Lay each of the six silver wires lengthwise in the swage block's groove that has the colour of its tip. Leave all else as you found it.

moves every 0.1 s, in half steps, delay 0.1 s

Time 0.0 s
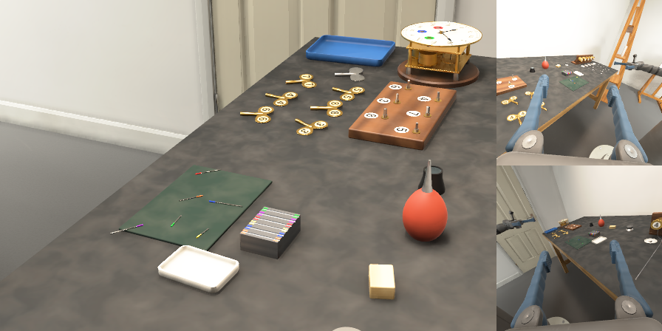C528 R396594413585507551551509414124e264583414 L463580573518507402402495482124e370581654

hold
L501500498
L503498495498500499500
L508496486496498500500
L516492474491496500500e511512492
L522486462487494500500e516516486
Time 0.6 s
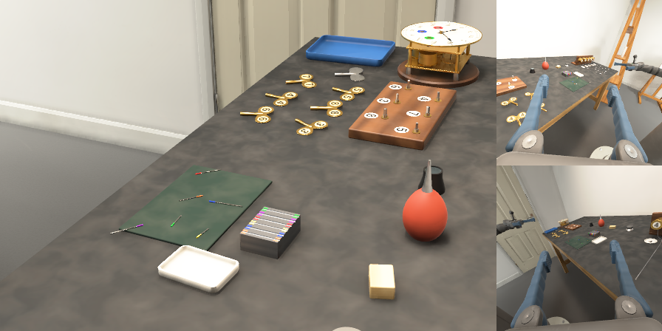C528 R396594413585507551551509414124e264583414 L464579572518506402402495482124e370581654

L529480450482494500500e523520483
L536474437478492502500e530526478
L540470424475490505500e536530471
L546464414472488506500e541532465
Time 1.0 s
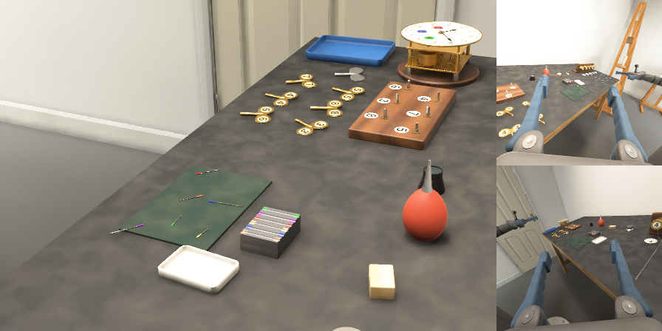C528 R396594413585507551551509414124e264583414 L468576564521497402402493479124e374584652

L549458404468488508500e548534460
L552454394467488512500e556536455
L552452385465488515500e563534450
L551450375465488520500e569532444
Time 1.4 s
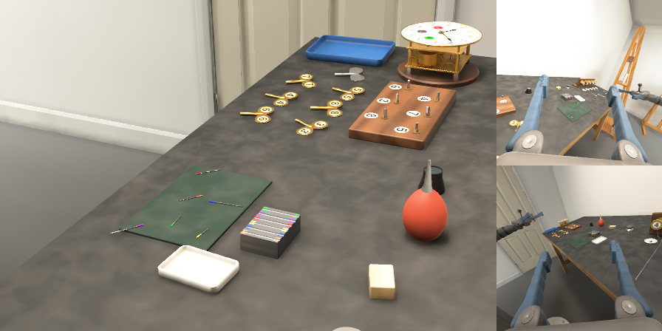C528 R396594413585507551551509414124e264583414 L476570549527482406404484476124e381589646

L549450365466488525500e575528440
L545452356469490529500e582524435
L538458348473492533500e587516431
L528466341479494539500e592508429
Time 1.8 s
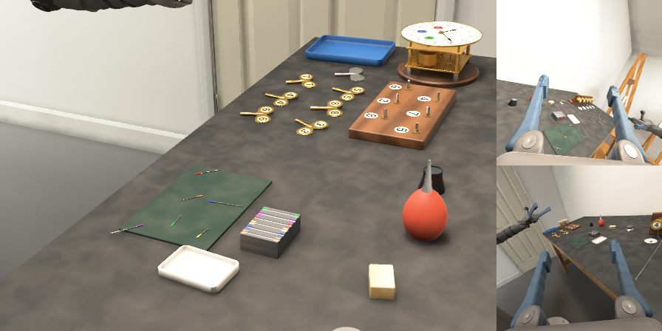C528 R396594413585507551551509414124e264583414 L484562528535469412409468475124e393594637

L516476334486496543500e595498428
L500488330495498543500
L487502330502500542500
L472518331511500542500e602466428
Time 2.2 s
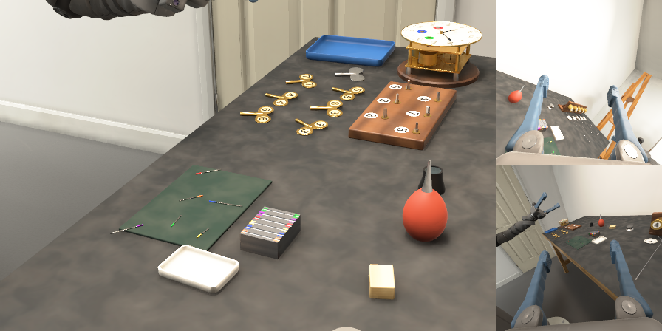C528 R396594413585507551551509414124e264583414 L487558503543470415418447477124e408595625

L458536337521502541500e600456427
L445554348530502537500e599446428
L434572365539502532500e598436432
L430586388547500527500e593426436
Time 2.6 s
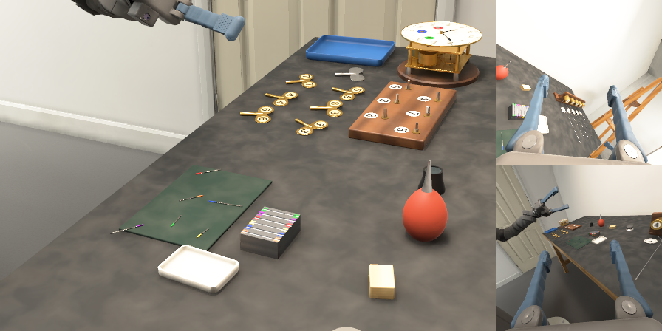C528 R396594413585507551551509414124e264583414 L481563477547488413431434472124e423590613

L431598413555498520500e587418440
L436604441559496513500e582412444
L444606468562494508500e574408446
L455606494563492502500e567408452
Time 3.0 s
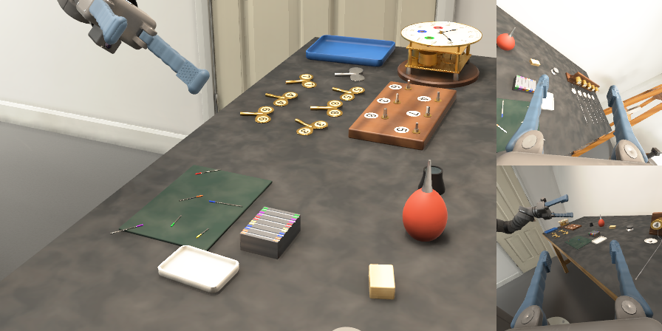C528 R396594413585507551551509414124e264583414 L470578464549516414438437453124e436580603

L468600517564490495500e558408456
L480592537562490490500e551410459
L493580551558488488500e544414464
L505568559555488486500e538418468
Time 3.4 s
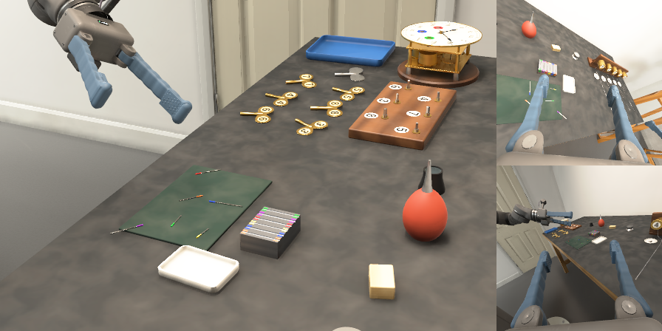C528 R396594413585507551551509414124e264583414 L465593466554541426440457432124e445567596

L513554566551488484500e531424471
L519544567545490483500e524432476
L521532563541490483500e519440481
L520524556534492487500e514450482
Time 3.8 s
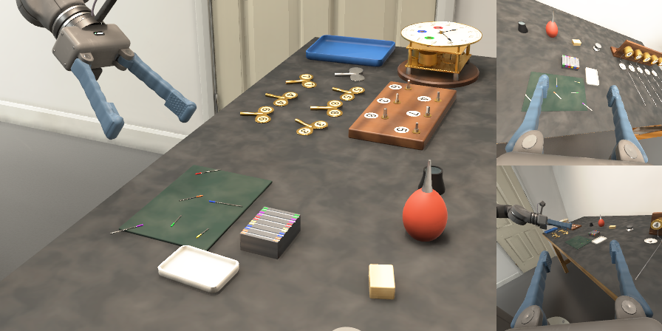C528 R396594413585507551551509414124e264583414 L467602476562553442442482421124e450555592

L518514546527492487500e511460483
L515510535521494491500e508470489
L510506524513496493500e505480491
hold
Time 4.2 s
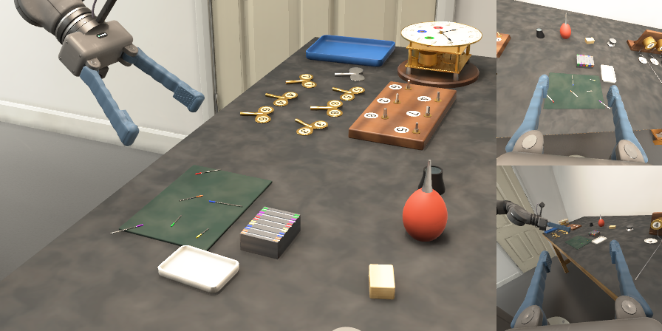C528 R396594413585507551551509414124e264583414 L470605483568556453444497417124e452548590

hold
hold
hold
L500502500502500501460
L500506500502500501460
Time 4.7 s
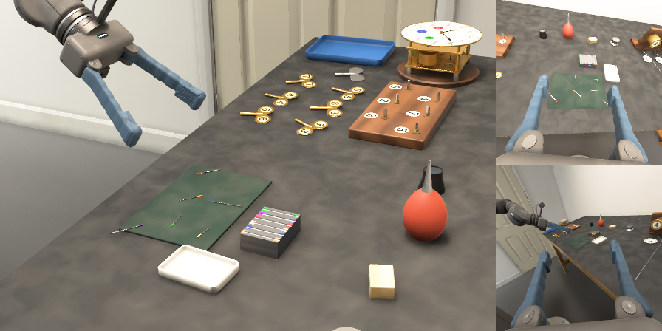C528 R396594413585507551551509414124e264583414 L470605484569557454445500417124e453547590

L500512500500500500460
L500520500
L500526500500500500460
L500528500500500500460
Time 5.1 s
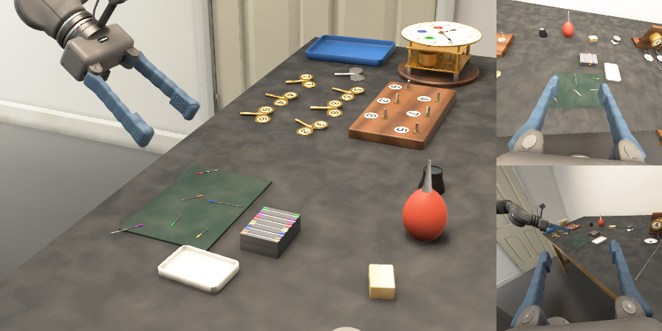C528 R396594413585507551551509414124e264583414 L470607484568557454445500417084e452547590

L500528500500500500460
L499528502500500500460
L500526500500500500460
L500524500500500500460
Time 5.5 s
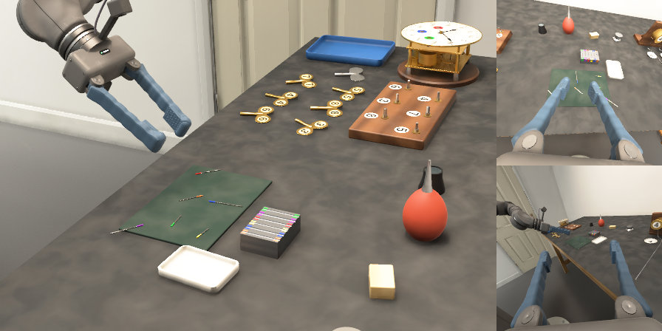C528 R396594413585507551551509414124e264583414 L470611484568557455445500417035e452550589

L500520500
L500516500
hold
hold
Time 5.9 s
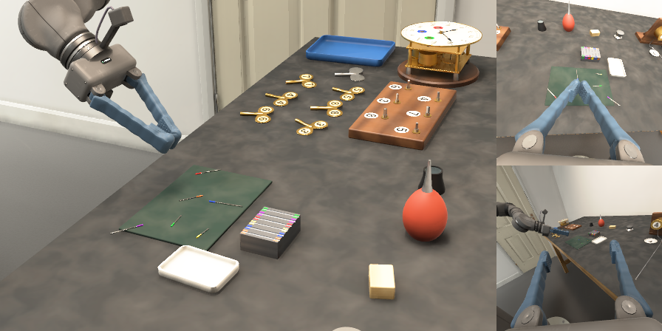C528 R396594413585507551551509414124e264583414 L470614484568557455445500417000e451552589

hold
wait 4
L500502500501492503512
L503504499501484507500
L504506500501468514500
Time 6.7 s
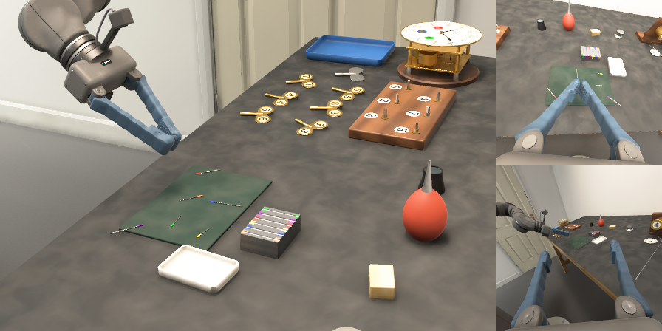C528 R396594413585507551551509414124e264583414 L470615484569557455445500416000e451552589

L507508499501454519500
L506510501502442526500
L504512500503436529500
L504510500503434529500e492516409
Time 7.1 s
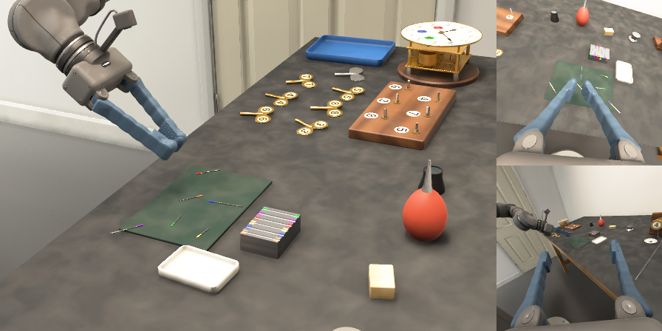C528 R396594413585507551551509414124e264583414 L471616484571564470464496407012e451556581

L503512499503432529500e490508408
L503510499503432529500
L503510499502432530500
L501510498502432530500
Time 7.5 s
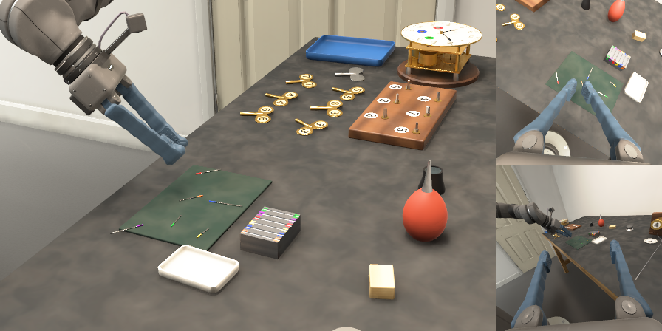C528 R396594413585507551551509414124e264583414 L472618484566575495500494400012e450558567

L501510498499430531500
L502510496495428531500
L502512496488426527500
L503512495480422525500
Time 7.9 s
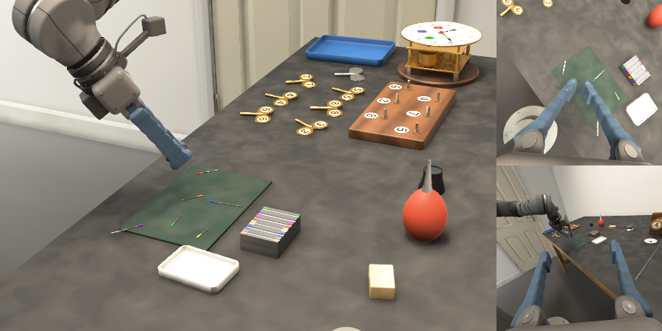C528 R396594413585507551551509414124e264583414 L472620484550585517537497407012e448556555

L501512494474420523500
L502512492470418522500
L503512490470416522500
L503512490468416522500
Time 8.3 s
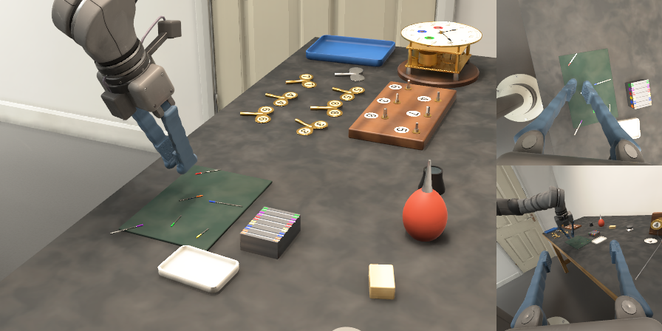C528 R396594413585507551551509414124e264583414 L473621483529593524573494432012e447554551

L504512488468416522500
L506512489468416517500
L507512488466418513500
L508510489466418504500
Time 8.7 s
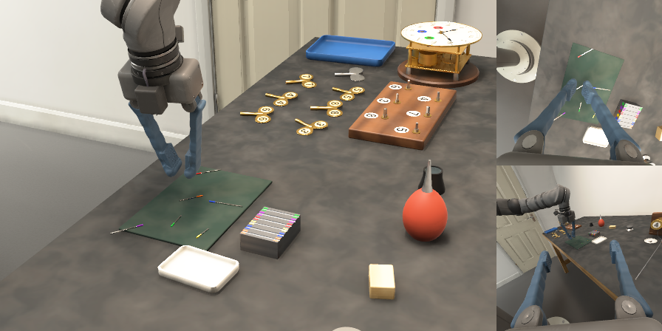C528 R396594413585507551551509414124e264583414 L473623481509598516596496472012e448554552

L508510489463418496500
L511510488464416490500
L511510488465416486500
L513510489465416486500
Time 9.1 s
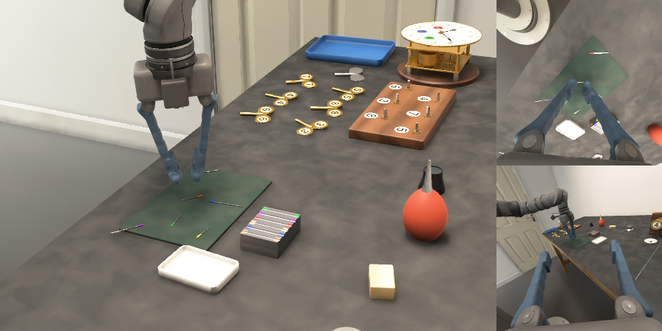C528 R396594413585507551551509414124e264583414 L475625479505600500598495518012e449556560

L513508489466418484500
L512510490466420484500
L510510490467424485500
L509506491473436488500
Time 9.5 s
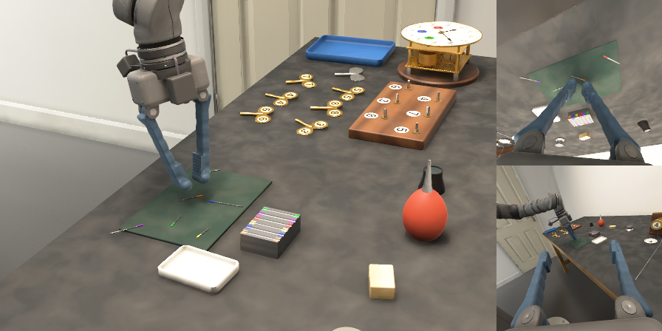C528 R396594413585507551551509414124e264583414 L477627478517598487580494560012e449560568

L506506494480452491500
L504502497487472495500
hold
hold
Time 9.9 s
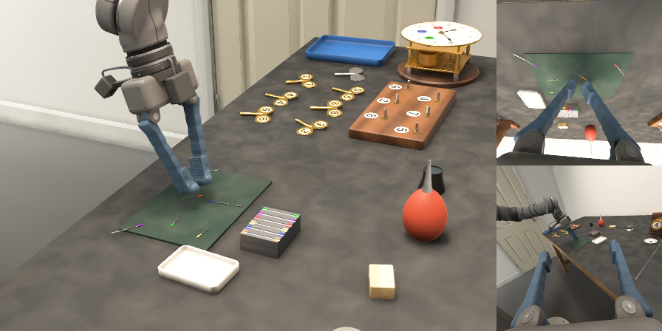C528 R396594413585507551551509414124e264583414 L478628477527594481559499581012e448563572

hold
hold
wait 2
L500504500
L500508500
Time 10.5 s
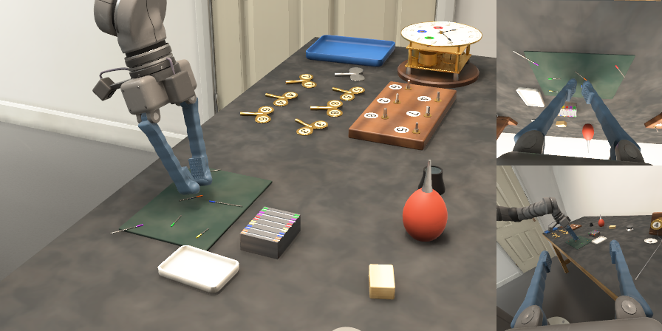C528 R396594413585507551551509414124e264583414 L478628477528594480557500582012e448563572

L499512502
L497512501
L497510501
hold
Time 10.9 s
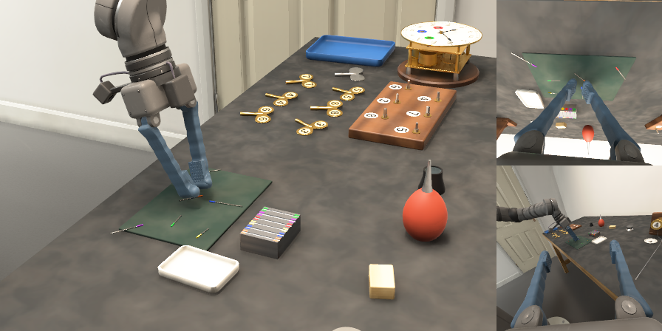C528 R396594413585507551551509414124e264583414 L478629477528594480557500582012e448564572

hold
L500500500
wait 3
L500502500
hold
L500506500
L500506500
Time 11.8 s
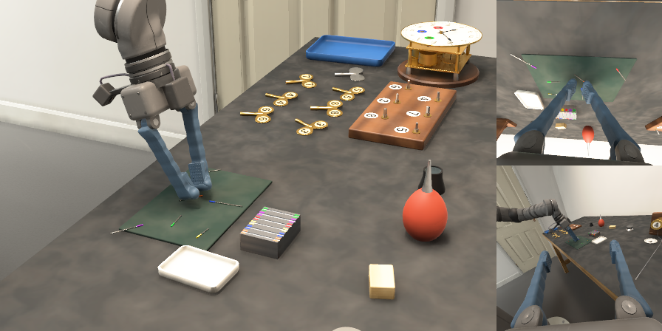C528 R396594413585507551551509414124e264583414 L477630477528594480557500582012e448564572

L500506500
L500506500
L500506500
L500508500
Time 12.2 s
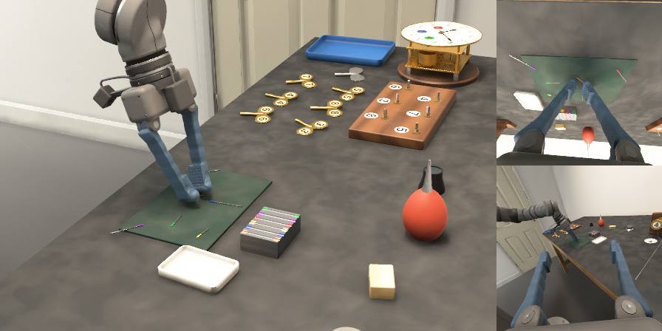C528 R396594413585507551551509414124e264583414 L477631477528594480557500582012e448565572

L500508500
L500508500
L500508500
L500500500
hold
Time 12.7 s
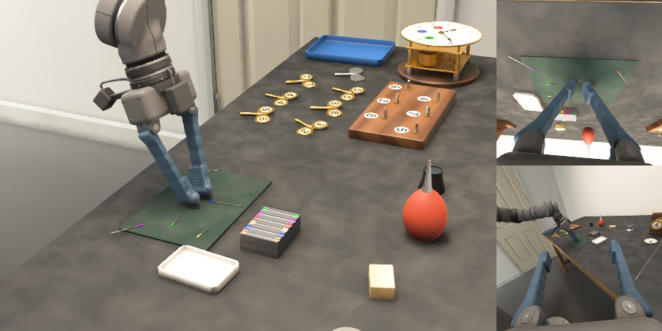C528 R396594413585507551551509414124e264583414 L477631477528594480557500582012e448565572

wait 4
L502502501
L501506503
L501510503
L500514504502502501500
L498516504502510501500
L498516504502520501500
L496516503500530500500
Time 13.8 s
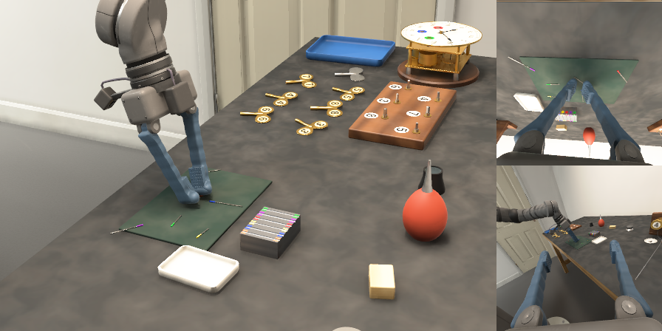C528 R396594413585507551551509414124e264583414 L477631477528594480559500581012e448565572

L496518503500536500500
L497518501500540500500
L497518501502542501500
L497518501502544501500
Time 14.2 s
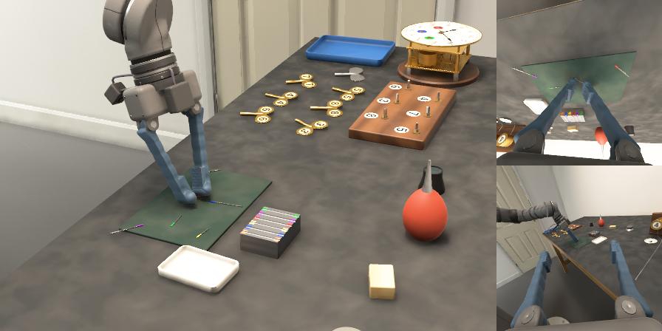C528 R396594413585507551551509414124e264583414 L477631477524594475573500568012e448565575

L497518501502544501500
L497518501500544500500
L496518500500542500500
L496518500500540500500
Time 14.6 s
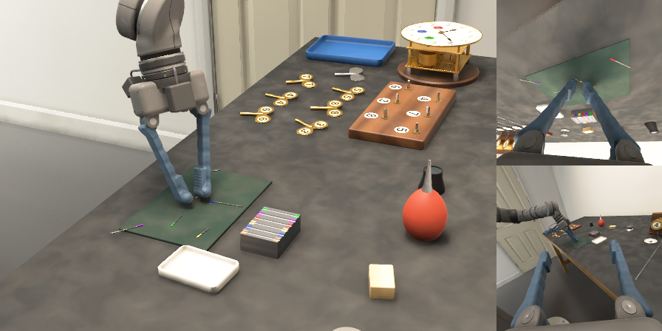C528 R396594413585507551551509414124e264583414 L476631476517594470587500550012e448565577

L496518500502540501500
L495518502502538501500
L495518502500538500500
L495518502500538500500
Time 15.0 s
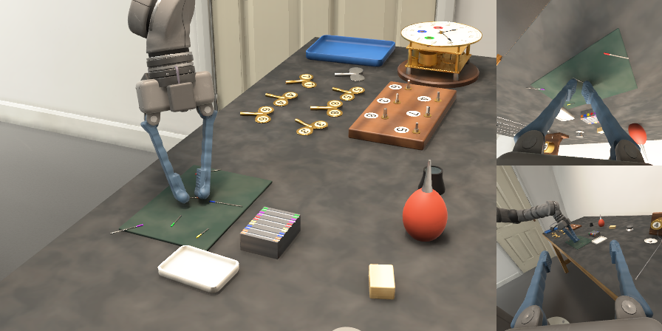C528 R396594413585507551551509414124e264583414 L476631476511594468595500531012e448565578

L496518503500538500500
L496518503502536501500
L496518503502536501500
L495518502502536501500
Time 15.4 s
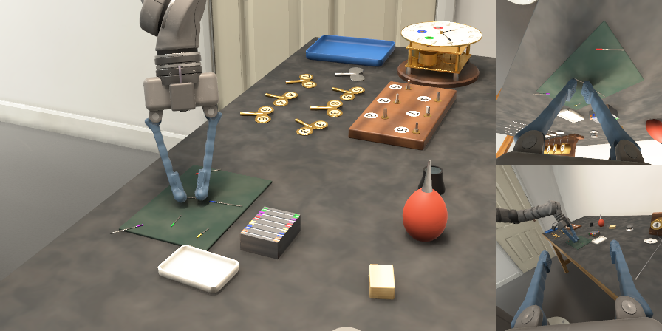C528 R396594413585507551551509414124e264583414 L475631476504594466599500512012e448565578

L495518502500536500500
L495518502500536500500
L495518502500536500500
L495518502500536500500
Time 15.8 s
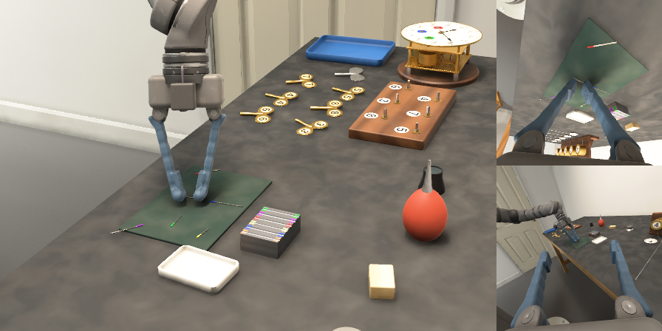C528 R396594413585507551551509414124e264583414 L475631476498594466600500494012e448565577

L495518502502536501500
L496518503503532499500
L496518503503528499500
L496518503500522500500
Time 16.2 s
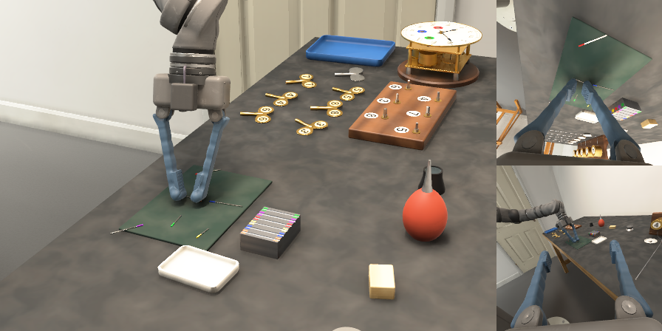C528 R396594413585507551551509414124e264583414 L474631476492594467597500476012e448565575

L496518503500518500500
L498516504500514500500
L498514504500512500500
L499512502
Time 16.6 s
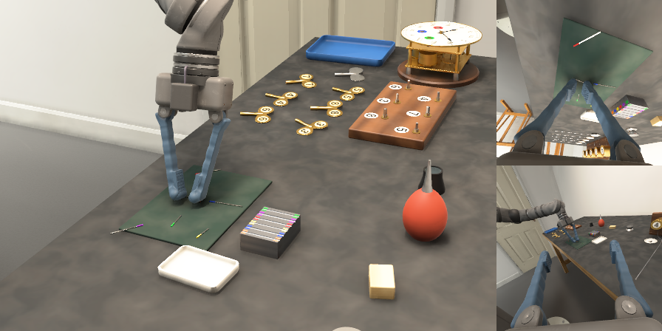C528 R396594413585507551551509414124e264583414 L474631476489594467594500467012e447565573

L499508502
L500502500
L501496498503502499495
L505488496505508496500
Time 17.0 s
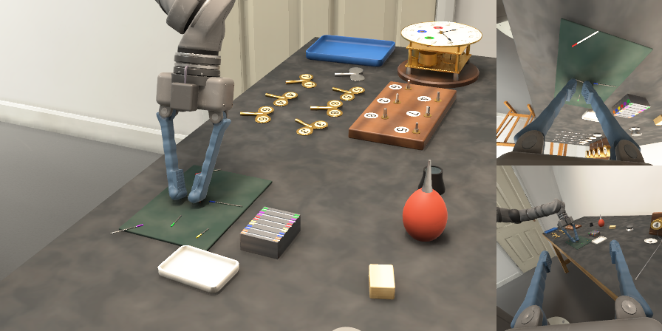C528 R396594413585507551551509414124e264583414 L474631476488594468594500465012e447565573

L511484492509516491500
L521482482515530481500
L531486476521542473500
L533490472520544470504
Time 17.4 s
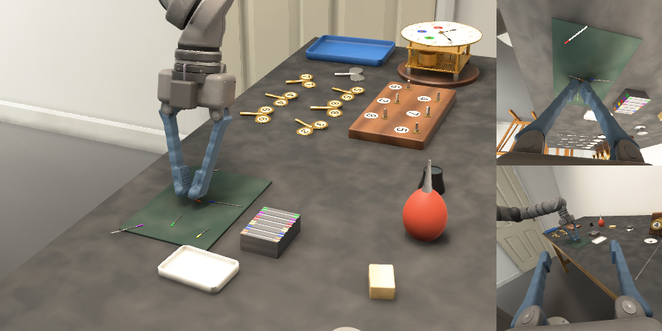C528 R396594413585507551551509414124e264583414 L476629474491596474590496456004e448563569

L528492477519540474500
L519496485512526482500
hold
hold
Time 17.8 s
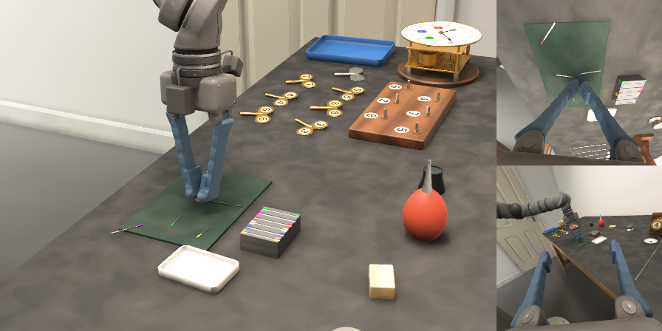C528 R396594413585507551551509414124e264583414 L480628471499599484578490438004e448559559

hold
hold
L500500500
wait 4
L502508501
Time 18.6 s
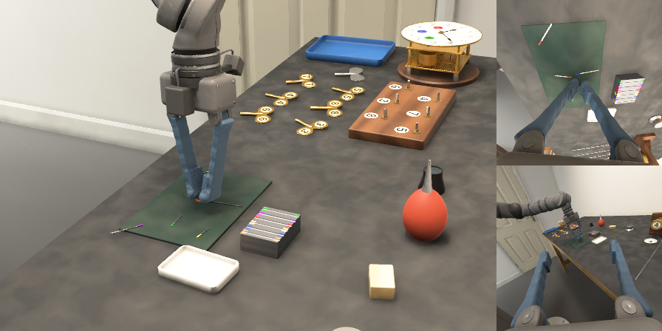C528 R396594413585507551551509414124e264583414 L481628471500599484577490437006e448559558

L503514504500498500500
L503522504
L501522503
L500520504
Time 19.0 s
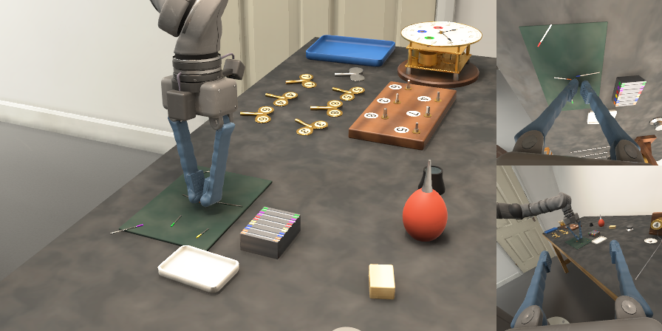C528 R396594413585507551551509414124e264583414 L481630471500599484578490438006e447560558

L497516505
L494510506
L492508507
L491508509
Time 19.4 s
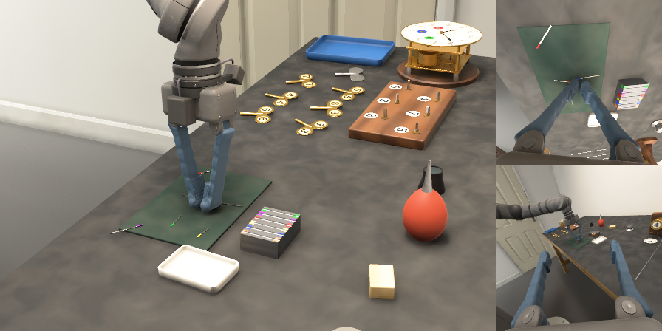C528 R396594413585507551551509414124e264583414 L481632472501599484578489438005e447561558

L488508510
L486508513
L484508514
L484508514
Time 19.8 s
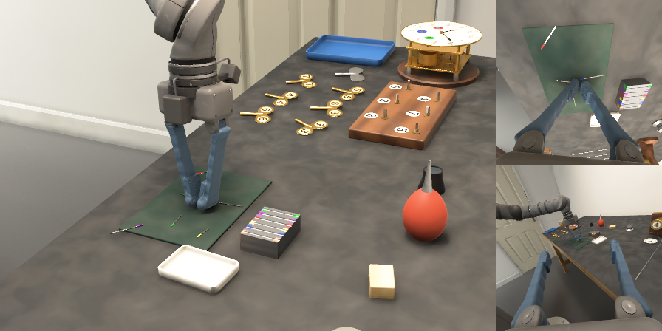C528 R396594413585507551551509414124e264583414 L479632473501599484578489438005e447561560

L484508514
L483508516
L483508516
L483508516
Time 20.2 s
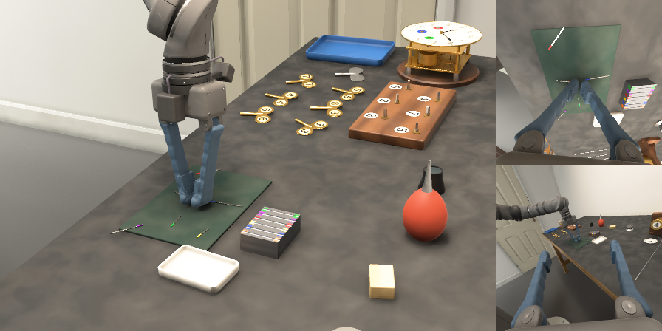C528 R396594413585507551551509414124e264583414 L477632475501599484578489438005e448562563

L483508516
L483508516
L483508516
L485508515
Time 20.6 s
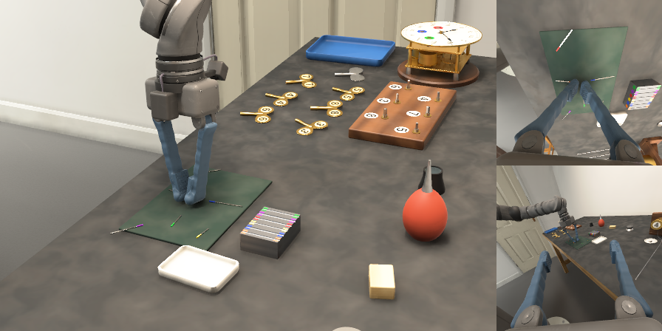C528 R396594413585507551551509414124e264583414 L475632476501599484578489438005e448562566

L483508516
L484508514
L483508516
L486506513
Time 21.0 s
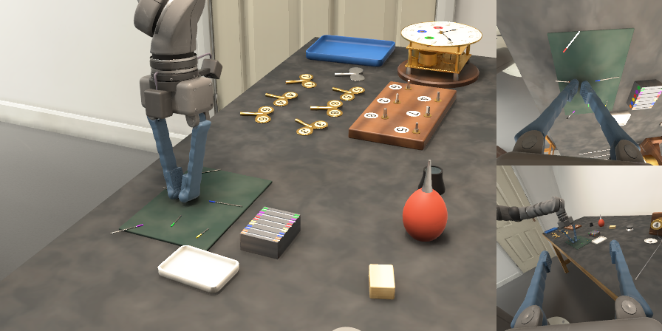C528 R396594413585507551551509414124e264583414 L473632478501599484578489438005e448562568

L488506510
L492504507
L495502504
L496496503
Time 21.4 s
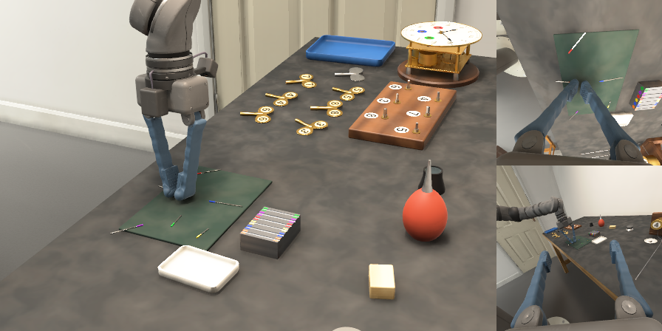C528 R396594413585507551551509414124e264583414 L471632479501599484578489438005e448563570

L499492502500502500500
L496488503500516500500
L493486505502534501500
L487488511503556504500
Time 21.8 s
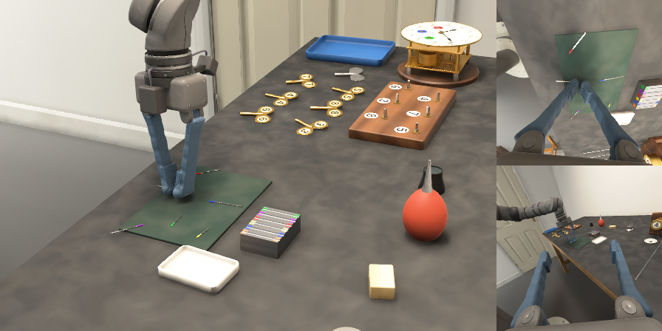C528 R396594413585507551551509414124e264583414 L471631480500599484575490435006e449562571

L484492517504574505500
L481496519504584505500
L478498520504588505500
L478498520505588503500
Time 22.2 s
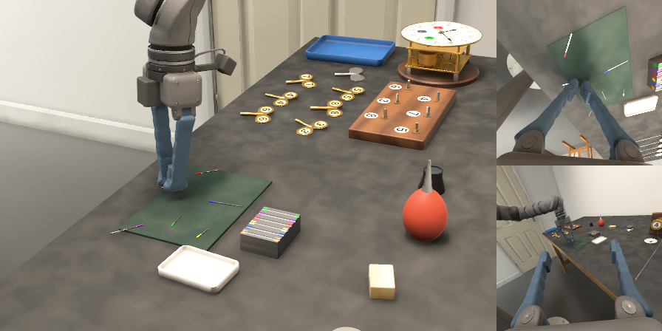C528 R396594413585507551551509414124e264583414 L468630482493599488546492411006e449562570

L480498521505590503500
L480498521506590501500
L480498521506590501500
L480498521506590501500
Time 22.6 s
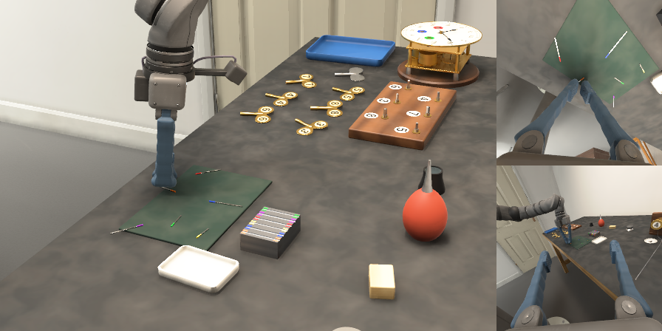C528 R396594413585507551551509414124e264583414 L465629486487599496499495400006e448562569

L482498522507588499500
L483500518507576499500
L485500515505560498500
L491500509504538500500
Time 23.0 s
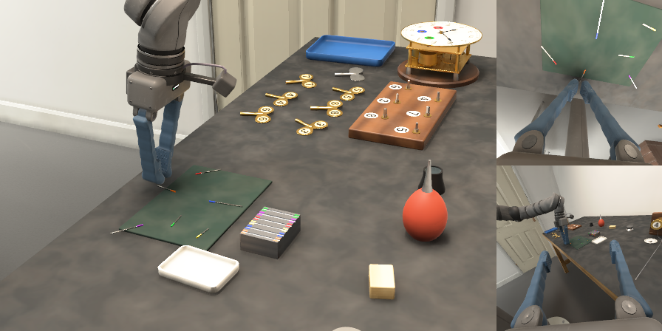C528 R396594413585507551551509414124e264583414 L462629489488599505455499411006e448562567

hold
L499500502502508501500
hold
hold
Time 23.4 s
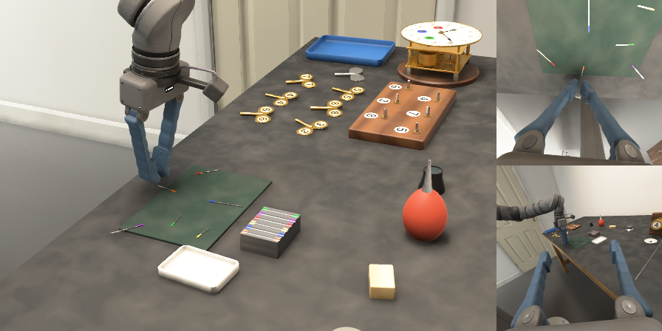C528 R396594413585507551551509414124e264583414 L461629489488599508445500417006e448563566

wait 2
L500504500500502500500
L500508500500504500500
L500514500500506500500
L500516500500506500500
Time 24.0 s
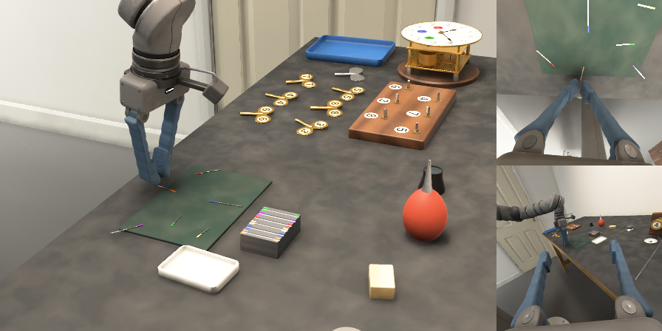C528 R396594413585507551551509414124e264583414 L461630490488599508443500418006e448563565

L498518499
L500516500
L500514500
L500510500
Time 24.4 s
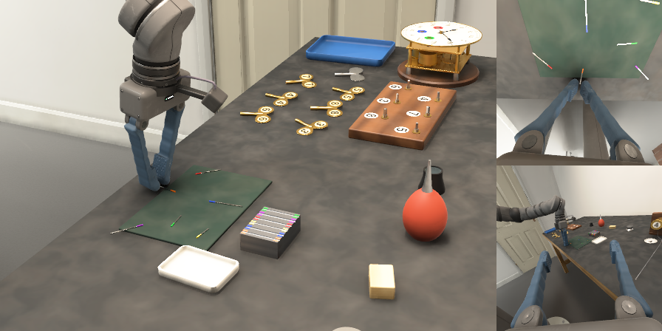C528 R396594413585507551551509414124e264583414 L461632490489599508442500419006e447564565

hold
hold
hold
L500502500500500500495
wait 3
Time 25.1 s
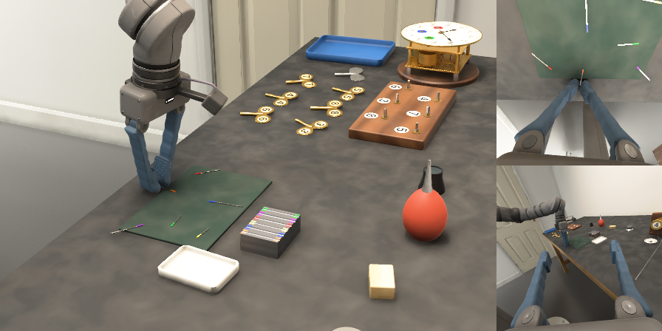C528 R396594413585507551551509414124e264583414 L461633490489599508442500419006e447565565

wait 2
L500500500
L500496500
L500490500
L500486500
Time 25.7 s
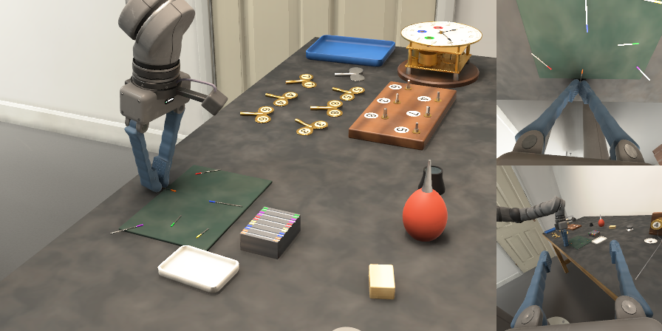C528 R396594413585507551551509414124e264583414 L461633490489599508442500419000e447565565

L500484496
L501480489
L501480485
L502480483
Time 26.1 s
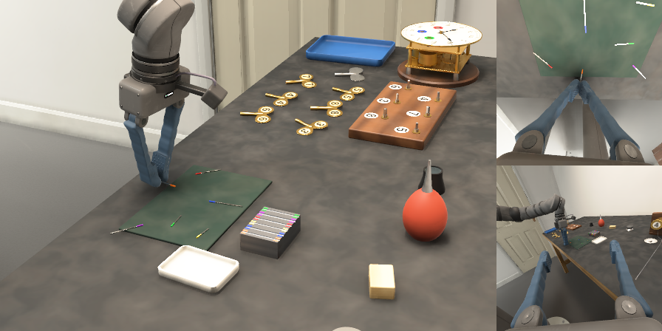C528 R396594413585507551551509414124e264583414 L461630489489599508442500419000e447564565

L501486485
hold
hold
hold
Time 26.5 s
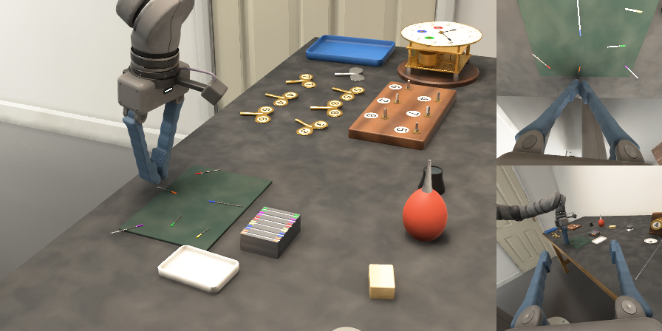C528 R396594413585507551551509414124e264583414 L461628487489599508442500419000e447562562

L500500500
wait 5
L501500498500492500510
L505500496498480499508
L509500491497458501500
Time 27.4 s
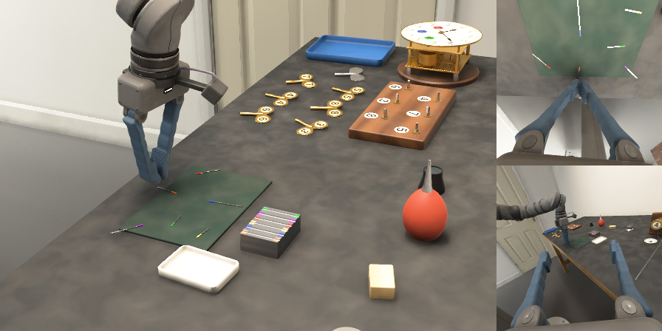C528 R396594413585507551551509414124e264583414 L461628486489599508443500418000e447562562

L513500489496440500500
L516500486495424502500
L518500483495416502500
L521500482493412501500
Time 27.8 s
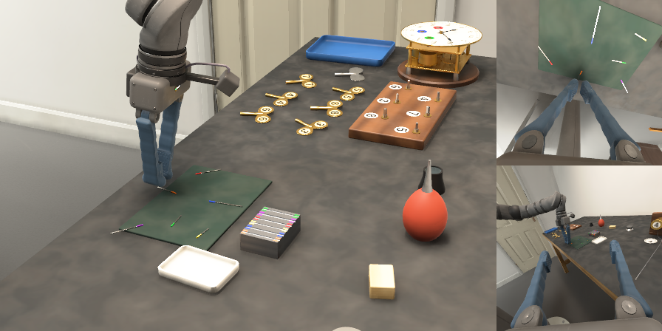C528 R396594413585507551551509414124e264583414 L463628485487599502472498404006e448561563

L521500482494410499500
L521500482494410499500
L521500482495410497500
L523500483495410497500
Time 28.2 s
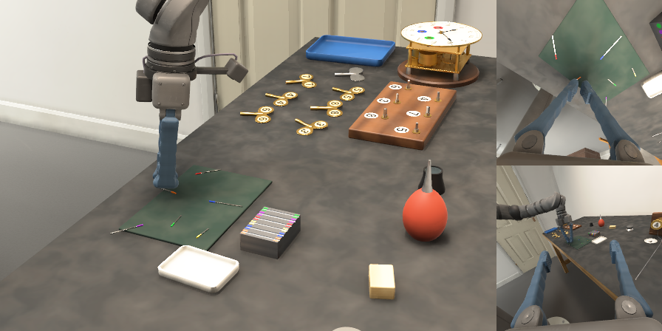C528 R396594413585507551551509414124e264583414 L467628482488599493520495402006e449561566

L523500483495410497500
L522500484495412497500
L519500485496418495500
L517498489496432495500
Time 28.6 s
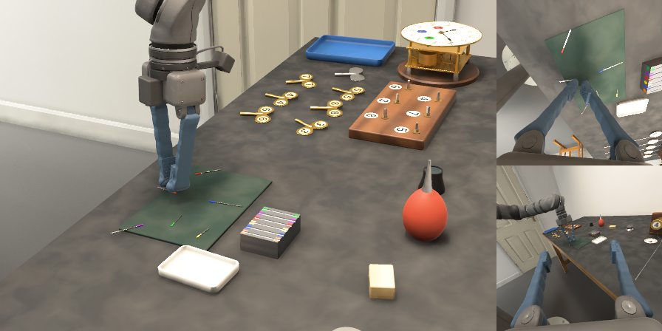C528 R396594413585507551551509414124e264583414 L470628479495599486563492422006e449560568

L512498490497448496500
hold
L504500497498484499500
hold
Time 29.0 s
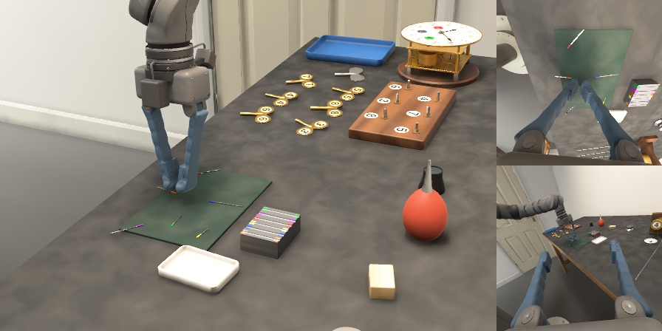C528 R396594413585507551551509414124e264583414 L472628478501599484581490442006e449560569

hold
L501500498500500500500
hold
hold
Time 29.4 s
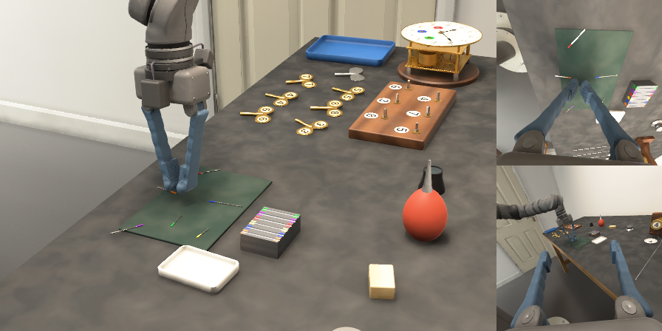C528 R396594413585507551551509414124e264583414 L472628478502599484582490444006e449560569

L500500500
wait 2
L502508501
L501516503
L501522503500498500500
L498524504
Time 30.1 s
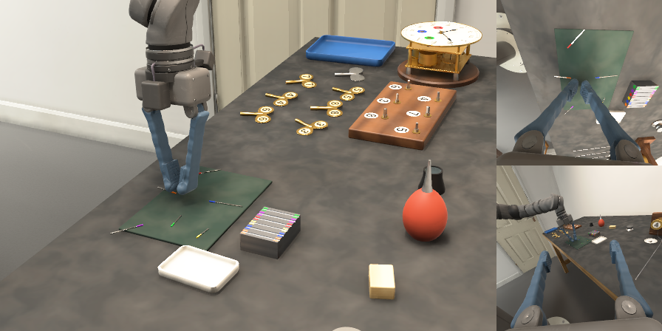C528 R396594413585507551551509414124e264583414 L472629478502599484582490444006e449560569

L496520503
L495516504
L495508504
L493508505
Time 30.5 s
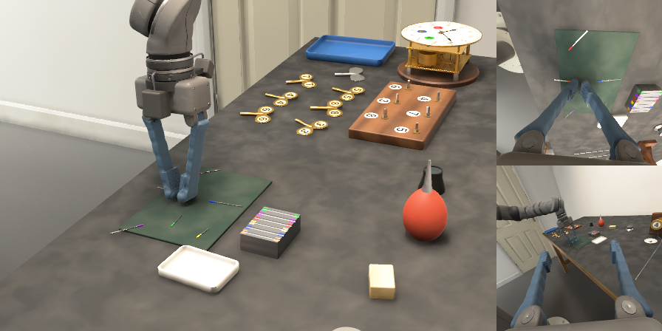C528 R396594413585507551551509414124e264583414 L472632478502599484582490444006e449562569

L492506507
L492506507
L493504505
L495500504
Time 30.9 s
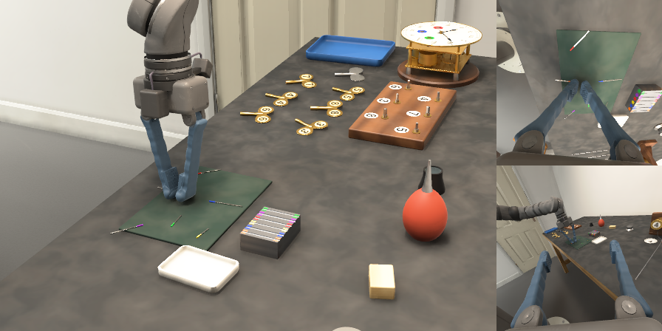C528 R396594413585507551551509414124e264583414 L471632479502599484582489444005e449562570

L497496501502502501500
L497490501502508501500
L495486504502526501500
L491486509501546503500
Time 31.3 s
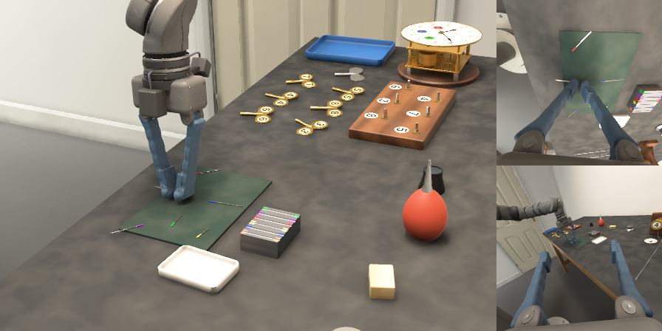C528 R396594413585507551551509414124e264583414 L471632479502599484582490443006e449561570

L484490512503566504500
L481496515503578504500
L479498518504586505500
L478498520504590505500
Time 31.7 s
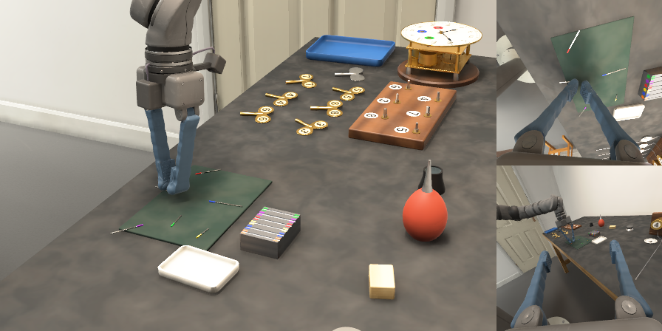C528 R396594413585507551551509414124e264583414 L469630481496599486562491422006e449561570

L478498520505592503500
L478498520505592503500
L479498518506592501500
L481498519508592502500
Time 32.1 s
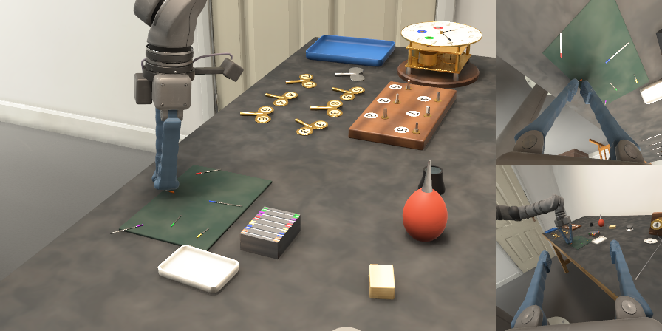C528 R396594413585507551551509414124e264583414 L465630484489599492518494402006e449562569

L481498519506592501500
L481498519507590499500
L483498518505578498500
L488500514505562498500
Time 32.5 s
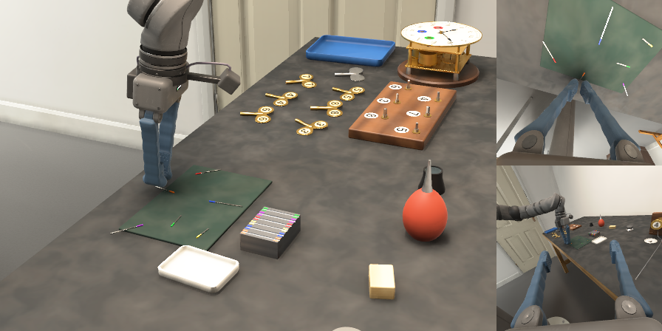C528 R396594413585507551551509414124e264583414 L462629487487599502469498405006e448562566

L493500510504540500500
hold
hold
hold
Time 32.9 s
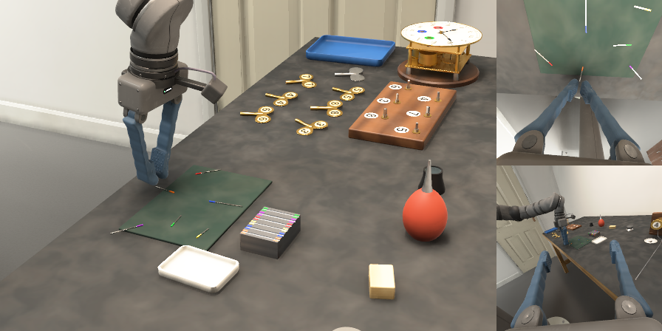C528 R396594413585507551551509414124e264583414 L461629488489599508444500417006e448562564

hold
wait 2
L500504500
L500508500
L499514502
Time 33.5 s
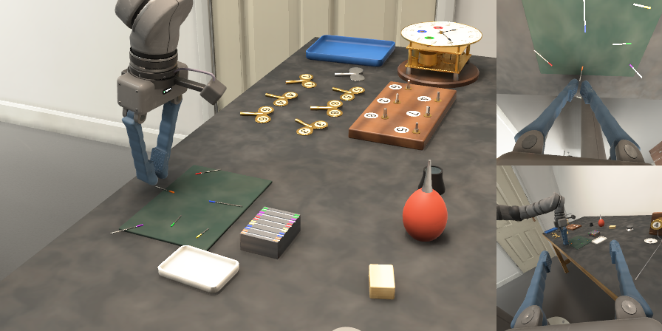C528 R396594413585507551551509414124e264583414 L461629488489599508443500418006e448562564

L499516502500502500500
L499518502
L500516500
L500514500
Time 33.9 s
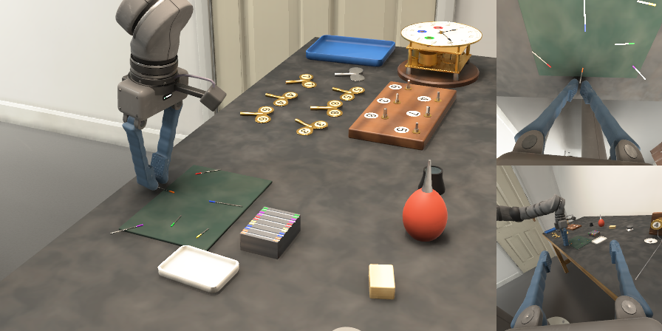C528 R396594413585507551551509414124e264583414 L460632489489599508443500418006e447563564

L500510500
hold
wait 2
L500502500500500500495
hold
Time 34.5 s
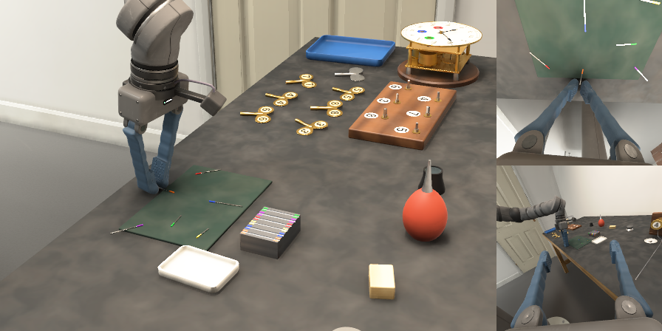C528 R396594413585507551551509414124e264583414 L460633489489599508443500418006e447564564

hold
hold
hold
hold
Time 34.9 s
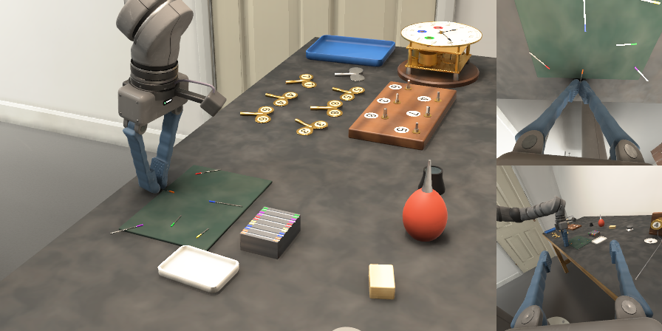C528 R396594413585507551551509414124e264583414 L460633489489599508443500418000e447565564

L500498500
L500494500
L500490500
L501488498
L500484496
L501482489
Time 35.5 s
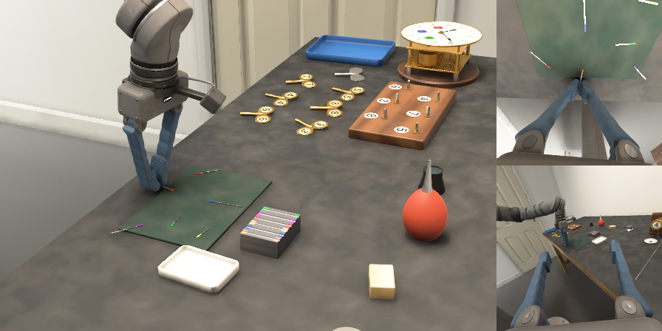C528 R396594413585507551551509414124e264583414 L460632489489599508443500418000e447564564

L501480485
L502482483
L501486485
hold
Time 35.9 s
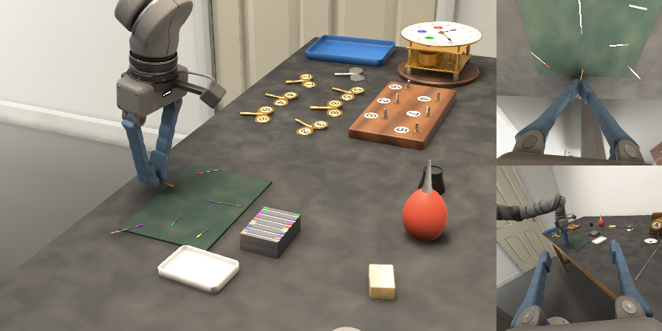C528 R396594413585507551551509414124e264583414 L461629487489599508443500418000e447562562

hold
hold
hold
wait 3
L507498490498498499500
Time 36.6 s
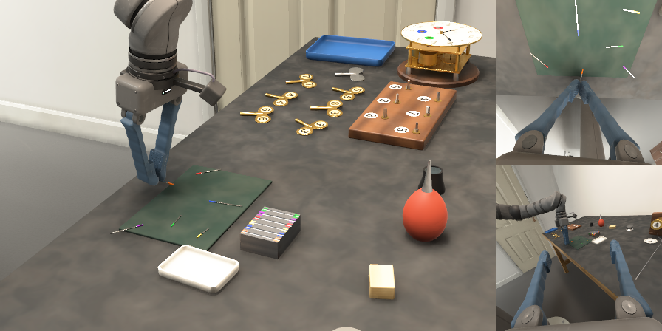C528 R396594413585507551551509414124e264583414 L461628486489599508443500418000e448561561

L517496477496496495500
L536494454491494491500
L551492430487492486500
L568490407484490483500
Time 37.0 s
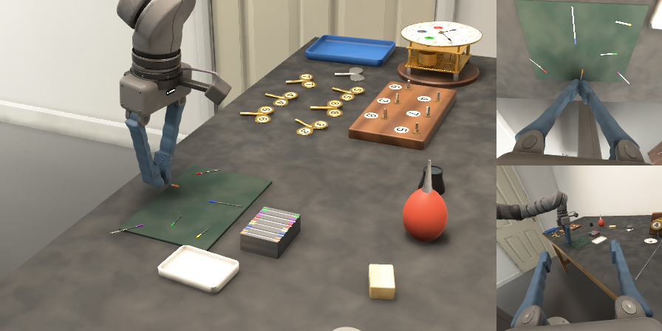C528 R396594413585507551551509414124e264583414 L464628481491599506444500417000e447561559

L577490394482488479500
L582492389482488479500
L581494391481488476500
L571498404484488478500
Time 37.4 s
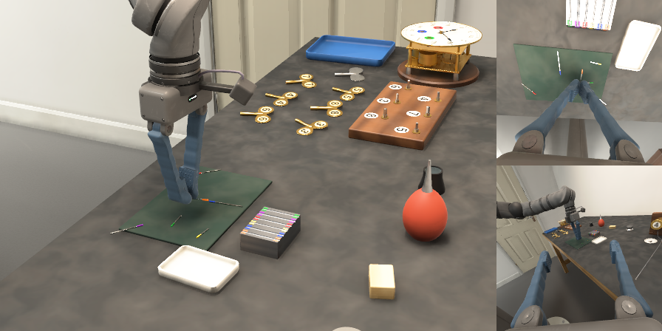C528 R396594413585507551551509414124e264583414 L475626466499600497449497414000e444560546

L560500421485490481500
L544502444490494485500
L529502463492496489500
L518502480
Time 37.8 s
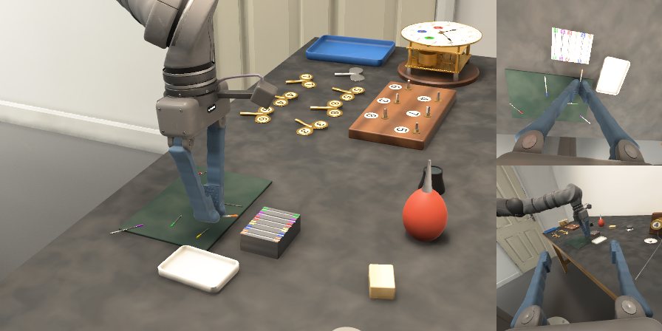C528 R396594413585507551551509414124e264583414 L484627454508599491453496412000e439557534

hold
hold
hold
hold
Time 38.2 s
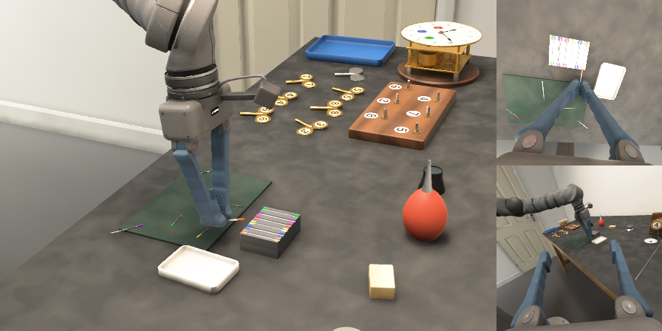C528 R396594413585507551551509414124e264583414 L486627452511599489454495411000e437556531

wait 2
L504500497
L507502495500502500500
L515502490500504500500
L520504488
L521504491
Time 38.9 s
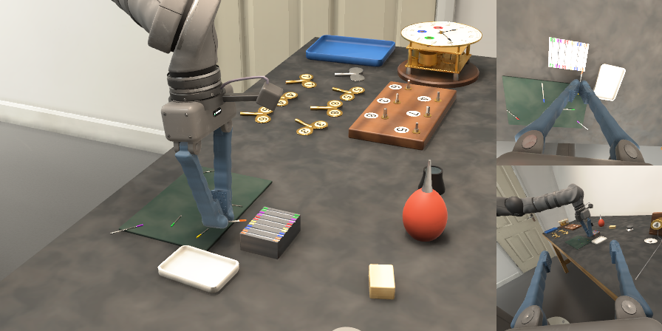C528 R396594413585507551551509414124e264583414 L487627451510599489453495412000e437555530

L516506491499502497500
L512506495499502497500
L507508495
hold
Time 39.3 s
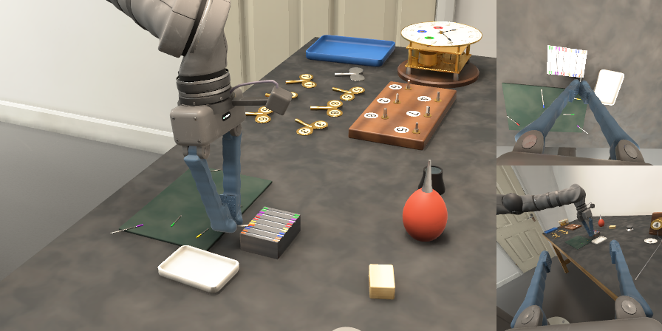C528 R396594413585507551551509414124e264583414 L489628450511599489452495412000e433553524

L501506498500500500510
hold
hold
L496500503500498500500
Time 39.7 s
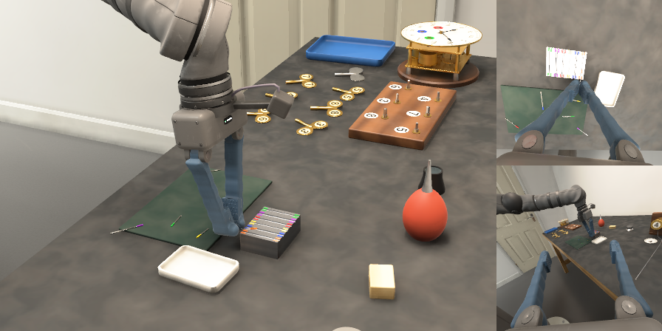C528 R396594413585507551551509414124e264583414 L490629450511599489452495413008e432553523

L493500505500496500500
L488502510500492500492
L484504514500490500500
L488504518
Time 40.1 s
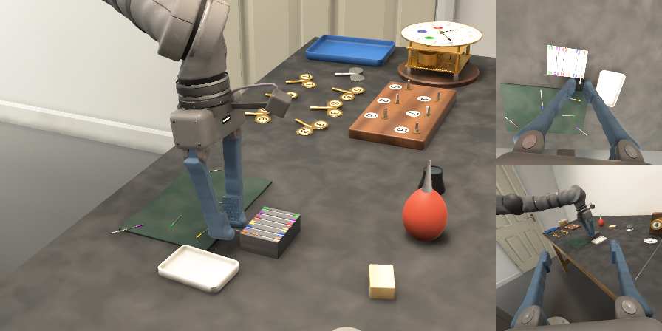C528 R396594413585507551551509414124e264583414 L489629450511599489453495412016e434554525

L495504518
L504502514
L511502506
L513502498
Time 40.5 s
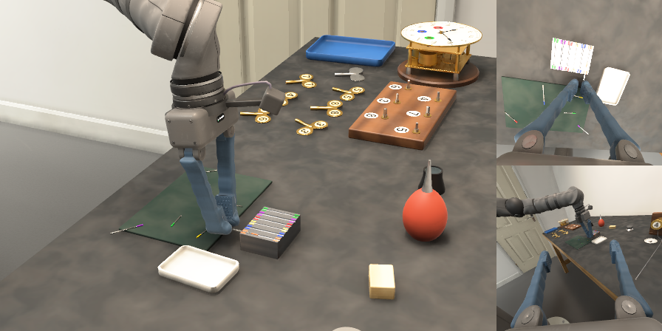C528 R396594413585507551551509414124e264583414 L488629453512599489456495410006e437557531

L515500492
L515500492
L513500493
L509500496
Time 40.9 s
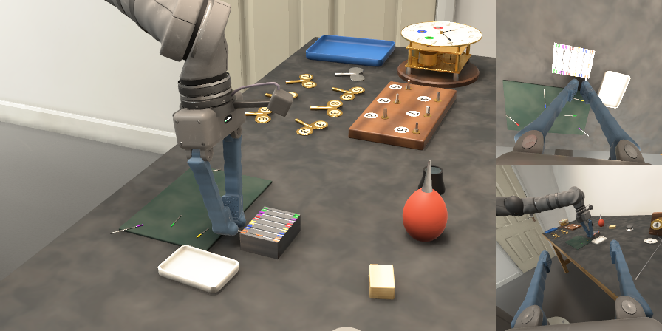C528 R396594413585507551551509414124e264583414 L490629452511599489456495410006e435555527

L506500497
hold
hold
L499500502
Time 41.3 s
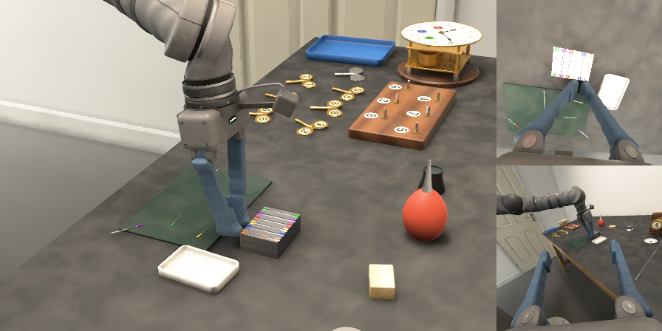C528 R396594413585507551551509414124e264583414 L491629452511599489456495410006e433553524

L494498503
L484492509
L475488514
L472484514
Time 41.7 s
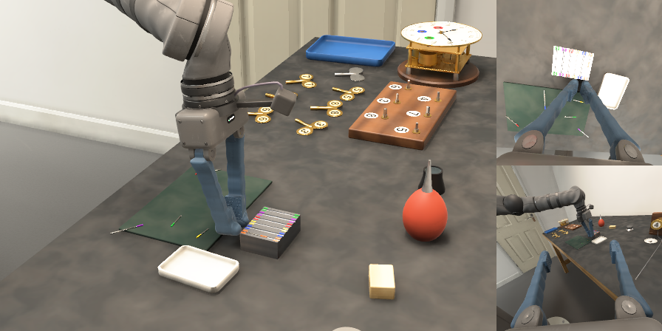C528 R396594413585507551551509414124e264583414 L490629452512599489456495410006e435555527

L475484514
hold
L490494506
hold
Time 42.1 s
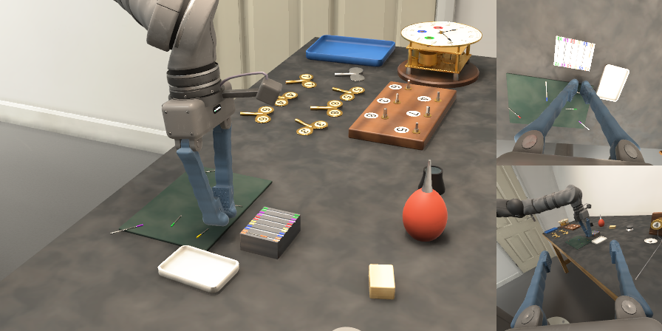C528 R396594413585507551551509414124e264583414 L487627454512599489456495410006e439558534

hold
L500500500
hold
hold
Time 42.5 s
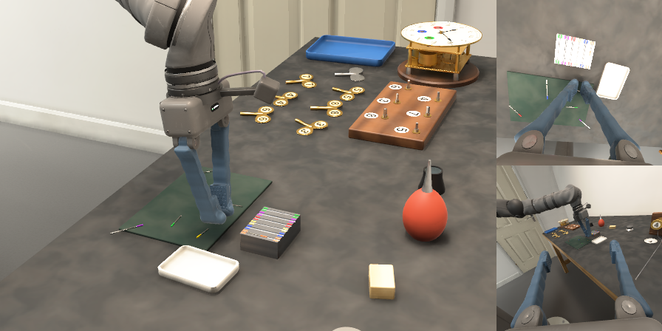C528 R396594413585507551551509414124e264583414 L486626455511599489456495410006e439558535

hold
L493500510504498505500
L483502523510498507500
L468504544518496512500e507496508
L454506561525494518500
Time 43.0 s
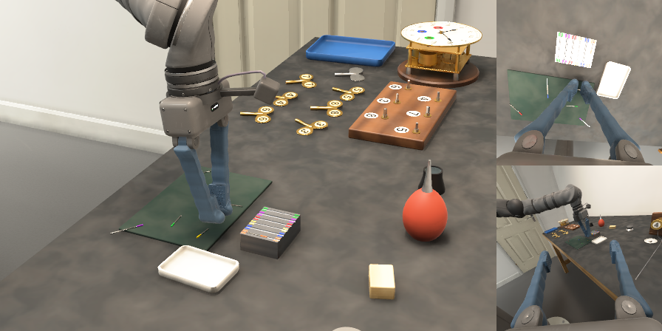C528 R396594413585507551551509414124e264583414 L485626456510599491457496410006e439558535

L443508574530492520500
L439506576531492523500
L446506567527494521500
L461504552523494517500
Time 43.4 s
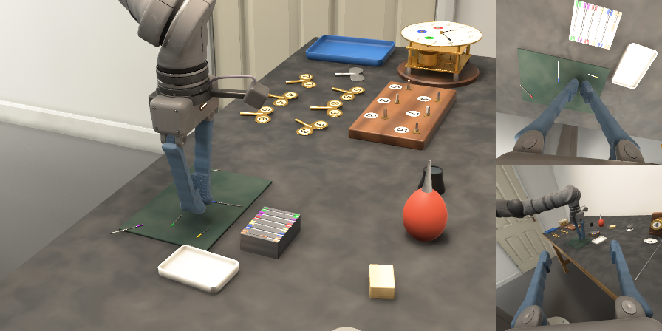C528 R396594413585507551551509414124e264583414 L477628465501600504460504408006e440558537

L476502532
hold
hold
hold
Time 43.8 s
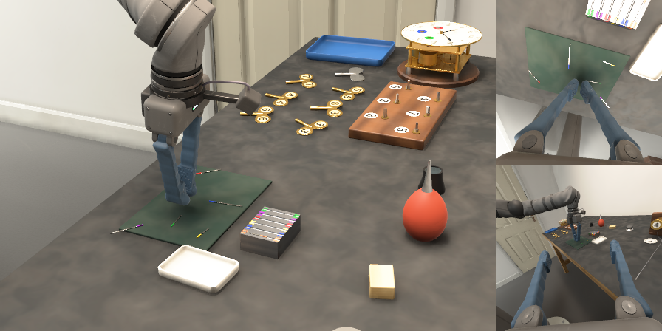C528 R396594413585507551551509414124e264583414 L472628472494599514462510408006e441558538

hold
hold
hold
L500508500
L500516500
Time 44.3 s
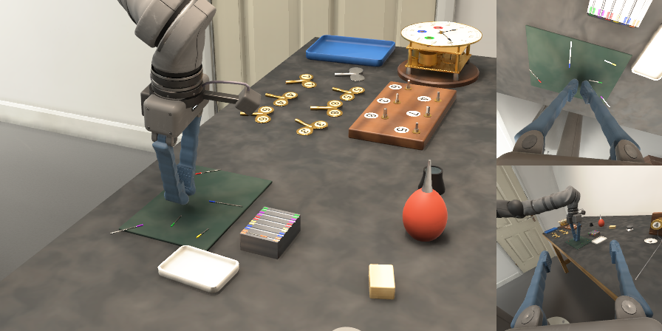C528 R396594413585507551551509414124e264583414 L472628472493599514462511408006e440558538

L500524500
L501524498
L499520497
L498514495
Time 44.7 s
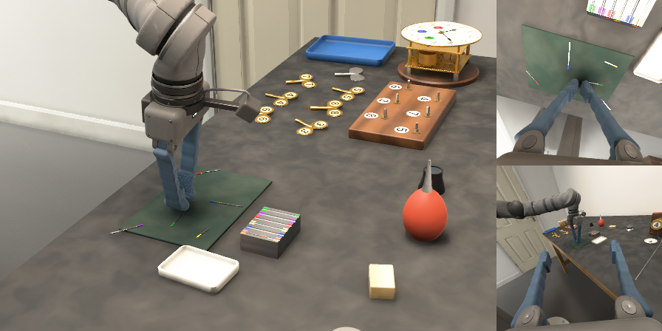C528 R396594413585507551551509414124e264583414 L472631472493599514462511408006e440560537

L496508491
L496506491
L493506487
L492506485
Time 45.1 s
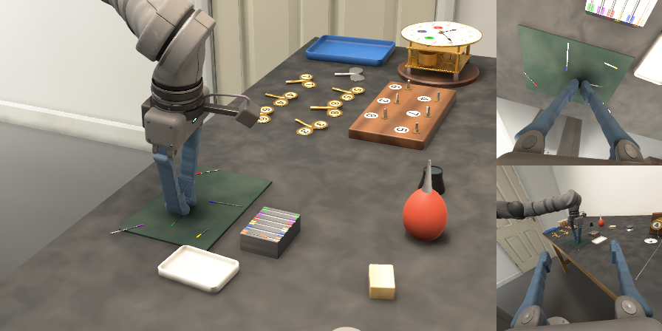C528 R396594413585507551551509414124e264583414 L472632472493599514462511408005e439560536

L492506482499500502500
L491506479
L490506481
L490506481
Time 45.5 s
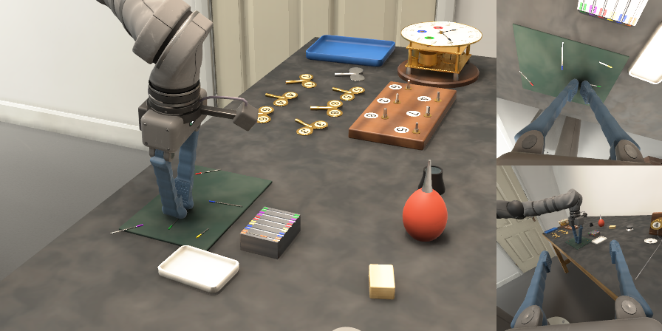C528 R396594413585507551551509414124e264583414 L471632469493599514462510408005e438559534

L489506478
L489506478
L489506478
L490506481
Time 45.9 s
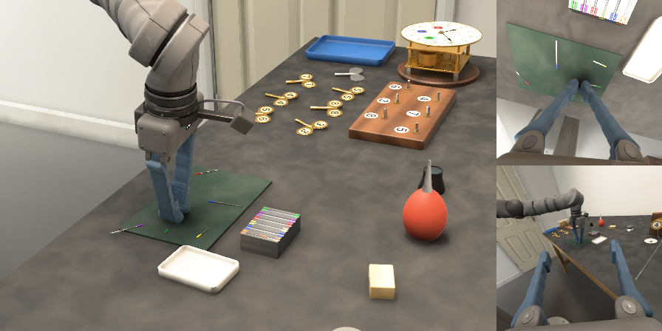C528 R396594413585507551551509414124e264583414 L470632467493599514462511408005e436559531

L490506481
L490506481
L490506481
L491504484
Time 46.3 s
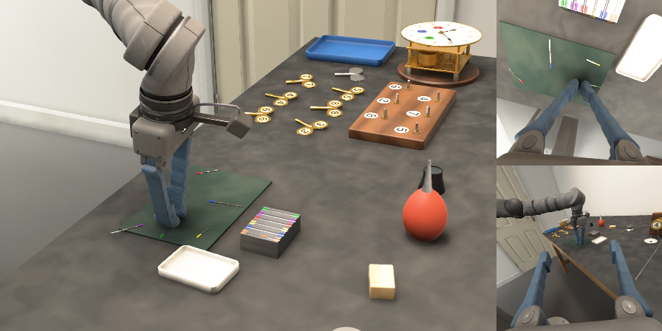C528 R396594413585507551551509414124e264583414 L469632464493599514462510408005e434558528

L492504485
L493502487
L497498494
L499494497500498500500
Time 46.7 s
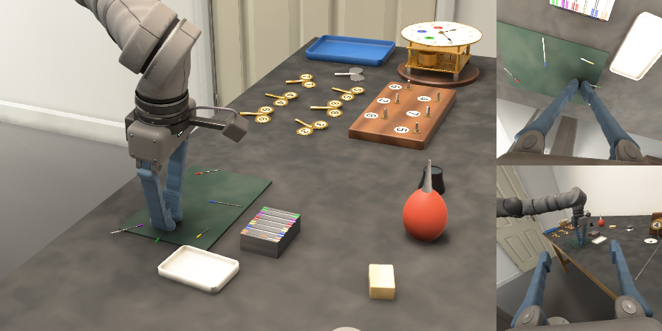C528 R396594413585507551551509414124e264583414 L468632462493599514462510408005e432557525

L498488495500488500500
L498486492497472501500
L496488486497450501500
L494492481495430502500
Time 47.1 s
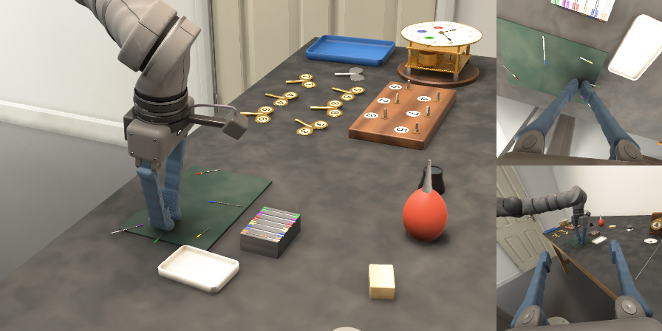C528 R396594413585507551551509414124e264583414 L468631461492599513467510406006e432556524

L493494476495416502500
L492496473493410501500e511498513
L494498474493408501500e516502522
L494498474493408501500e521504529
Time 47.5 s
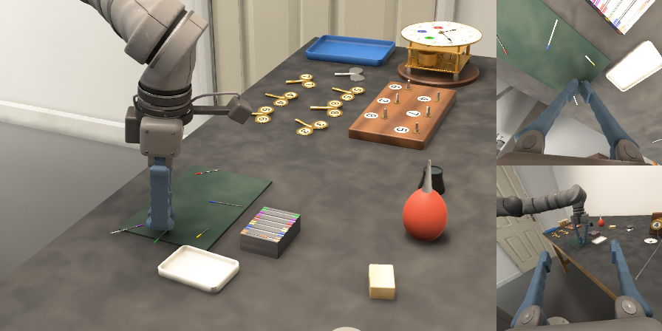C528 R396594413585507551551509414124e264583414 L467630457487599506507507400006e433556525

L494498474494408499500
L492498473494408499500
L494498474495408497500
L494500474495410497500
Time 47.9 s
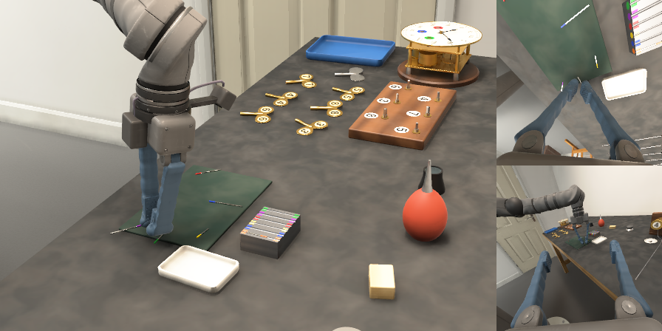C528 R396594413585507551551509414124e264583414 L466629453487599496554504416006e436557530

L496500478495422497500
L496500482495438497500
L498500490496460498500
hold
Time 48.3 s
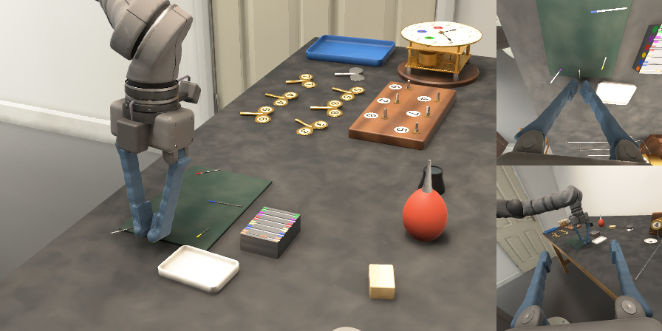C528 R396594413585507551551509414124e264583414 L465629450493599489584501446006e438559534

hold
hold
hold
hold
hold
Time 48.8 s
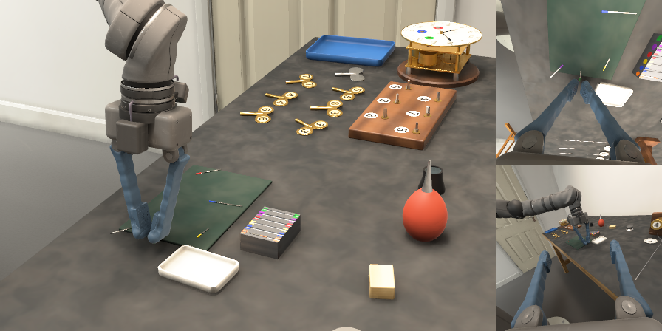C528 R396594413585507551551509414124e264583414 L465629449494599488589500454006e438559535

L500502500500498500500
L500506500500494500500
L500512500500492500500
L500518500500490500500
L500518500
L500516500
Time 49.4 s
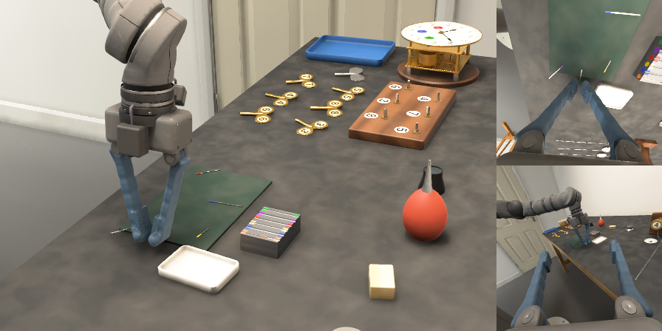C528 R396594413585507551551509414124e264583414 L465631449494599488591500458006e438560535

L500512500
L500510500
hold
hold
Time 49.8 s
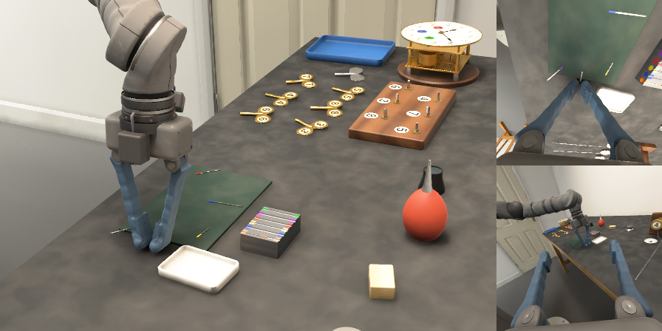C528 R396594413585507551551509414124e264583414 L465633449495599487591500459006e438561534

hold
L498502499500500500495
hold
hold
hold
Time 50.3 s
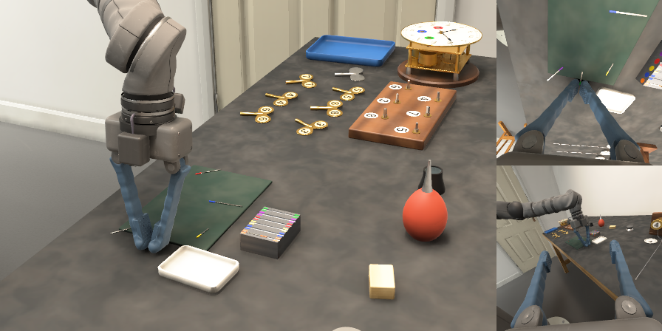C528 R396594413585507551551509414124e264583414 L465633449495599488591500459000e437561534

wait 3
L501496498
L501492498
L503488499
L502486501
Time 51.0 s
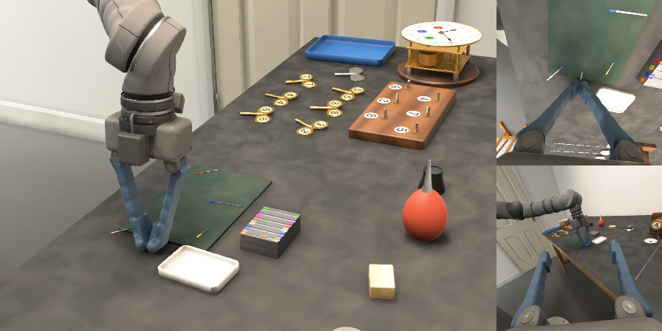C528 R396594413585507551551509414124e264583414 L465633449495599487591500459000e437561534

L507482504
L513480505
L518480505
L518484505
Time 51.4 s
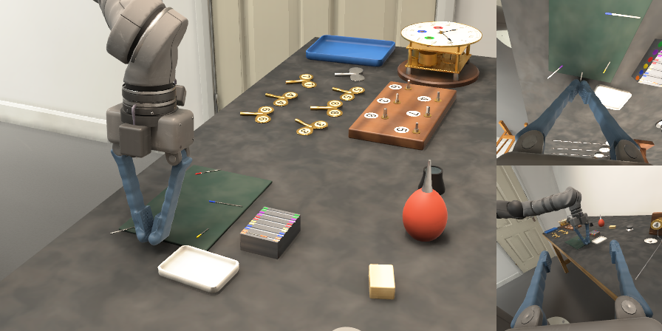C528 R396594413585507551551509414124e264583414 L466630449495599487591500459000e438560535

L512490504
L505494503
hold
hold
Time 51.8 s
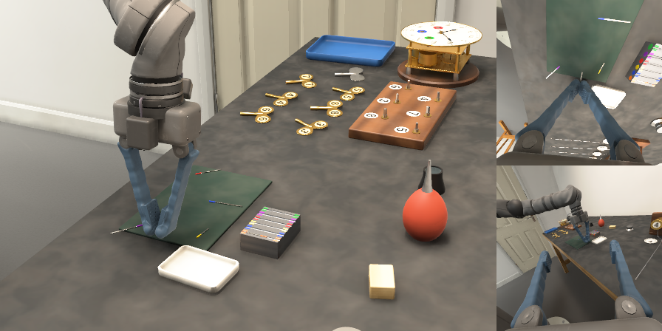C528 R396594413585507551551509414124e264583414 L468628450495599487591500459000e439558535

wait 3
L505500503500508500500
L511498506503520499500
L520496513504538497500
L528494520507556495500
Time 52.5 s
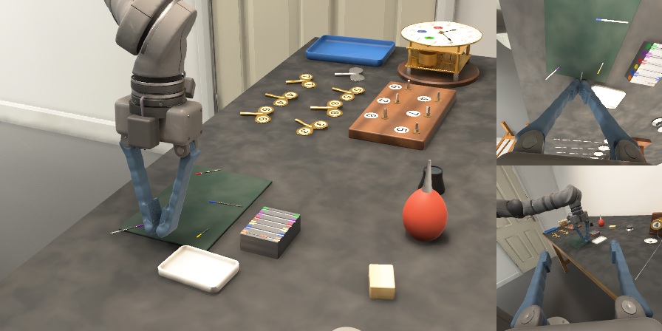C528 R396594413585507551551509414124e264583414 L468628450494599488590500456000e439558534

L537494524506570492500
L540492526507578490500
L544492528507582490500
L546492529506582489500
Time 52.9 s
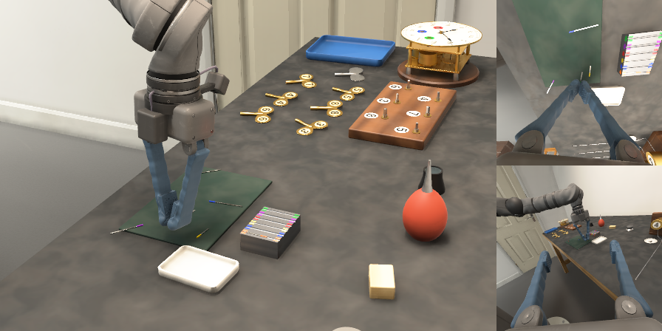C528 R396594413585507551551509414124e264583414 L473627453494600493571499429000e437556531

L544494528506584489500
L546496529504584488500
L546496529502584488500e513492514
L547498527500584487500e516494525
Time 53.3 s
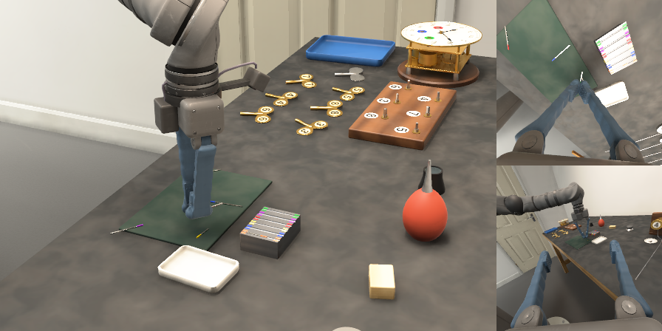C528 R396594413585507551551509414124e264583414 L480626458498600498533499405000e437554529

L547498527498582487500
L544500524498580487500
L540502523497574489500
L534504521498566492500
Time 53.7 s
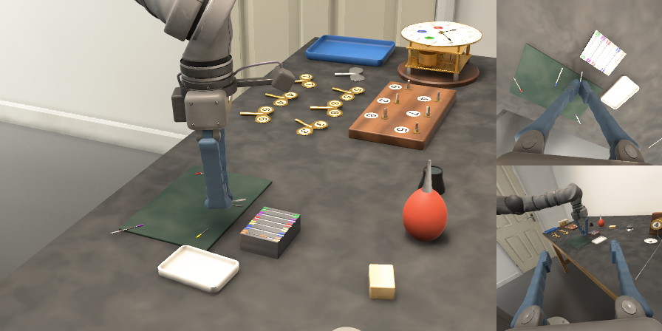C528 R396594413585507551551509414124e264583414 L487626462504600498488498401000e440553533

L527504517497550494500
L519504510498536495500
hold
hold
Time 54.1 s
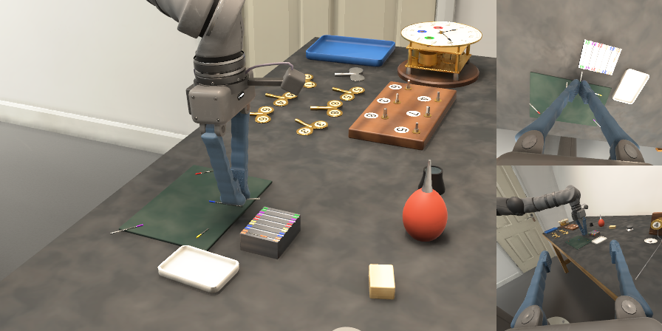C528 R396594413585507551551509414124e264583414 L492626465506600495459498409000e441555538

hold
hold
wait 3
L504500497
L509502496499502502500
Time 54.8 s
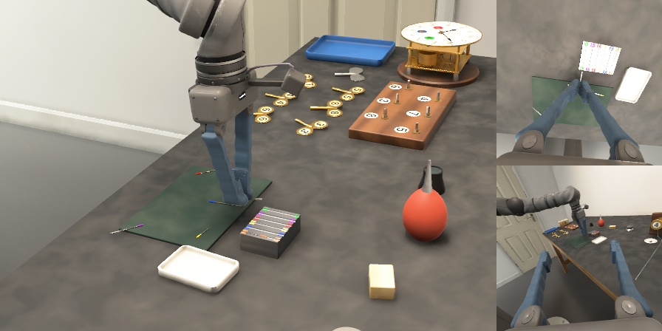C528 R396594413585507551551509414124e264583414 L493627465507600494455498411000e442555538

L515502492
L521504491500502500500
L521504491
L518504492
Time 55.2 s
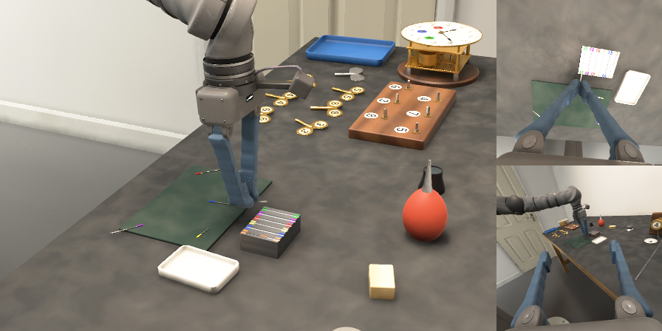C528 R396594413585507551551509414124e264583414 L495627464506600494454497411000e440554534

L512506495
L506508497
hold
L503506499500500500510
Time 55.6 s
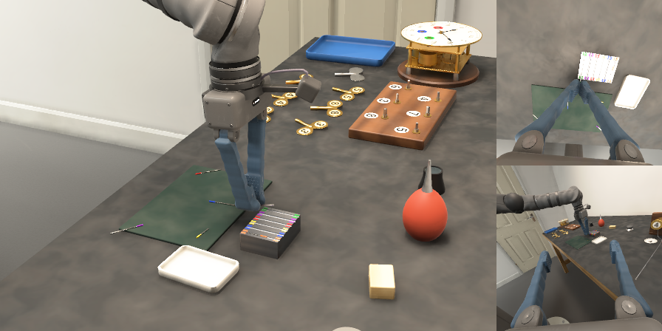C528 R396594413585507551551509414124e264583414 L497628463507600494454498411000e437552529

hold
L500502500
L496500500500498500506
L492500502
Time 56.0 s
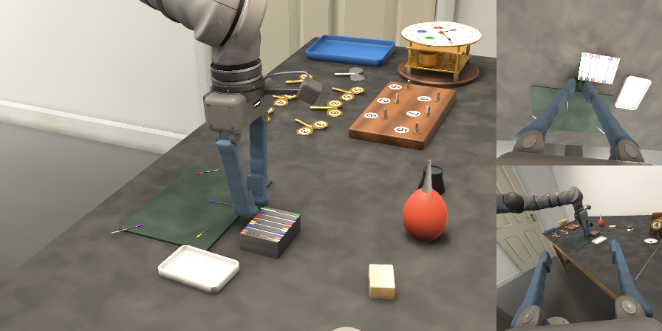C528 R396594413585507551551509414124e264583414 L497629463507600494454498411016e436551528

L486502509500494500500
L485504515500494500500
L491504518500494500500
L497504519
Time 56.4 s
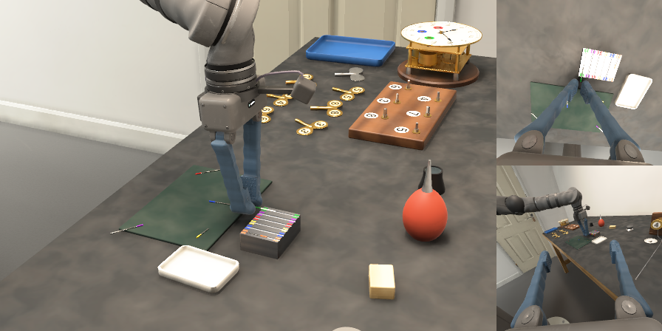C528 R396594413585507551551509414124e264583414 L495629464507600495456498410006e439554532

L502504513
L508502506
L513500498
L514500494
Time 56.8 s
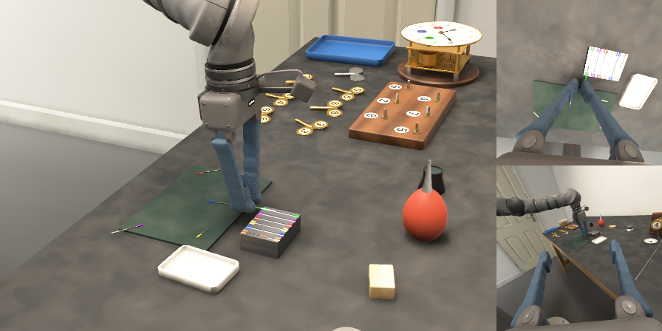C528 R396594413585507551551509414124e264583414 L495629466507600495457498410006e440555536

L514500494
L512500495
L509498496
L506500497
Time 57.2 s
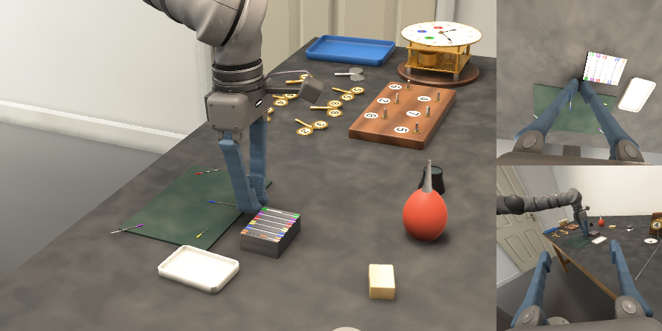C528 R396594413585507551551509414124e264583414 L497629466507600495457498410006e438553531

L504500497
hold
L498500499
L492498502
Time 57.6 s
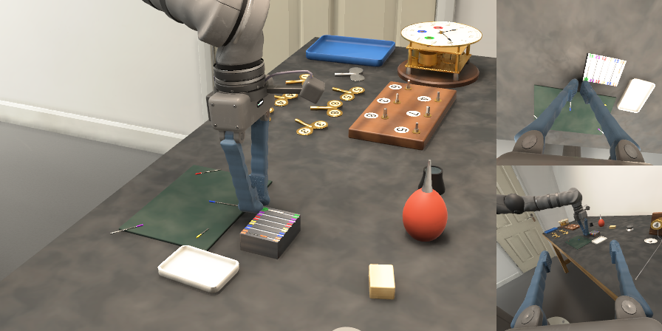C528 R396594413585507551551509414124e264583414 L498629465507600495457498410006e437552530

L478492507500496500500
L462488512501492503500
L441486509502482505500
L422488502502470508500e518514546
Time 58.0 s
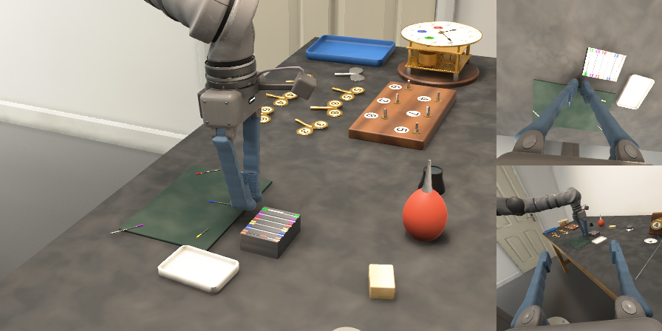C528 R396594413585507551551509414124e264583414 L494628466507600495460498409006e440555535

L405494490505458512500
L397500481506446514500
L391504476505440516500
L388508472505438516500
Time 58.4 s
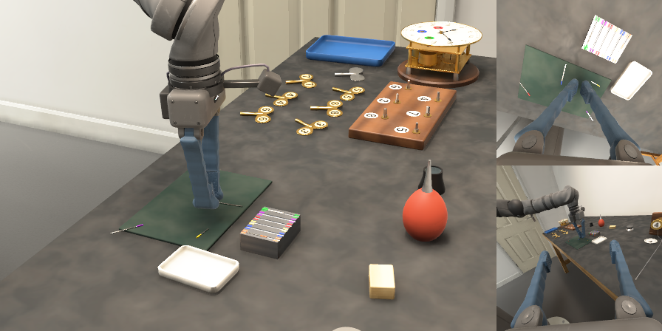C528 R396594413585507551551509414124e264583414 L480627465502600498481498402006e442557541

L386508471502436517500
L386508471501438519500
L391508471500438518500
L399506473498442517500
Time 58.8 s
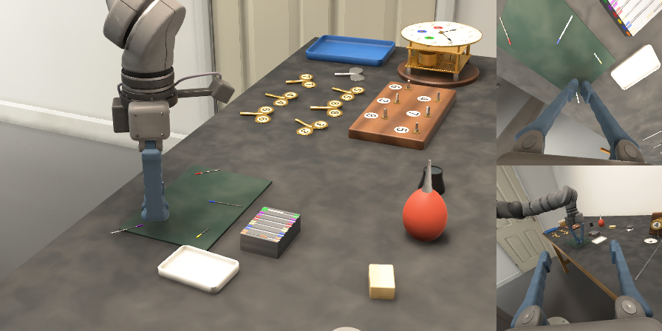C528 R396594413585507551551509414124e264583414 L463628460495600498515499401006e441560541

L415504477497452514500
L436504484499464511500
L462502491498478508500
hold
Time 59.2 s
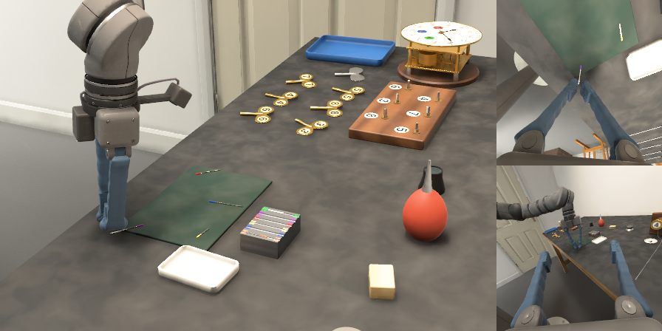C528 R396594413585507551551509414124e264583414 L450629457489599495540500408006e441562542

L494500499
L498500499
hold
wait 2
L500504500
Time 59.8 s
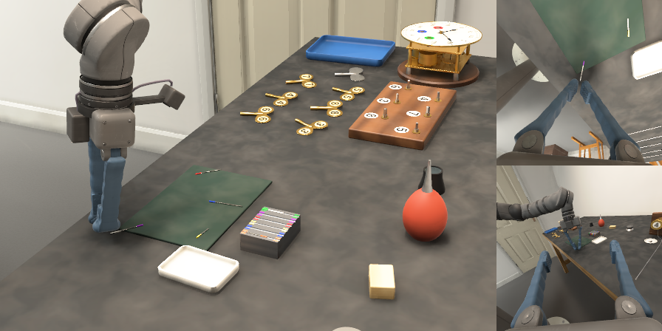C528 R396594413585507551551509414124e264583414 L449629456487599494542500409006e441562542

L500508500
L501514498
L501516498
L501518498
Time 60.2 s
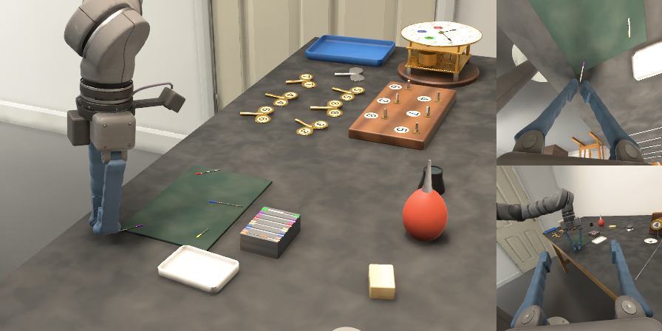C528 R396594413585507551551509414124e264583414 L449630456487599494542500409006e441563542

L500516500
L500514500
L500510500
hold
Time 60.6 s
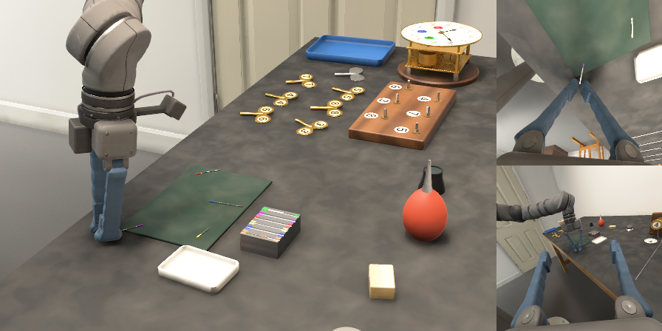C528 R396594413585507551551509414124e264583414 L449633456487599494542500409006e440564542

hold
L500502500500498500494
hold
hold
hold
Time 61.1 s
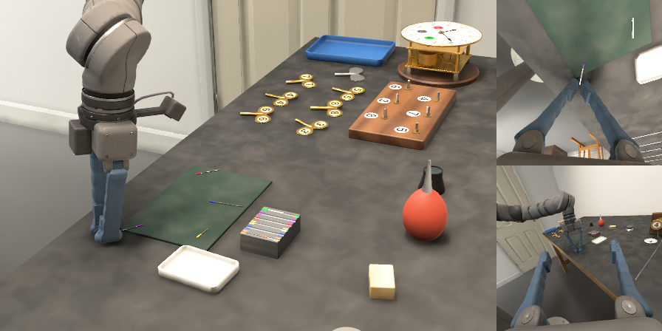C528 R396594413585507551551509414124e264583414 L449633456487599494543500410006e440564542

hold
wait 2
L500498500
L500492500
L500488500
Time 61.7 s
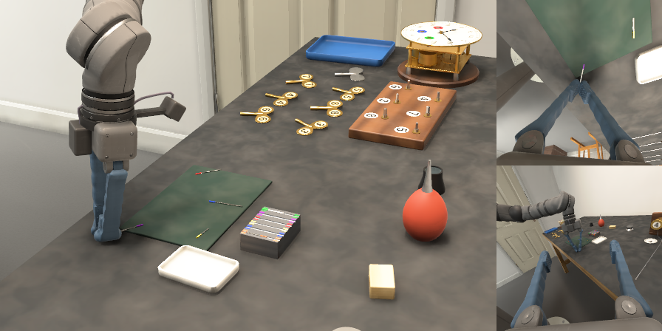C528 R396594413585507551551509414124e264583414 L449633456487599494543500410000e440565542

L501486498
L506482497
L512480495
L514480494
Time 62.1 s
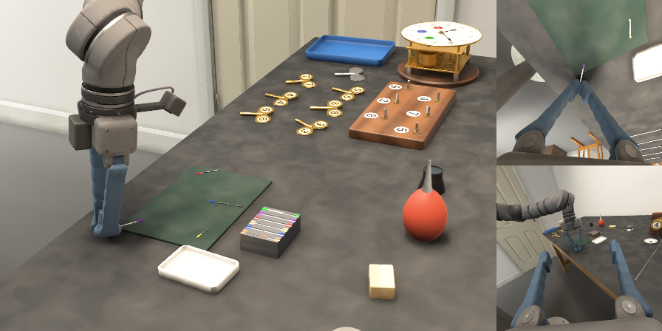C528 R396594413585507551551509414124e264583414 L449631456487599494543500410000e440564542

L514482494
L512488495
L506494497
hold
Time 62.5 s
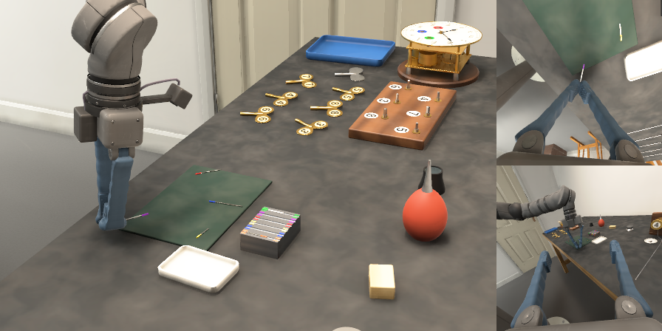C528 R396594413585507551551509414124e264583414 L451628455487599494543500410000e440562541

hold
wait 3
L510500503501508498500
L524498506502516496500
L547494509502530492500
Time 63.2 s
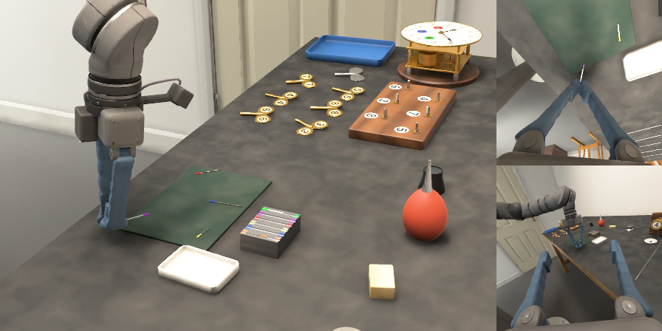C528 R396594413585507551551509414124e264583414 L452628455488599494541500409000e440561540

L568492513504544488500
L586490517504556484500
L599490519502564483500
L607490521499568481500
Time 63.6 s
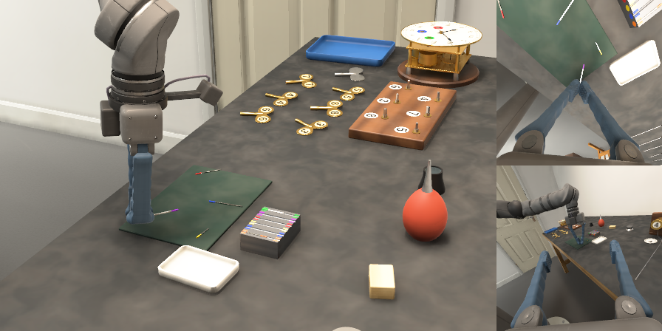C528 R396594413585507551551509414124e264583414 L462627457492600498519500402000e440559538

L609494522497572480500
L607496521495570479500
L601498520494568481500
L589500516495558484500
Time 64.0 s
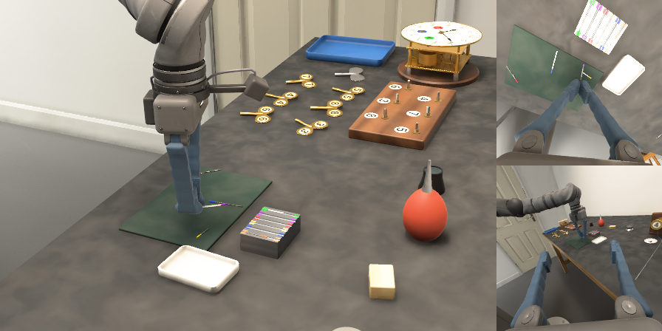C528 R396594413585507551551509414124e264583414 L479626460501600498482498402000e440557536

L573502512494546486500
L550504508496532491500
L533504506497522494500
L517502502497512496500
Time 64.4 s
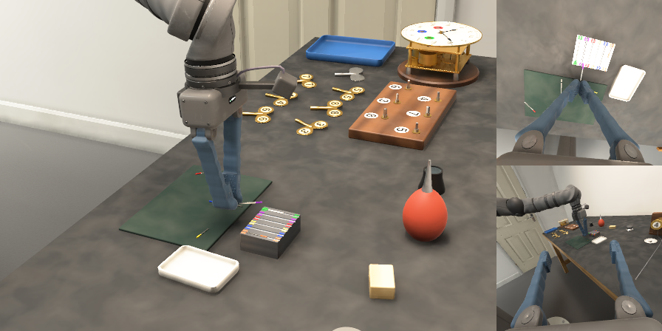C528 R396594413585507551551509414124e264583414 L490626462506600495458498409000e440556536

hold
hold
hold
hold
hold
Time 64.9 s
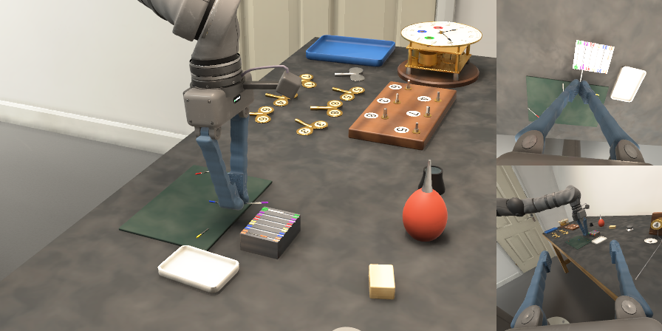C528 R396594413585507551551509414124e264583414 L491627463508599493455498411000e441556537

hold
L505502498
L509502496
L515502492500502500500
L519504490
L518506492
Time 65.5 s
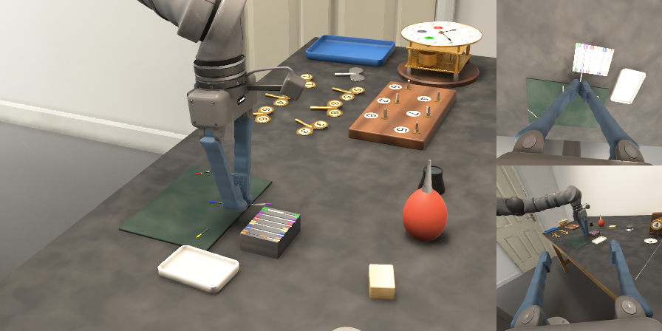C528 R396594413585507551551509414124e264583414 L493627462507600493454497411000e440555535

L514508494
L509506496
L506506497501502498500
L504506497
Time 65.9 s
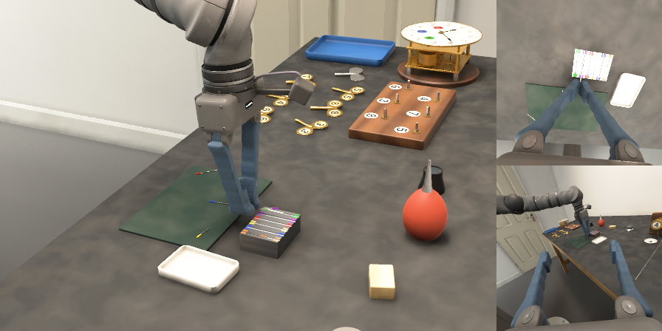C528 R396594413585507551551509414124e264583414 L495628461507600493454497411000e437553529

L503506499500502500510
hold
hold
L496500503500498500504
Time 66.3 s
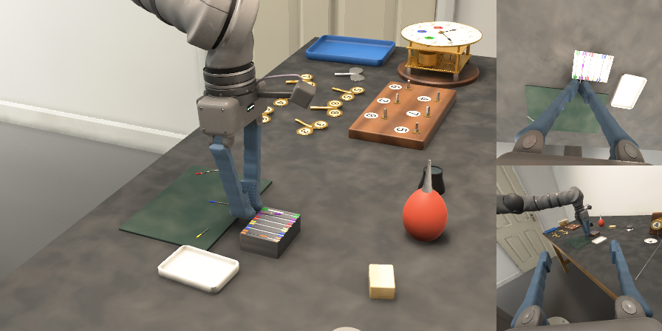C528 R396594413585507551551509414124e264583414 L495629461507600493453498412014e436552527

L491500504500496500500
L486500509500494500500
L483502511500492500500
L487504516
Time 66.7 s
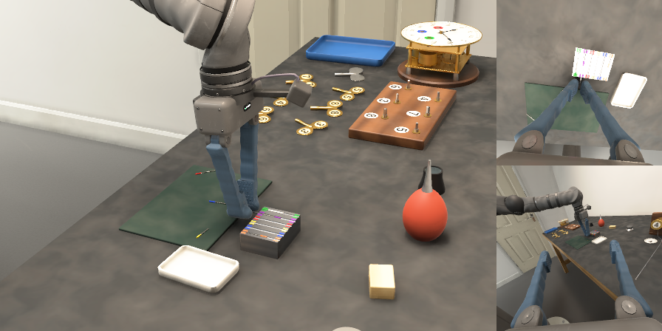C528 R396594413585507551551509414124e264583414 L494629461508599493455498411006e437554530

L492504519
L501504514
L509502509
L511500501
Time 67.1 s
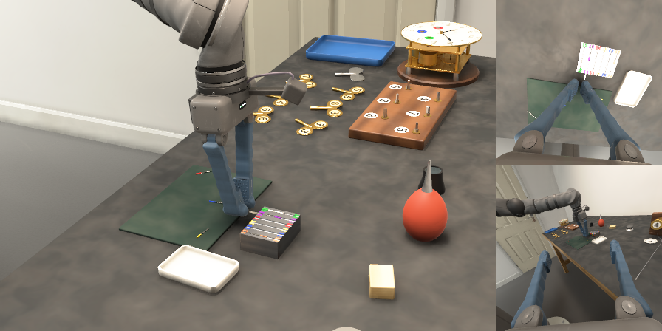C528 R396594413585507551551509414124e264583414 L493629464508599494457498410006e440557536

L514500496
L514498494
L515500492
L513500493
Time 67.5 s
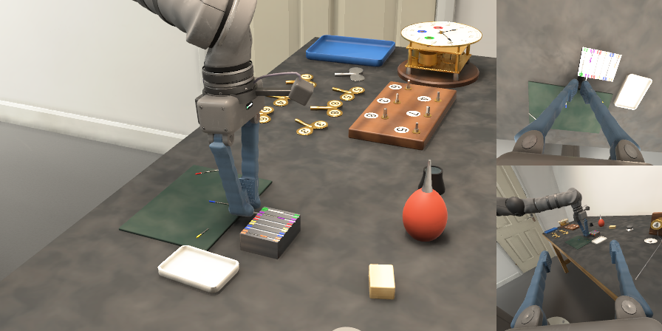C528 R396594413585507551551509414124e264583414 L495629464507600494457498410006e439555533

L510500494
hold
L506500497
hold
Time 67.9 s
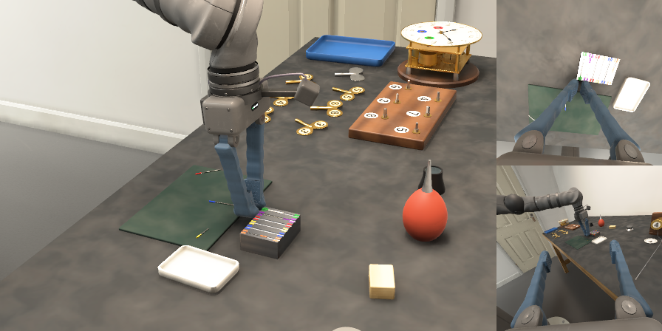C528 R396594413585507551551509414124e264583414 L496629463507600494457498410006e437553529

L503500499
L499500502
L494498503
L485492508
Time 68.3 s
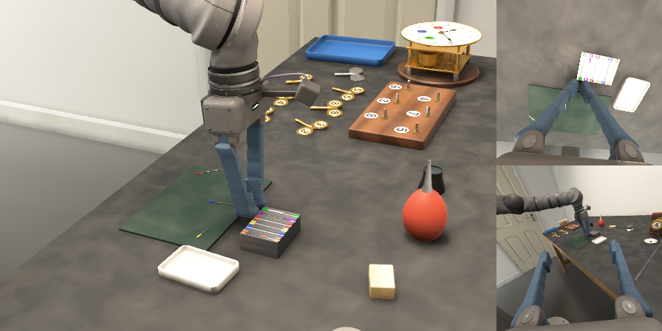C528 R396594413585507551551509414124e264583414 L497629463507600494457498410006e437553528

L475488514e531516562
L472484514
L474486515
L481490510
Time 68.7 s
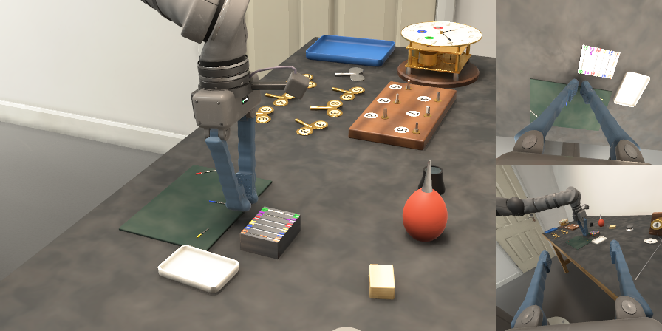C528 R396594413585507551551509414124e264583414 L493627464508599494457498410006e441555536

L490494506
hold
hold
hold
hold
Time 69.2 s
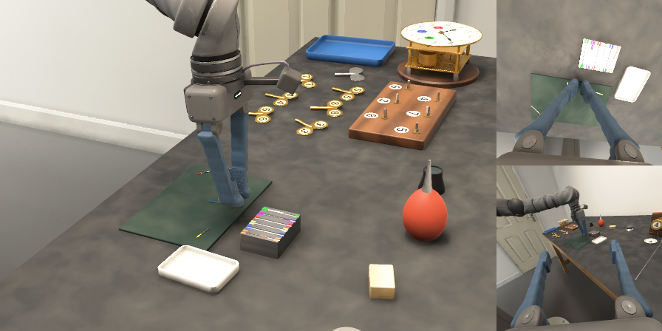C528 R396594413585507551551509414124e264583414 L491626465508600494457498410006e442556540

hold
L496500498496502498500
L493500496492506494500
L483502493483514489500
L475502491476522485500
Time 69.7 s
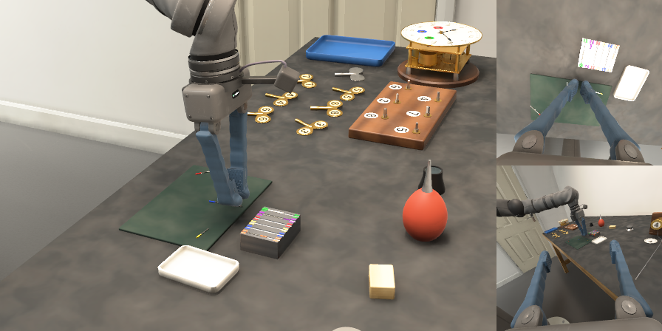C528 R396594413585507551551509414124e264583414 L491626465509599491455496411006e443557542

L469502490469526481500
L464500487466528479500
L462500486464530478500
L460498486464530478500
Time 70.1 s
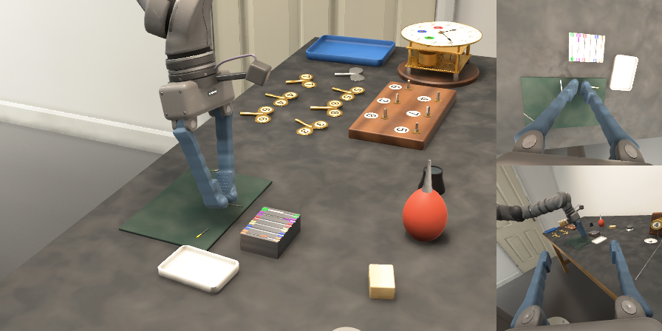C528 R396594413585507551551509414124e264583414 L486627463517595475443489419006e446563556

L462500486463532480500
L462500486462532482500
L462500486464530483500
L464498487466528484500
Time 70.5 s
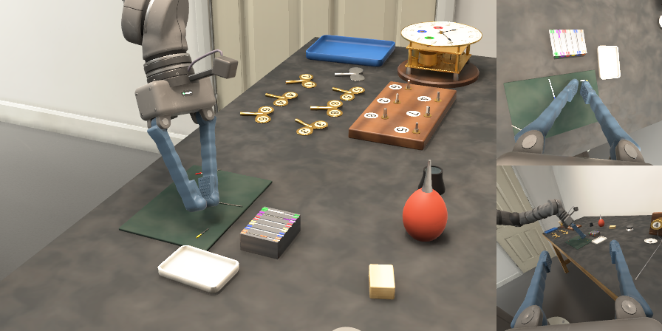C528 R396594413585507551551509414124e264583414 L480627461521586454429481432006e445571570

L470498488471522487500
L479498493478518490500
L488498496
hold
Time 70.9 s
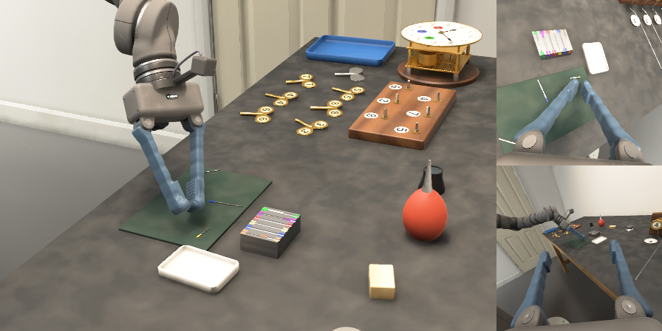C528 R396594413585507551551509414124e264583414 L476626459520577439420477445006e442577579

hold
hold
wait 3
L506502494
L512504486
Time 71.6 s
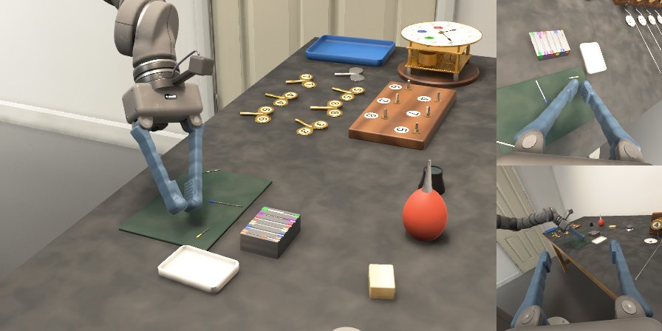C528 R396594413585507551551509414124e264583414 L475626459520575437419477446006e441578581

L522508476
L529510470
L533514468
L533514468
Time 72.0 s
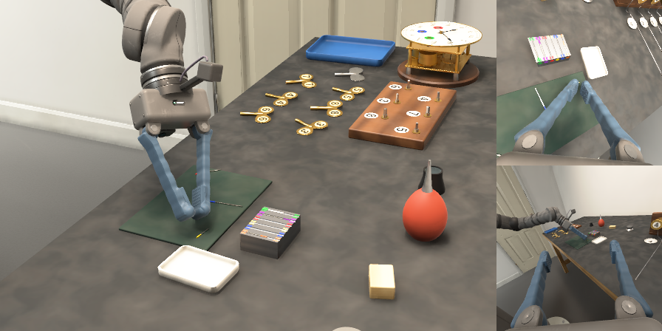C528 R396594413585507551551509414124e264583414 L479627456520576437419477446006e441577577

L524514476
L513514484
L504514493
L498514499
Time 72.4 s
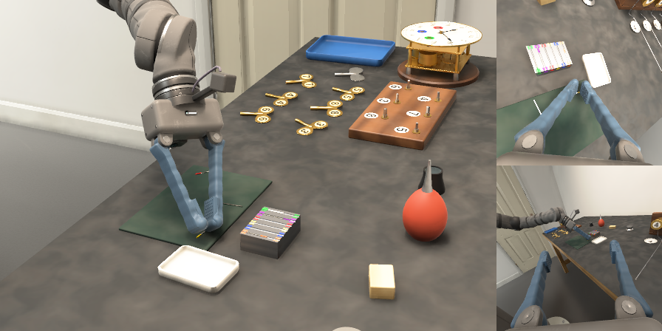C528 R396594413585507551551509414124e264583414 L482630452520576437419477446006e441577572

L495508502
L492508502
L489508503
L486508504
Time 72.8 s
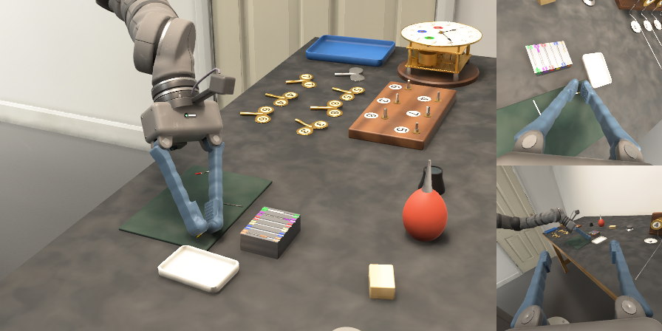C528 R396594413585507551551509414124e264583414 L482630452520575437419477446006e441578572

L485510503
L485510503
L483510502
L481510501
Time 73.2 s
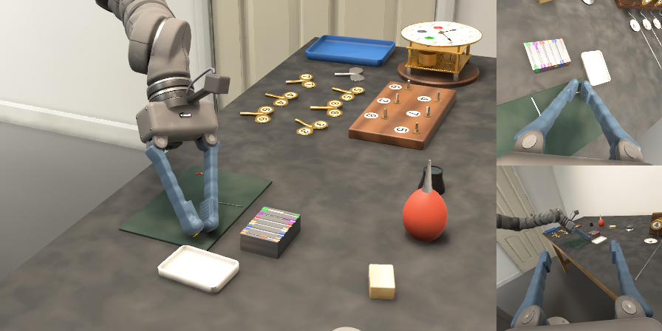C528 R396594413585507551551509414124e264583414 L481630452521575437419477446006e441578573

L481510501
L479510500
L479510500
L479510500
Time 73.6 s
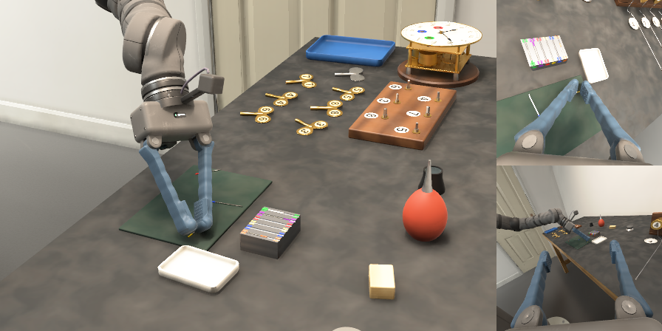C528 R396594413585507551551509414124e264583414 L479630453520575437419477446006e441578573

L478510502
L478510502
L478510502
L478510502
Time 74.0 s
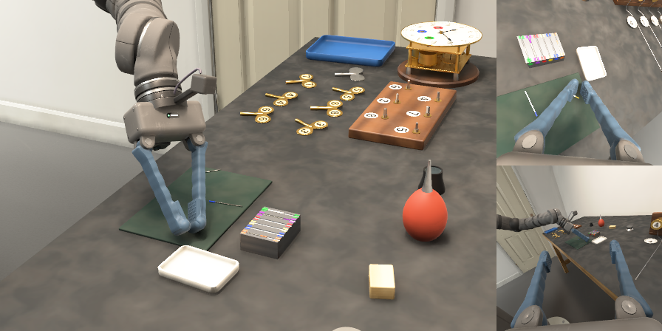C528 R396594413585507551551509414124e264583414 L476630453521575437419477446006e440579574

L478510502
L478508502
L478508502
L483506502
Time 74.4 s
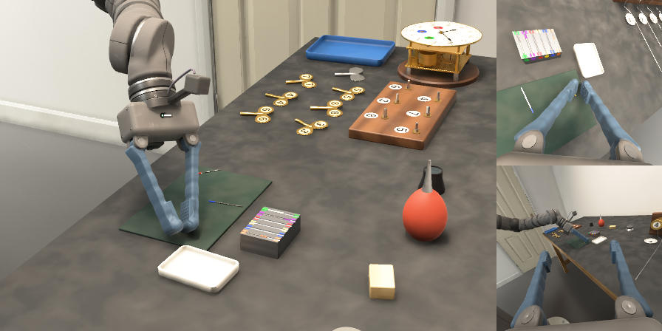C528 R396594413585507551551509414124e264583414 L474630453520575437419477446006e440579574

L488504501
L491502500
L495496502
L497488501501494503500
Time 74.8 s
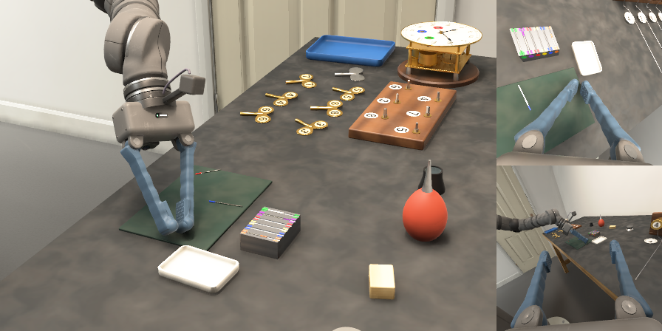C528 R396594413585507551551509414124e264583414 L473630453520575437419477446006e440580575

L501486503505478507500
L504486502510460512500
L503492504515442519500
L504496505519430524500
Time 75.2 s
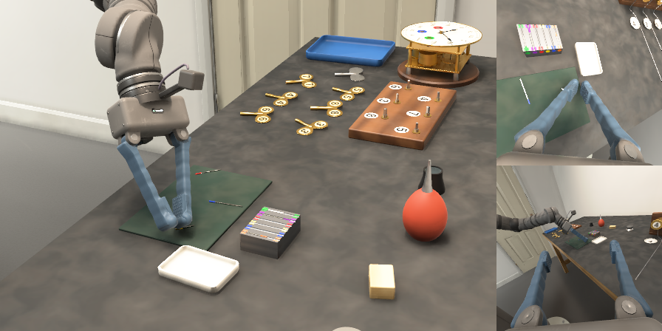C528 R396594413585507551551509414124e264583414 L472628453524578442427475436006e440579573

L505498507521420525500
L505500507523418526500
L503500506522416527500
L502500508521416529500
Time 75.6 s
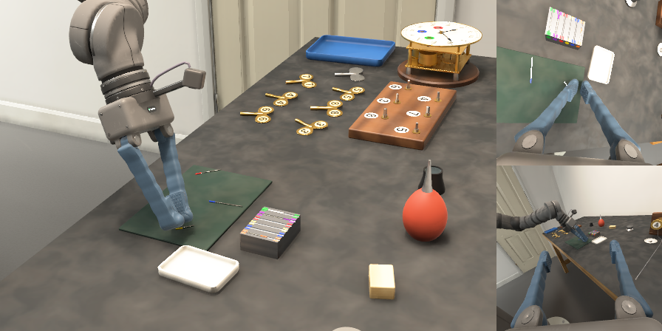C528 R396594413585507551551509414124e264583414 L473628454532587463463476410006e439578562

L501500507515416531500
L499498506508416532500
L497500505503416533500
L498500504497416535500
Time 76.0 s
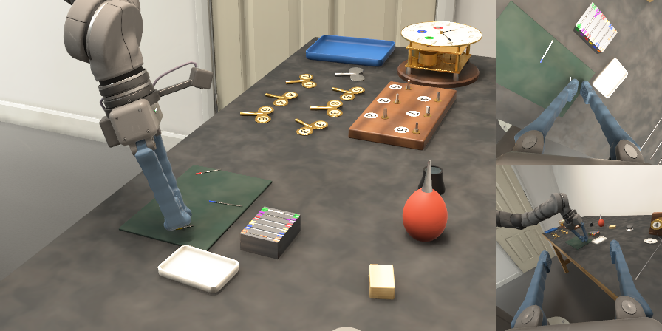C528 R396594413585507551551509414124e264583414 L473628455528594483510480403006e437575548

L496500503497416535500
L496500503495416536500
L497500501493416535500
L497498501489418533500
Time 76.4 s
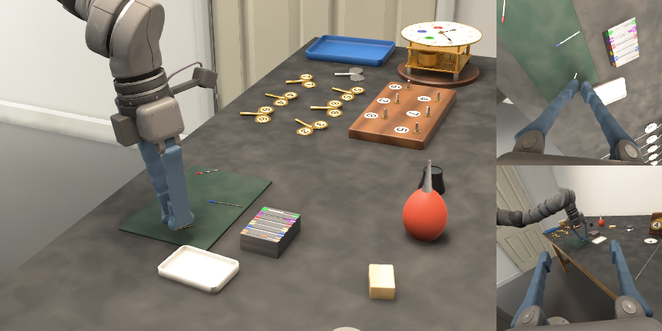C528 R396594413585507551551509414124e264583414 L473628456515598491555484418006e435572540

L498498499483418527500
L498498499478418524500
L501500498473416522500
L501500498471416521500
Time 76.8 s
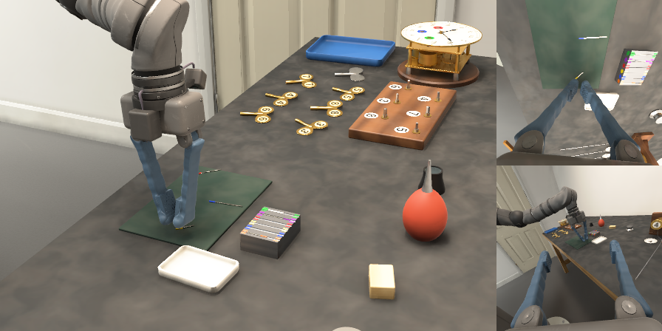C528 R396594413585507551551509414124e264583414 L473628455505599486587489451006e435571539

L503500499471416521500
L504498497472420519500
L503498499475430516500
L501498498479444514500
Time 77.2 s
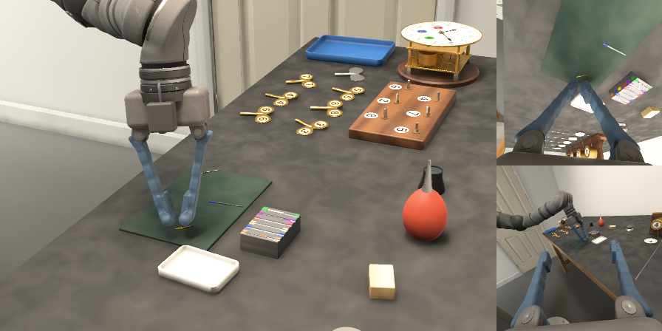C528 R396594413585507551551509414124e264583414 L473628455503596473600495495006e435577547

L500500500486464509500
L500500500
L501500498497492501500
hold
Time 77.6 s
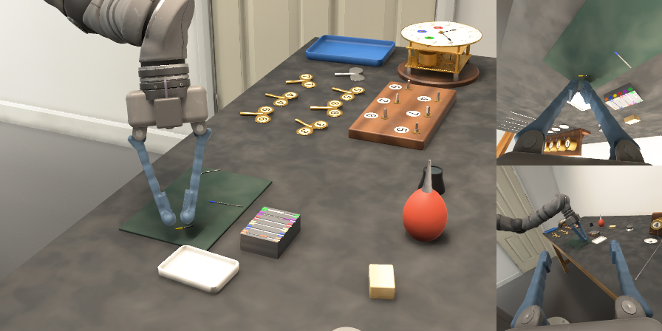C528 R396594413585507551551509414124e264583414 L473628455505594467599500515006e434581551

L500500500
hold
hold
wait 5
L500500500500508500500
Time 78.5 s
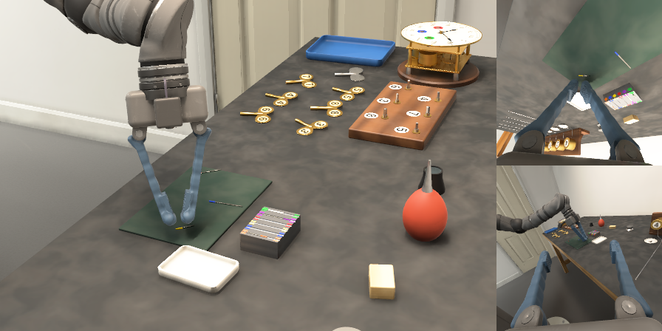C528 R396594413585507551551509414124e264583414 L473628455506594467599500516006e434581551

L500500500500516500500
L500500500500532500500
L499500502500544500500
L498500504500556500500
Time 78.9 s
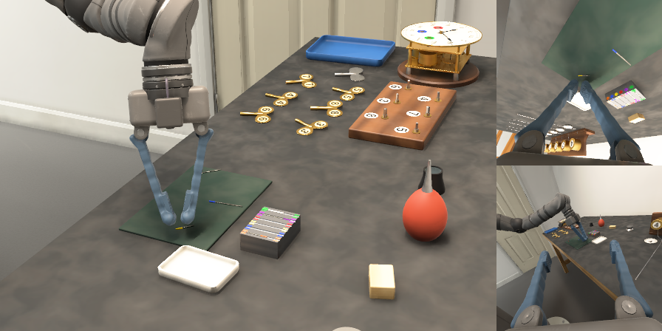C528 R396594413585507551551509414124e264583414 L473628455502594466600500506006e435580551

L500500504500562500500
L500500504499564502500
L498498504499562502500
L498498504500550500500
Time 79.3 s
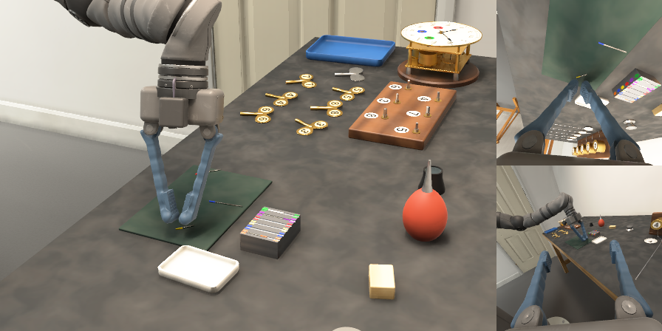C528 R396594413585507551551509414124e264583414 L473628456491594467596500474006e436577549

L499500502498538499500
hold
L500500500500512500500
hold
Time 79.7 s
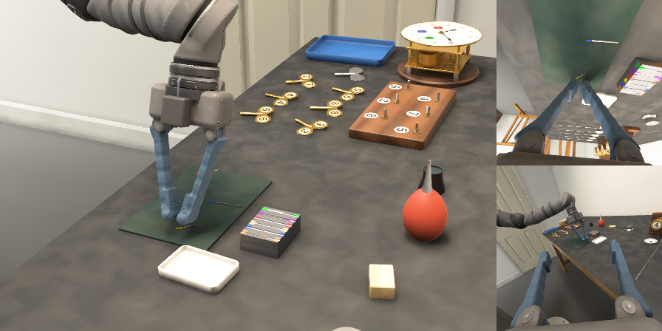C528 R396594413585507551551509414124e264583414 L473628456485594469589500455006e436574545

hold
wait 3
L501508503
L501516503
L500522504
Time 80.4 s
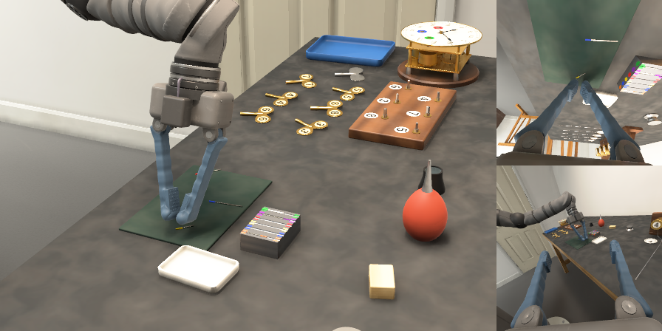C528 R396594413585507551551509414124e264583414 L473628456484594470589500454006e436573545

L501524503
L500522504
L500522504500498500500
L501518503500490500500
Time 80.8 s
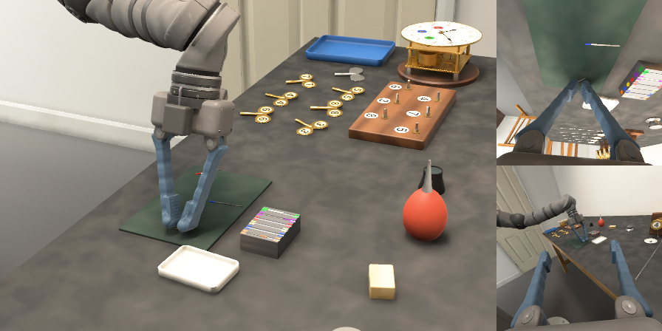C528 R396594413585507551551509414124e264583414 L473631457484594470589500454006e436575545

L501518503500478500500
L503518504500464500500
L504518502500454500500
L504518502502448501500
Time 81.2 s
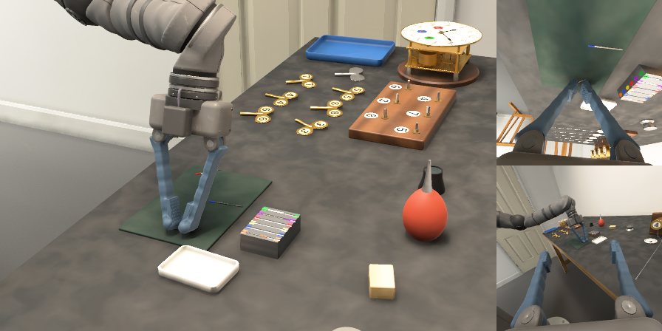C528 R396594413585507551551509414124e264583414 L473632457487594468592500462006e436576547

L504518502502444501500
L504518502502444501500
L504518502500446500500
L504518502499448502500
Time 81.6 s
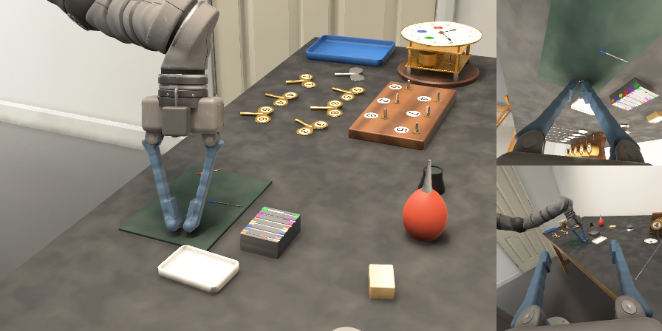C528 R396594413585507551551509414124e264583414 L474632457497594466599500489005e435580550

L504518502499452502500
L504518502499456502500e484524505
L502518501500458500500
L502518501500460500500
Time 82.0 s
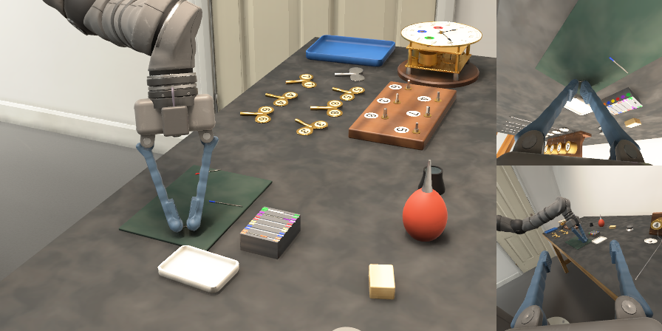C528 R396594413585507551551509414124e264583414 L475632457505594466599500515005e434582552

L502518501502460501500
L502518501501460503500
L501518503501460503500
L501518503500462500500
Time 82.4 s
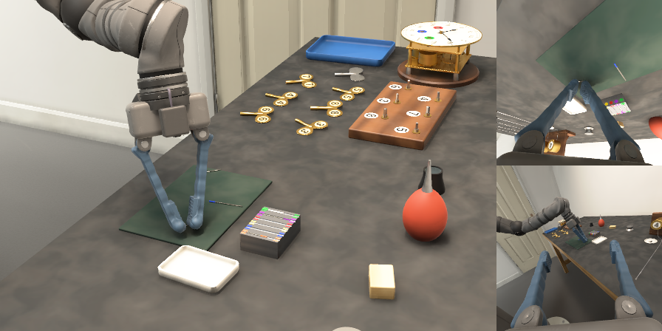C528 R396594413585507551551509414124e264583414 L476632457512594468594500535005e432584552

L501518503500466500500
L501518503500470500500
L501518503500474500500
L501518503500478500500
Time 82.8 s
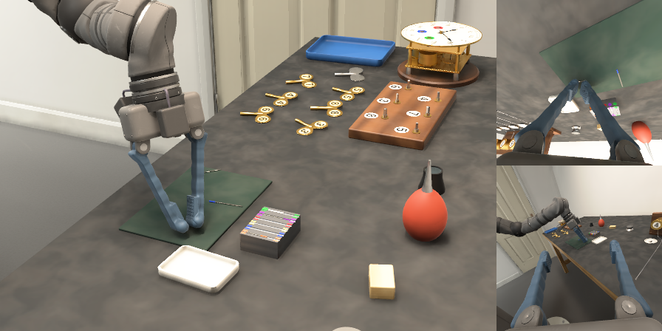C528 R396594413585507551551509414124e264583414 L476632457518594471586500552005e431585551

L501516503500482500500
L502514501501486503500
L500512500
L501508498
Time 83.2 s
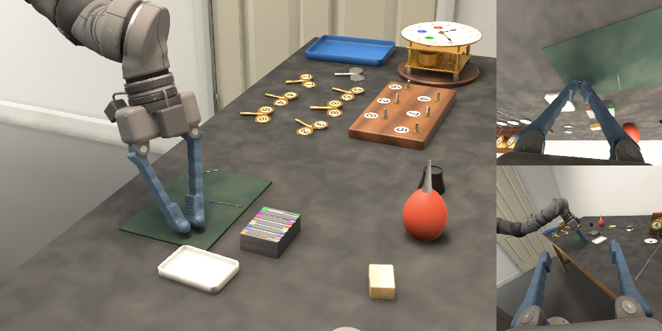C528 R396594413585507551551509414124e264583414 L476632457521594472580500560005e430586551

L501502498500496500500
L501494498500496500500
L502488501502492501500
L506484510510480503500
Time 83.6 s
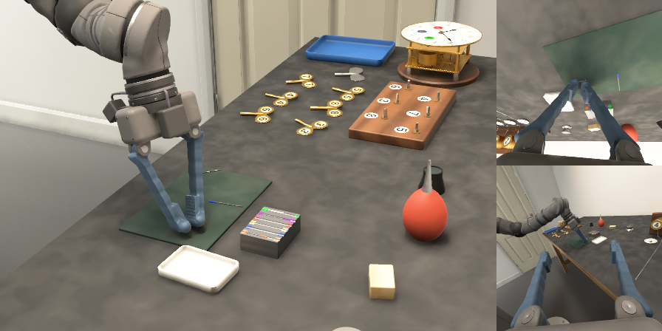C528 R396594413585507551551509414124e264583414 L476631457521594473579500562005e430586550

L512484520517464507500
L517486532526448511500
L517488536531440514500
L515492535529442513500
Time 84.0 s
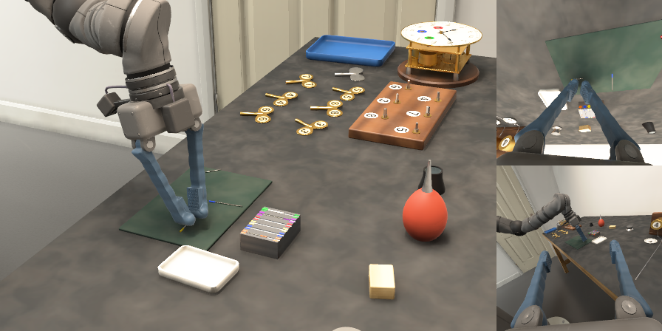C528 R396594413585507551551509414124e264583414 L478629460521596483568498573006e430583545

L512494529526452511500
L508496520516468508500
hold
hold
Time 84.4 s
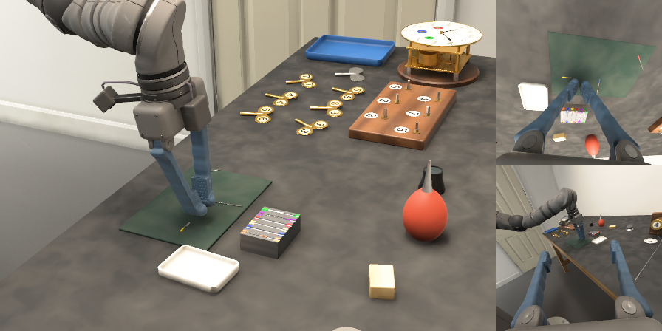C528 R396594413585507551551509414124e264583414 L480628464516599502546491588006e430576536

hold
hold
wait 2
L500506500
L499514502500498500500
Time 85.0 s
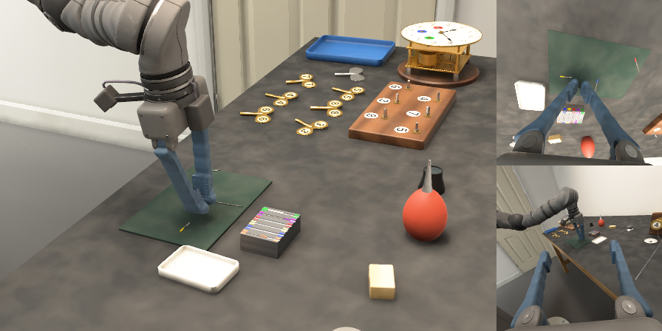C528 R396594413585507551551509414124e264583414 L480628465515599504544490589006e430575535

L498522504
L496524503
L497520501
L496516498
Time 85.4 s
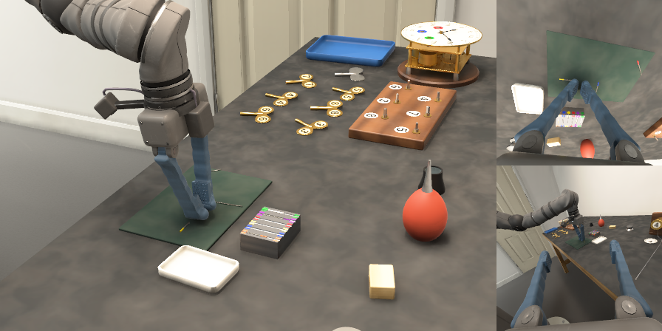C528 R396594413585507551551509414124e264583414 L480631465515599504543490590006e430576535

L497508494
L495506493
L492506489
L491506486
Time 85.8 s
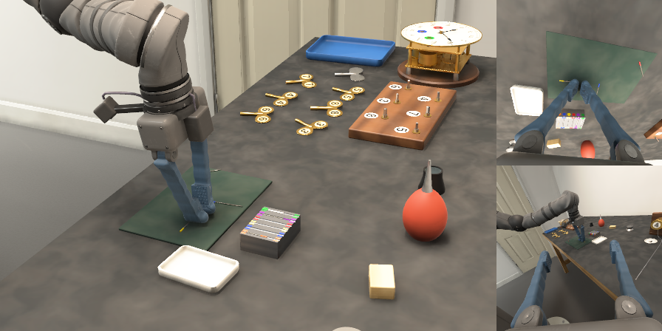C528 R396594413585507551551509414124e264583414 L479632465515599504543489590005e429576535

L491506484
L490506481
L490506481
L490506481500498500500
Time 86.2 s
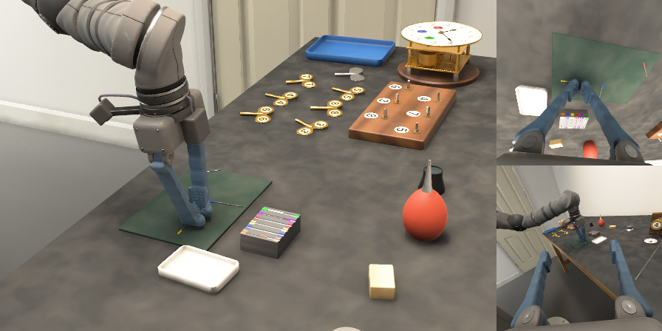C528 R396594413585507551551509414124e264583414 L478632463515599504543490590005e429576533

L490506481
L488506480
L492506485
L494504490
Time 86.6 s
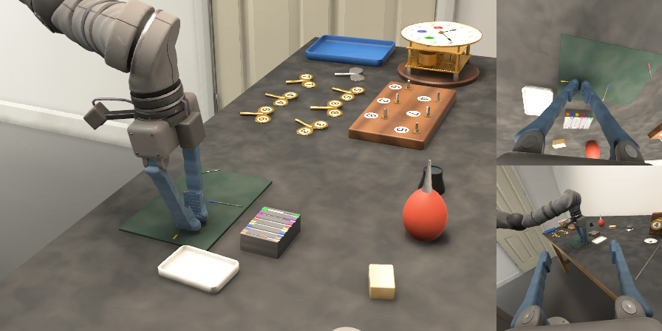C528 R396594413585507551551509414124e264583414 L477632460515599505542489590005e428574531

L496502491
L497498494
L497494494500504500500
L497488496500510500500
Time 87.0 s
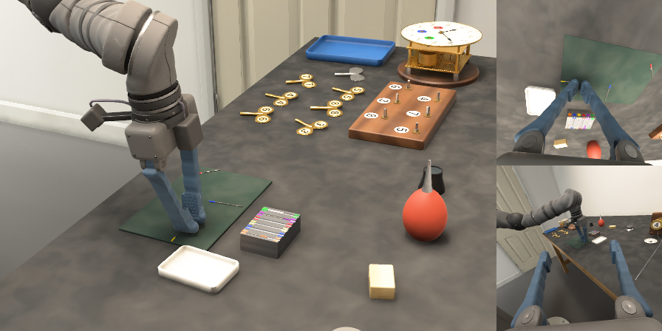C528 R396594413585507551551509414124e264583414 L477632459515599505542489590006e427574530

L496486495503528504500
L492486494507548508500
L489492492510568512500
L485494490510580515500
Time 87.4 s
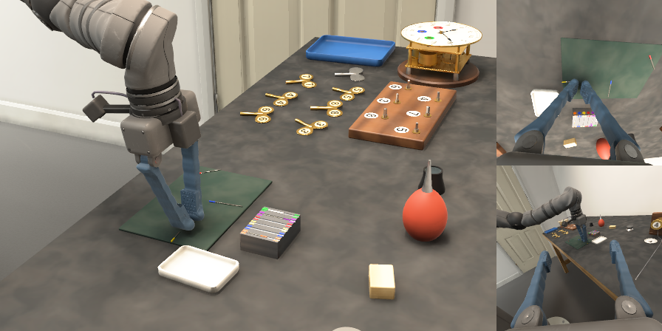C528 R396594413585507551551509414124e264583414 L476630458514599504556489582006e428573529

L484496492510584515500
L484496492512586516500
L484496492514588512500
L483498489517588511500
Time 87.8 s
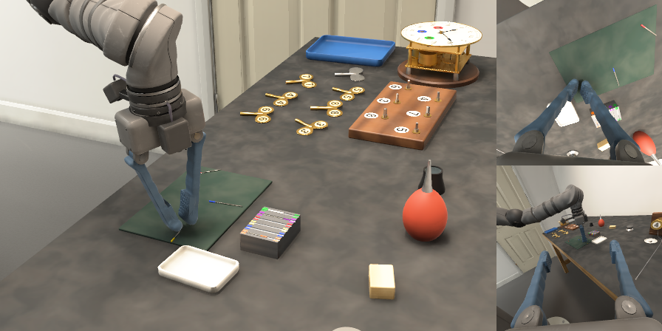C528 R396594413585507551551509414124e264583414 L473629457508600505587491548006e428570527

L485496490517588507500
L485498490519588508500
L485496490518588505500
L487496491519588503500
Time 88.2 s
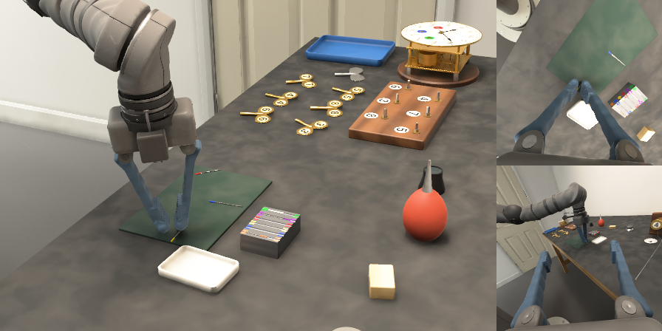C528 R396594413585507551551509414124e264583414 L471629455507599511600493502006e426565522

L487496491518588500500
L487496491520586497500
L488498489519586494500e496508500
L488498489518588492500
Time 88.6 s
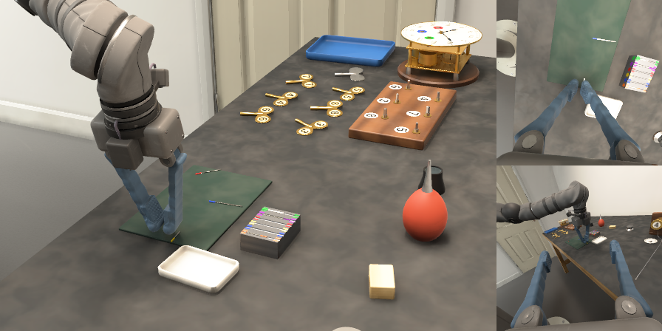C528 R396594413585507551551509414124e264583414 L469628454513598516589495455006e424564519

L490498490518588492500
L488498489515586492500
L488498489515574492500
L492498494512558495500
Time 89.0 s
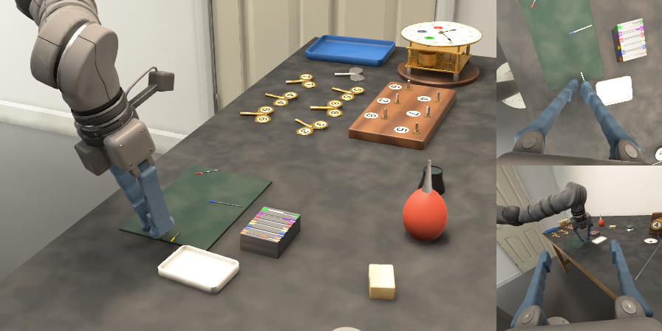C528 R396594413585507551551509414124e264583414 L467628452526595516559497419006e424566521

L494498494507538495500
L496500498
hold
hold
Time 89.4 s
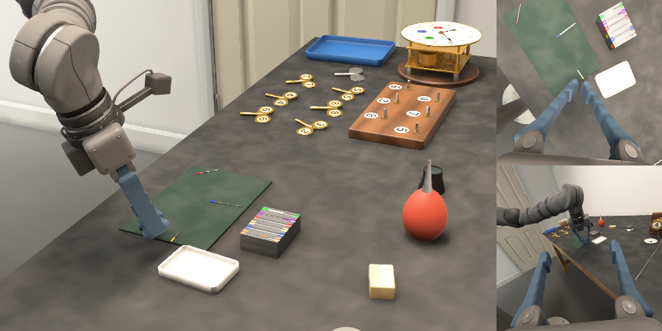C528 R396594413585507551551509414124e264583414 L466628451532594514541500409006e425569523

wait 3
L508502502
L517504507
L530508512
L539510516
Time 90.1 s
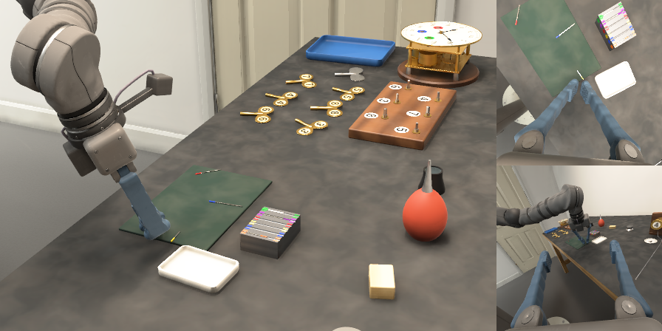C528 R396594413585507551551509414124e264583414 L467628452532594514540500409006e425569523

L541514517
L536514517
L526516511
L514518508
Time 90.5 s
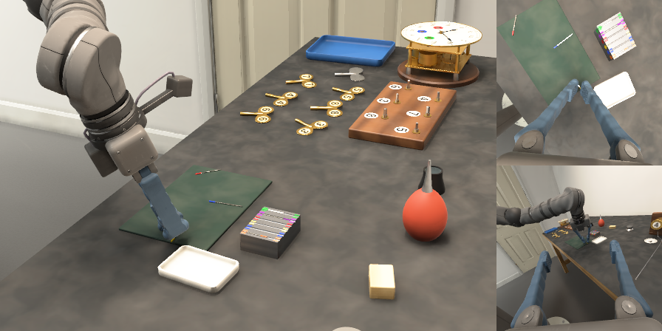C528 R396594413585507551551509414124e264583414 L473630454532594514541500409006e427568525

L507518504500504500500
L501516503500510500500
L502514501500522500500
L502514501500534500500
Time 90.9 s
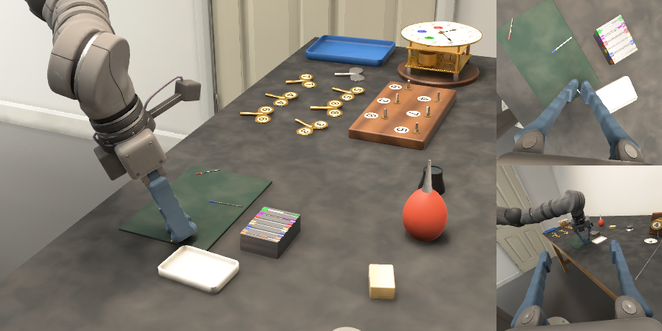C528 R396594413585507551551509414124e264583414 L474632455532594513539500408006e427569525

L503514499502544501500
L503514499502546501500
L502514501500540500500
L502514501500530500500
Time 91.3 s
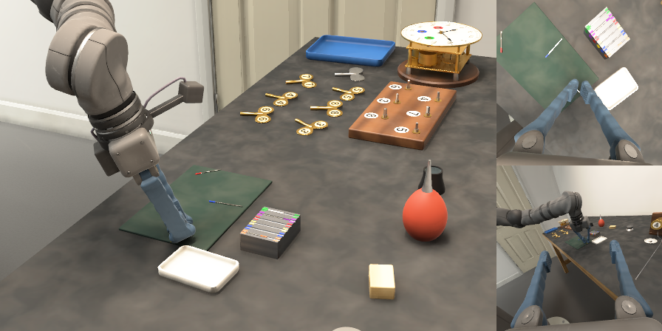C528 R396594413585507551551509414124e264583414 L474632454534594507520500402006e430571530

L502514501500520500500
L502510501502514501500
L502506501
L502502501
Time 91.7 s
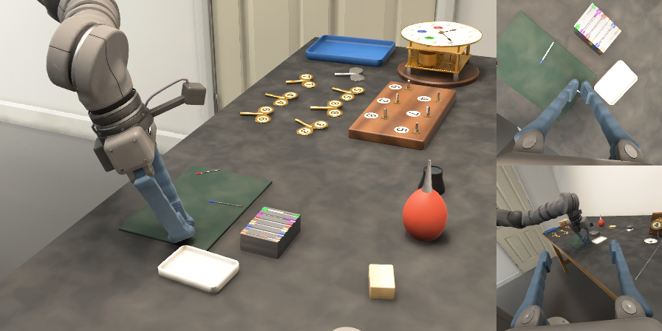C528 R396594413585507551551509414124e264583414 L475632454534594502506500400005e431572533

L502496501500502500500
L501488503502506501500
L497484510504518509500
L492482519508536515500
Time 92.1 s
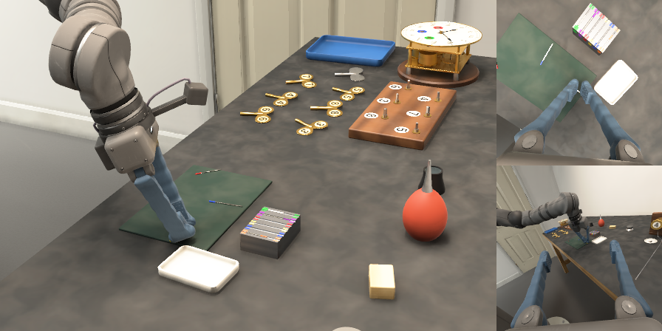C528 R396594413585507551551509414124e264583414 L475631454534594502504500400006e432572534

L492486532515554524500
L491490538519564528500
L490492536520562526500
L490494531518552521500
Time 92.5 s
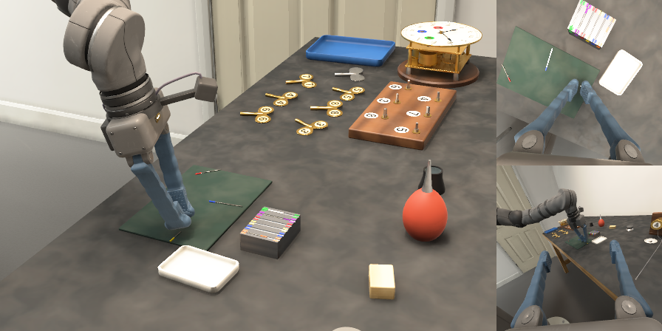C528 R396594413585507551551509414124e264583414 L474629458525597501480506402006e434571538

L493496521511534513500
hold
L498500504503508504500
hold
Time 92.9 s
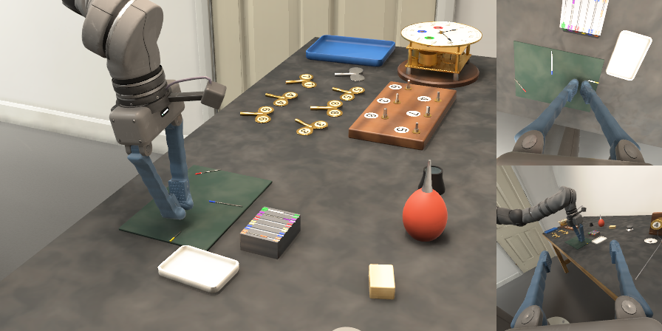C528 R396594413585507551551509414124e264583414 L472628462516599503458510410006e436569539

L500500500
hold
hold
L508504498
L514508494500502500500
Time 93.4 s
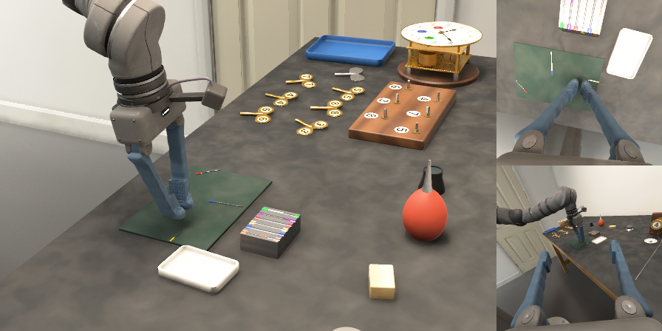C528 R396594413585507551551509414124e264583414 L472628462516599504456510411006e436569539

L524514488500506500500
L528518486500508500500
L523520487
L514518491
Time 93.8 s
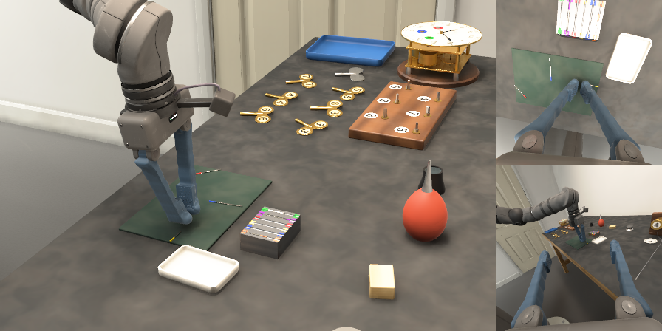C528 R396594413585507551551509414124e264583414 L475630461515599504454510412006e435568536

L504514493
L499510493
L497506494
L496506491
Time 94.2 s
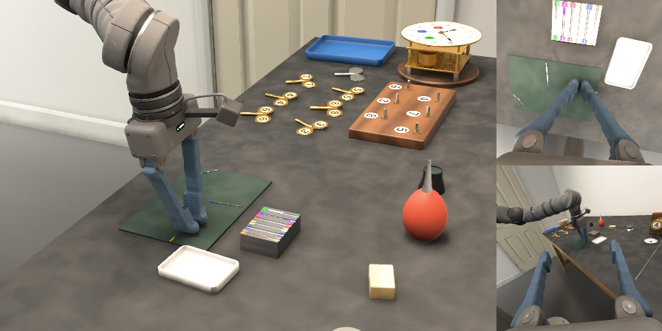C528 R396594413585507551551509414124e264583414 L477632459515599504453510412006e434567534

L493506487
L491506486
L491504486
L491504486
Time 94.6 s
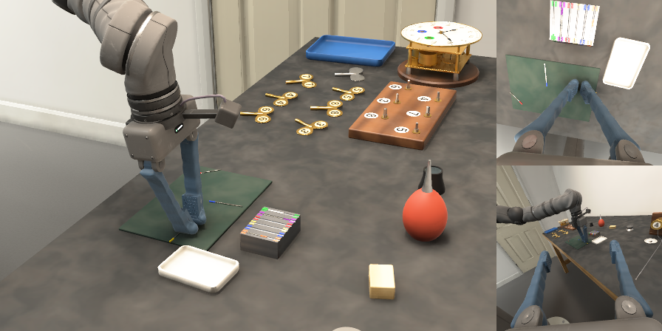C528 R396594413585507551551509414124e264583414 L477632458516599504453511412005e433567533

L495502493
L497498496
L499492497500496500500
L499488497499488502500
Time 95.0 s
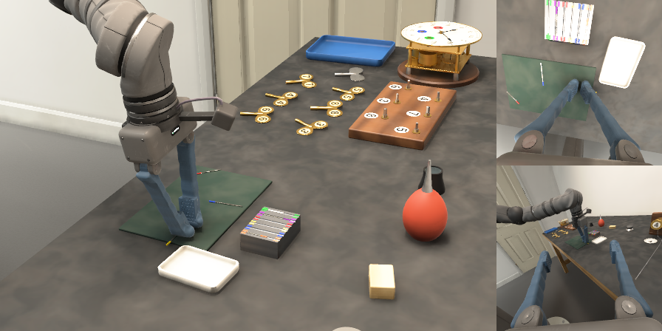C528 R396594413585507551551509414124e264583414 L476632457516599503453511412006e433567531

L497486494499468506500
L491488491500448509500
L487492486498430512500
L485496485498418512500
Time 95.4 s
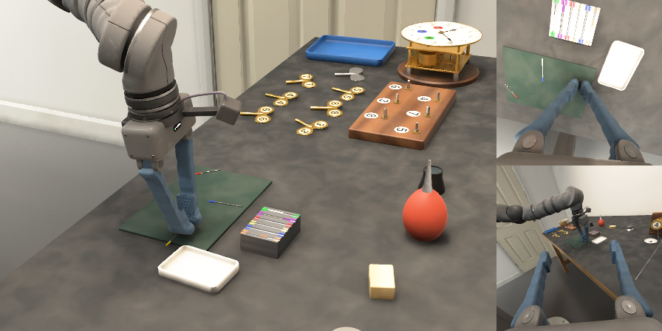C528 R396594413585507551551509414124e264583414 L475630456513599505465509407006e432565529

L483498484497414514500
L484498483494412515500
L483498482492410514500
L484498483491410513500
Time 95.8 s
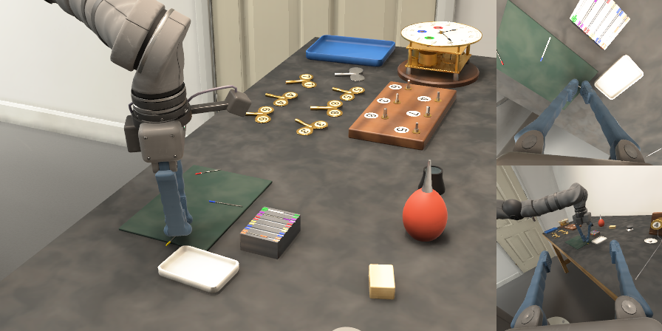C528 R396594413585507551551509414124e264583414 L473630453502600506508506401006e428559521

L485498481490410510500
L486498479488410510500e515514524
L488500480486410509500
L488498480486412506500
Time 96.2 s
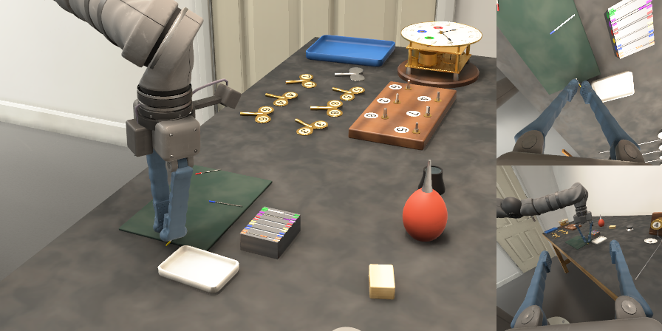C528 R396594413585507551551509414124e264583414 L470629450494600500554503416006e428558520

L488498484487424507500
L489500487488438505500
L495500493494460503500
hold
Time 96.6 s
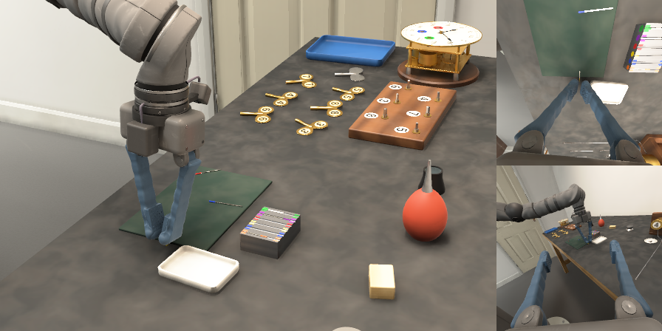C528 R396594413585507551551509414124e264583414 L469629448493599490584500446006e431563526

hold
hold
hold
hold
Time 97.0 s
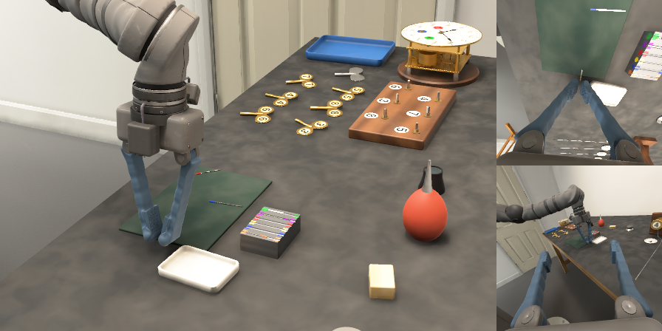C528 R396594413585507551551509414124e264583414 L468629447494599488589500454006e431565528

hold
L500502500
L500506500500498500500
L501512498
L501518498
L501518498
L500516500
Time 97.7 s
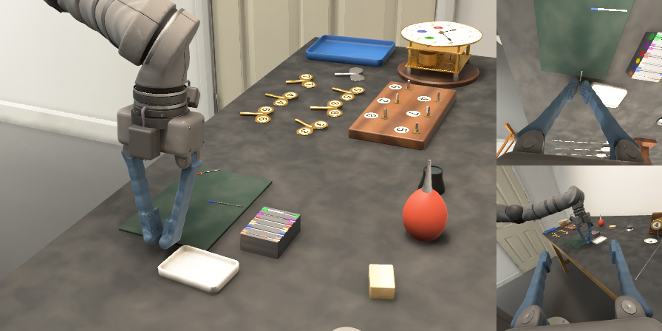C528 R396594413585507551551509414124e264583414 L468631447494599488589500455006e431565527

L502514501
L500510500
hold
L500504500
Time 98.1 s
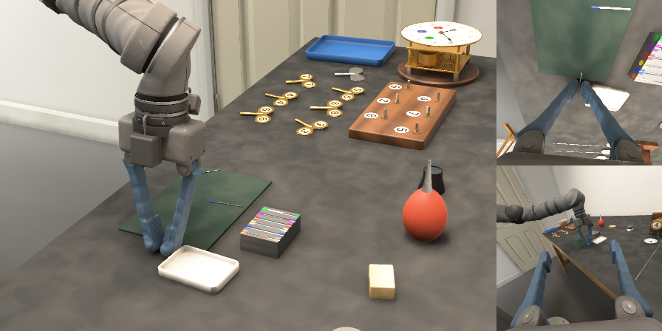C528 R396594413585507551551509414124e264583414 L469633447494599488589500455006e430565527

hold
hold
hold
L500502500500498500495
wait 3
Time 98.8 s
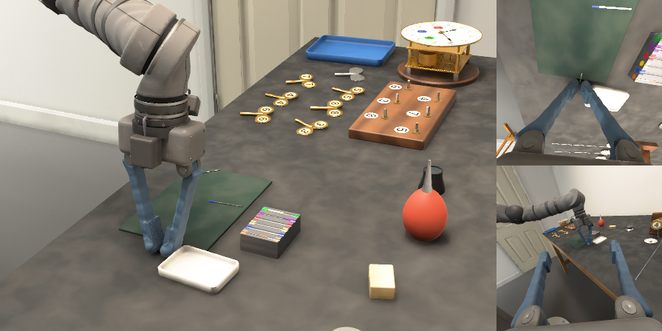C528 R396594413585507551551509414124e264583414 L469633447494599488589500455000e430565527

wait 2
L500498500
L500494500
L500490500
L500486500
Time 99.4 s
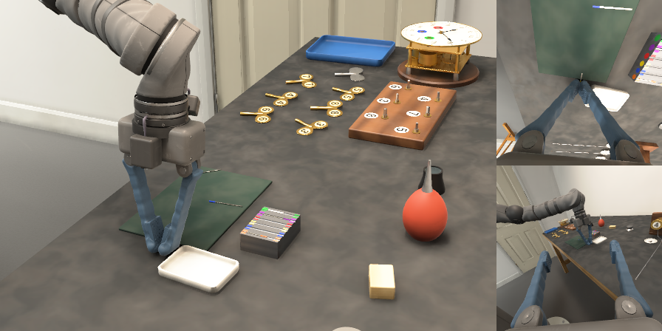C528 R396594413585507551551509414124e264583414 L468633447494599488589500455000e430565527

L504484502
L510480503
L516480504
L518480505
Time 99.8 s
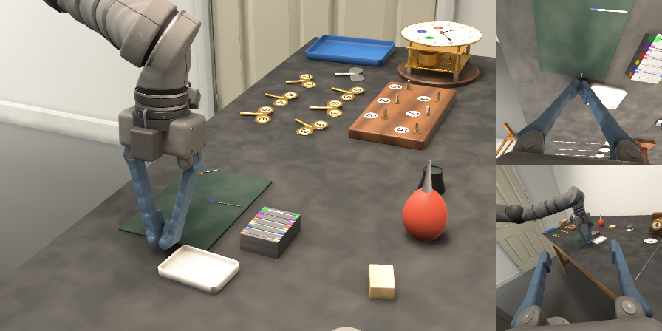C528 R396594413585507551551509414124e264583414 L469630447494599488589500455000e431565527

L514486503
hold
hold
hold
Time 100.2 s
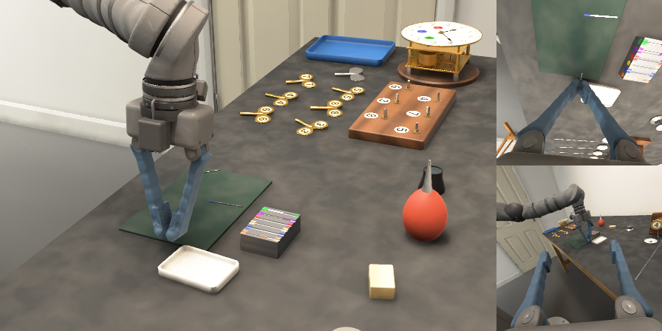C528 R396594413585507551551509414124e264583414 L471628448494599488589500455000e432563527

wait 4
L504498502501510498500
L508498506501520498500
L513496509505538496500
L520496513506554494500
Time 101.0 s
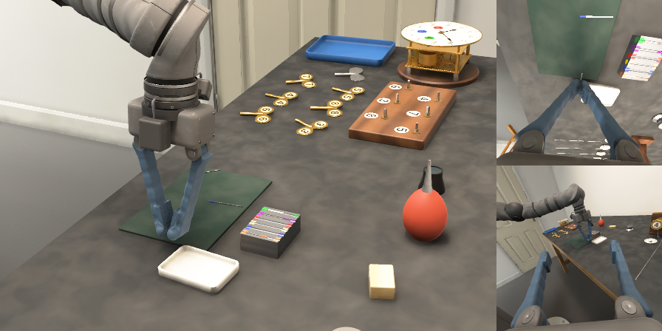C528 R396594413585507551551509414124e264583414 L472628448494599489587500450000e432562526

L525494513507568490500
L528492515508576489500
L532492517507580488500
L532492517507580488500
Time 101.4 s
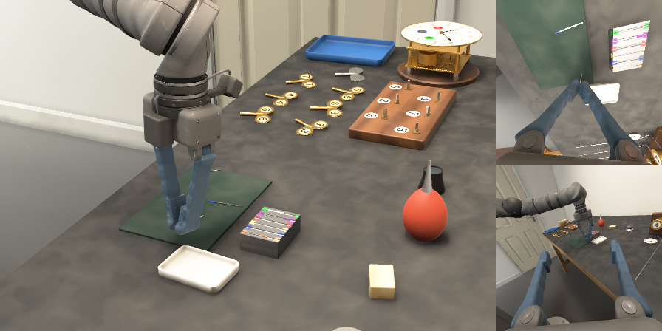C528 R396594413585507551551509414124e264583414 L476627451495600494564499423000e431557523

L531494519505582487500
L532494517503582486500
L532496517501582485500
L532498517500580487500
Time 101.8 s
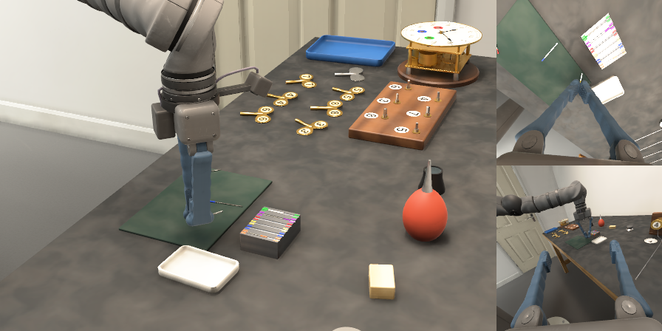C528 R396594413585507551551509414124e264583414 L481626453501600498524498403000e431555521

L532500517498580487500
L530500516498578487500e525516543
L526502514497572489500
L523504512496562491500
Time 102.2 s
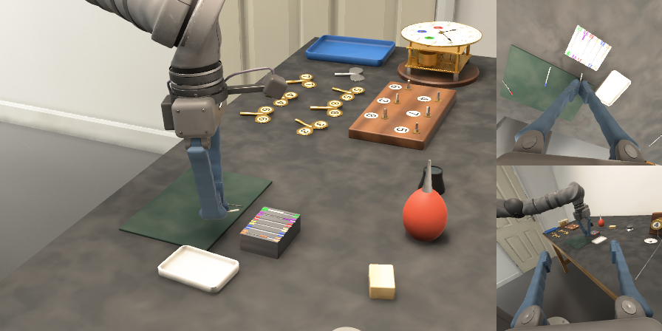C528 R396594413585507551551509414124e264583414 L486626456507600496482497402000e434558527

L516506508497548494500
L512504507496534495500
hold
hold
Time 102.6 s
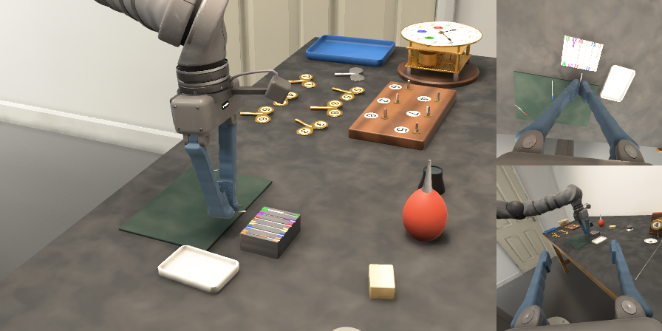C528 R396594413585507551551509414124e264583414 L488627457509599492457496410000e436560532

L503500499
hold
hold
L500500500
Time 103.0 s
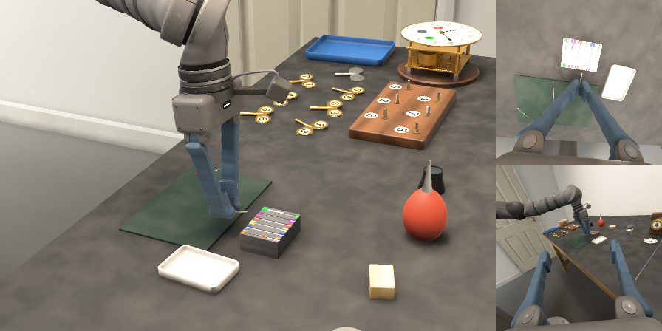C528 R396594413585507551551509414124e264583414 L489627457509599491455496411000e437560533

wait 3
L505500498
L510502494
L520502488
L524504485
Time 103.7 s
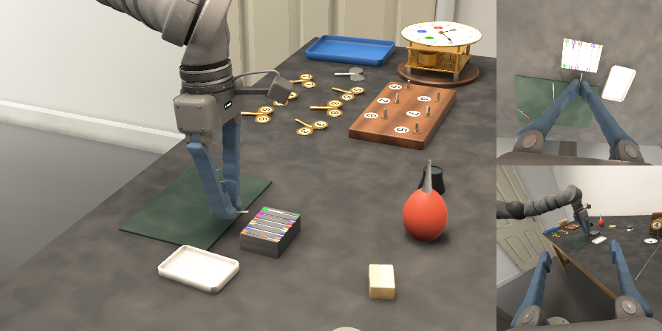C528 R396594413585507551551509414124e264583414 L489627457509599491455496411000e436560532

L522506489501500498500
L516508491
L510508494
L506506497501500498510
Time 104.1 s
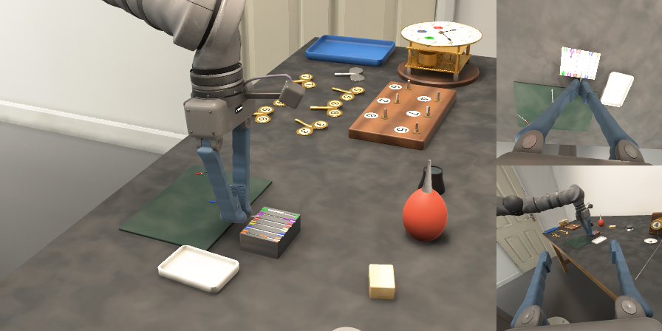C528 R396594413585507551551509414124e264583414 L492628455508599491455496411000e433554525

hold
hold
L497502501
L494504506500498500500
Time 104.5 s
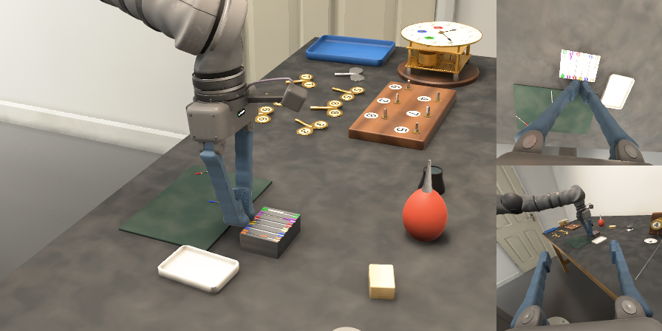C528 R396594413585507551551509414124e264583414 L493628455509599491455496411009e432553522

L490506510500496500493
L485508515
L490504515500496500500
L497506519
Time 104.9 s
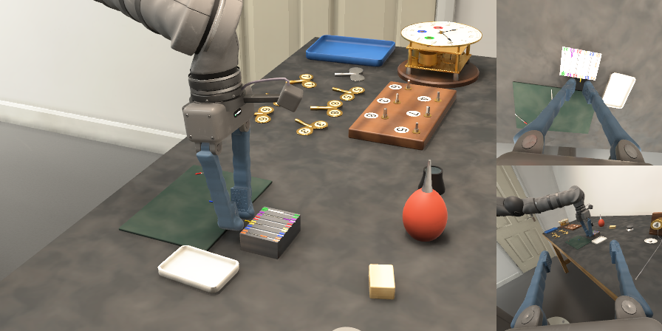C528 R396594413585507551551509414124e264583414 L492629456510599492456497410016e434556527

L504502514
L508502506
L511500501
L511500497
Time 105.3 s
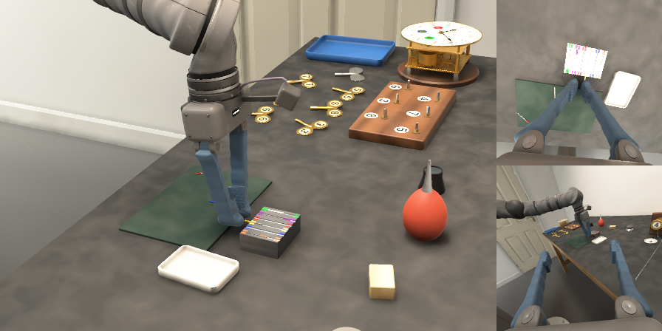C528 R396594413585507551551509414124e264583414 L492629458510599492457497410007e435559530

L512500495
L510500494
L509498496
hold
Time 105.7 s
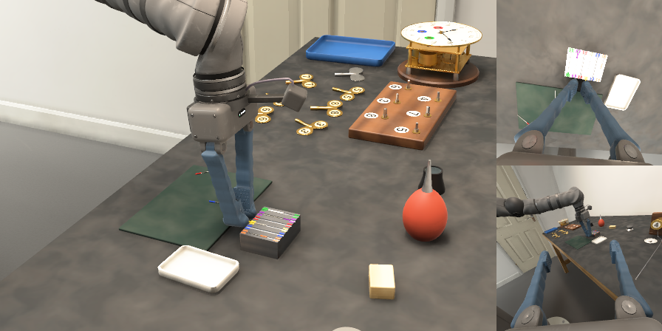C528 R396594413585507551551509414124e264583414 L493629457509599492457497410007e434556527

L503500499
hold
L499500502
L494498503
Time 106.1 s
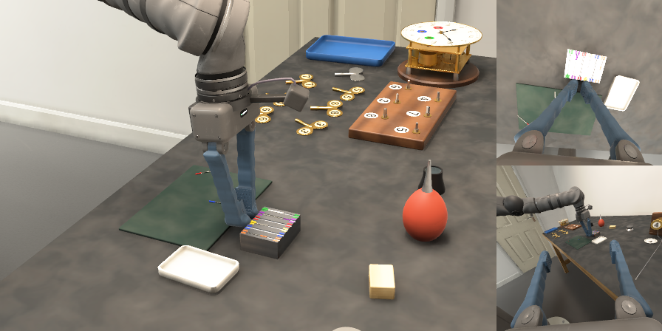C528 R396594413585507551551509414124e264583414 L494629457509599492457497410007e434555525

L484494509
L475488514
L472484514
L475484514
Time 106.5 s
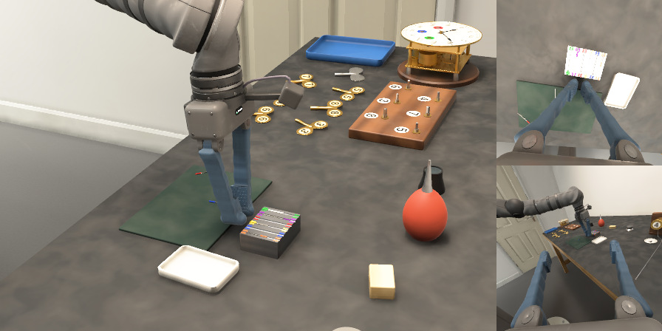C528 R396594413585507551551509414124e264583414 L492628458510599492457497410007e436559530

L484488509
hold
hold
hold
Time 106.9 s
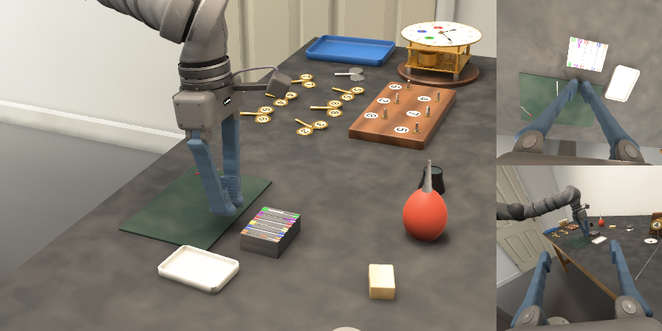C528 R396594413585507551551509414124e264583414 L489626460510599492457497410007e438562536

hold
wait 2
L500500500497492501500
L503500504497480501500
L506498506495462502500
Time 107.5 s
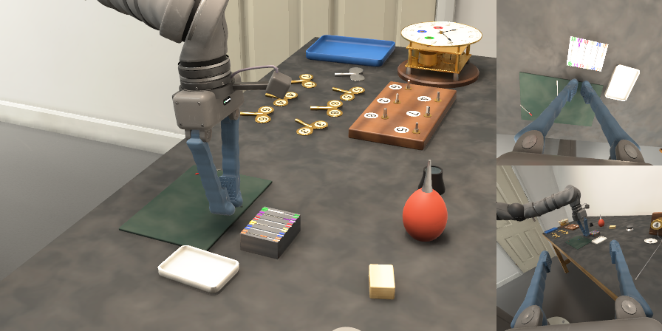C528 R396594413585507551551509414124e264583414 L489626460509599492458496410007e438562536

L510498510493446501500
L512496511493434501500
L513498514491426500500
L514496512491424500500
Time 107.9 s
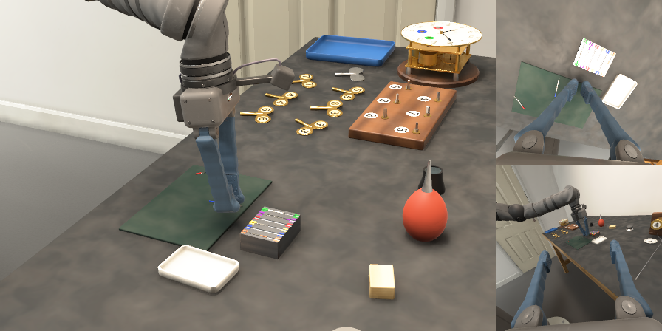C528 R396594413585507551551509414124e264583414 L490626461511599491481493402007e438563538

L514498512489422499500e507506517
L516496513489420499500
L517498516490420497500
L515496515491420495500
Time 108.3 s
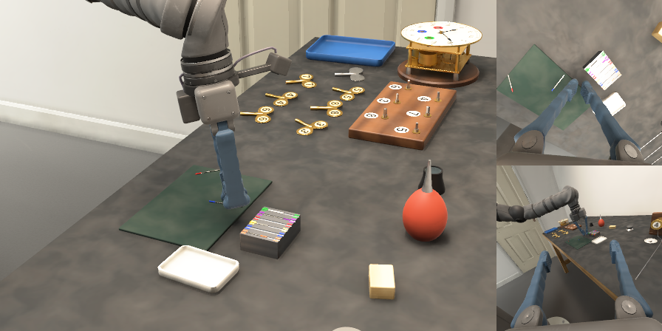C528 R396594413585507551551509414124e264583414 L492625463515598491522488403007e439565540

L515498515491420495500
L515496515492420494500
L515496515492420494500
L515496515493424492500
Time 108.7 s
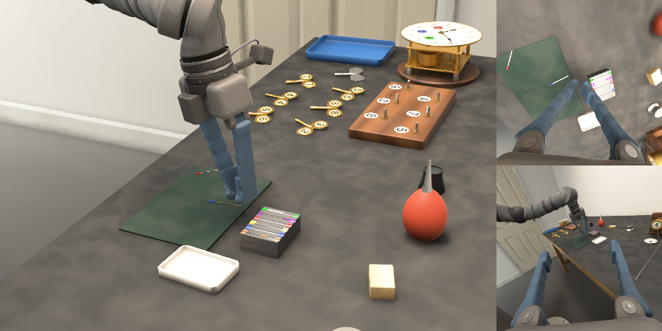C528 R396594413585507551551509414124e264583414 L495625465521598494561482422007e439566541

L513496514495428493500
L512498511497440494500
L507498508497454496500
L506498506497472496500
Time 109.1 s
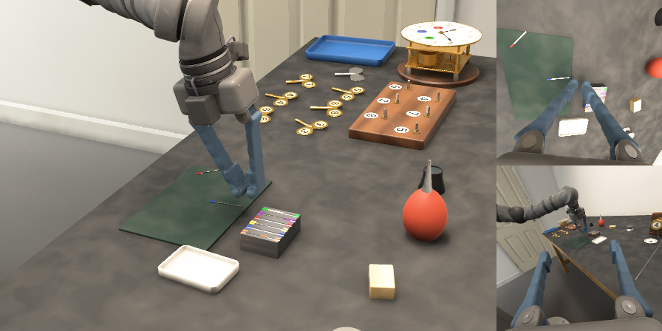C528 R396594413585507551551509414124e264583414 L497624467526597500585478452007e438566540

hold
hold
L500500500
hold
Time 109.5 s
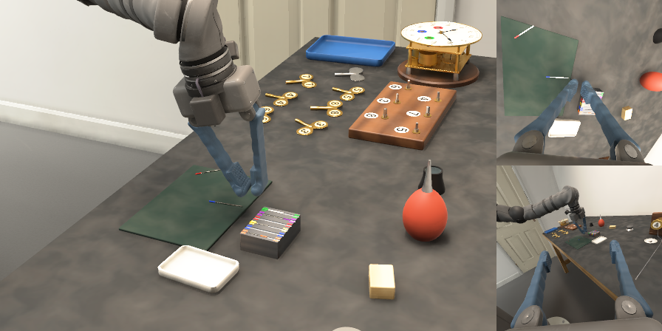C528 R396594413585507551551509414124e264583414 L497624468527596502590476463007e438565539

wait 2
L503508504
L504516509
L508528515
L510536519
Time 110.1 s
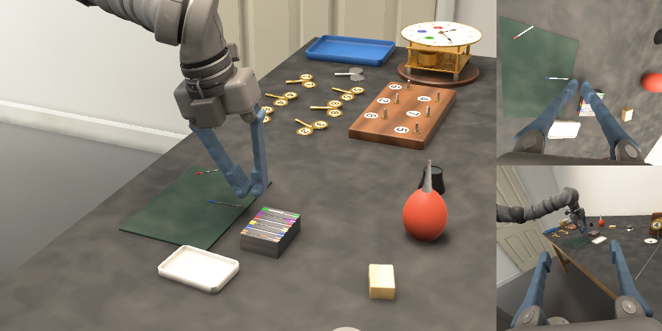C528 R396594413585507551551509414124e264583414 L498626469527596502590476463007e438566539

L508536518
L506532514
L500524509
L497518505
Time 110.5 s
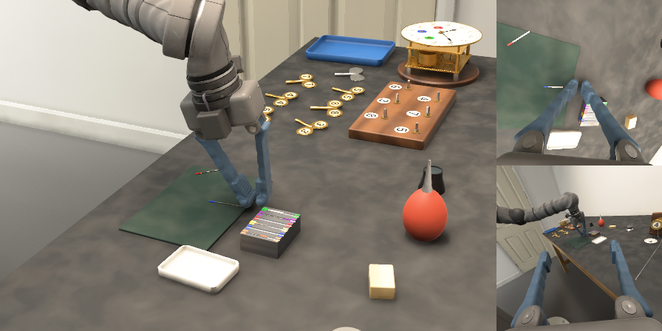C528 R396594413585507551551509414124e264583414 L499631471527596502590476463007e438568541

L496510503
L494508503
hold
L491508504
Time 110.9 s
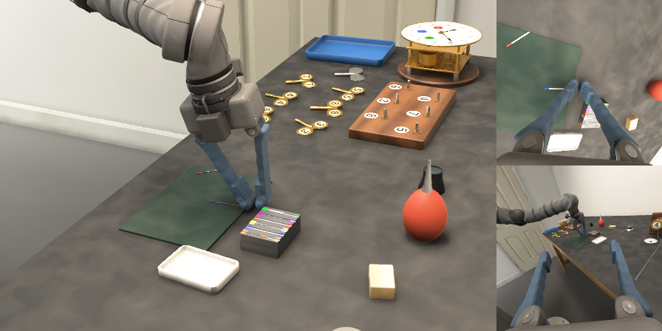C528 R396594413585507551551509414124e264583414 L499632472527596502590475463006e438569542

L488508505502500501500
L486508506
L483508507
L482508508
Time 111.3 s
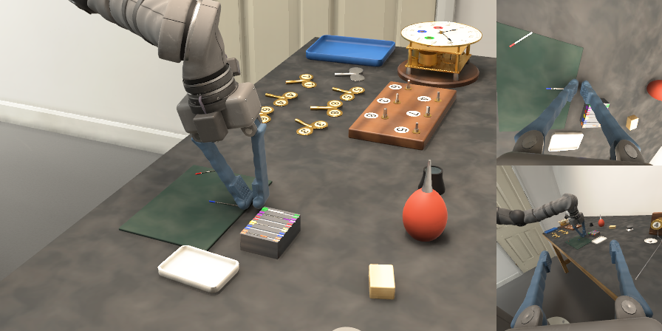C528 R396594413585507551551509414124e264583414 L498631472528596502590475463007e438570543

L482508508
L479508509
L480508508
L479508509
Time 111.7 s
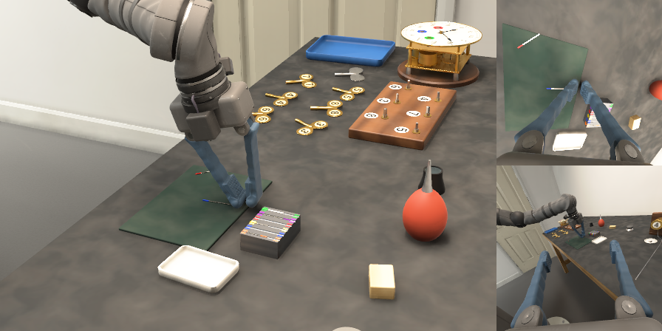C528 R396594413585507551551509414124e264583414 L495631473528596502590475463007e438572545

L479508509
L479508509e502508517
L479508509
L477508508
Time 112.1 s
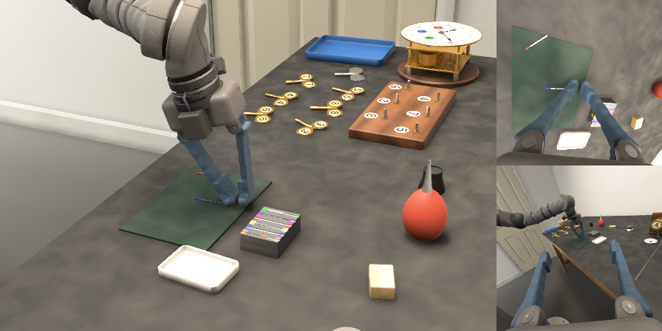C528 R396594413585507551551509414124e264583414 L493631474528596502590475463007e437574547

L478508507
L480508508
L480508508
L480508508
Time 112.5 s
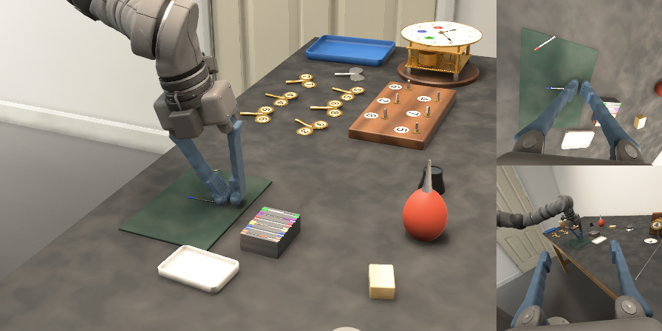C528 R396594413585507551551509414124e264583414 L490631475528596502590475463007e438575549

L480508508
L483506507
hold
L491504504
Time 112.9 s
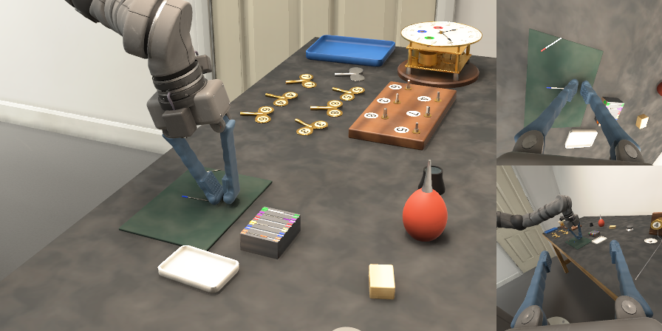C528 R396594413585507551551509414124e264583414 L487631476527596502590475463007e438576551

L495500502
L497496501
L498490495503500504500
L498484490503502506500
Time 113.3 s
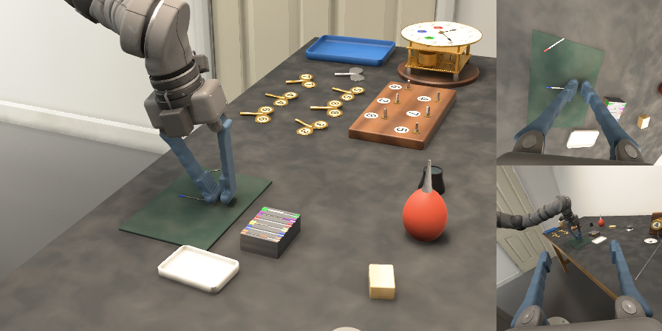C528 R396594413585507551551509414124e264583414 L487631476527596503590476463007e437576552

L495482479504504514500
L493484471507506517500
L493490471508506518500
L494492474508506515500
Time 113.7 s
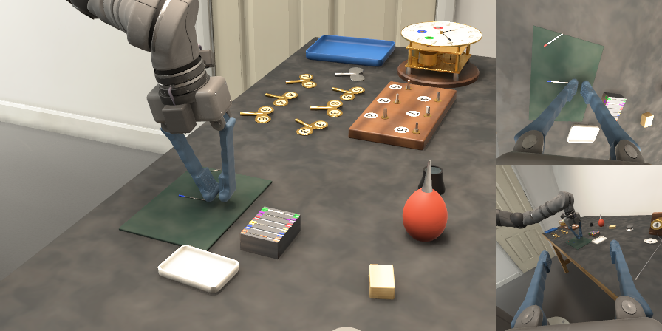C528 R396594413585507551551509414124e264583414 L486629473520598505590483461007e438573547

L494496486
L498496492502502505500
hold
hold
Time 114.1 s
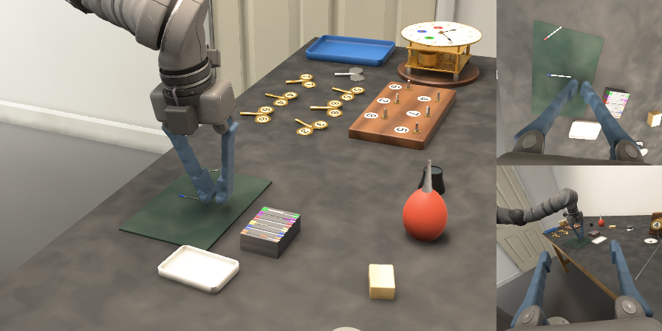C528 R396594413585507551551509414124e264583414 L485628471515599507590489458007e437569540

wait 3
L502504508
L506508514
L511514526500498500500
L512518529
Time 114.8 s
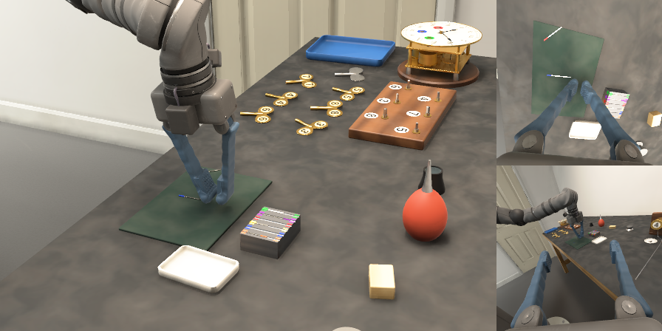C528 R396594413585507551551509414124e264583414 L485629471515599507590489459007e437569540

L509520525500496500500
L506520519
L501516512
L496510507500500500500
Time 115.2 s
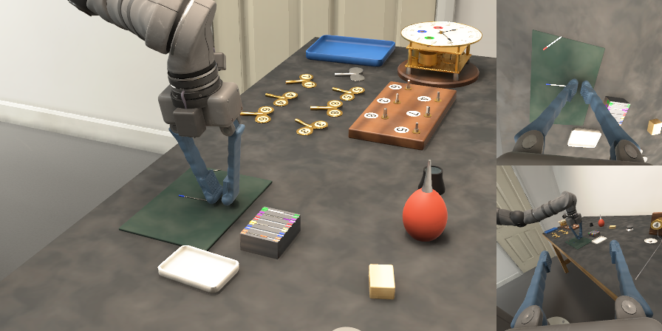C528 R396594413585507551551509414124e264583414 L487631475515599507591490460007e437571544

L493508505
L490508506
L489508508
L486508509
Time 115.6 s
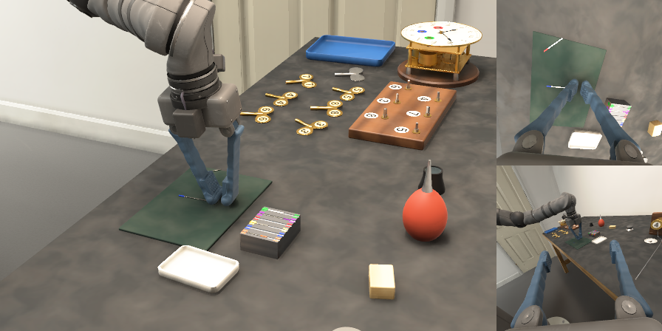C528 R396594413585507551551509414124e264583414 L487632476515599507591489460007e437572545

L484508509
L482508508
L481508510
L479508509
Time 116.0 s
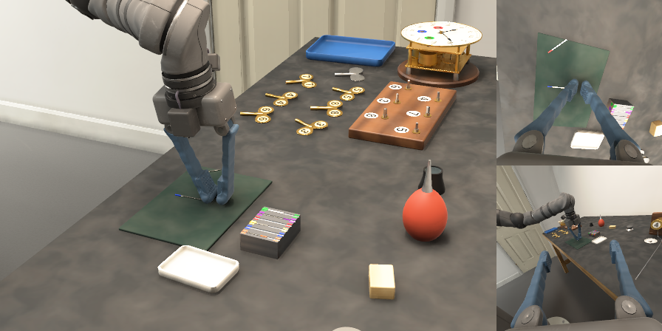C528 R396594413585507551551509414124e264583414 L485632477515599507591489460007e437574547

L479508509
L479508509
L480508508
L479508509
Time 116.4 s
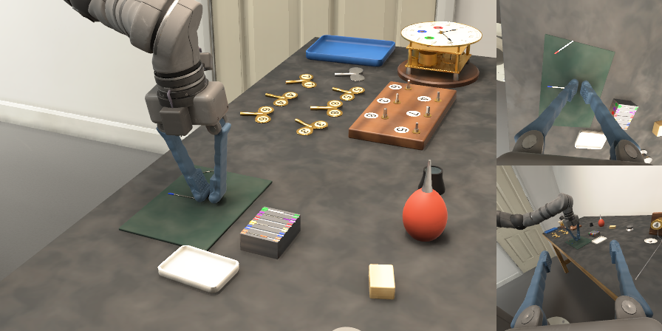C528 R396594413585507551551509414124e264583414 L482632478515599507591489460007e437575549

L479508509
L479508509
L479508509
L479508509
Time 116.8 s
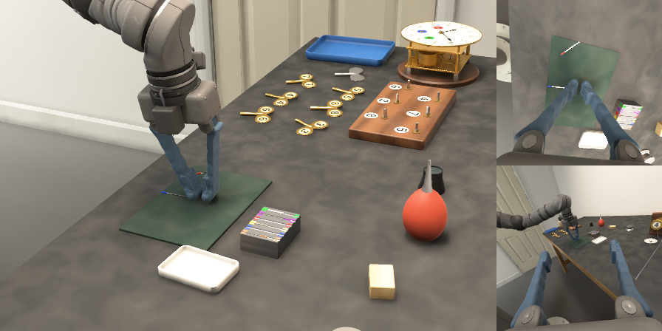C528 R396594413585507551551509414124e264583414 L479632479515599507591489460007e437577551

L482508508
L485506508
L487506507
L491504504
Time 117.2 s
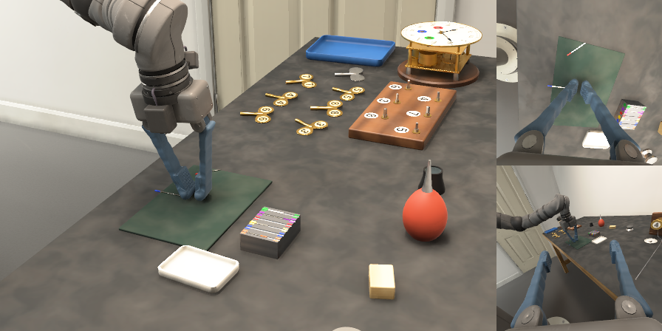C528 R396594413585507551551509414124e264583414 L477632480515599507591489460007e437578553

L495500502
L497496501502502501500
L496490500501510503500
L493486501498522504500
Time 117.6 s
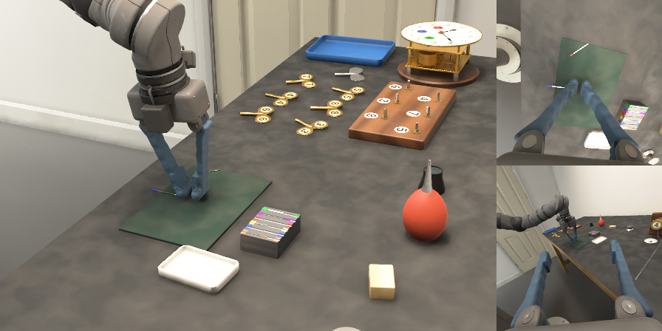C528 R396594413585507551551509414124e264583414 L476632481515599507591489460007e437578553

L486486504496542507500
L478492507495562509500
L473496508493576512500
L470498509493584512500
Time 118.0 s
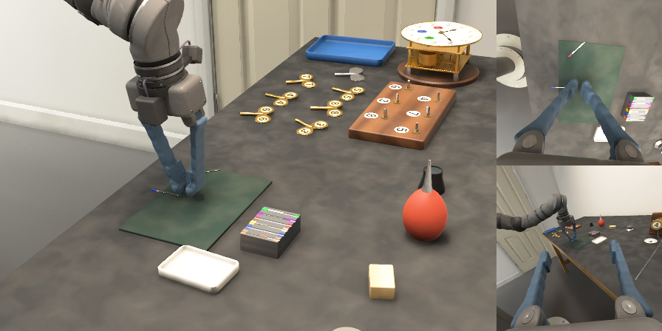C528 R396594413585507551551509414124e264583414 L474630481513599503582491444007e438579556

L468498508494586515500
L468500510498588517500
L468498510500588516500
L468498510500588516500e498504504
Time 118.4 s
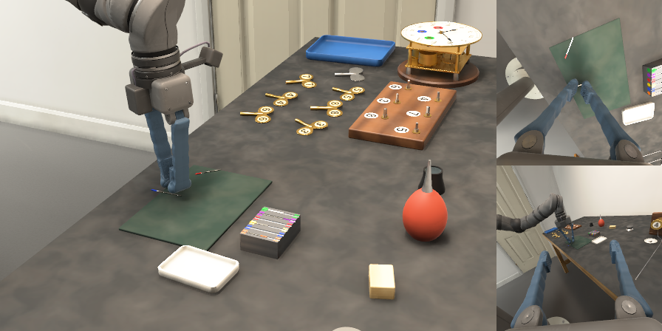C528 R396594413585507551551509414124e264583414 L469630482505600496550494413007e438580562

L468498510503588515500e497502496
L468498510503588515500e498500490
L468500513506588514500e499496486
L468498513506586514500
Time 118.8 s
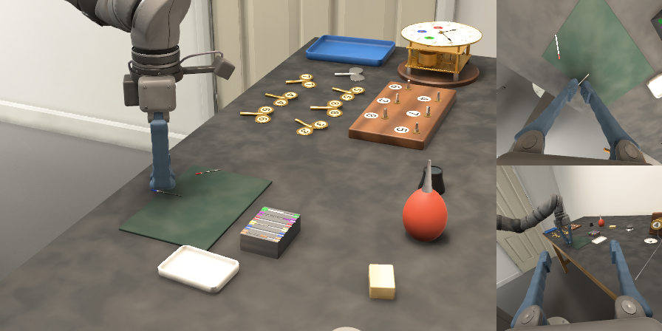C528 R396594413585507551551509414124e264583414 L464629484495600497505498400007e438581562

L474498511507574513500
L480498508506560510500
L488498505503538506500
L492500502
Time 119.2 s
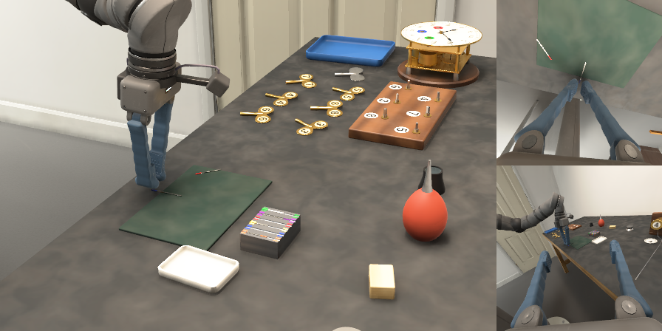C528 R396594413585507551551509414124e264583414 L460629486488599504463500407007e438580560

hold
hold
hold
L500500500
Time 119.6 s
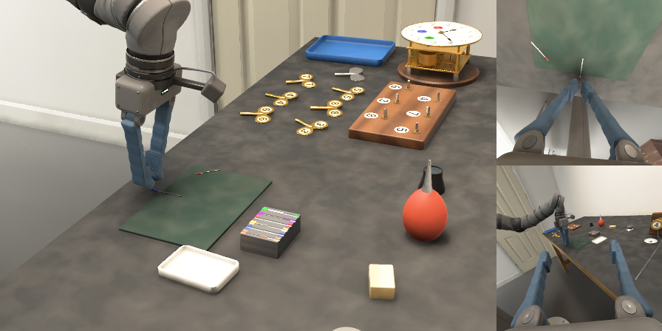C528 R396594413585507551551509414124e264583414 L459629486487599506455500410007e438579559

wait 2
L500504500
L500508500500498500500
L500514500500496500500
L500516500500494500500
L499518502
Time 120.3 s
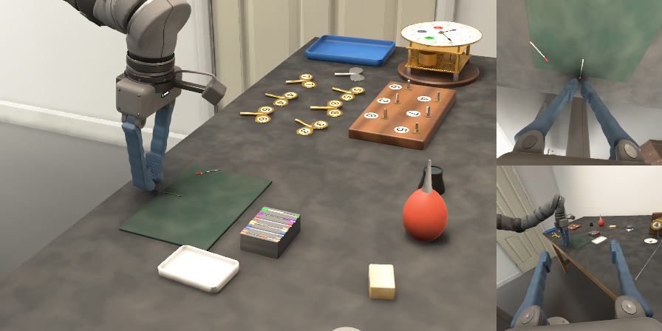C528 R396594413585507551551509414124e264583414 L459630486487599506457500410007e437580559

L502516501
L502514501
L500510500
hold
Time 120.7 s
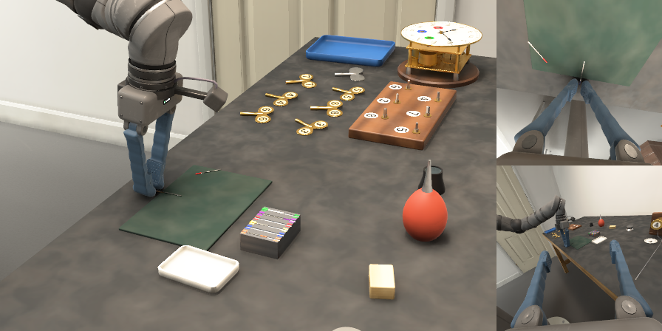C528 R396594413585507551551509414124e264583414 L459633486487599505458500409007e437581559

hold
hold
L500502500500500500493
hold
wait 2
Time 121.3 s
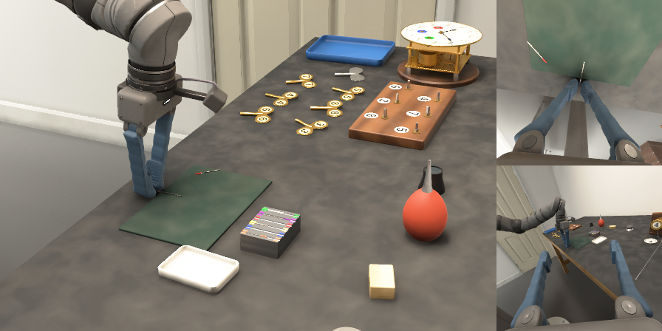C528 R396594413585507551551509414124e264583414 L459633486487599505458500409007e436582559

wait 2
L500500500
L500496500
L500490500
L500486500
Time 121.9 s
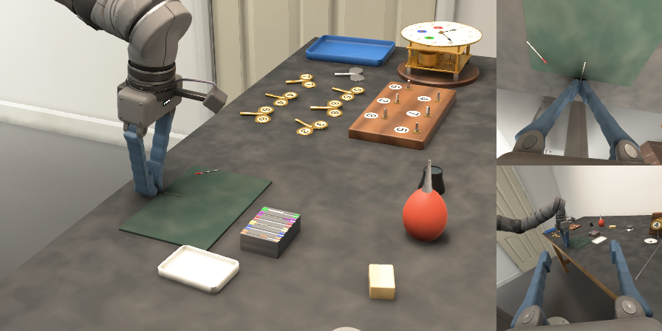C528 R396594413585507551551509414124e264583414 L459633486487599505458500409000e436582559

L502484496
L503480490
L505480487
L504480484
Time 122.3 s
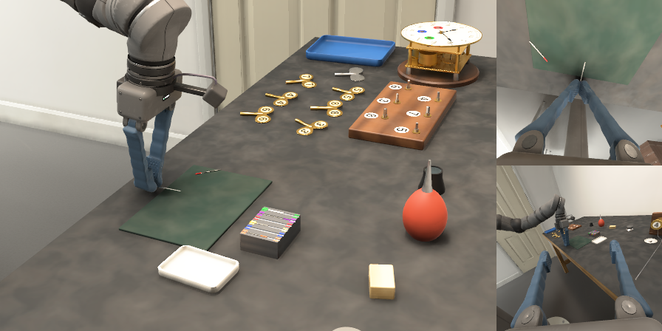C528 R396594413585507551551509414124e264583414 L459631486487599505458500409000e437580559

L503486486
hold
hold
hold
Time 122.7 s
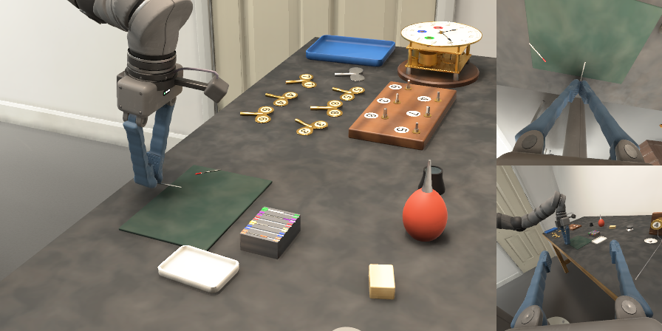C528 R396594413585507551551509414124e264583414 L460628483487599505458500409000e438578557

hold
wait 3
L509500491499500497500
L519498481498500495500
L540494460494502490500e489498458
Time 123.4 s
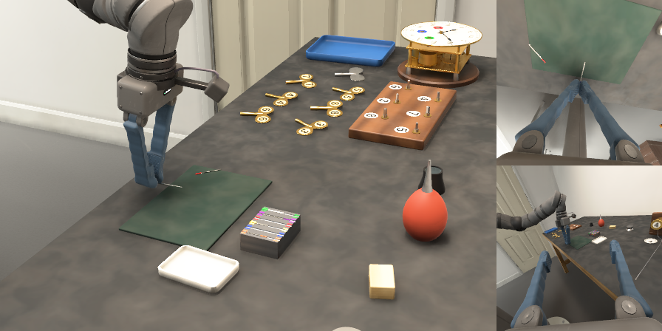C528 R396594413585507551551509414124e264583414 L460628483488599505458500409000e438578556

L557492440491502486500
L575490420487504482500
L586490407484504478500
L592492404484504475500
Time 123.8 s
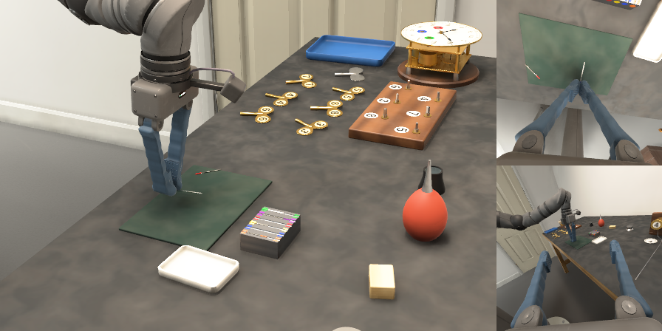C528 R396594413585507551551509414124e264583414 L469627473493600501457498410000e436576548

L590494408484504475500
L579498420485502476500
L565500433488502480500
L548502453491502484500
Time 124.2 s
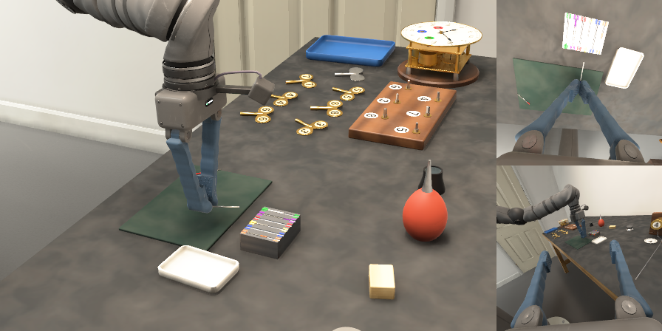C528 R396594413585507551551509414124e264583414 L482626460504600494455497411000e435568535

L532502470
L517502484
hold
L502500496498500499500
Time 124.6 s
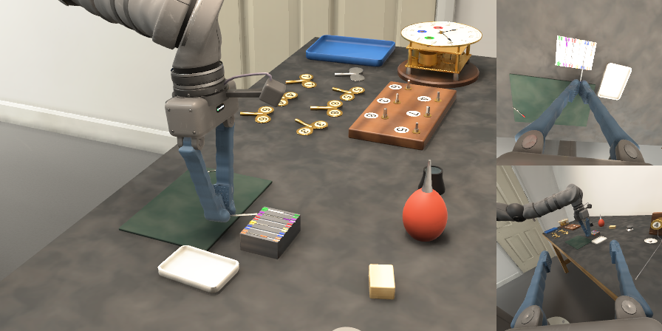C528 R396594413585507551551509414124e264583414 L487627455510599491454496411000e433563530

hold
hold
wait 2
L505502498
L509502496500502500500
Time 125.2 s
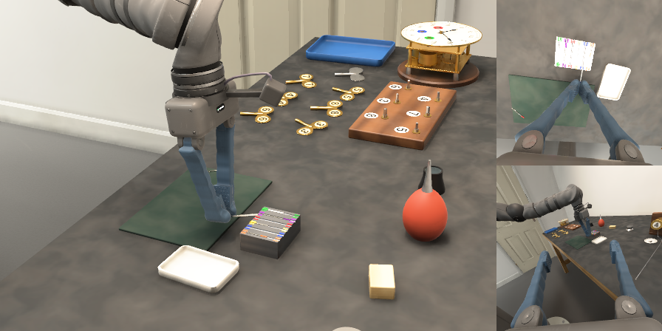C528 R396594413585507551551509414124e264583414 L487627455510599490454496411000e433563530

L516504491
L519504490
L519504490498502499500
L514506491
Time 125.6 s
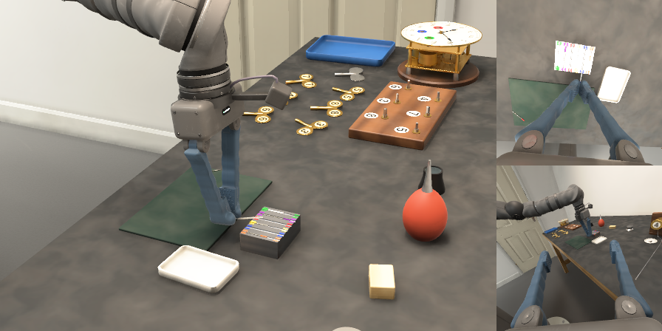C528 R396594413585507551551509414124e264583414 L489627454509599490453496412000e433560527

L510506494
L506508497
hold
L503506499500500500510
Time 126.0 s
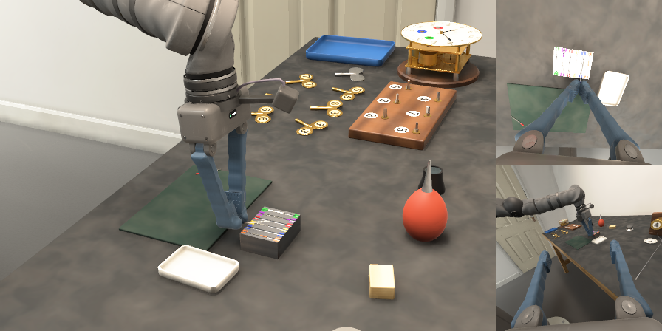C528 R396594413585507551551509414124e264583414 L491628453510599490453495412000e432557524

hold
L498502499
L495500502
L491500504500496500500
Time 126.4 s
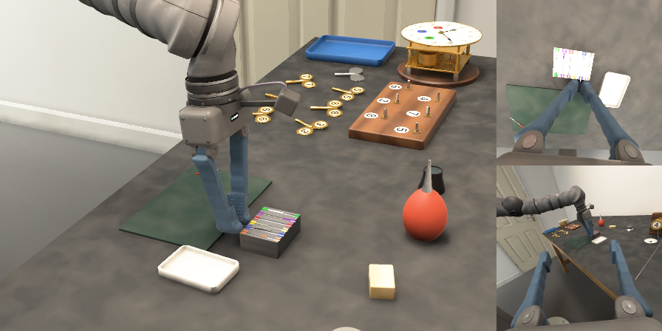C528 R396594413585507551551509414124e264583414 L491629453510599490453495412016e431556523

L486502509500494500492
L484502512500492500500
L487502516
L492504519502496501500
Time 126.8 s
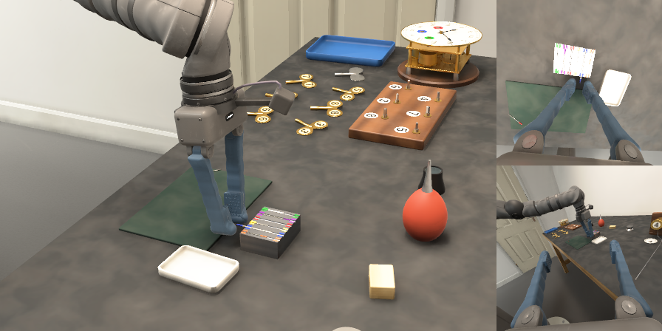C528 R396594413585507551551509414124e264583414 L490629453510599490455495411016e432560527

L501504514
L506504510
L512502502
L513500498
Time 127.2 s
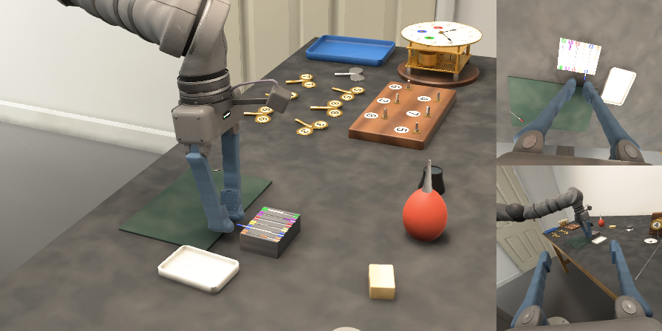C528 R396594413585507551551509414124e264583414 L489629456510599491457496410009e433563529

L514498494
L514498494
L513498493
L512500495
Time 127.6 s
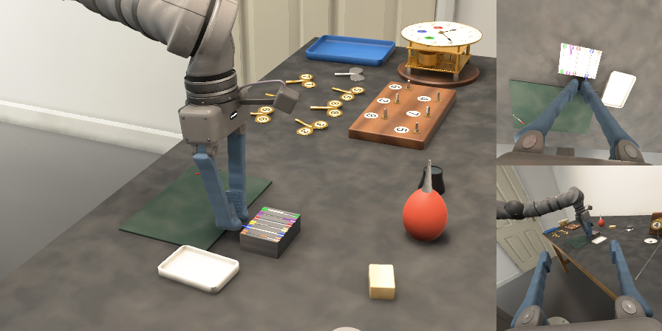C528 R396594413585507551551509414124e264583414 L491629455510599491457496410006e433560526

L510500494
hold
hold
hold
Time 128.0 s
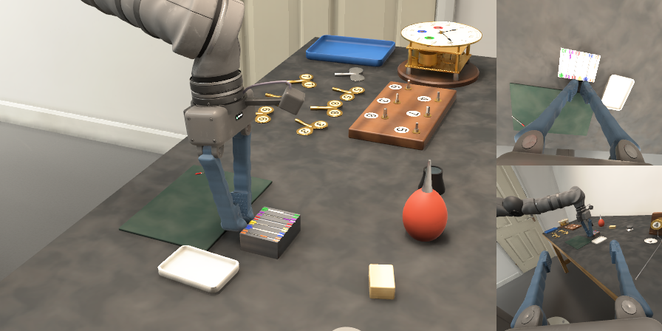C528 R396594413585507551551509414124e264583414 L492629455510599491457496410006e432556523

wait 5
L500500500
L494498503498498499500
L484494509498496499500
L473488517500492500512
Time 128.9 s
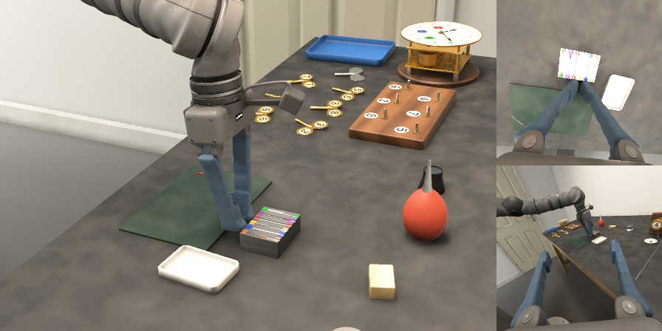C528 R396594413585507551551509414124e264583414 L492629454510599491457496410006e432557524

L470486527501478503500
L473484533501462507500
L479490539501444512500
L486494540500430513500
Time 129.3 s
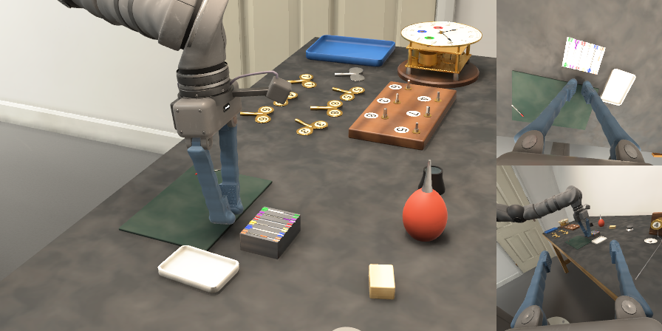C528 R396594413585507551551509414124e264583414 L488627458510599491465495406018e434565532

L489500542500420516500
L491500543500416516500
L493502544500414516500
L493502544500414516500
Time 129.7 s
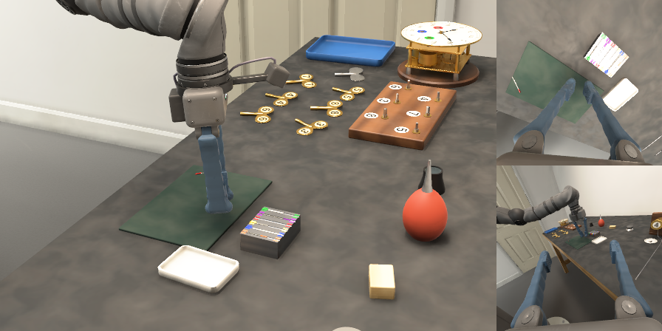C528 R396594413585507551551509414124e264583414 L486627464506600494505493400018e435569536

L494500542499414515500e507518533
L494502542496414516500
L494502542492414514500
L494502540491416513500
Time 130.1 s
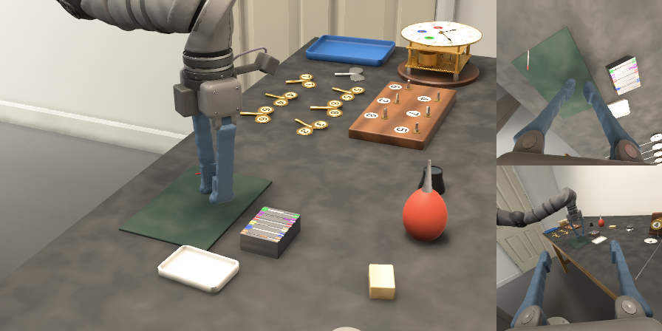C528 R396594413585507551551509414124e264583414 L485627471500600494549495413018e436572541

L494502540490416510500
L494502540490414510500
L494502540488414510500
L494500540487414511500
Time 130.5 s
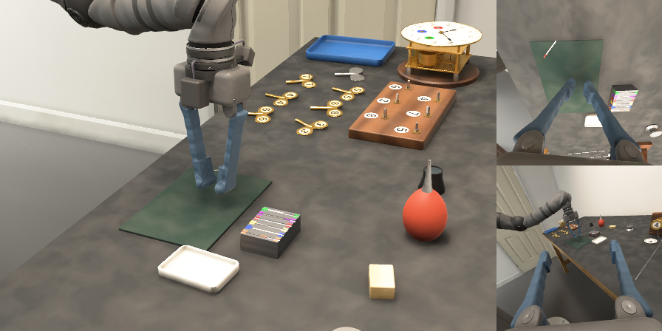C528 R396594413585507551551509414124e264583414 L484627477498599488583495445018e436579550

L496500541486414509500
L496500541486414506500
L496502541485414503500
L496502541486416501500
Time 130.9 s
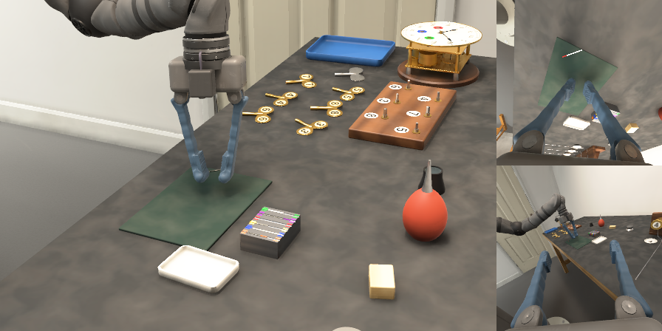C528 R396594413585507551551509414124e264583414 L484627483502598480599496488018e434586560

L496502541485416499500
L497502539485416499500e463546548
L499502540485418499500e460544540
L498502538487422500500
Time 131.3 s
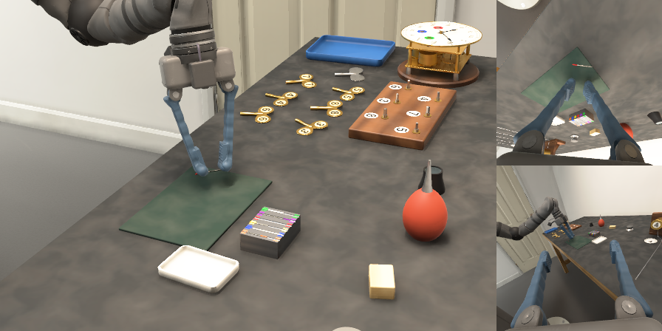C528 R396594413585507551551509414124e264583414 L483627490512596475594497534018e429593570

L498500533489436499500
L498500524492452498500
L499500515496470500500
hold
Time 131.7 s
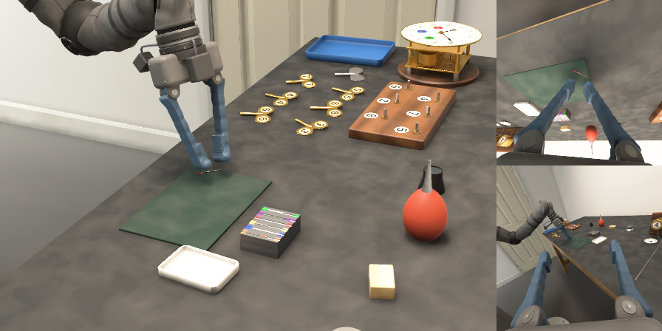C528 R396594413585507551551509414124e264583414 L483627495522594475575499566018e424598574

L501500503
hold
hold
hold
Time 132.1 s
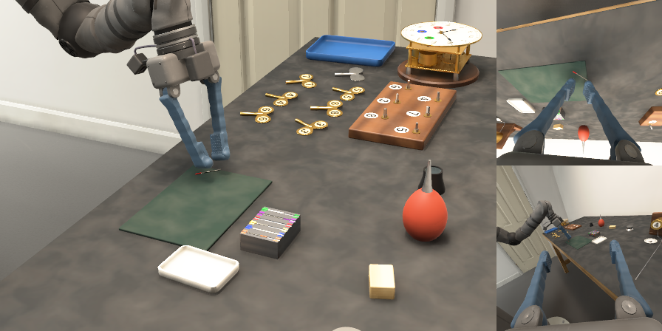C528 R396594413585507551551509414124e264583414 L483628496524594476570500571018e423599575

hold
L500508500
L499514502
L497522501
L498524504
L497522501
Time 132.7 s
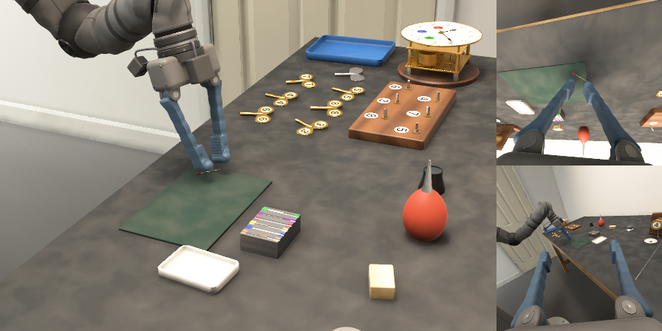C528 R396594413585507551551509414124e264583414 L483629496524594476571500571018e423599575

L498520504500502500500
L497516501498506499500
L497518501500510500500
L497518501500518500500
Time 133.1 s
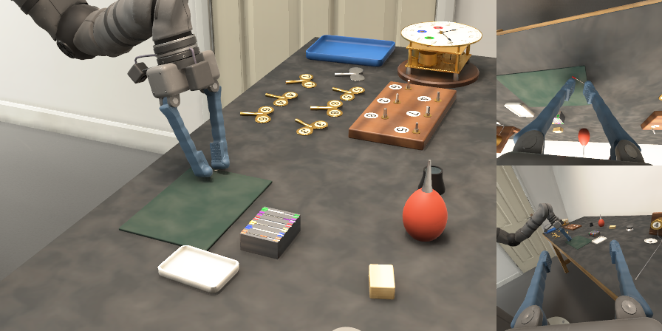C528 R396594413585507551551509414124e264583414 L482631496524594475571500570018e422600576

L497518501502524501500
L496518500502530501500
L496518500502532501500
L496518500500536500500
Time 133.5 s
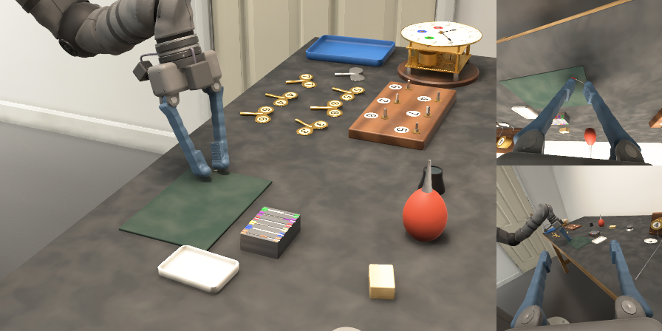C528 R396594413585507551551509414124e264583414 L482631496522594473578500563018e423600577

L495518502500536500500
L495518502500538500500
L495518502502538501500
L495518502502536501500
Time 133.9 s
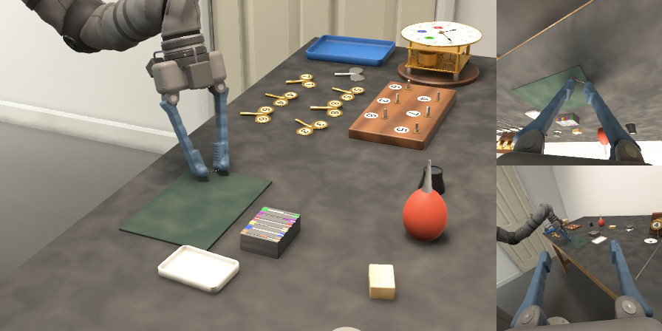C528 R396594413585507551551509414124e264583414 L482631496517594469588500547018e424598579

L495518502502536501500
L495518502502534501500
L495518502502534501500
L496518503502532501500
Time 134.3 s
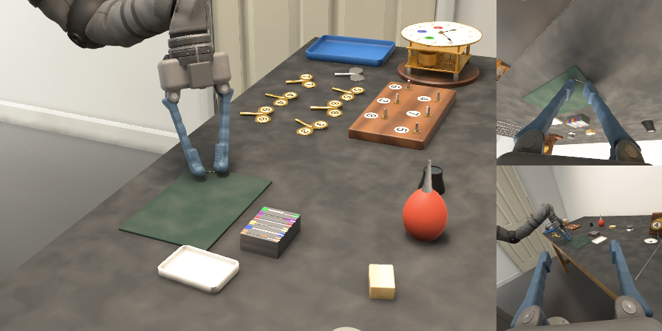C528 R396594413585507551551509414124e264583414 L481631495510594467595500530018e426596580

L496518503502532501500
L496518503502532501500
L496518503500532500500e501500494
L495518502500532500500
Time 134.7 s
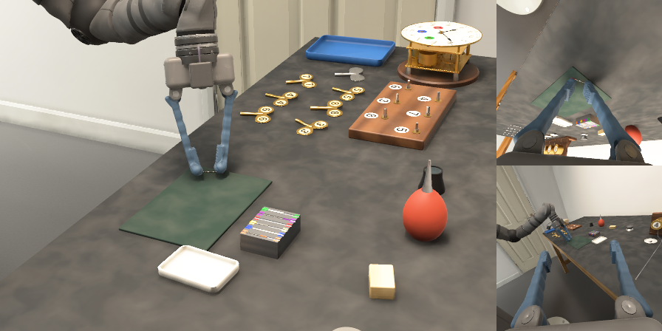C528 R396594413585507551551509414124e264583414 L481631495505594466599500514018e428595580

L495518502500532500500
L496518503502532501500
L496518503502530501500
L496518503502524501500
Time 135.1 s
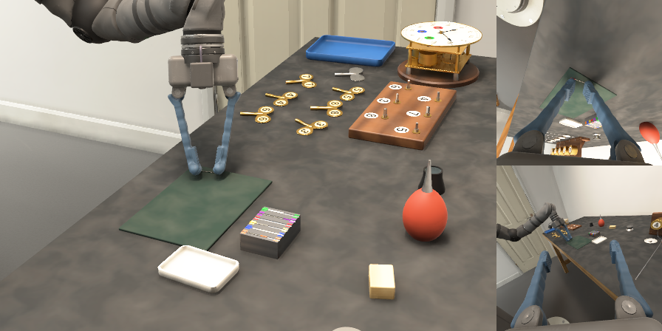C528 R396594413585507551551509414124e264583414 L480631495499594465600500497018e429594579

L496518503500520500500
L496518503500516500500
L496518503502514501500
L498516504
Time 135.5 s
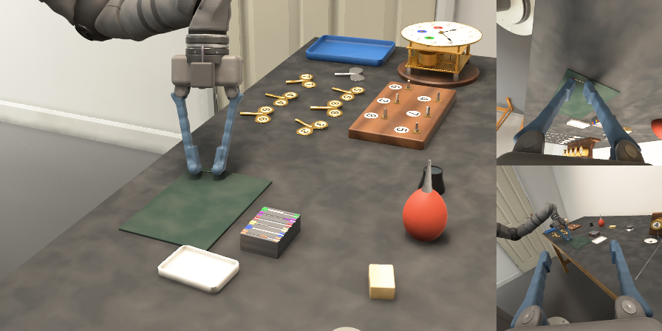C528 R396594413585507551551509414124e264583414 L480631495495594465599500486018e430593578

L498514504503508499500
L499510502
L499506502
L500500500
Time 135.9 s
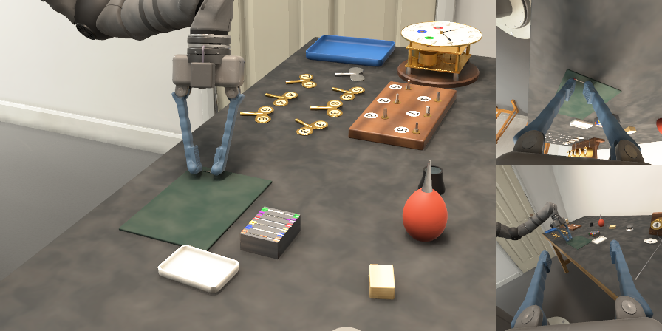C528 R396594413585507551551509414124e264583414 L480631495494594466598500482018e431592578

L503494499500502500491
L506488497504506497500
L515484492509514491500
L527484487517526484500
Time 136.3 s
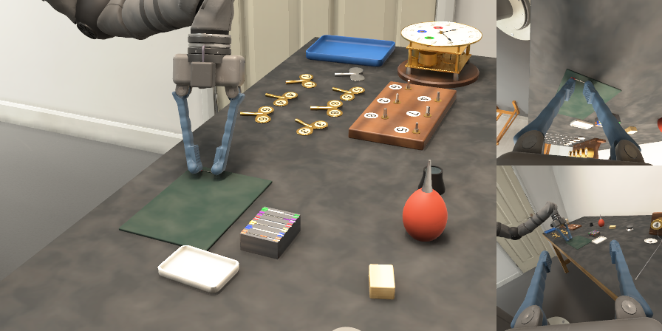C528 R396594413585507551551509414124e264583414 L480631495494594467598500481018e431591578

L539488482526534477500
L542490481527536476500
L536492483523530478500
L524496490516520483500
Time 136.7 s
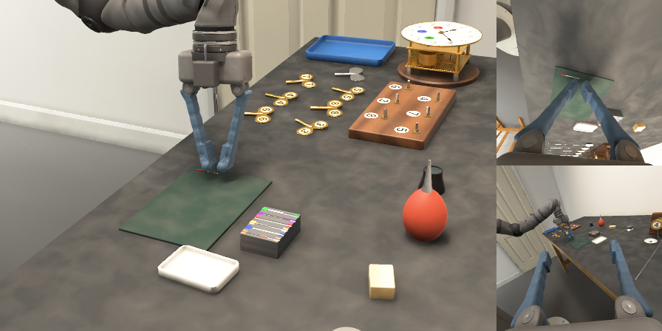C528 R396594413585507551551509414124e264583414 L485629493499598478594493465008e435586570

hold
hold
L503498499
hold
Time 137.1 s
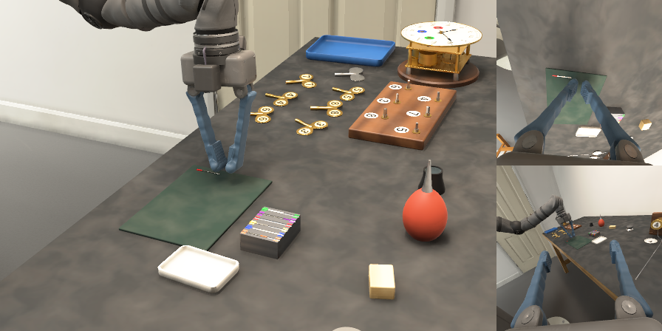C528 R396594413585507551551509414124e264583414 L488628492504599485590490457008e437583567

hold
L500500500
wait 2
L503504504506500497500
L504508509515500492500
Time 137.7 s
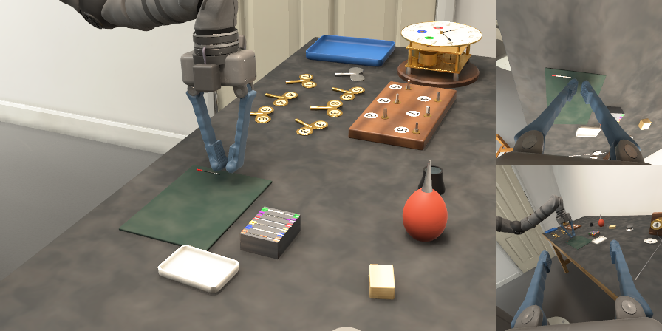C528 R396594413585507551551509414124e264583414 L488628492504599485590490457008e437583566

L508512515527500487500
L512516520534500484500
L510518519531500485500
L508518515523500487500
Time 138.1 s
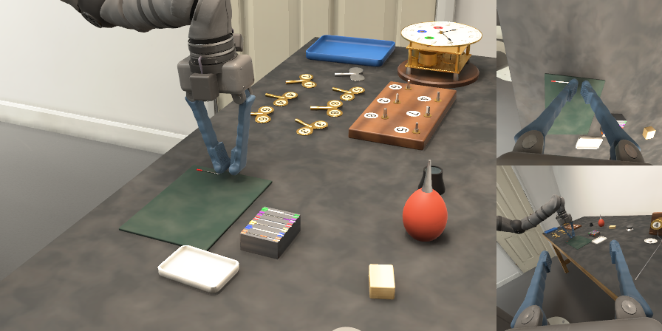C528 R396594413585507551551509414124e264583414 L489630494510599498589490455008e437582564

L503514511514500491500
L498512508
L493510505
L490508506
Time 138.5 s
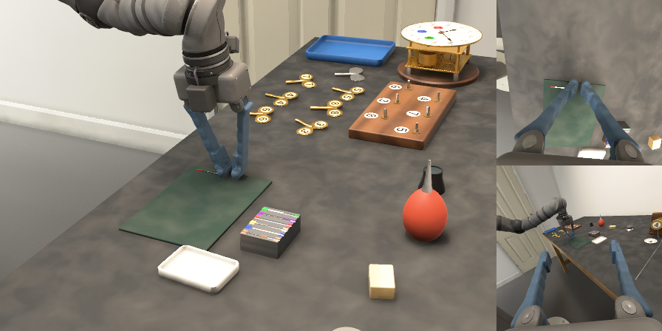C528 R396594413585507551551509414124e264583414 L490632495515599506588489455007e437582562

L489508508
L486508509
L484508509e490514506
L481508510
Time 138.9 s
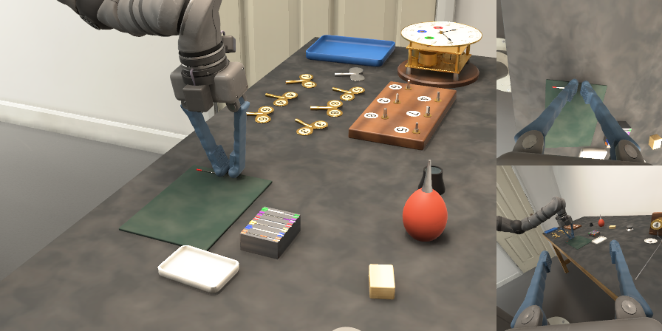C528 R396594413585507551551509414124e264583414 L489632496516599506588489455007e437583563

L481508510
L481508510
L481508510
L481508510
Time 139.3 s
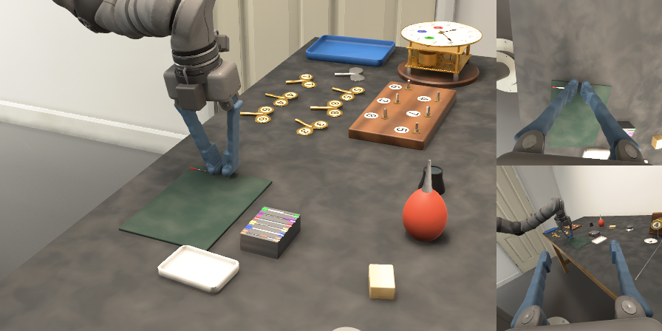C528 R396594413585507551551509414124e264583414 L486632497516599506588489455007e435585564

L481508510
L482508508
L485506508
L488506505
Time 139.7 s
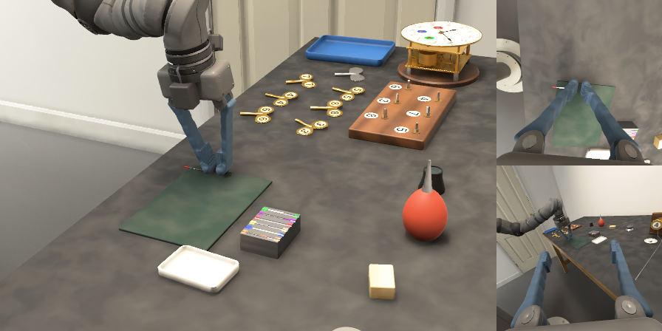C528 R396594413585507551551509414124e264583414 L484632499516599506588489455007e435586566

L491502504
L495500502
L496494503501504503500
L497488501500512504500
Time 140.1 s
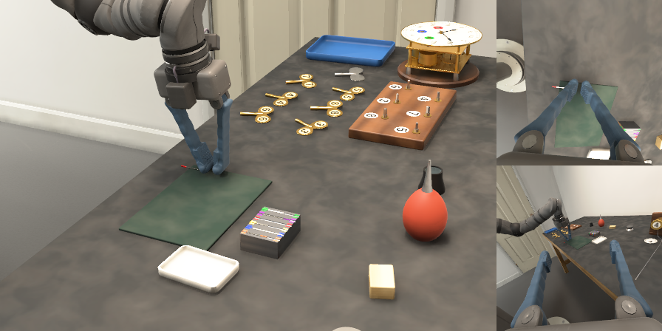C528 R396594413585507551551509414124e264583414 L483632499515599506588489454008e434586567

L492486502497534505500
L485488503495554509500
L477494506494574511500
L473496508495584513500
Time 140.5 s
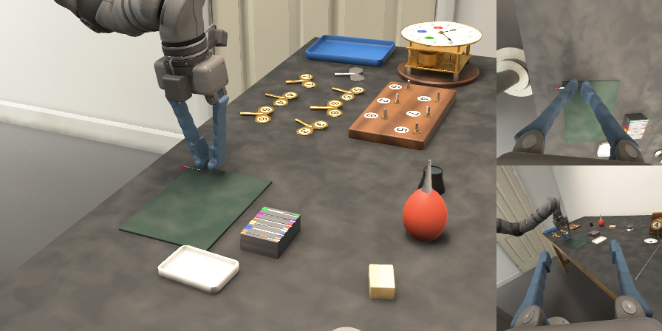C528 R396594413585507551551509414124e264583414 L481630499513599502579491439008e435586569

L472498510496588516500e496508525
L470498509498590517500
L472500510500590518500
L472498510500590516500
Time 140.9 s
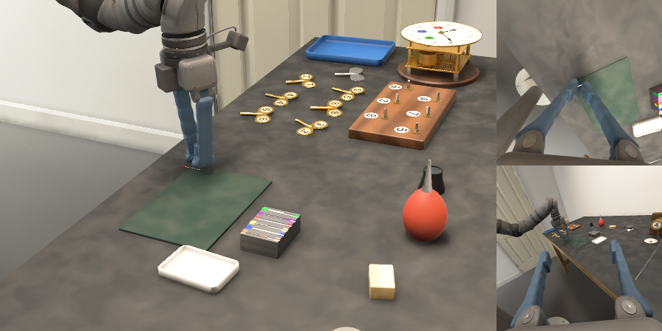C528 R396594413585507551551509414124e264583414 L477630501504600496543495410008e435587573

L472498510503590515500
L472498510503590515500
L471498512506590514500e518476496
L473498513508588515500e523466499
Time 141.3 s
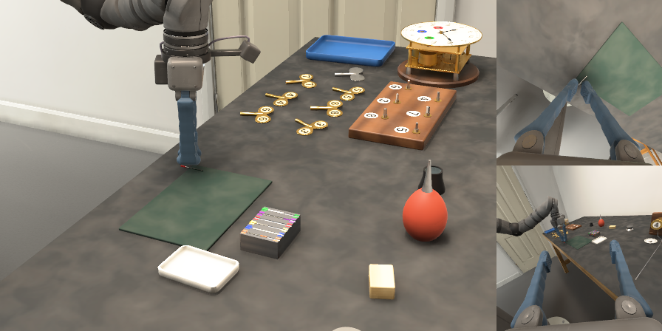C528 R396594413585507551551509414124e264583414 L473629502494600498496498400008e436586574

L476498512507578513500e527462501
L482498508506562510500e521470500
L489500508503540506500
L494500503503520504500
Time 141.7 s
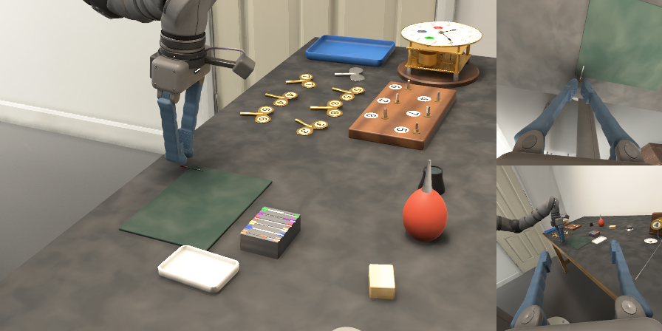C528 R396594413585507551551509414124e264583414 L469629504489599505456500410008e439581574

L499500502
hold
hold
hold
hold
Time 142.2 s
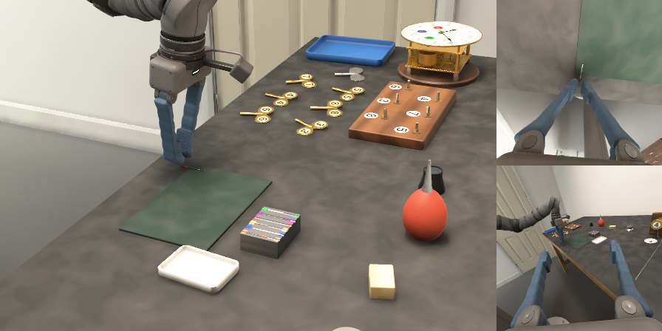C528 R396594413585507551551509414124e264583414 L469629504488599507451500413008e440580573

L500504500
L500508500500498500500
L498514499
L500516500500496500500
L500516500
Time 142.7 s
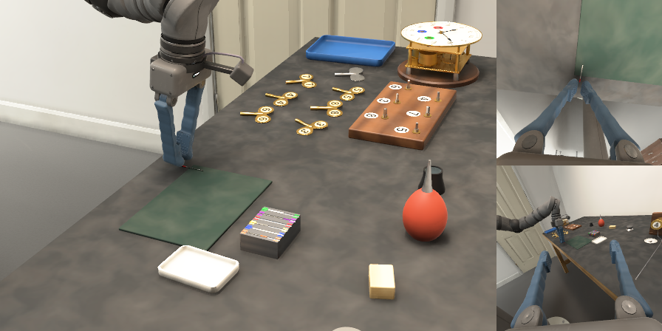C528 R396594413585507551551509414124e264583414 L468631504488599507452500412008e439580573

L500516500
L500514500
L500510500
L500506500
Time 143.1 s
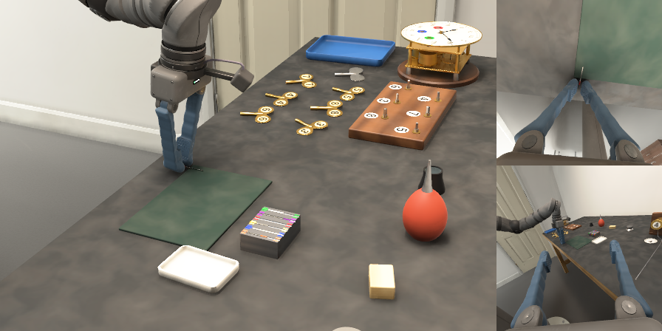C528 R396594413585507551551509414124e264583414 L468633504488599507453500412008e438582573

hold
L500504500500500500497
hold
hold
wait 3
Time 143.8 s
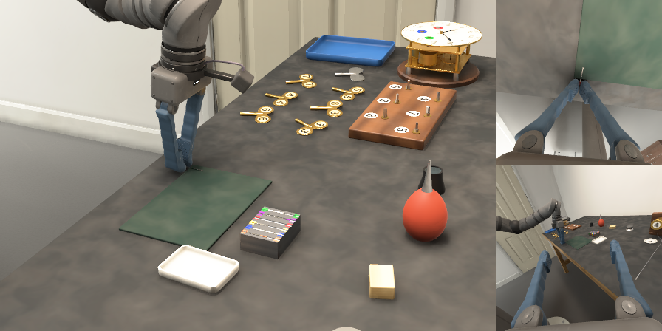C528 R396594413585507551551509414124e264583414 L469633504488599507453500412000e438582573

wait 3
L499498502
L499494502
L500490500
L501488498
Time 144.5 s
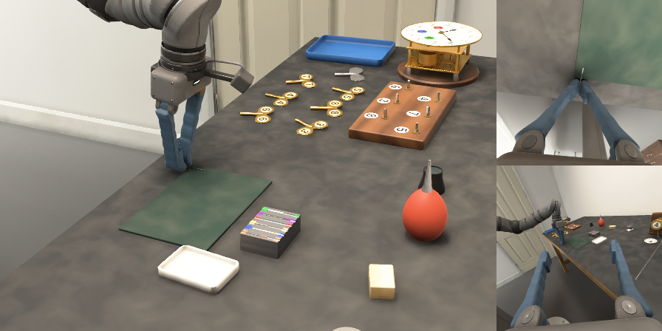C528 R396594413585507551551509414124e264583414 L468633504488599507453500412000e438582573

L500484496
L503480490
L503478486
L504480484
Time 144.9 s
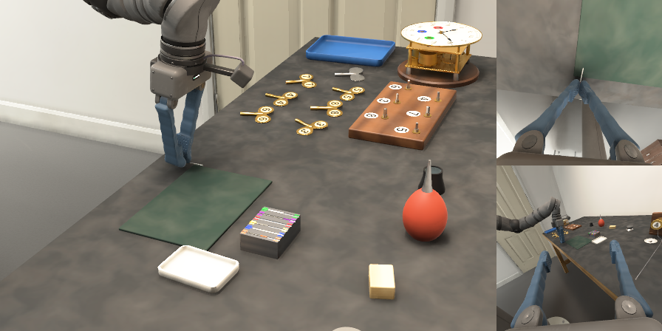C528 R396594413585507551551509414124e264583414 L469630504488599506453500412000e439581573

L503486486
hold
hold
hold
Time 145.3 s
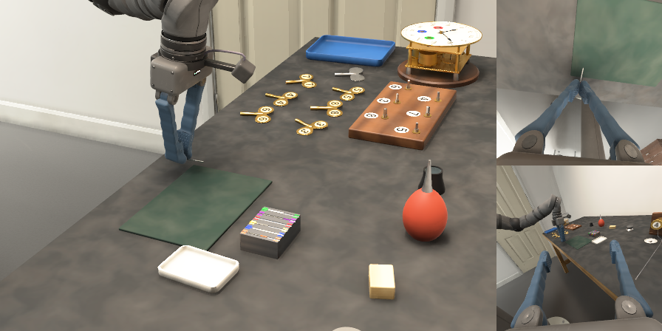C528 R396594413585507551551509414124e264583414 L469628502488599507453500412000e440579571

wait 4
L505500491498500499500
L510498478497500496500
L522496455497500494500
L534494432494500490500
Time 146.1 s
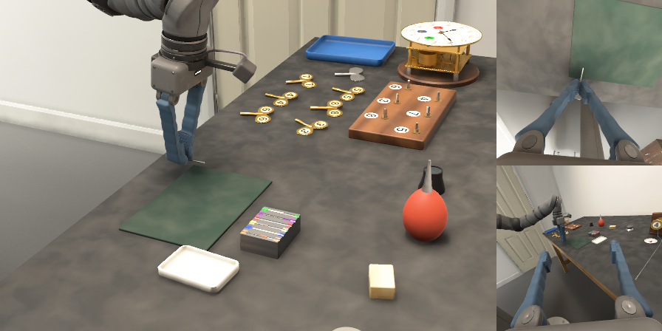C528 R396594413585507551551509414124e264583414 L470628500489599506453500412000e440579570

L545492411490498488500
L551490396490498485500
L555490389489498483500
L557492385487498482500
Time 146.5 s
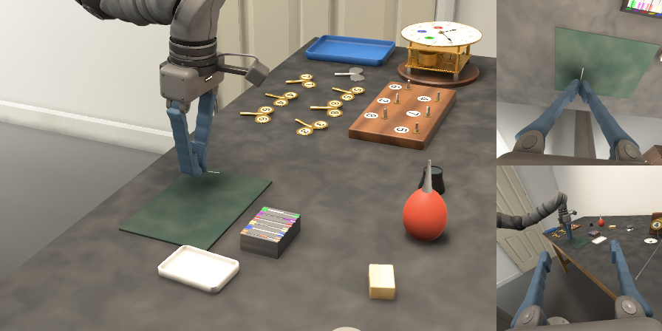C528 R396594413585507551551509414124e264583414 L477627486494600502454499411000e439577558

L556496387488498480500
L555498393487498482500
L547500407489500483500
L540502424492500485500
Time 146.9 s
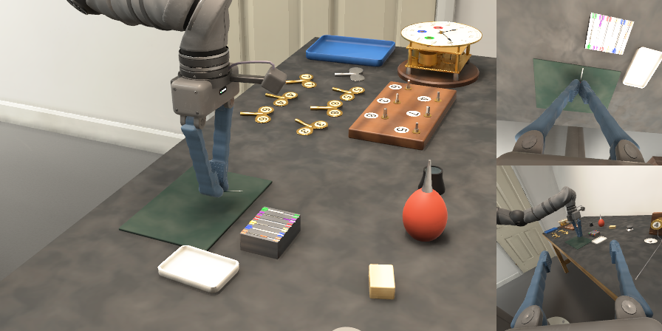C528 R396594413585507551551509414124e264583414 L485626469502600496455497411000e437570542

L529502445493500487500
L520502463
hold
hold
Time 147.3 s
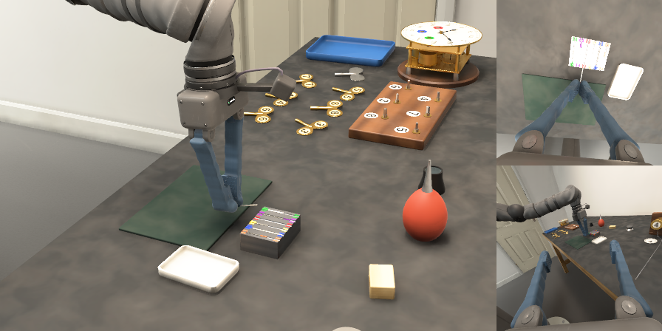C528 R396594413585507551551509414124e264583414 L489627461507599493454497411000e435564533

hold
hold
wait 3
L504500497
L509502496
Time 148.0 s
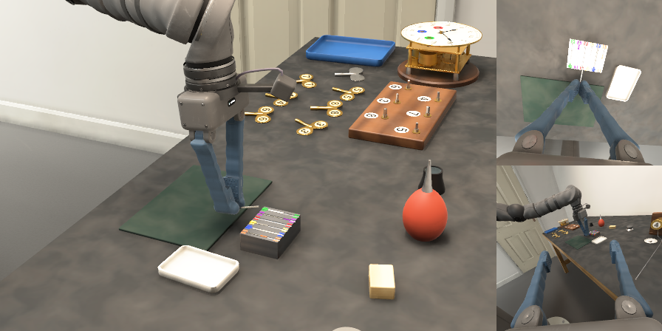C528 R396594413585507551551509414124e264583414 L490627460508599492454497411000e435563532

L516502491
L519504490
L519504490
L515506492
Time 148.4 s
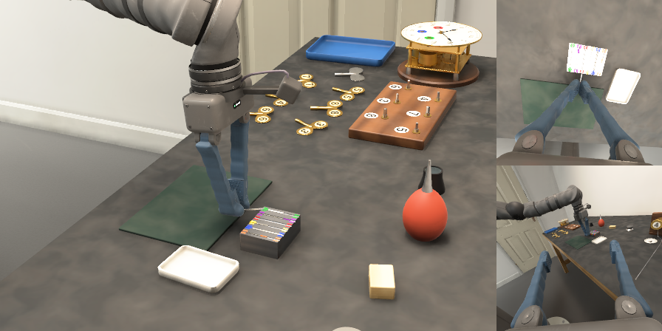C528 R396594413585507551551509414124e264583414 L492627459508599492454497411000e434560529

L511506497
L506508497
hold
L501506498500500500505
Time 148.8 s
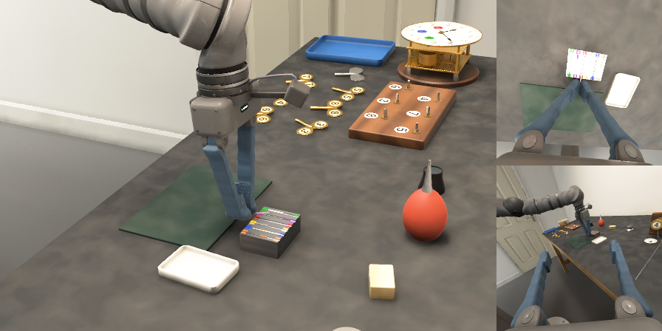C528 R396594413585507551551509414124e264583414 L494628458508599492454497411000e433556525

hold
hold
L497500501
L493500505500498500504
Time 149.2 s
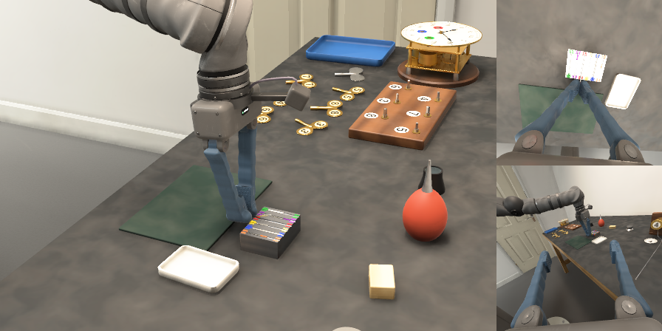C528 R396594413585507551551509414124e264583414 L494629458508599492454497411004e433556525

L486502509500496500500
L483502511500494500500
L486504518
L492502519500496500500
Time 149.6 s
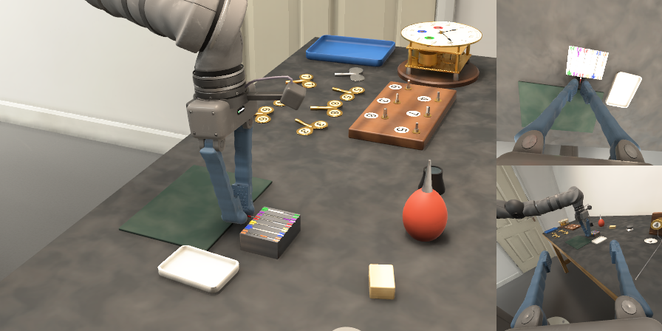C528 R396594413585507551551509414124e264583414 L492629459508599493456497410006e434560528

L502504517
L507502508
L512502502
L513500498
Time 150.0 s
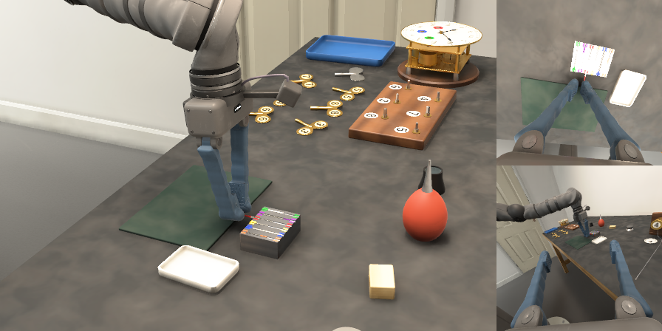C528 R396594413585507551551509414124e264583414 L492629461509599493457497410006e435563532

L514500494
L513498493
L514498491
L512500495
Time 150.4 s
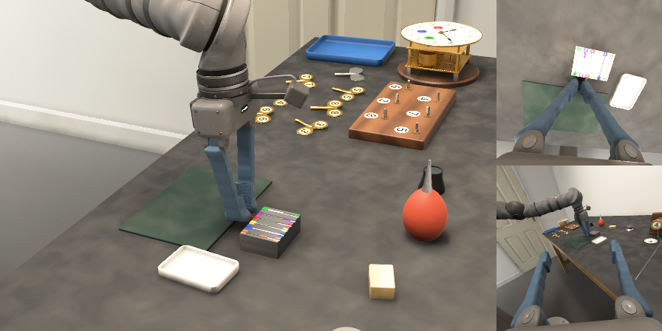C528 R396594413585507551551509414124e264583414 L494629461508599493457497410006e434560529

L509500496
L506500497
hold
hold
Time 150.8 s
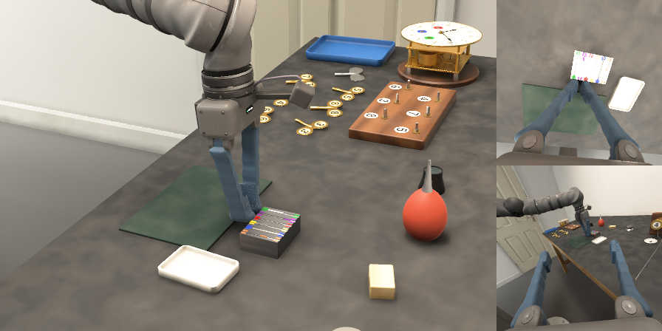C528 R396594413585507551551509414124e264583414 L495629460508599493457497410006e434556526

L500500500
L494498503
L485494508
L475488514
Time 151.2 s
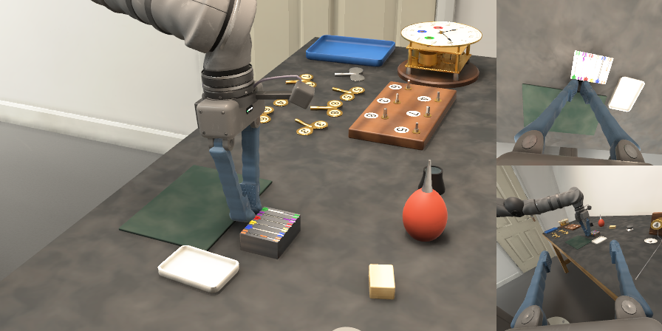C528 R396594413585507551551509414124e264583414 L495629460508599493457497410006e434557526

L472484514
L475484514
L484488509
hold
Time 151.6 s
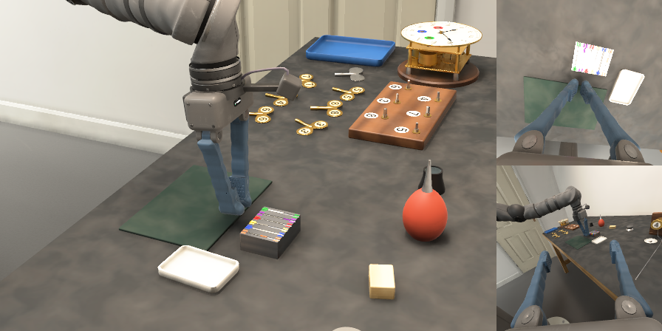C528 R396594413585507551551509414124e264583414 L491627462509599492457497410006e435564534

hold
hold
hold
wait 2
L496492503499500497500
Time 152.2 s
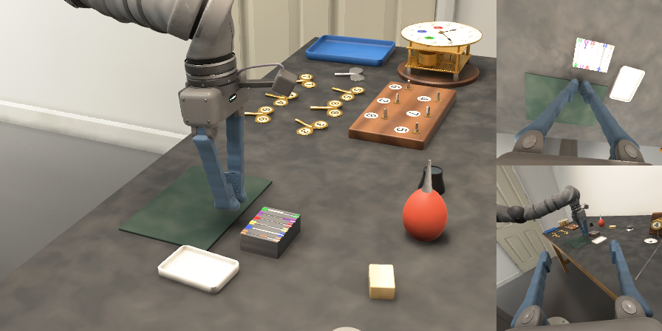C528 R396594413585507551551509414124e264583414 L490626462509599493457497410006e436565535

L491484504498502495500
L484472509498502487500
L479462514494504481540
L474454518490506472540
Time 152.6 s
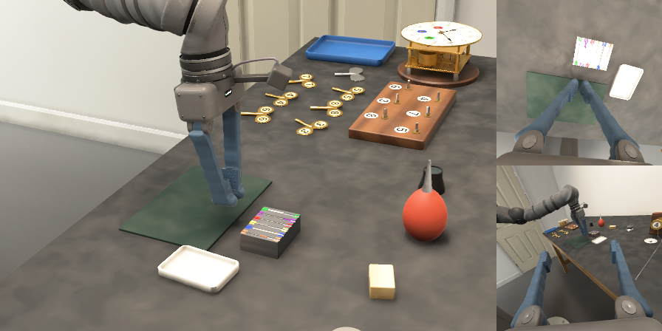C528 R396594413585507551551509414124e264583414 L489624463511599492457497410006e436568538

L472452523486506467540
L472454526481508463540
L473458524480508462540
L475462525478508461540
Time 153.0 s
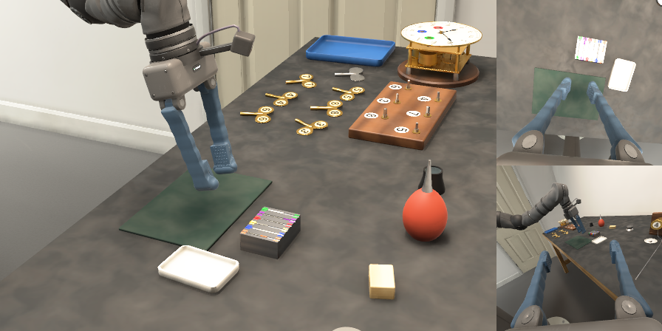C528 R396594413585507551551509414124e264583414 L485617466527595485454499411046e437577551

L476464524476508460540
L478464524474508459540
L478464524475508457540
L476464524475508457538
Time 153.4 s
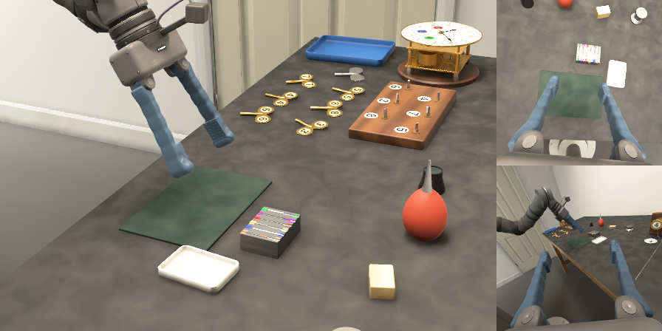C528 R396594413585507551551509414124e264583414 L482611470546584472450499413086e435585565

L476464524476508460500
L477466522477508463500
L480470521479508466500e478524570
L484476517485506474500
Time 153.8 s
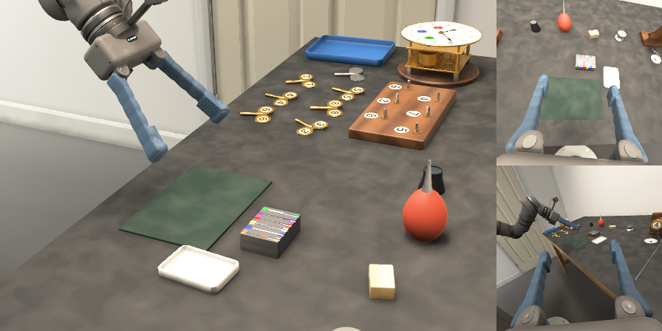C528 R396594413585507551551509414124e264583414 L478606474562567460446499416124e432590578

L487482511488506480500
hold
hold
hold
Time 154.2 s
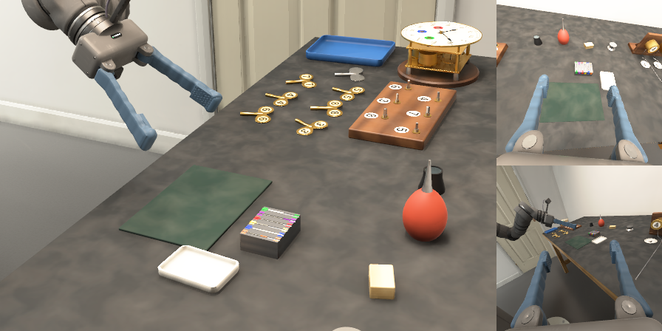C528 R396594413585507551551509414124e264583414 L476602476568556453443500418124e430592586

hold
hold
hold
hold
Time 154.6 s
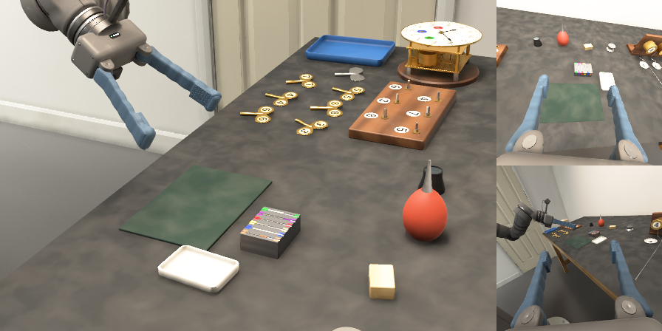C528 R396594413585507551551509414124e264583414 L476602476569555452443500418124e430592586

hold
hold
hold
hold
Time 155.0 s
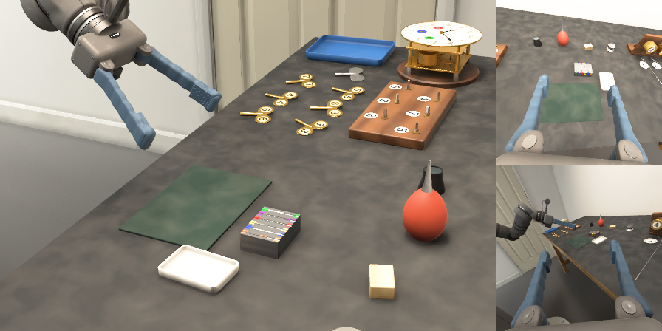C528 R396594413585507551551509414124e264583414 L476602476569555453443500418124e430592586

done
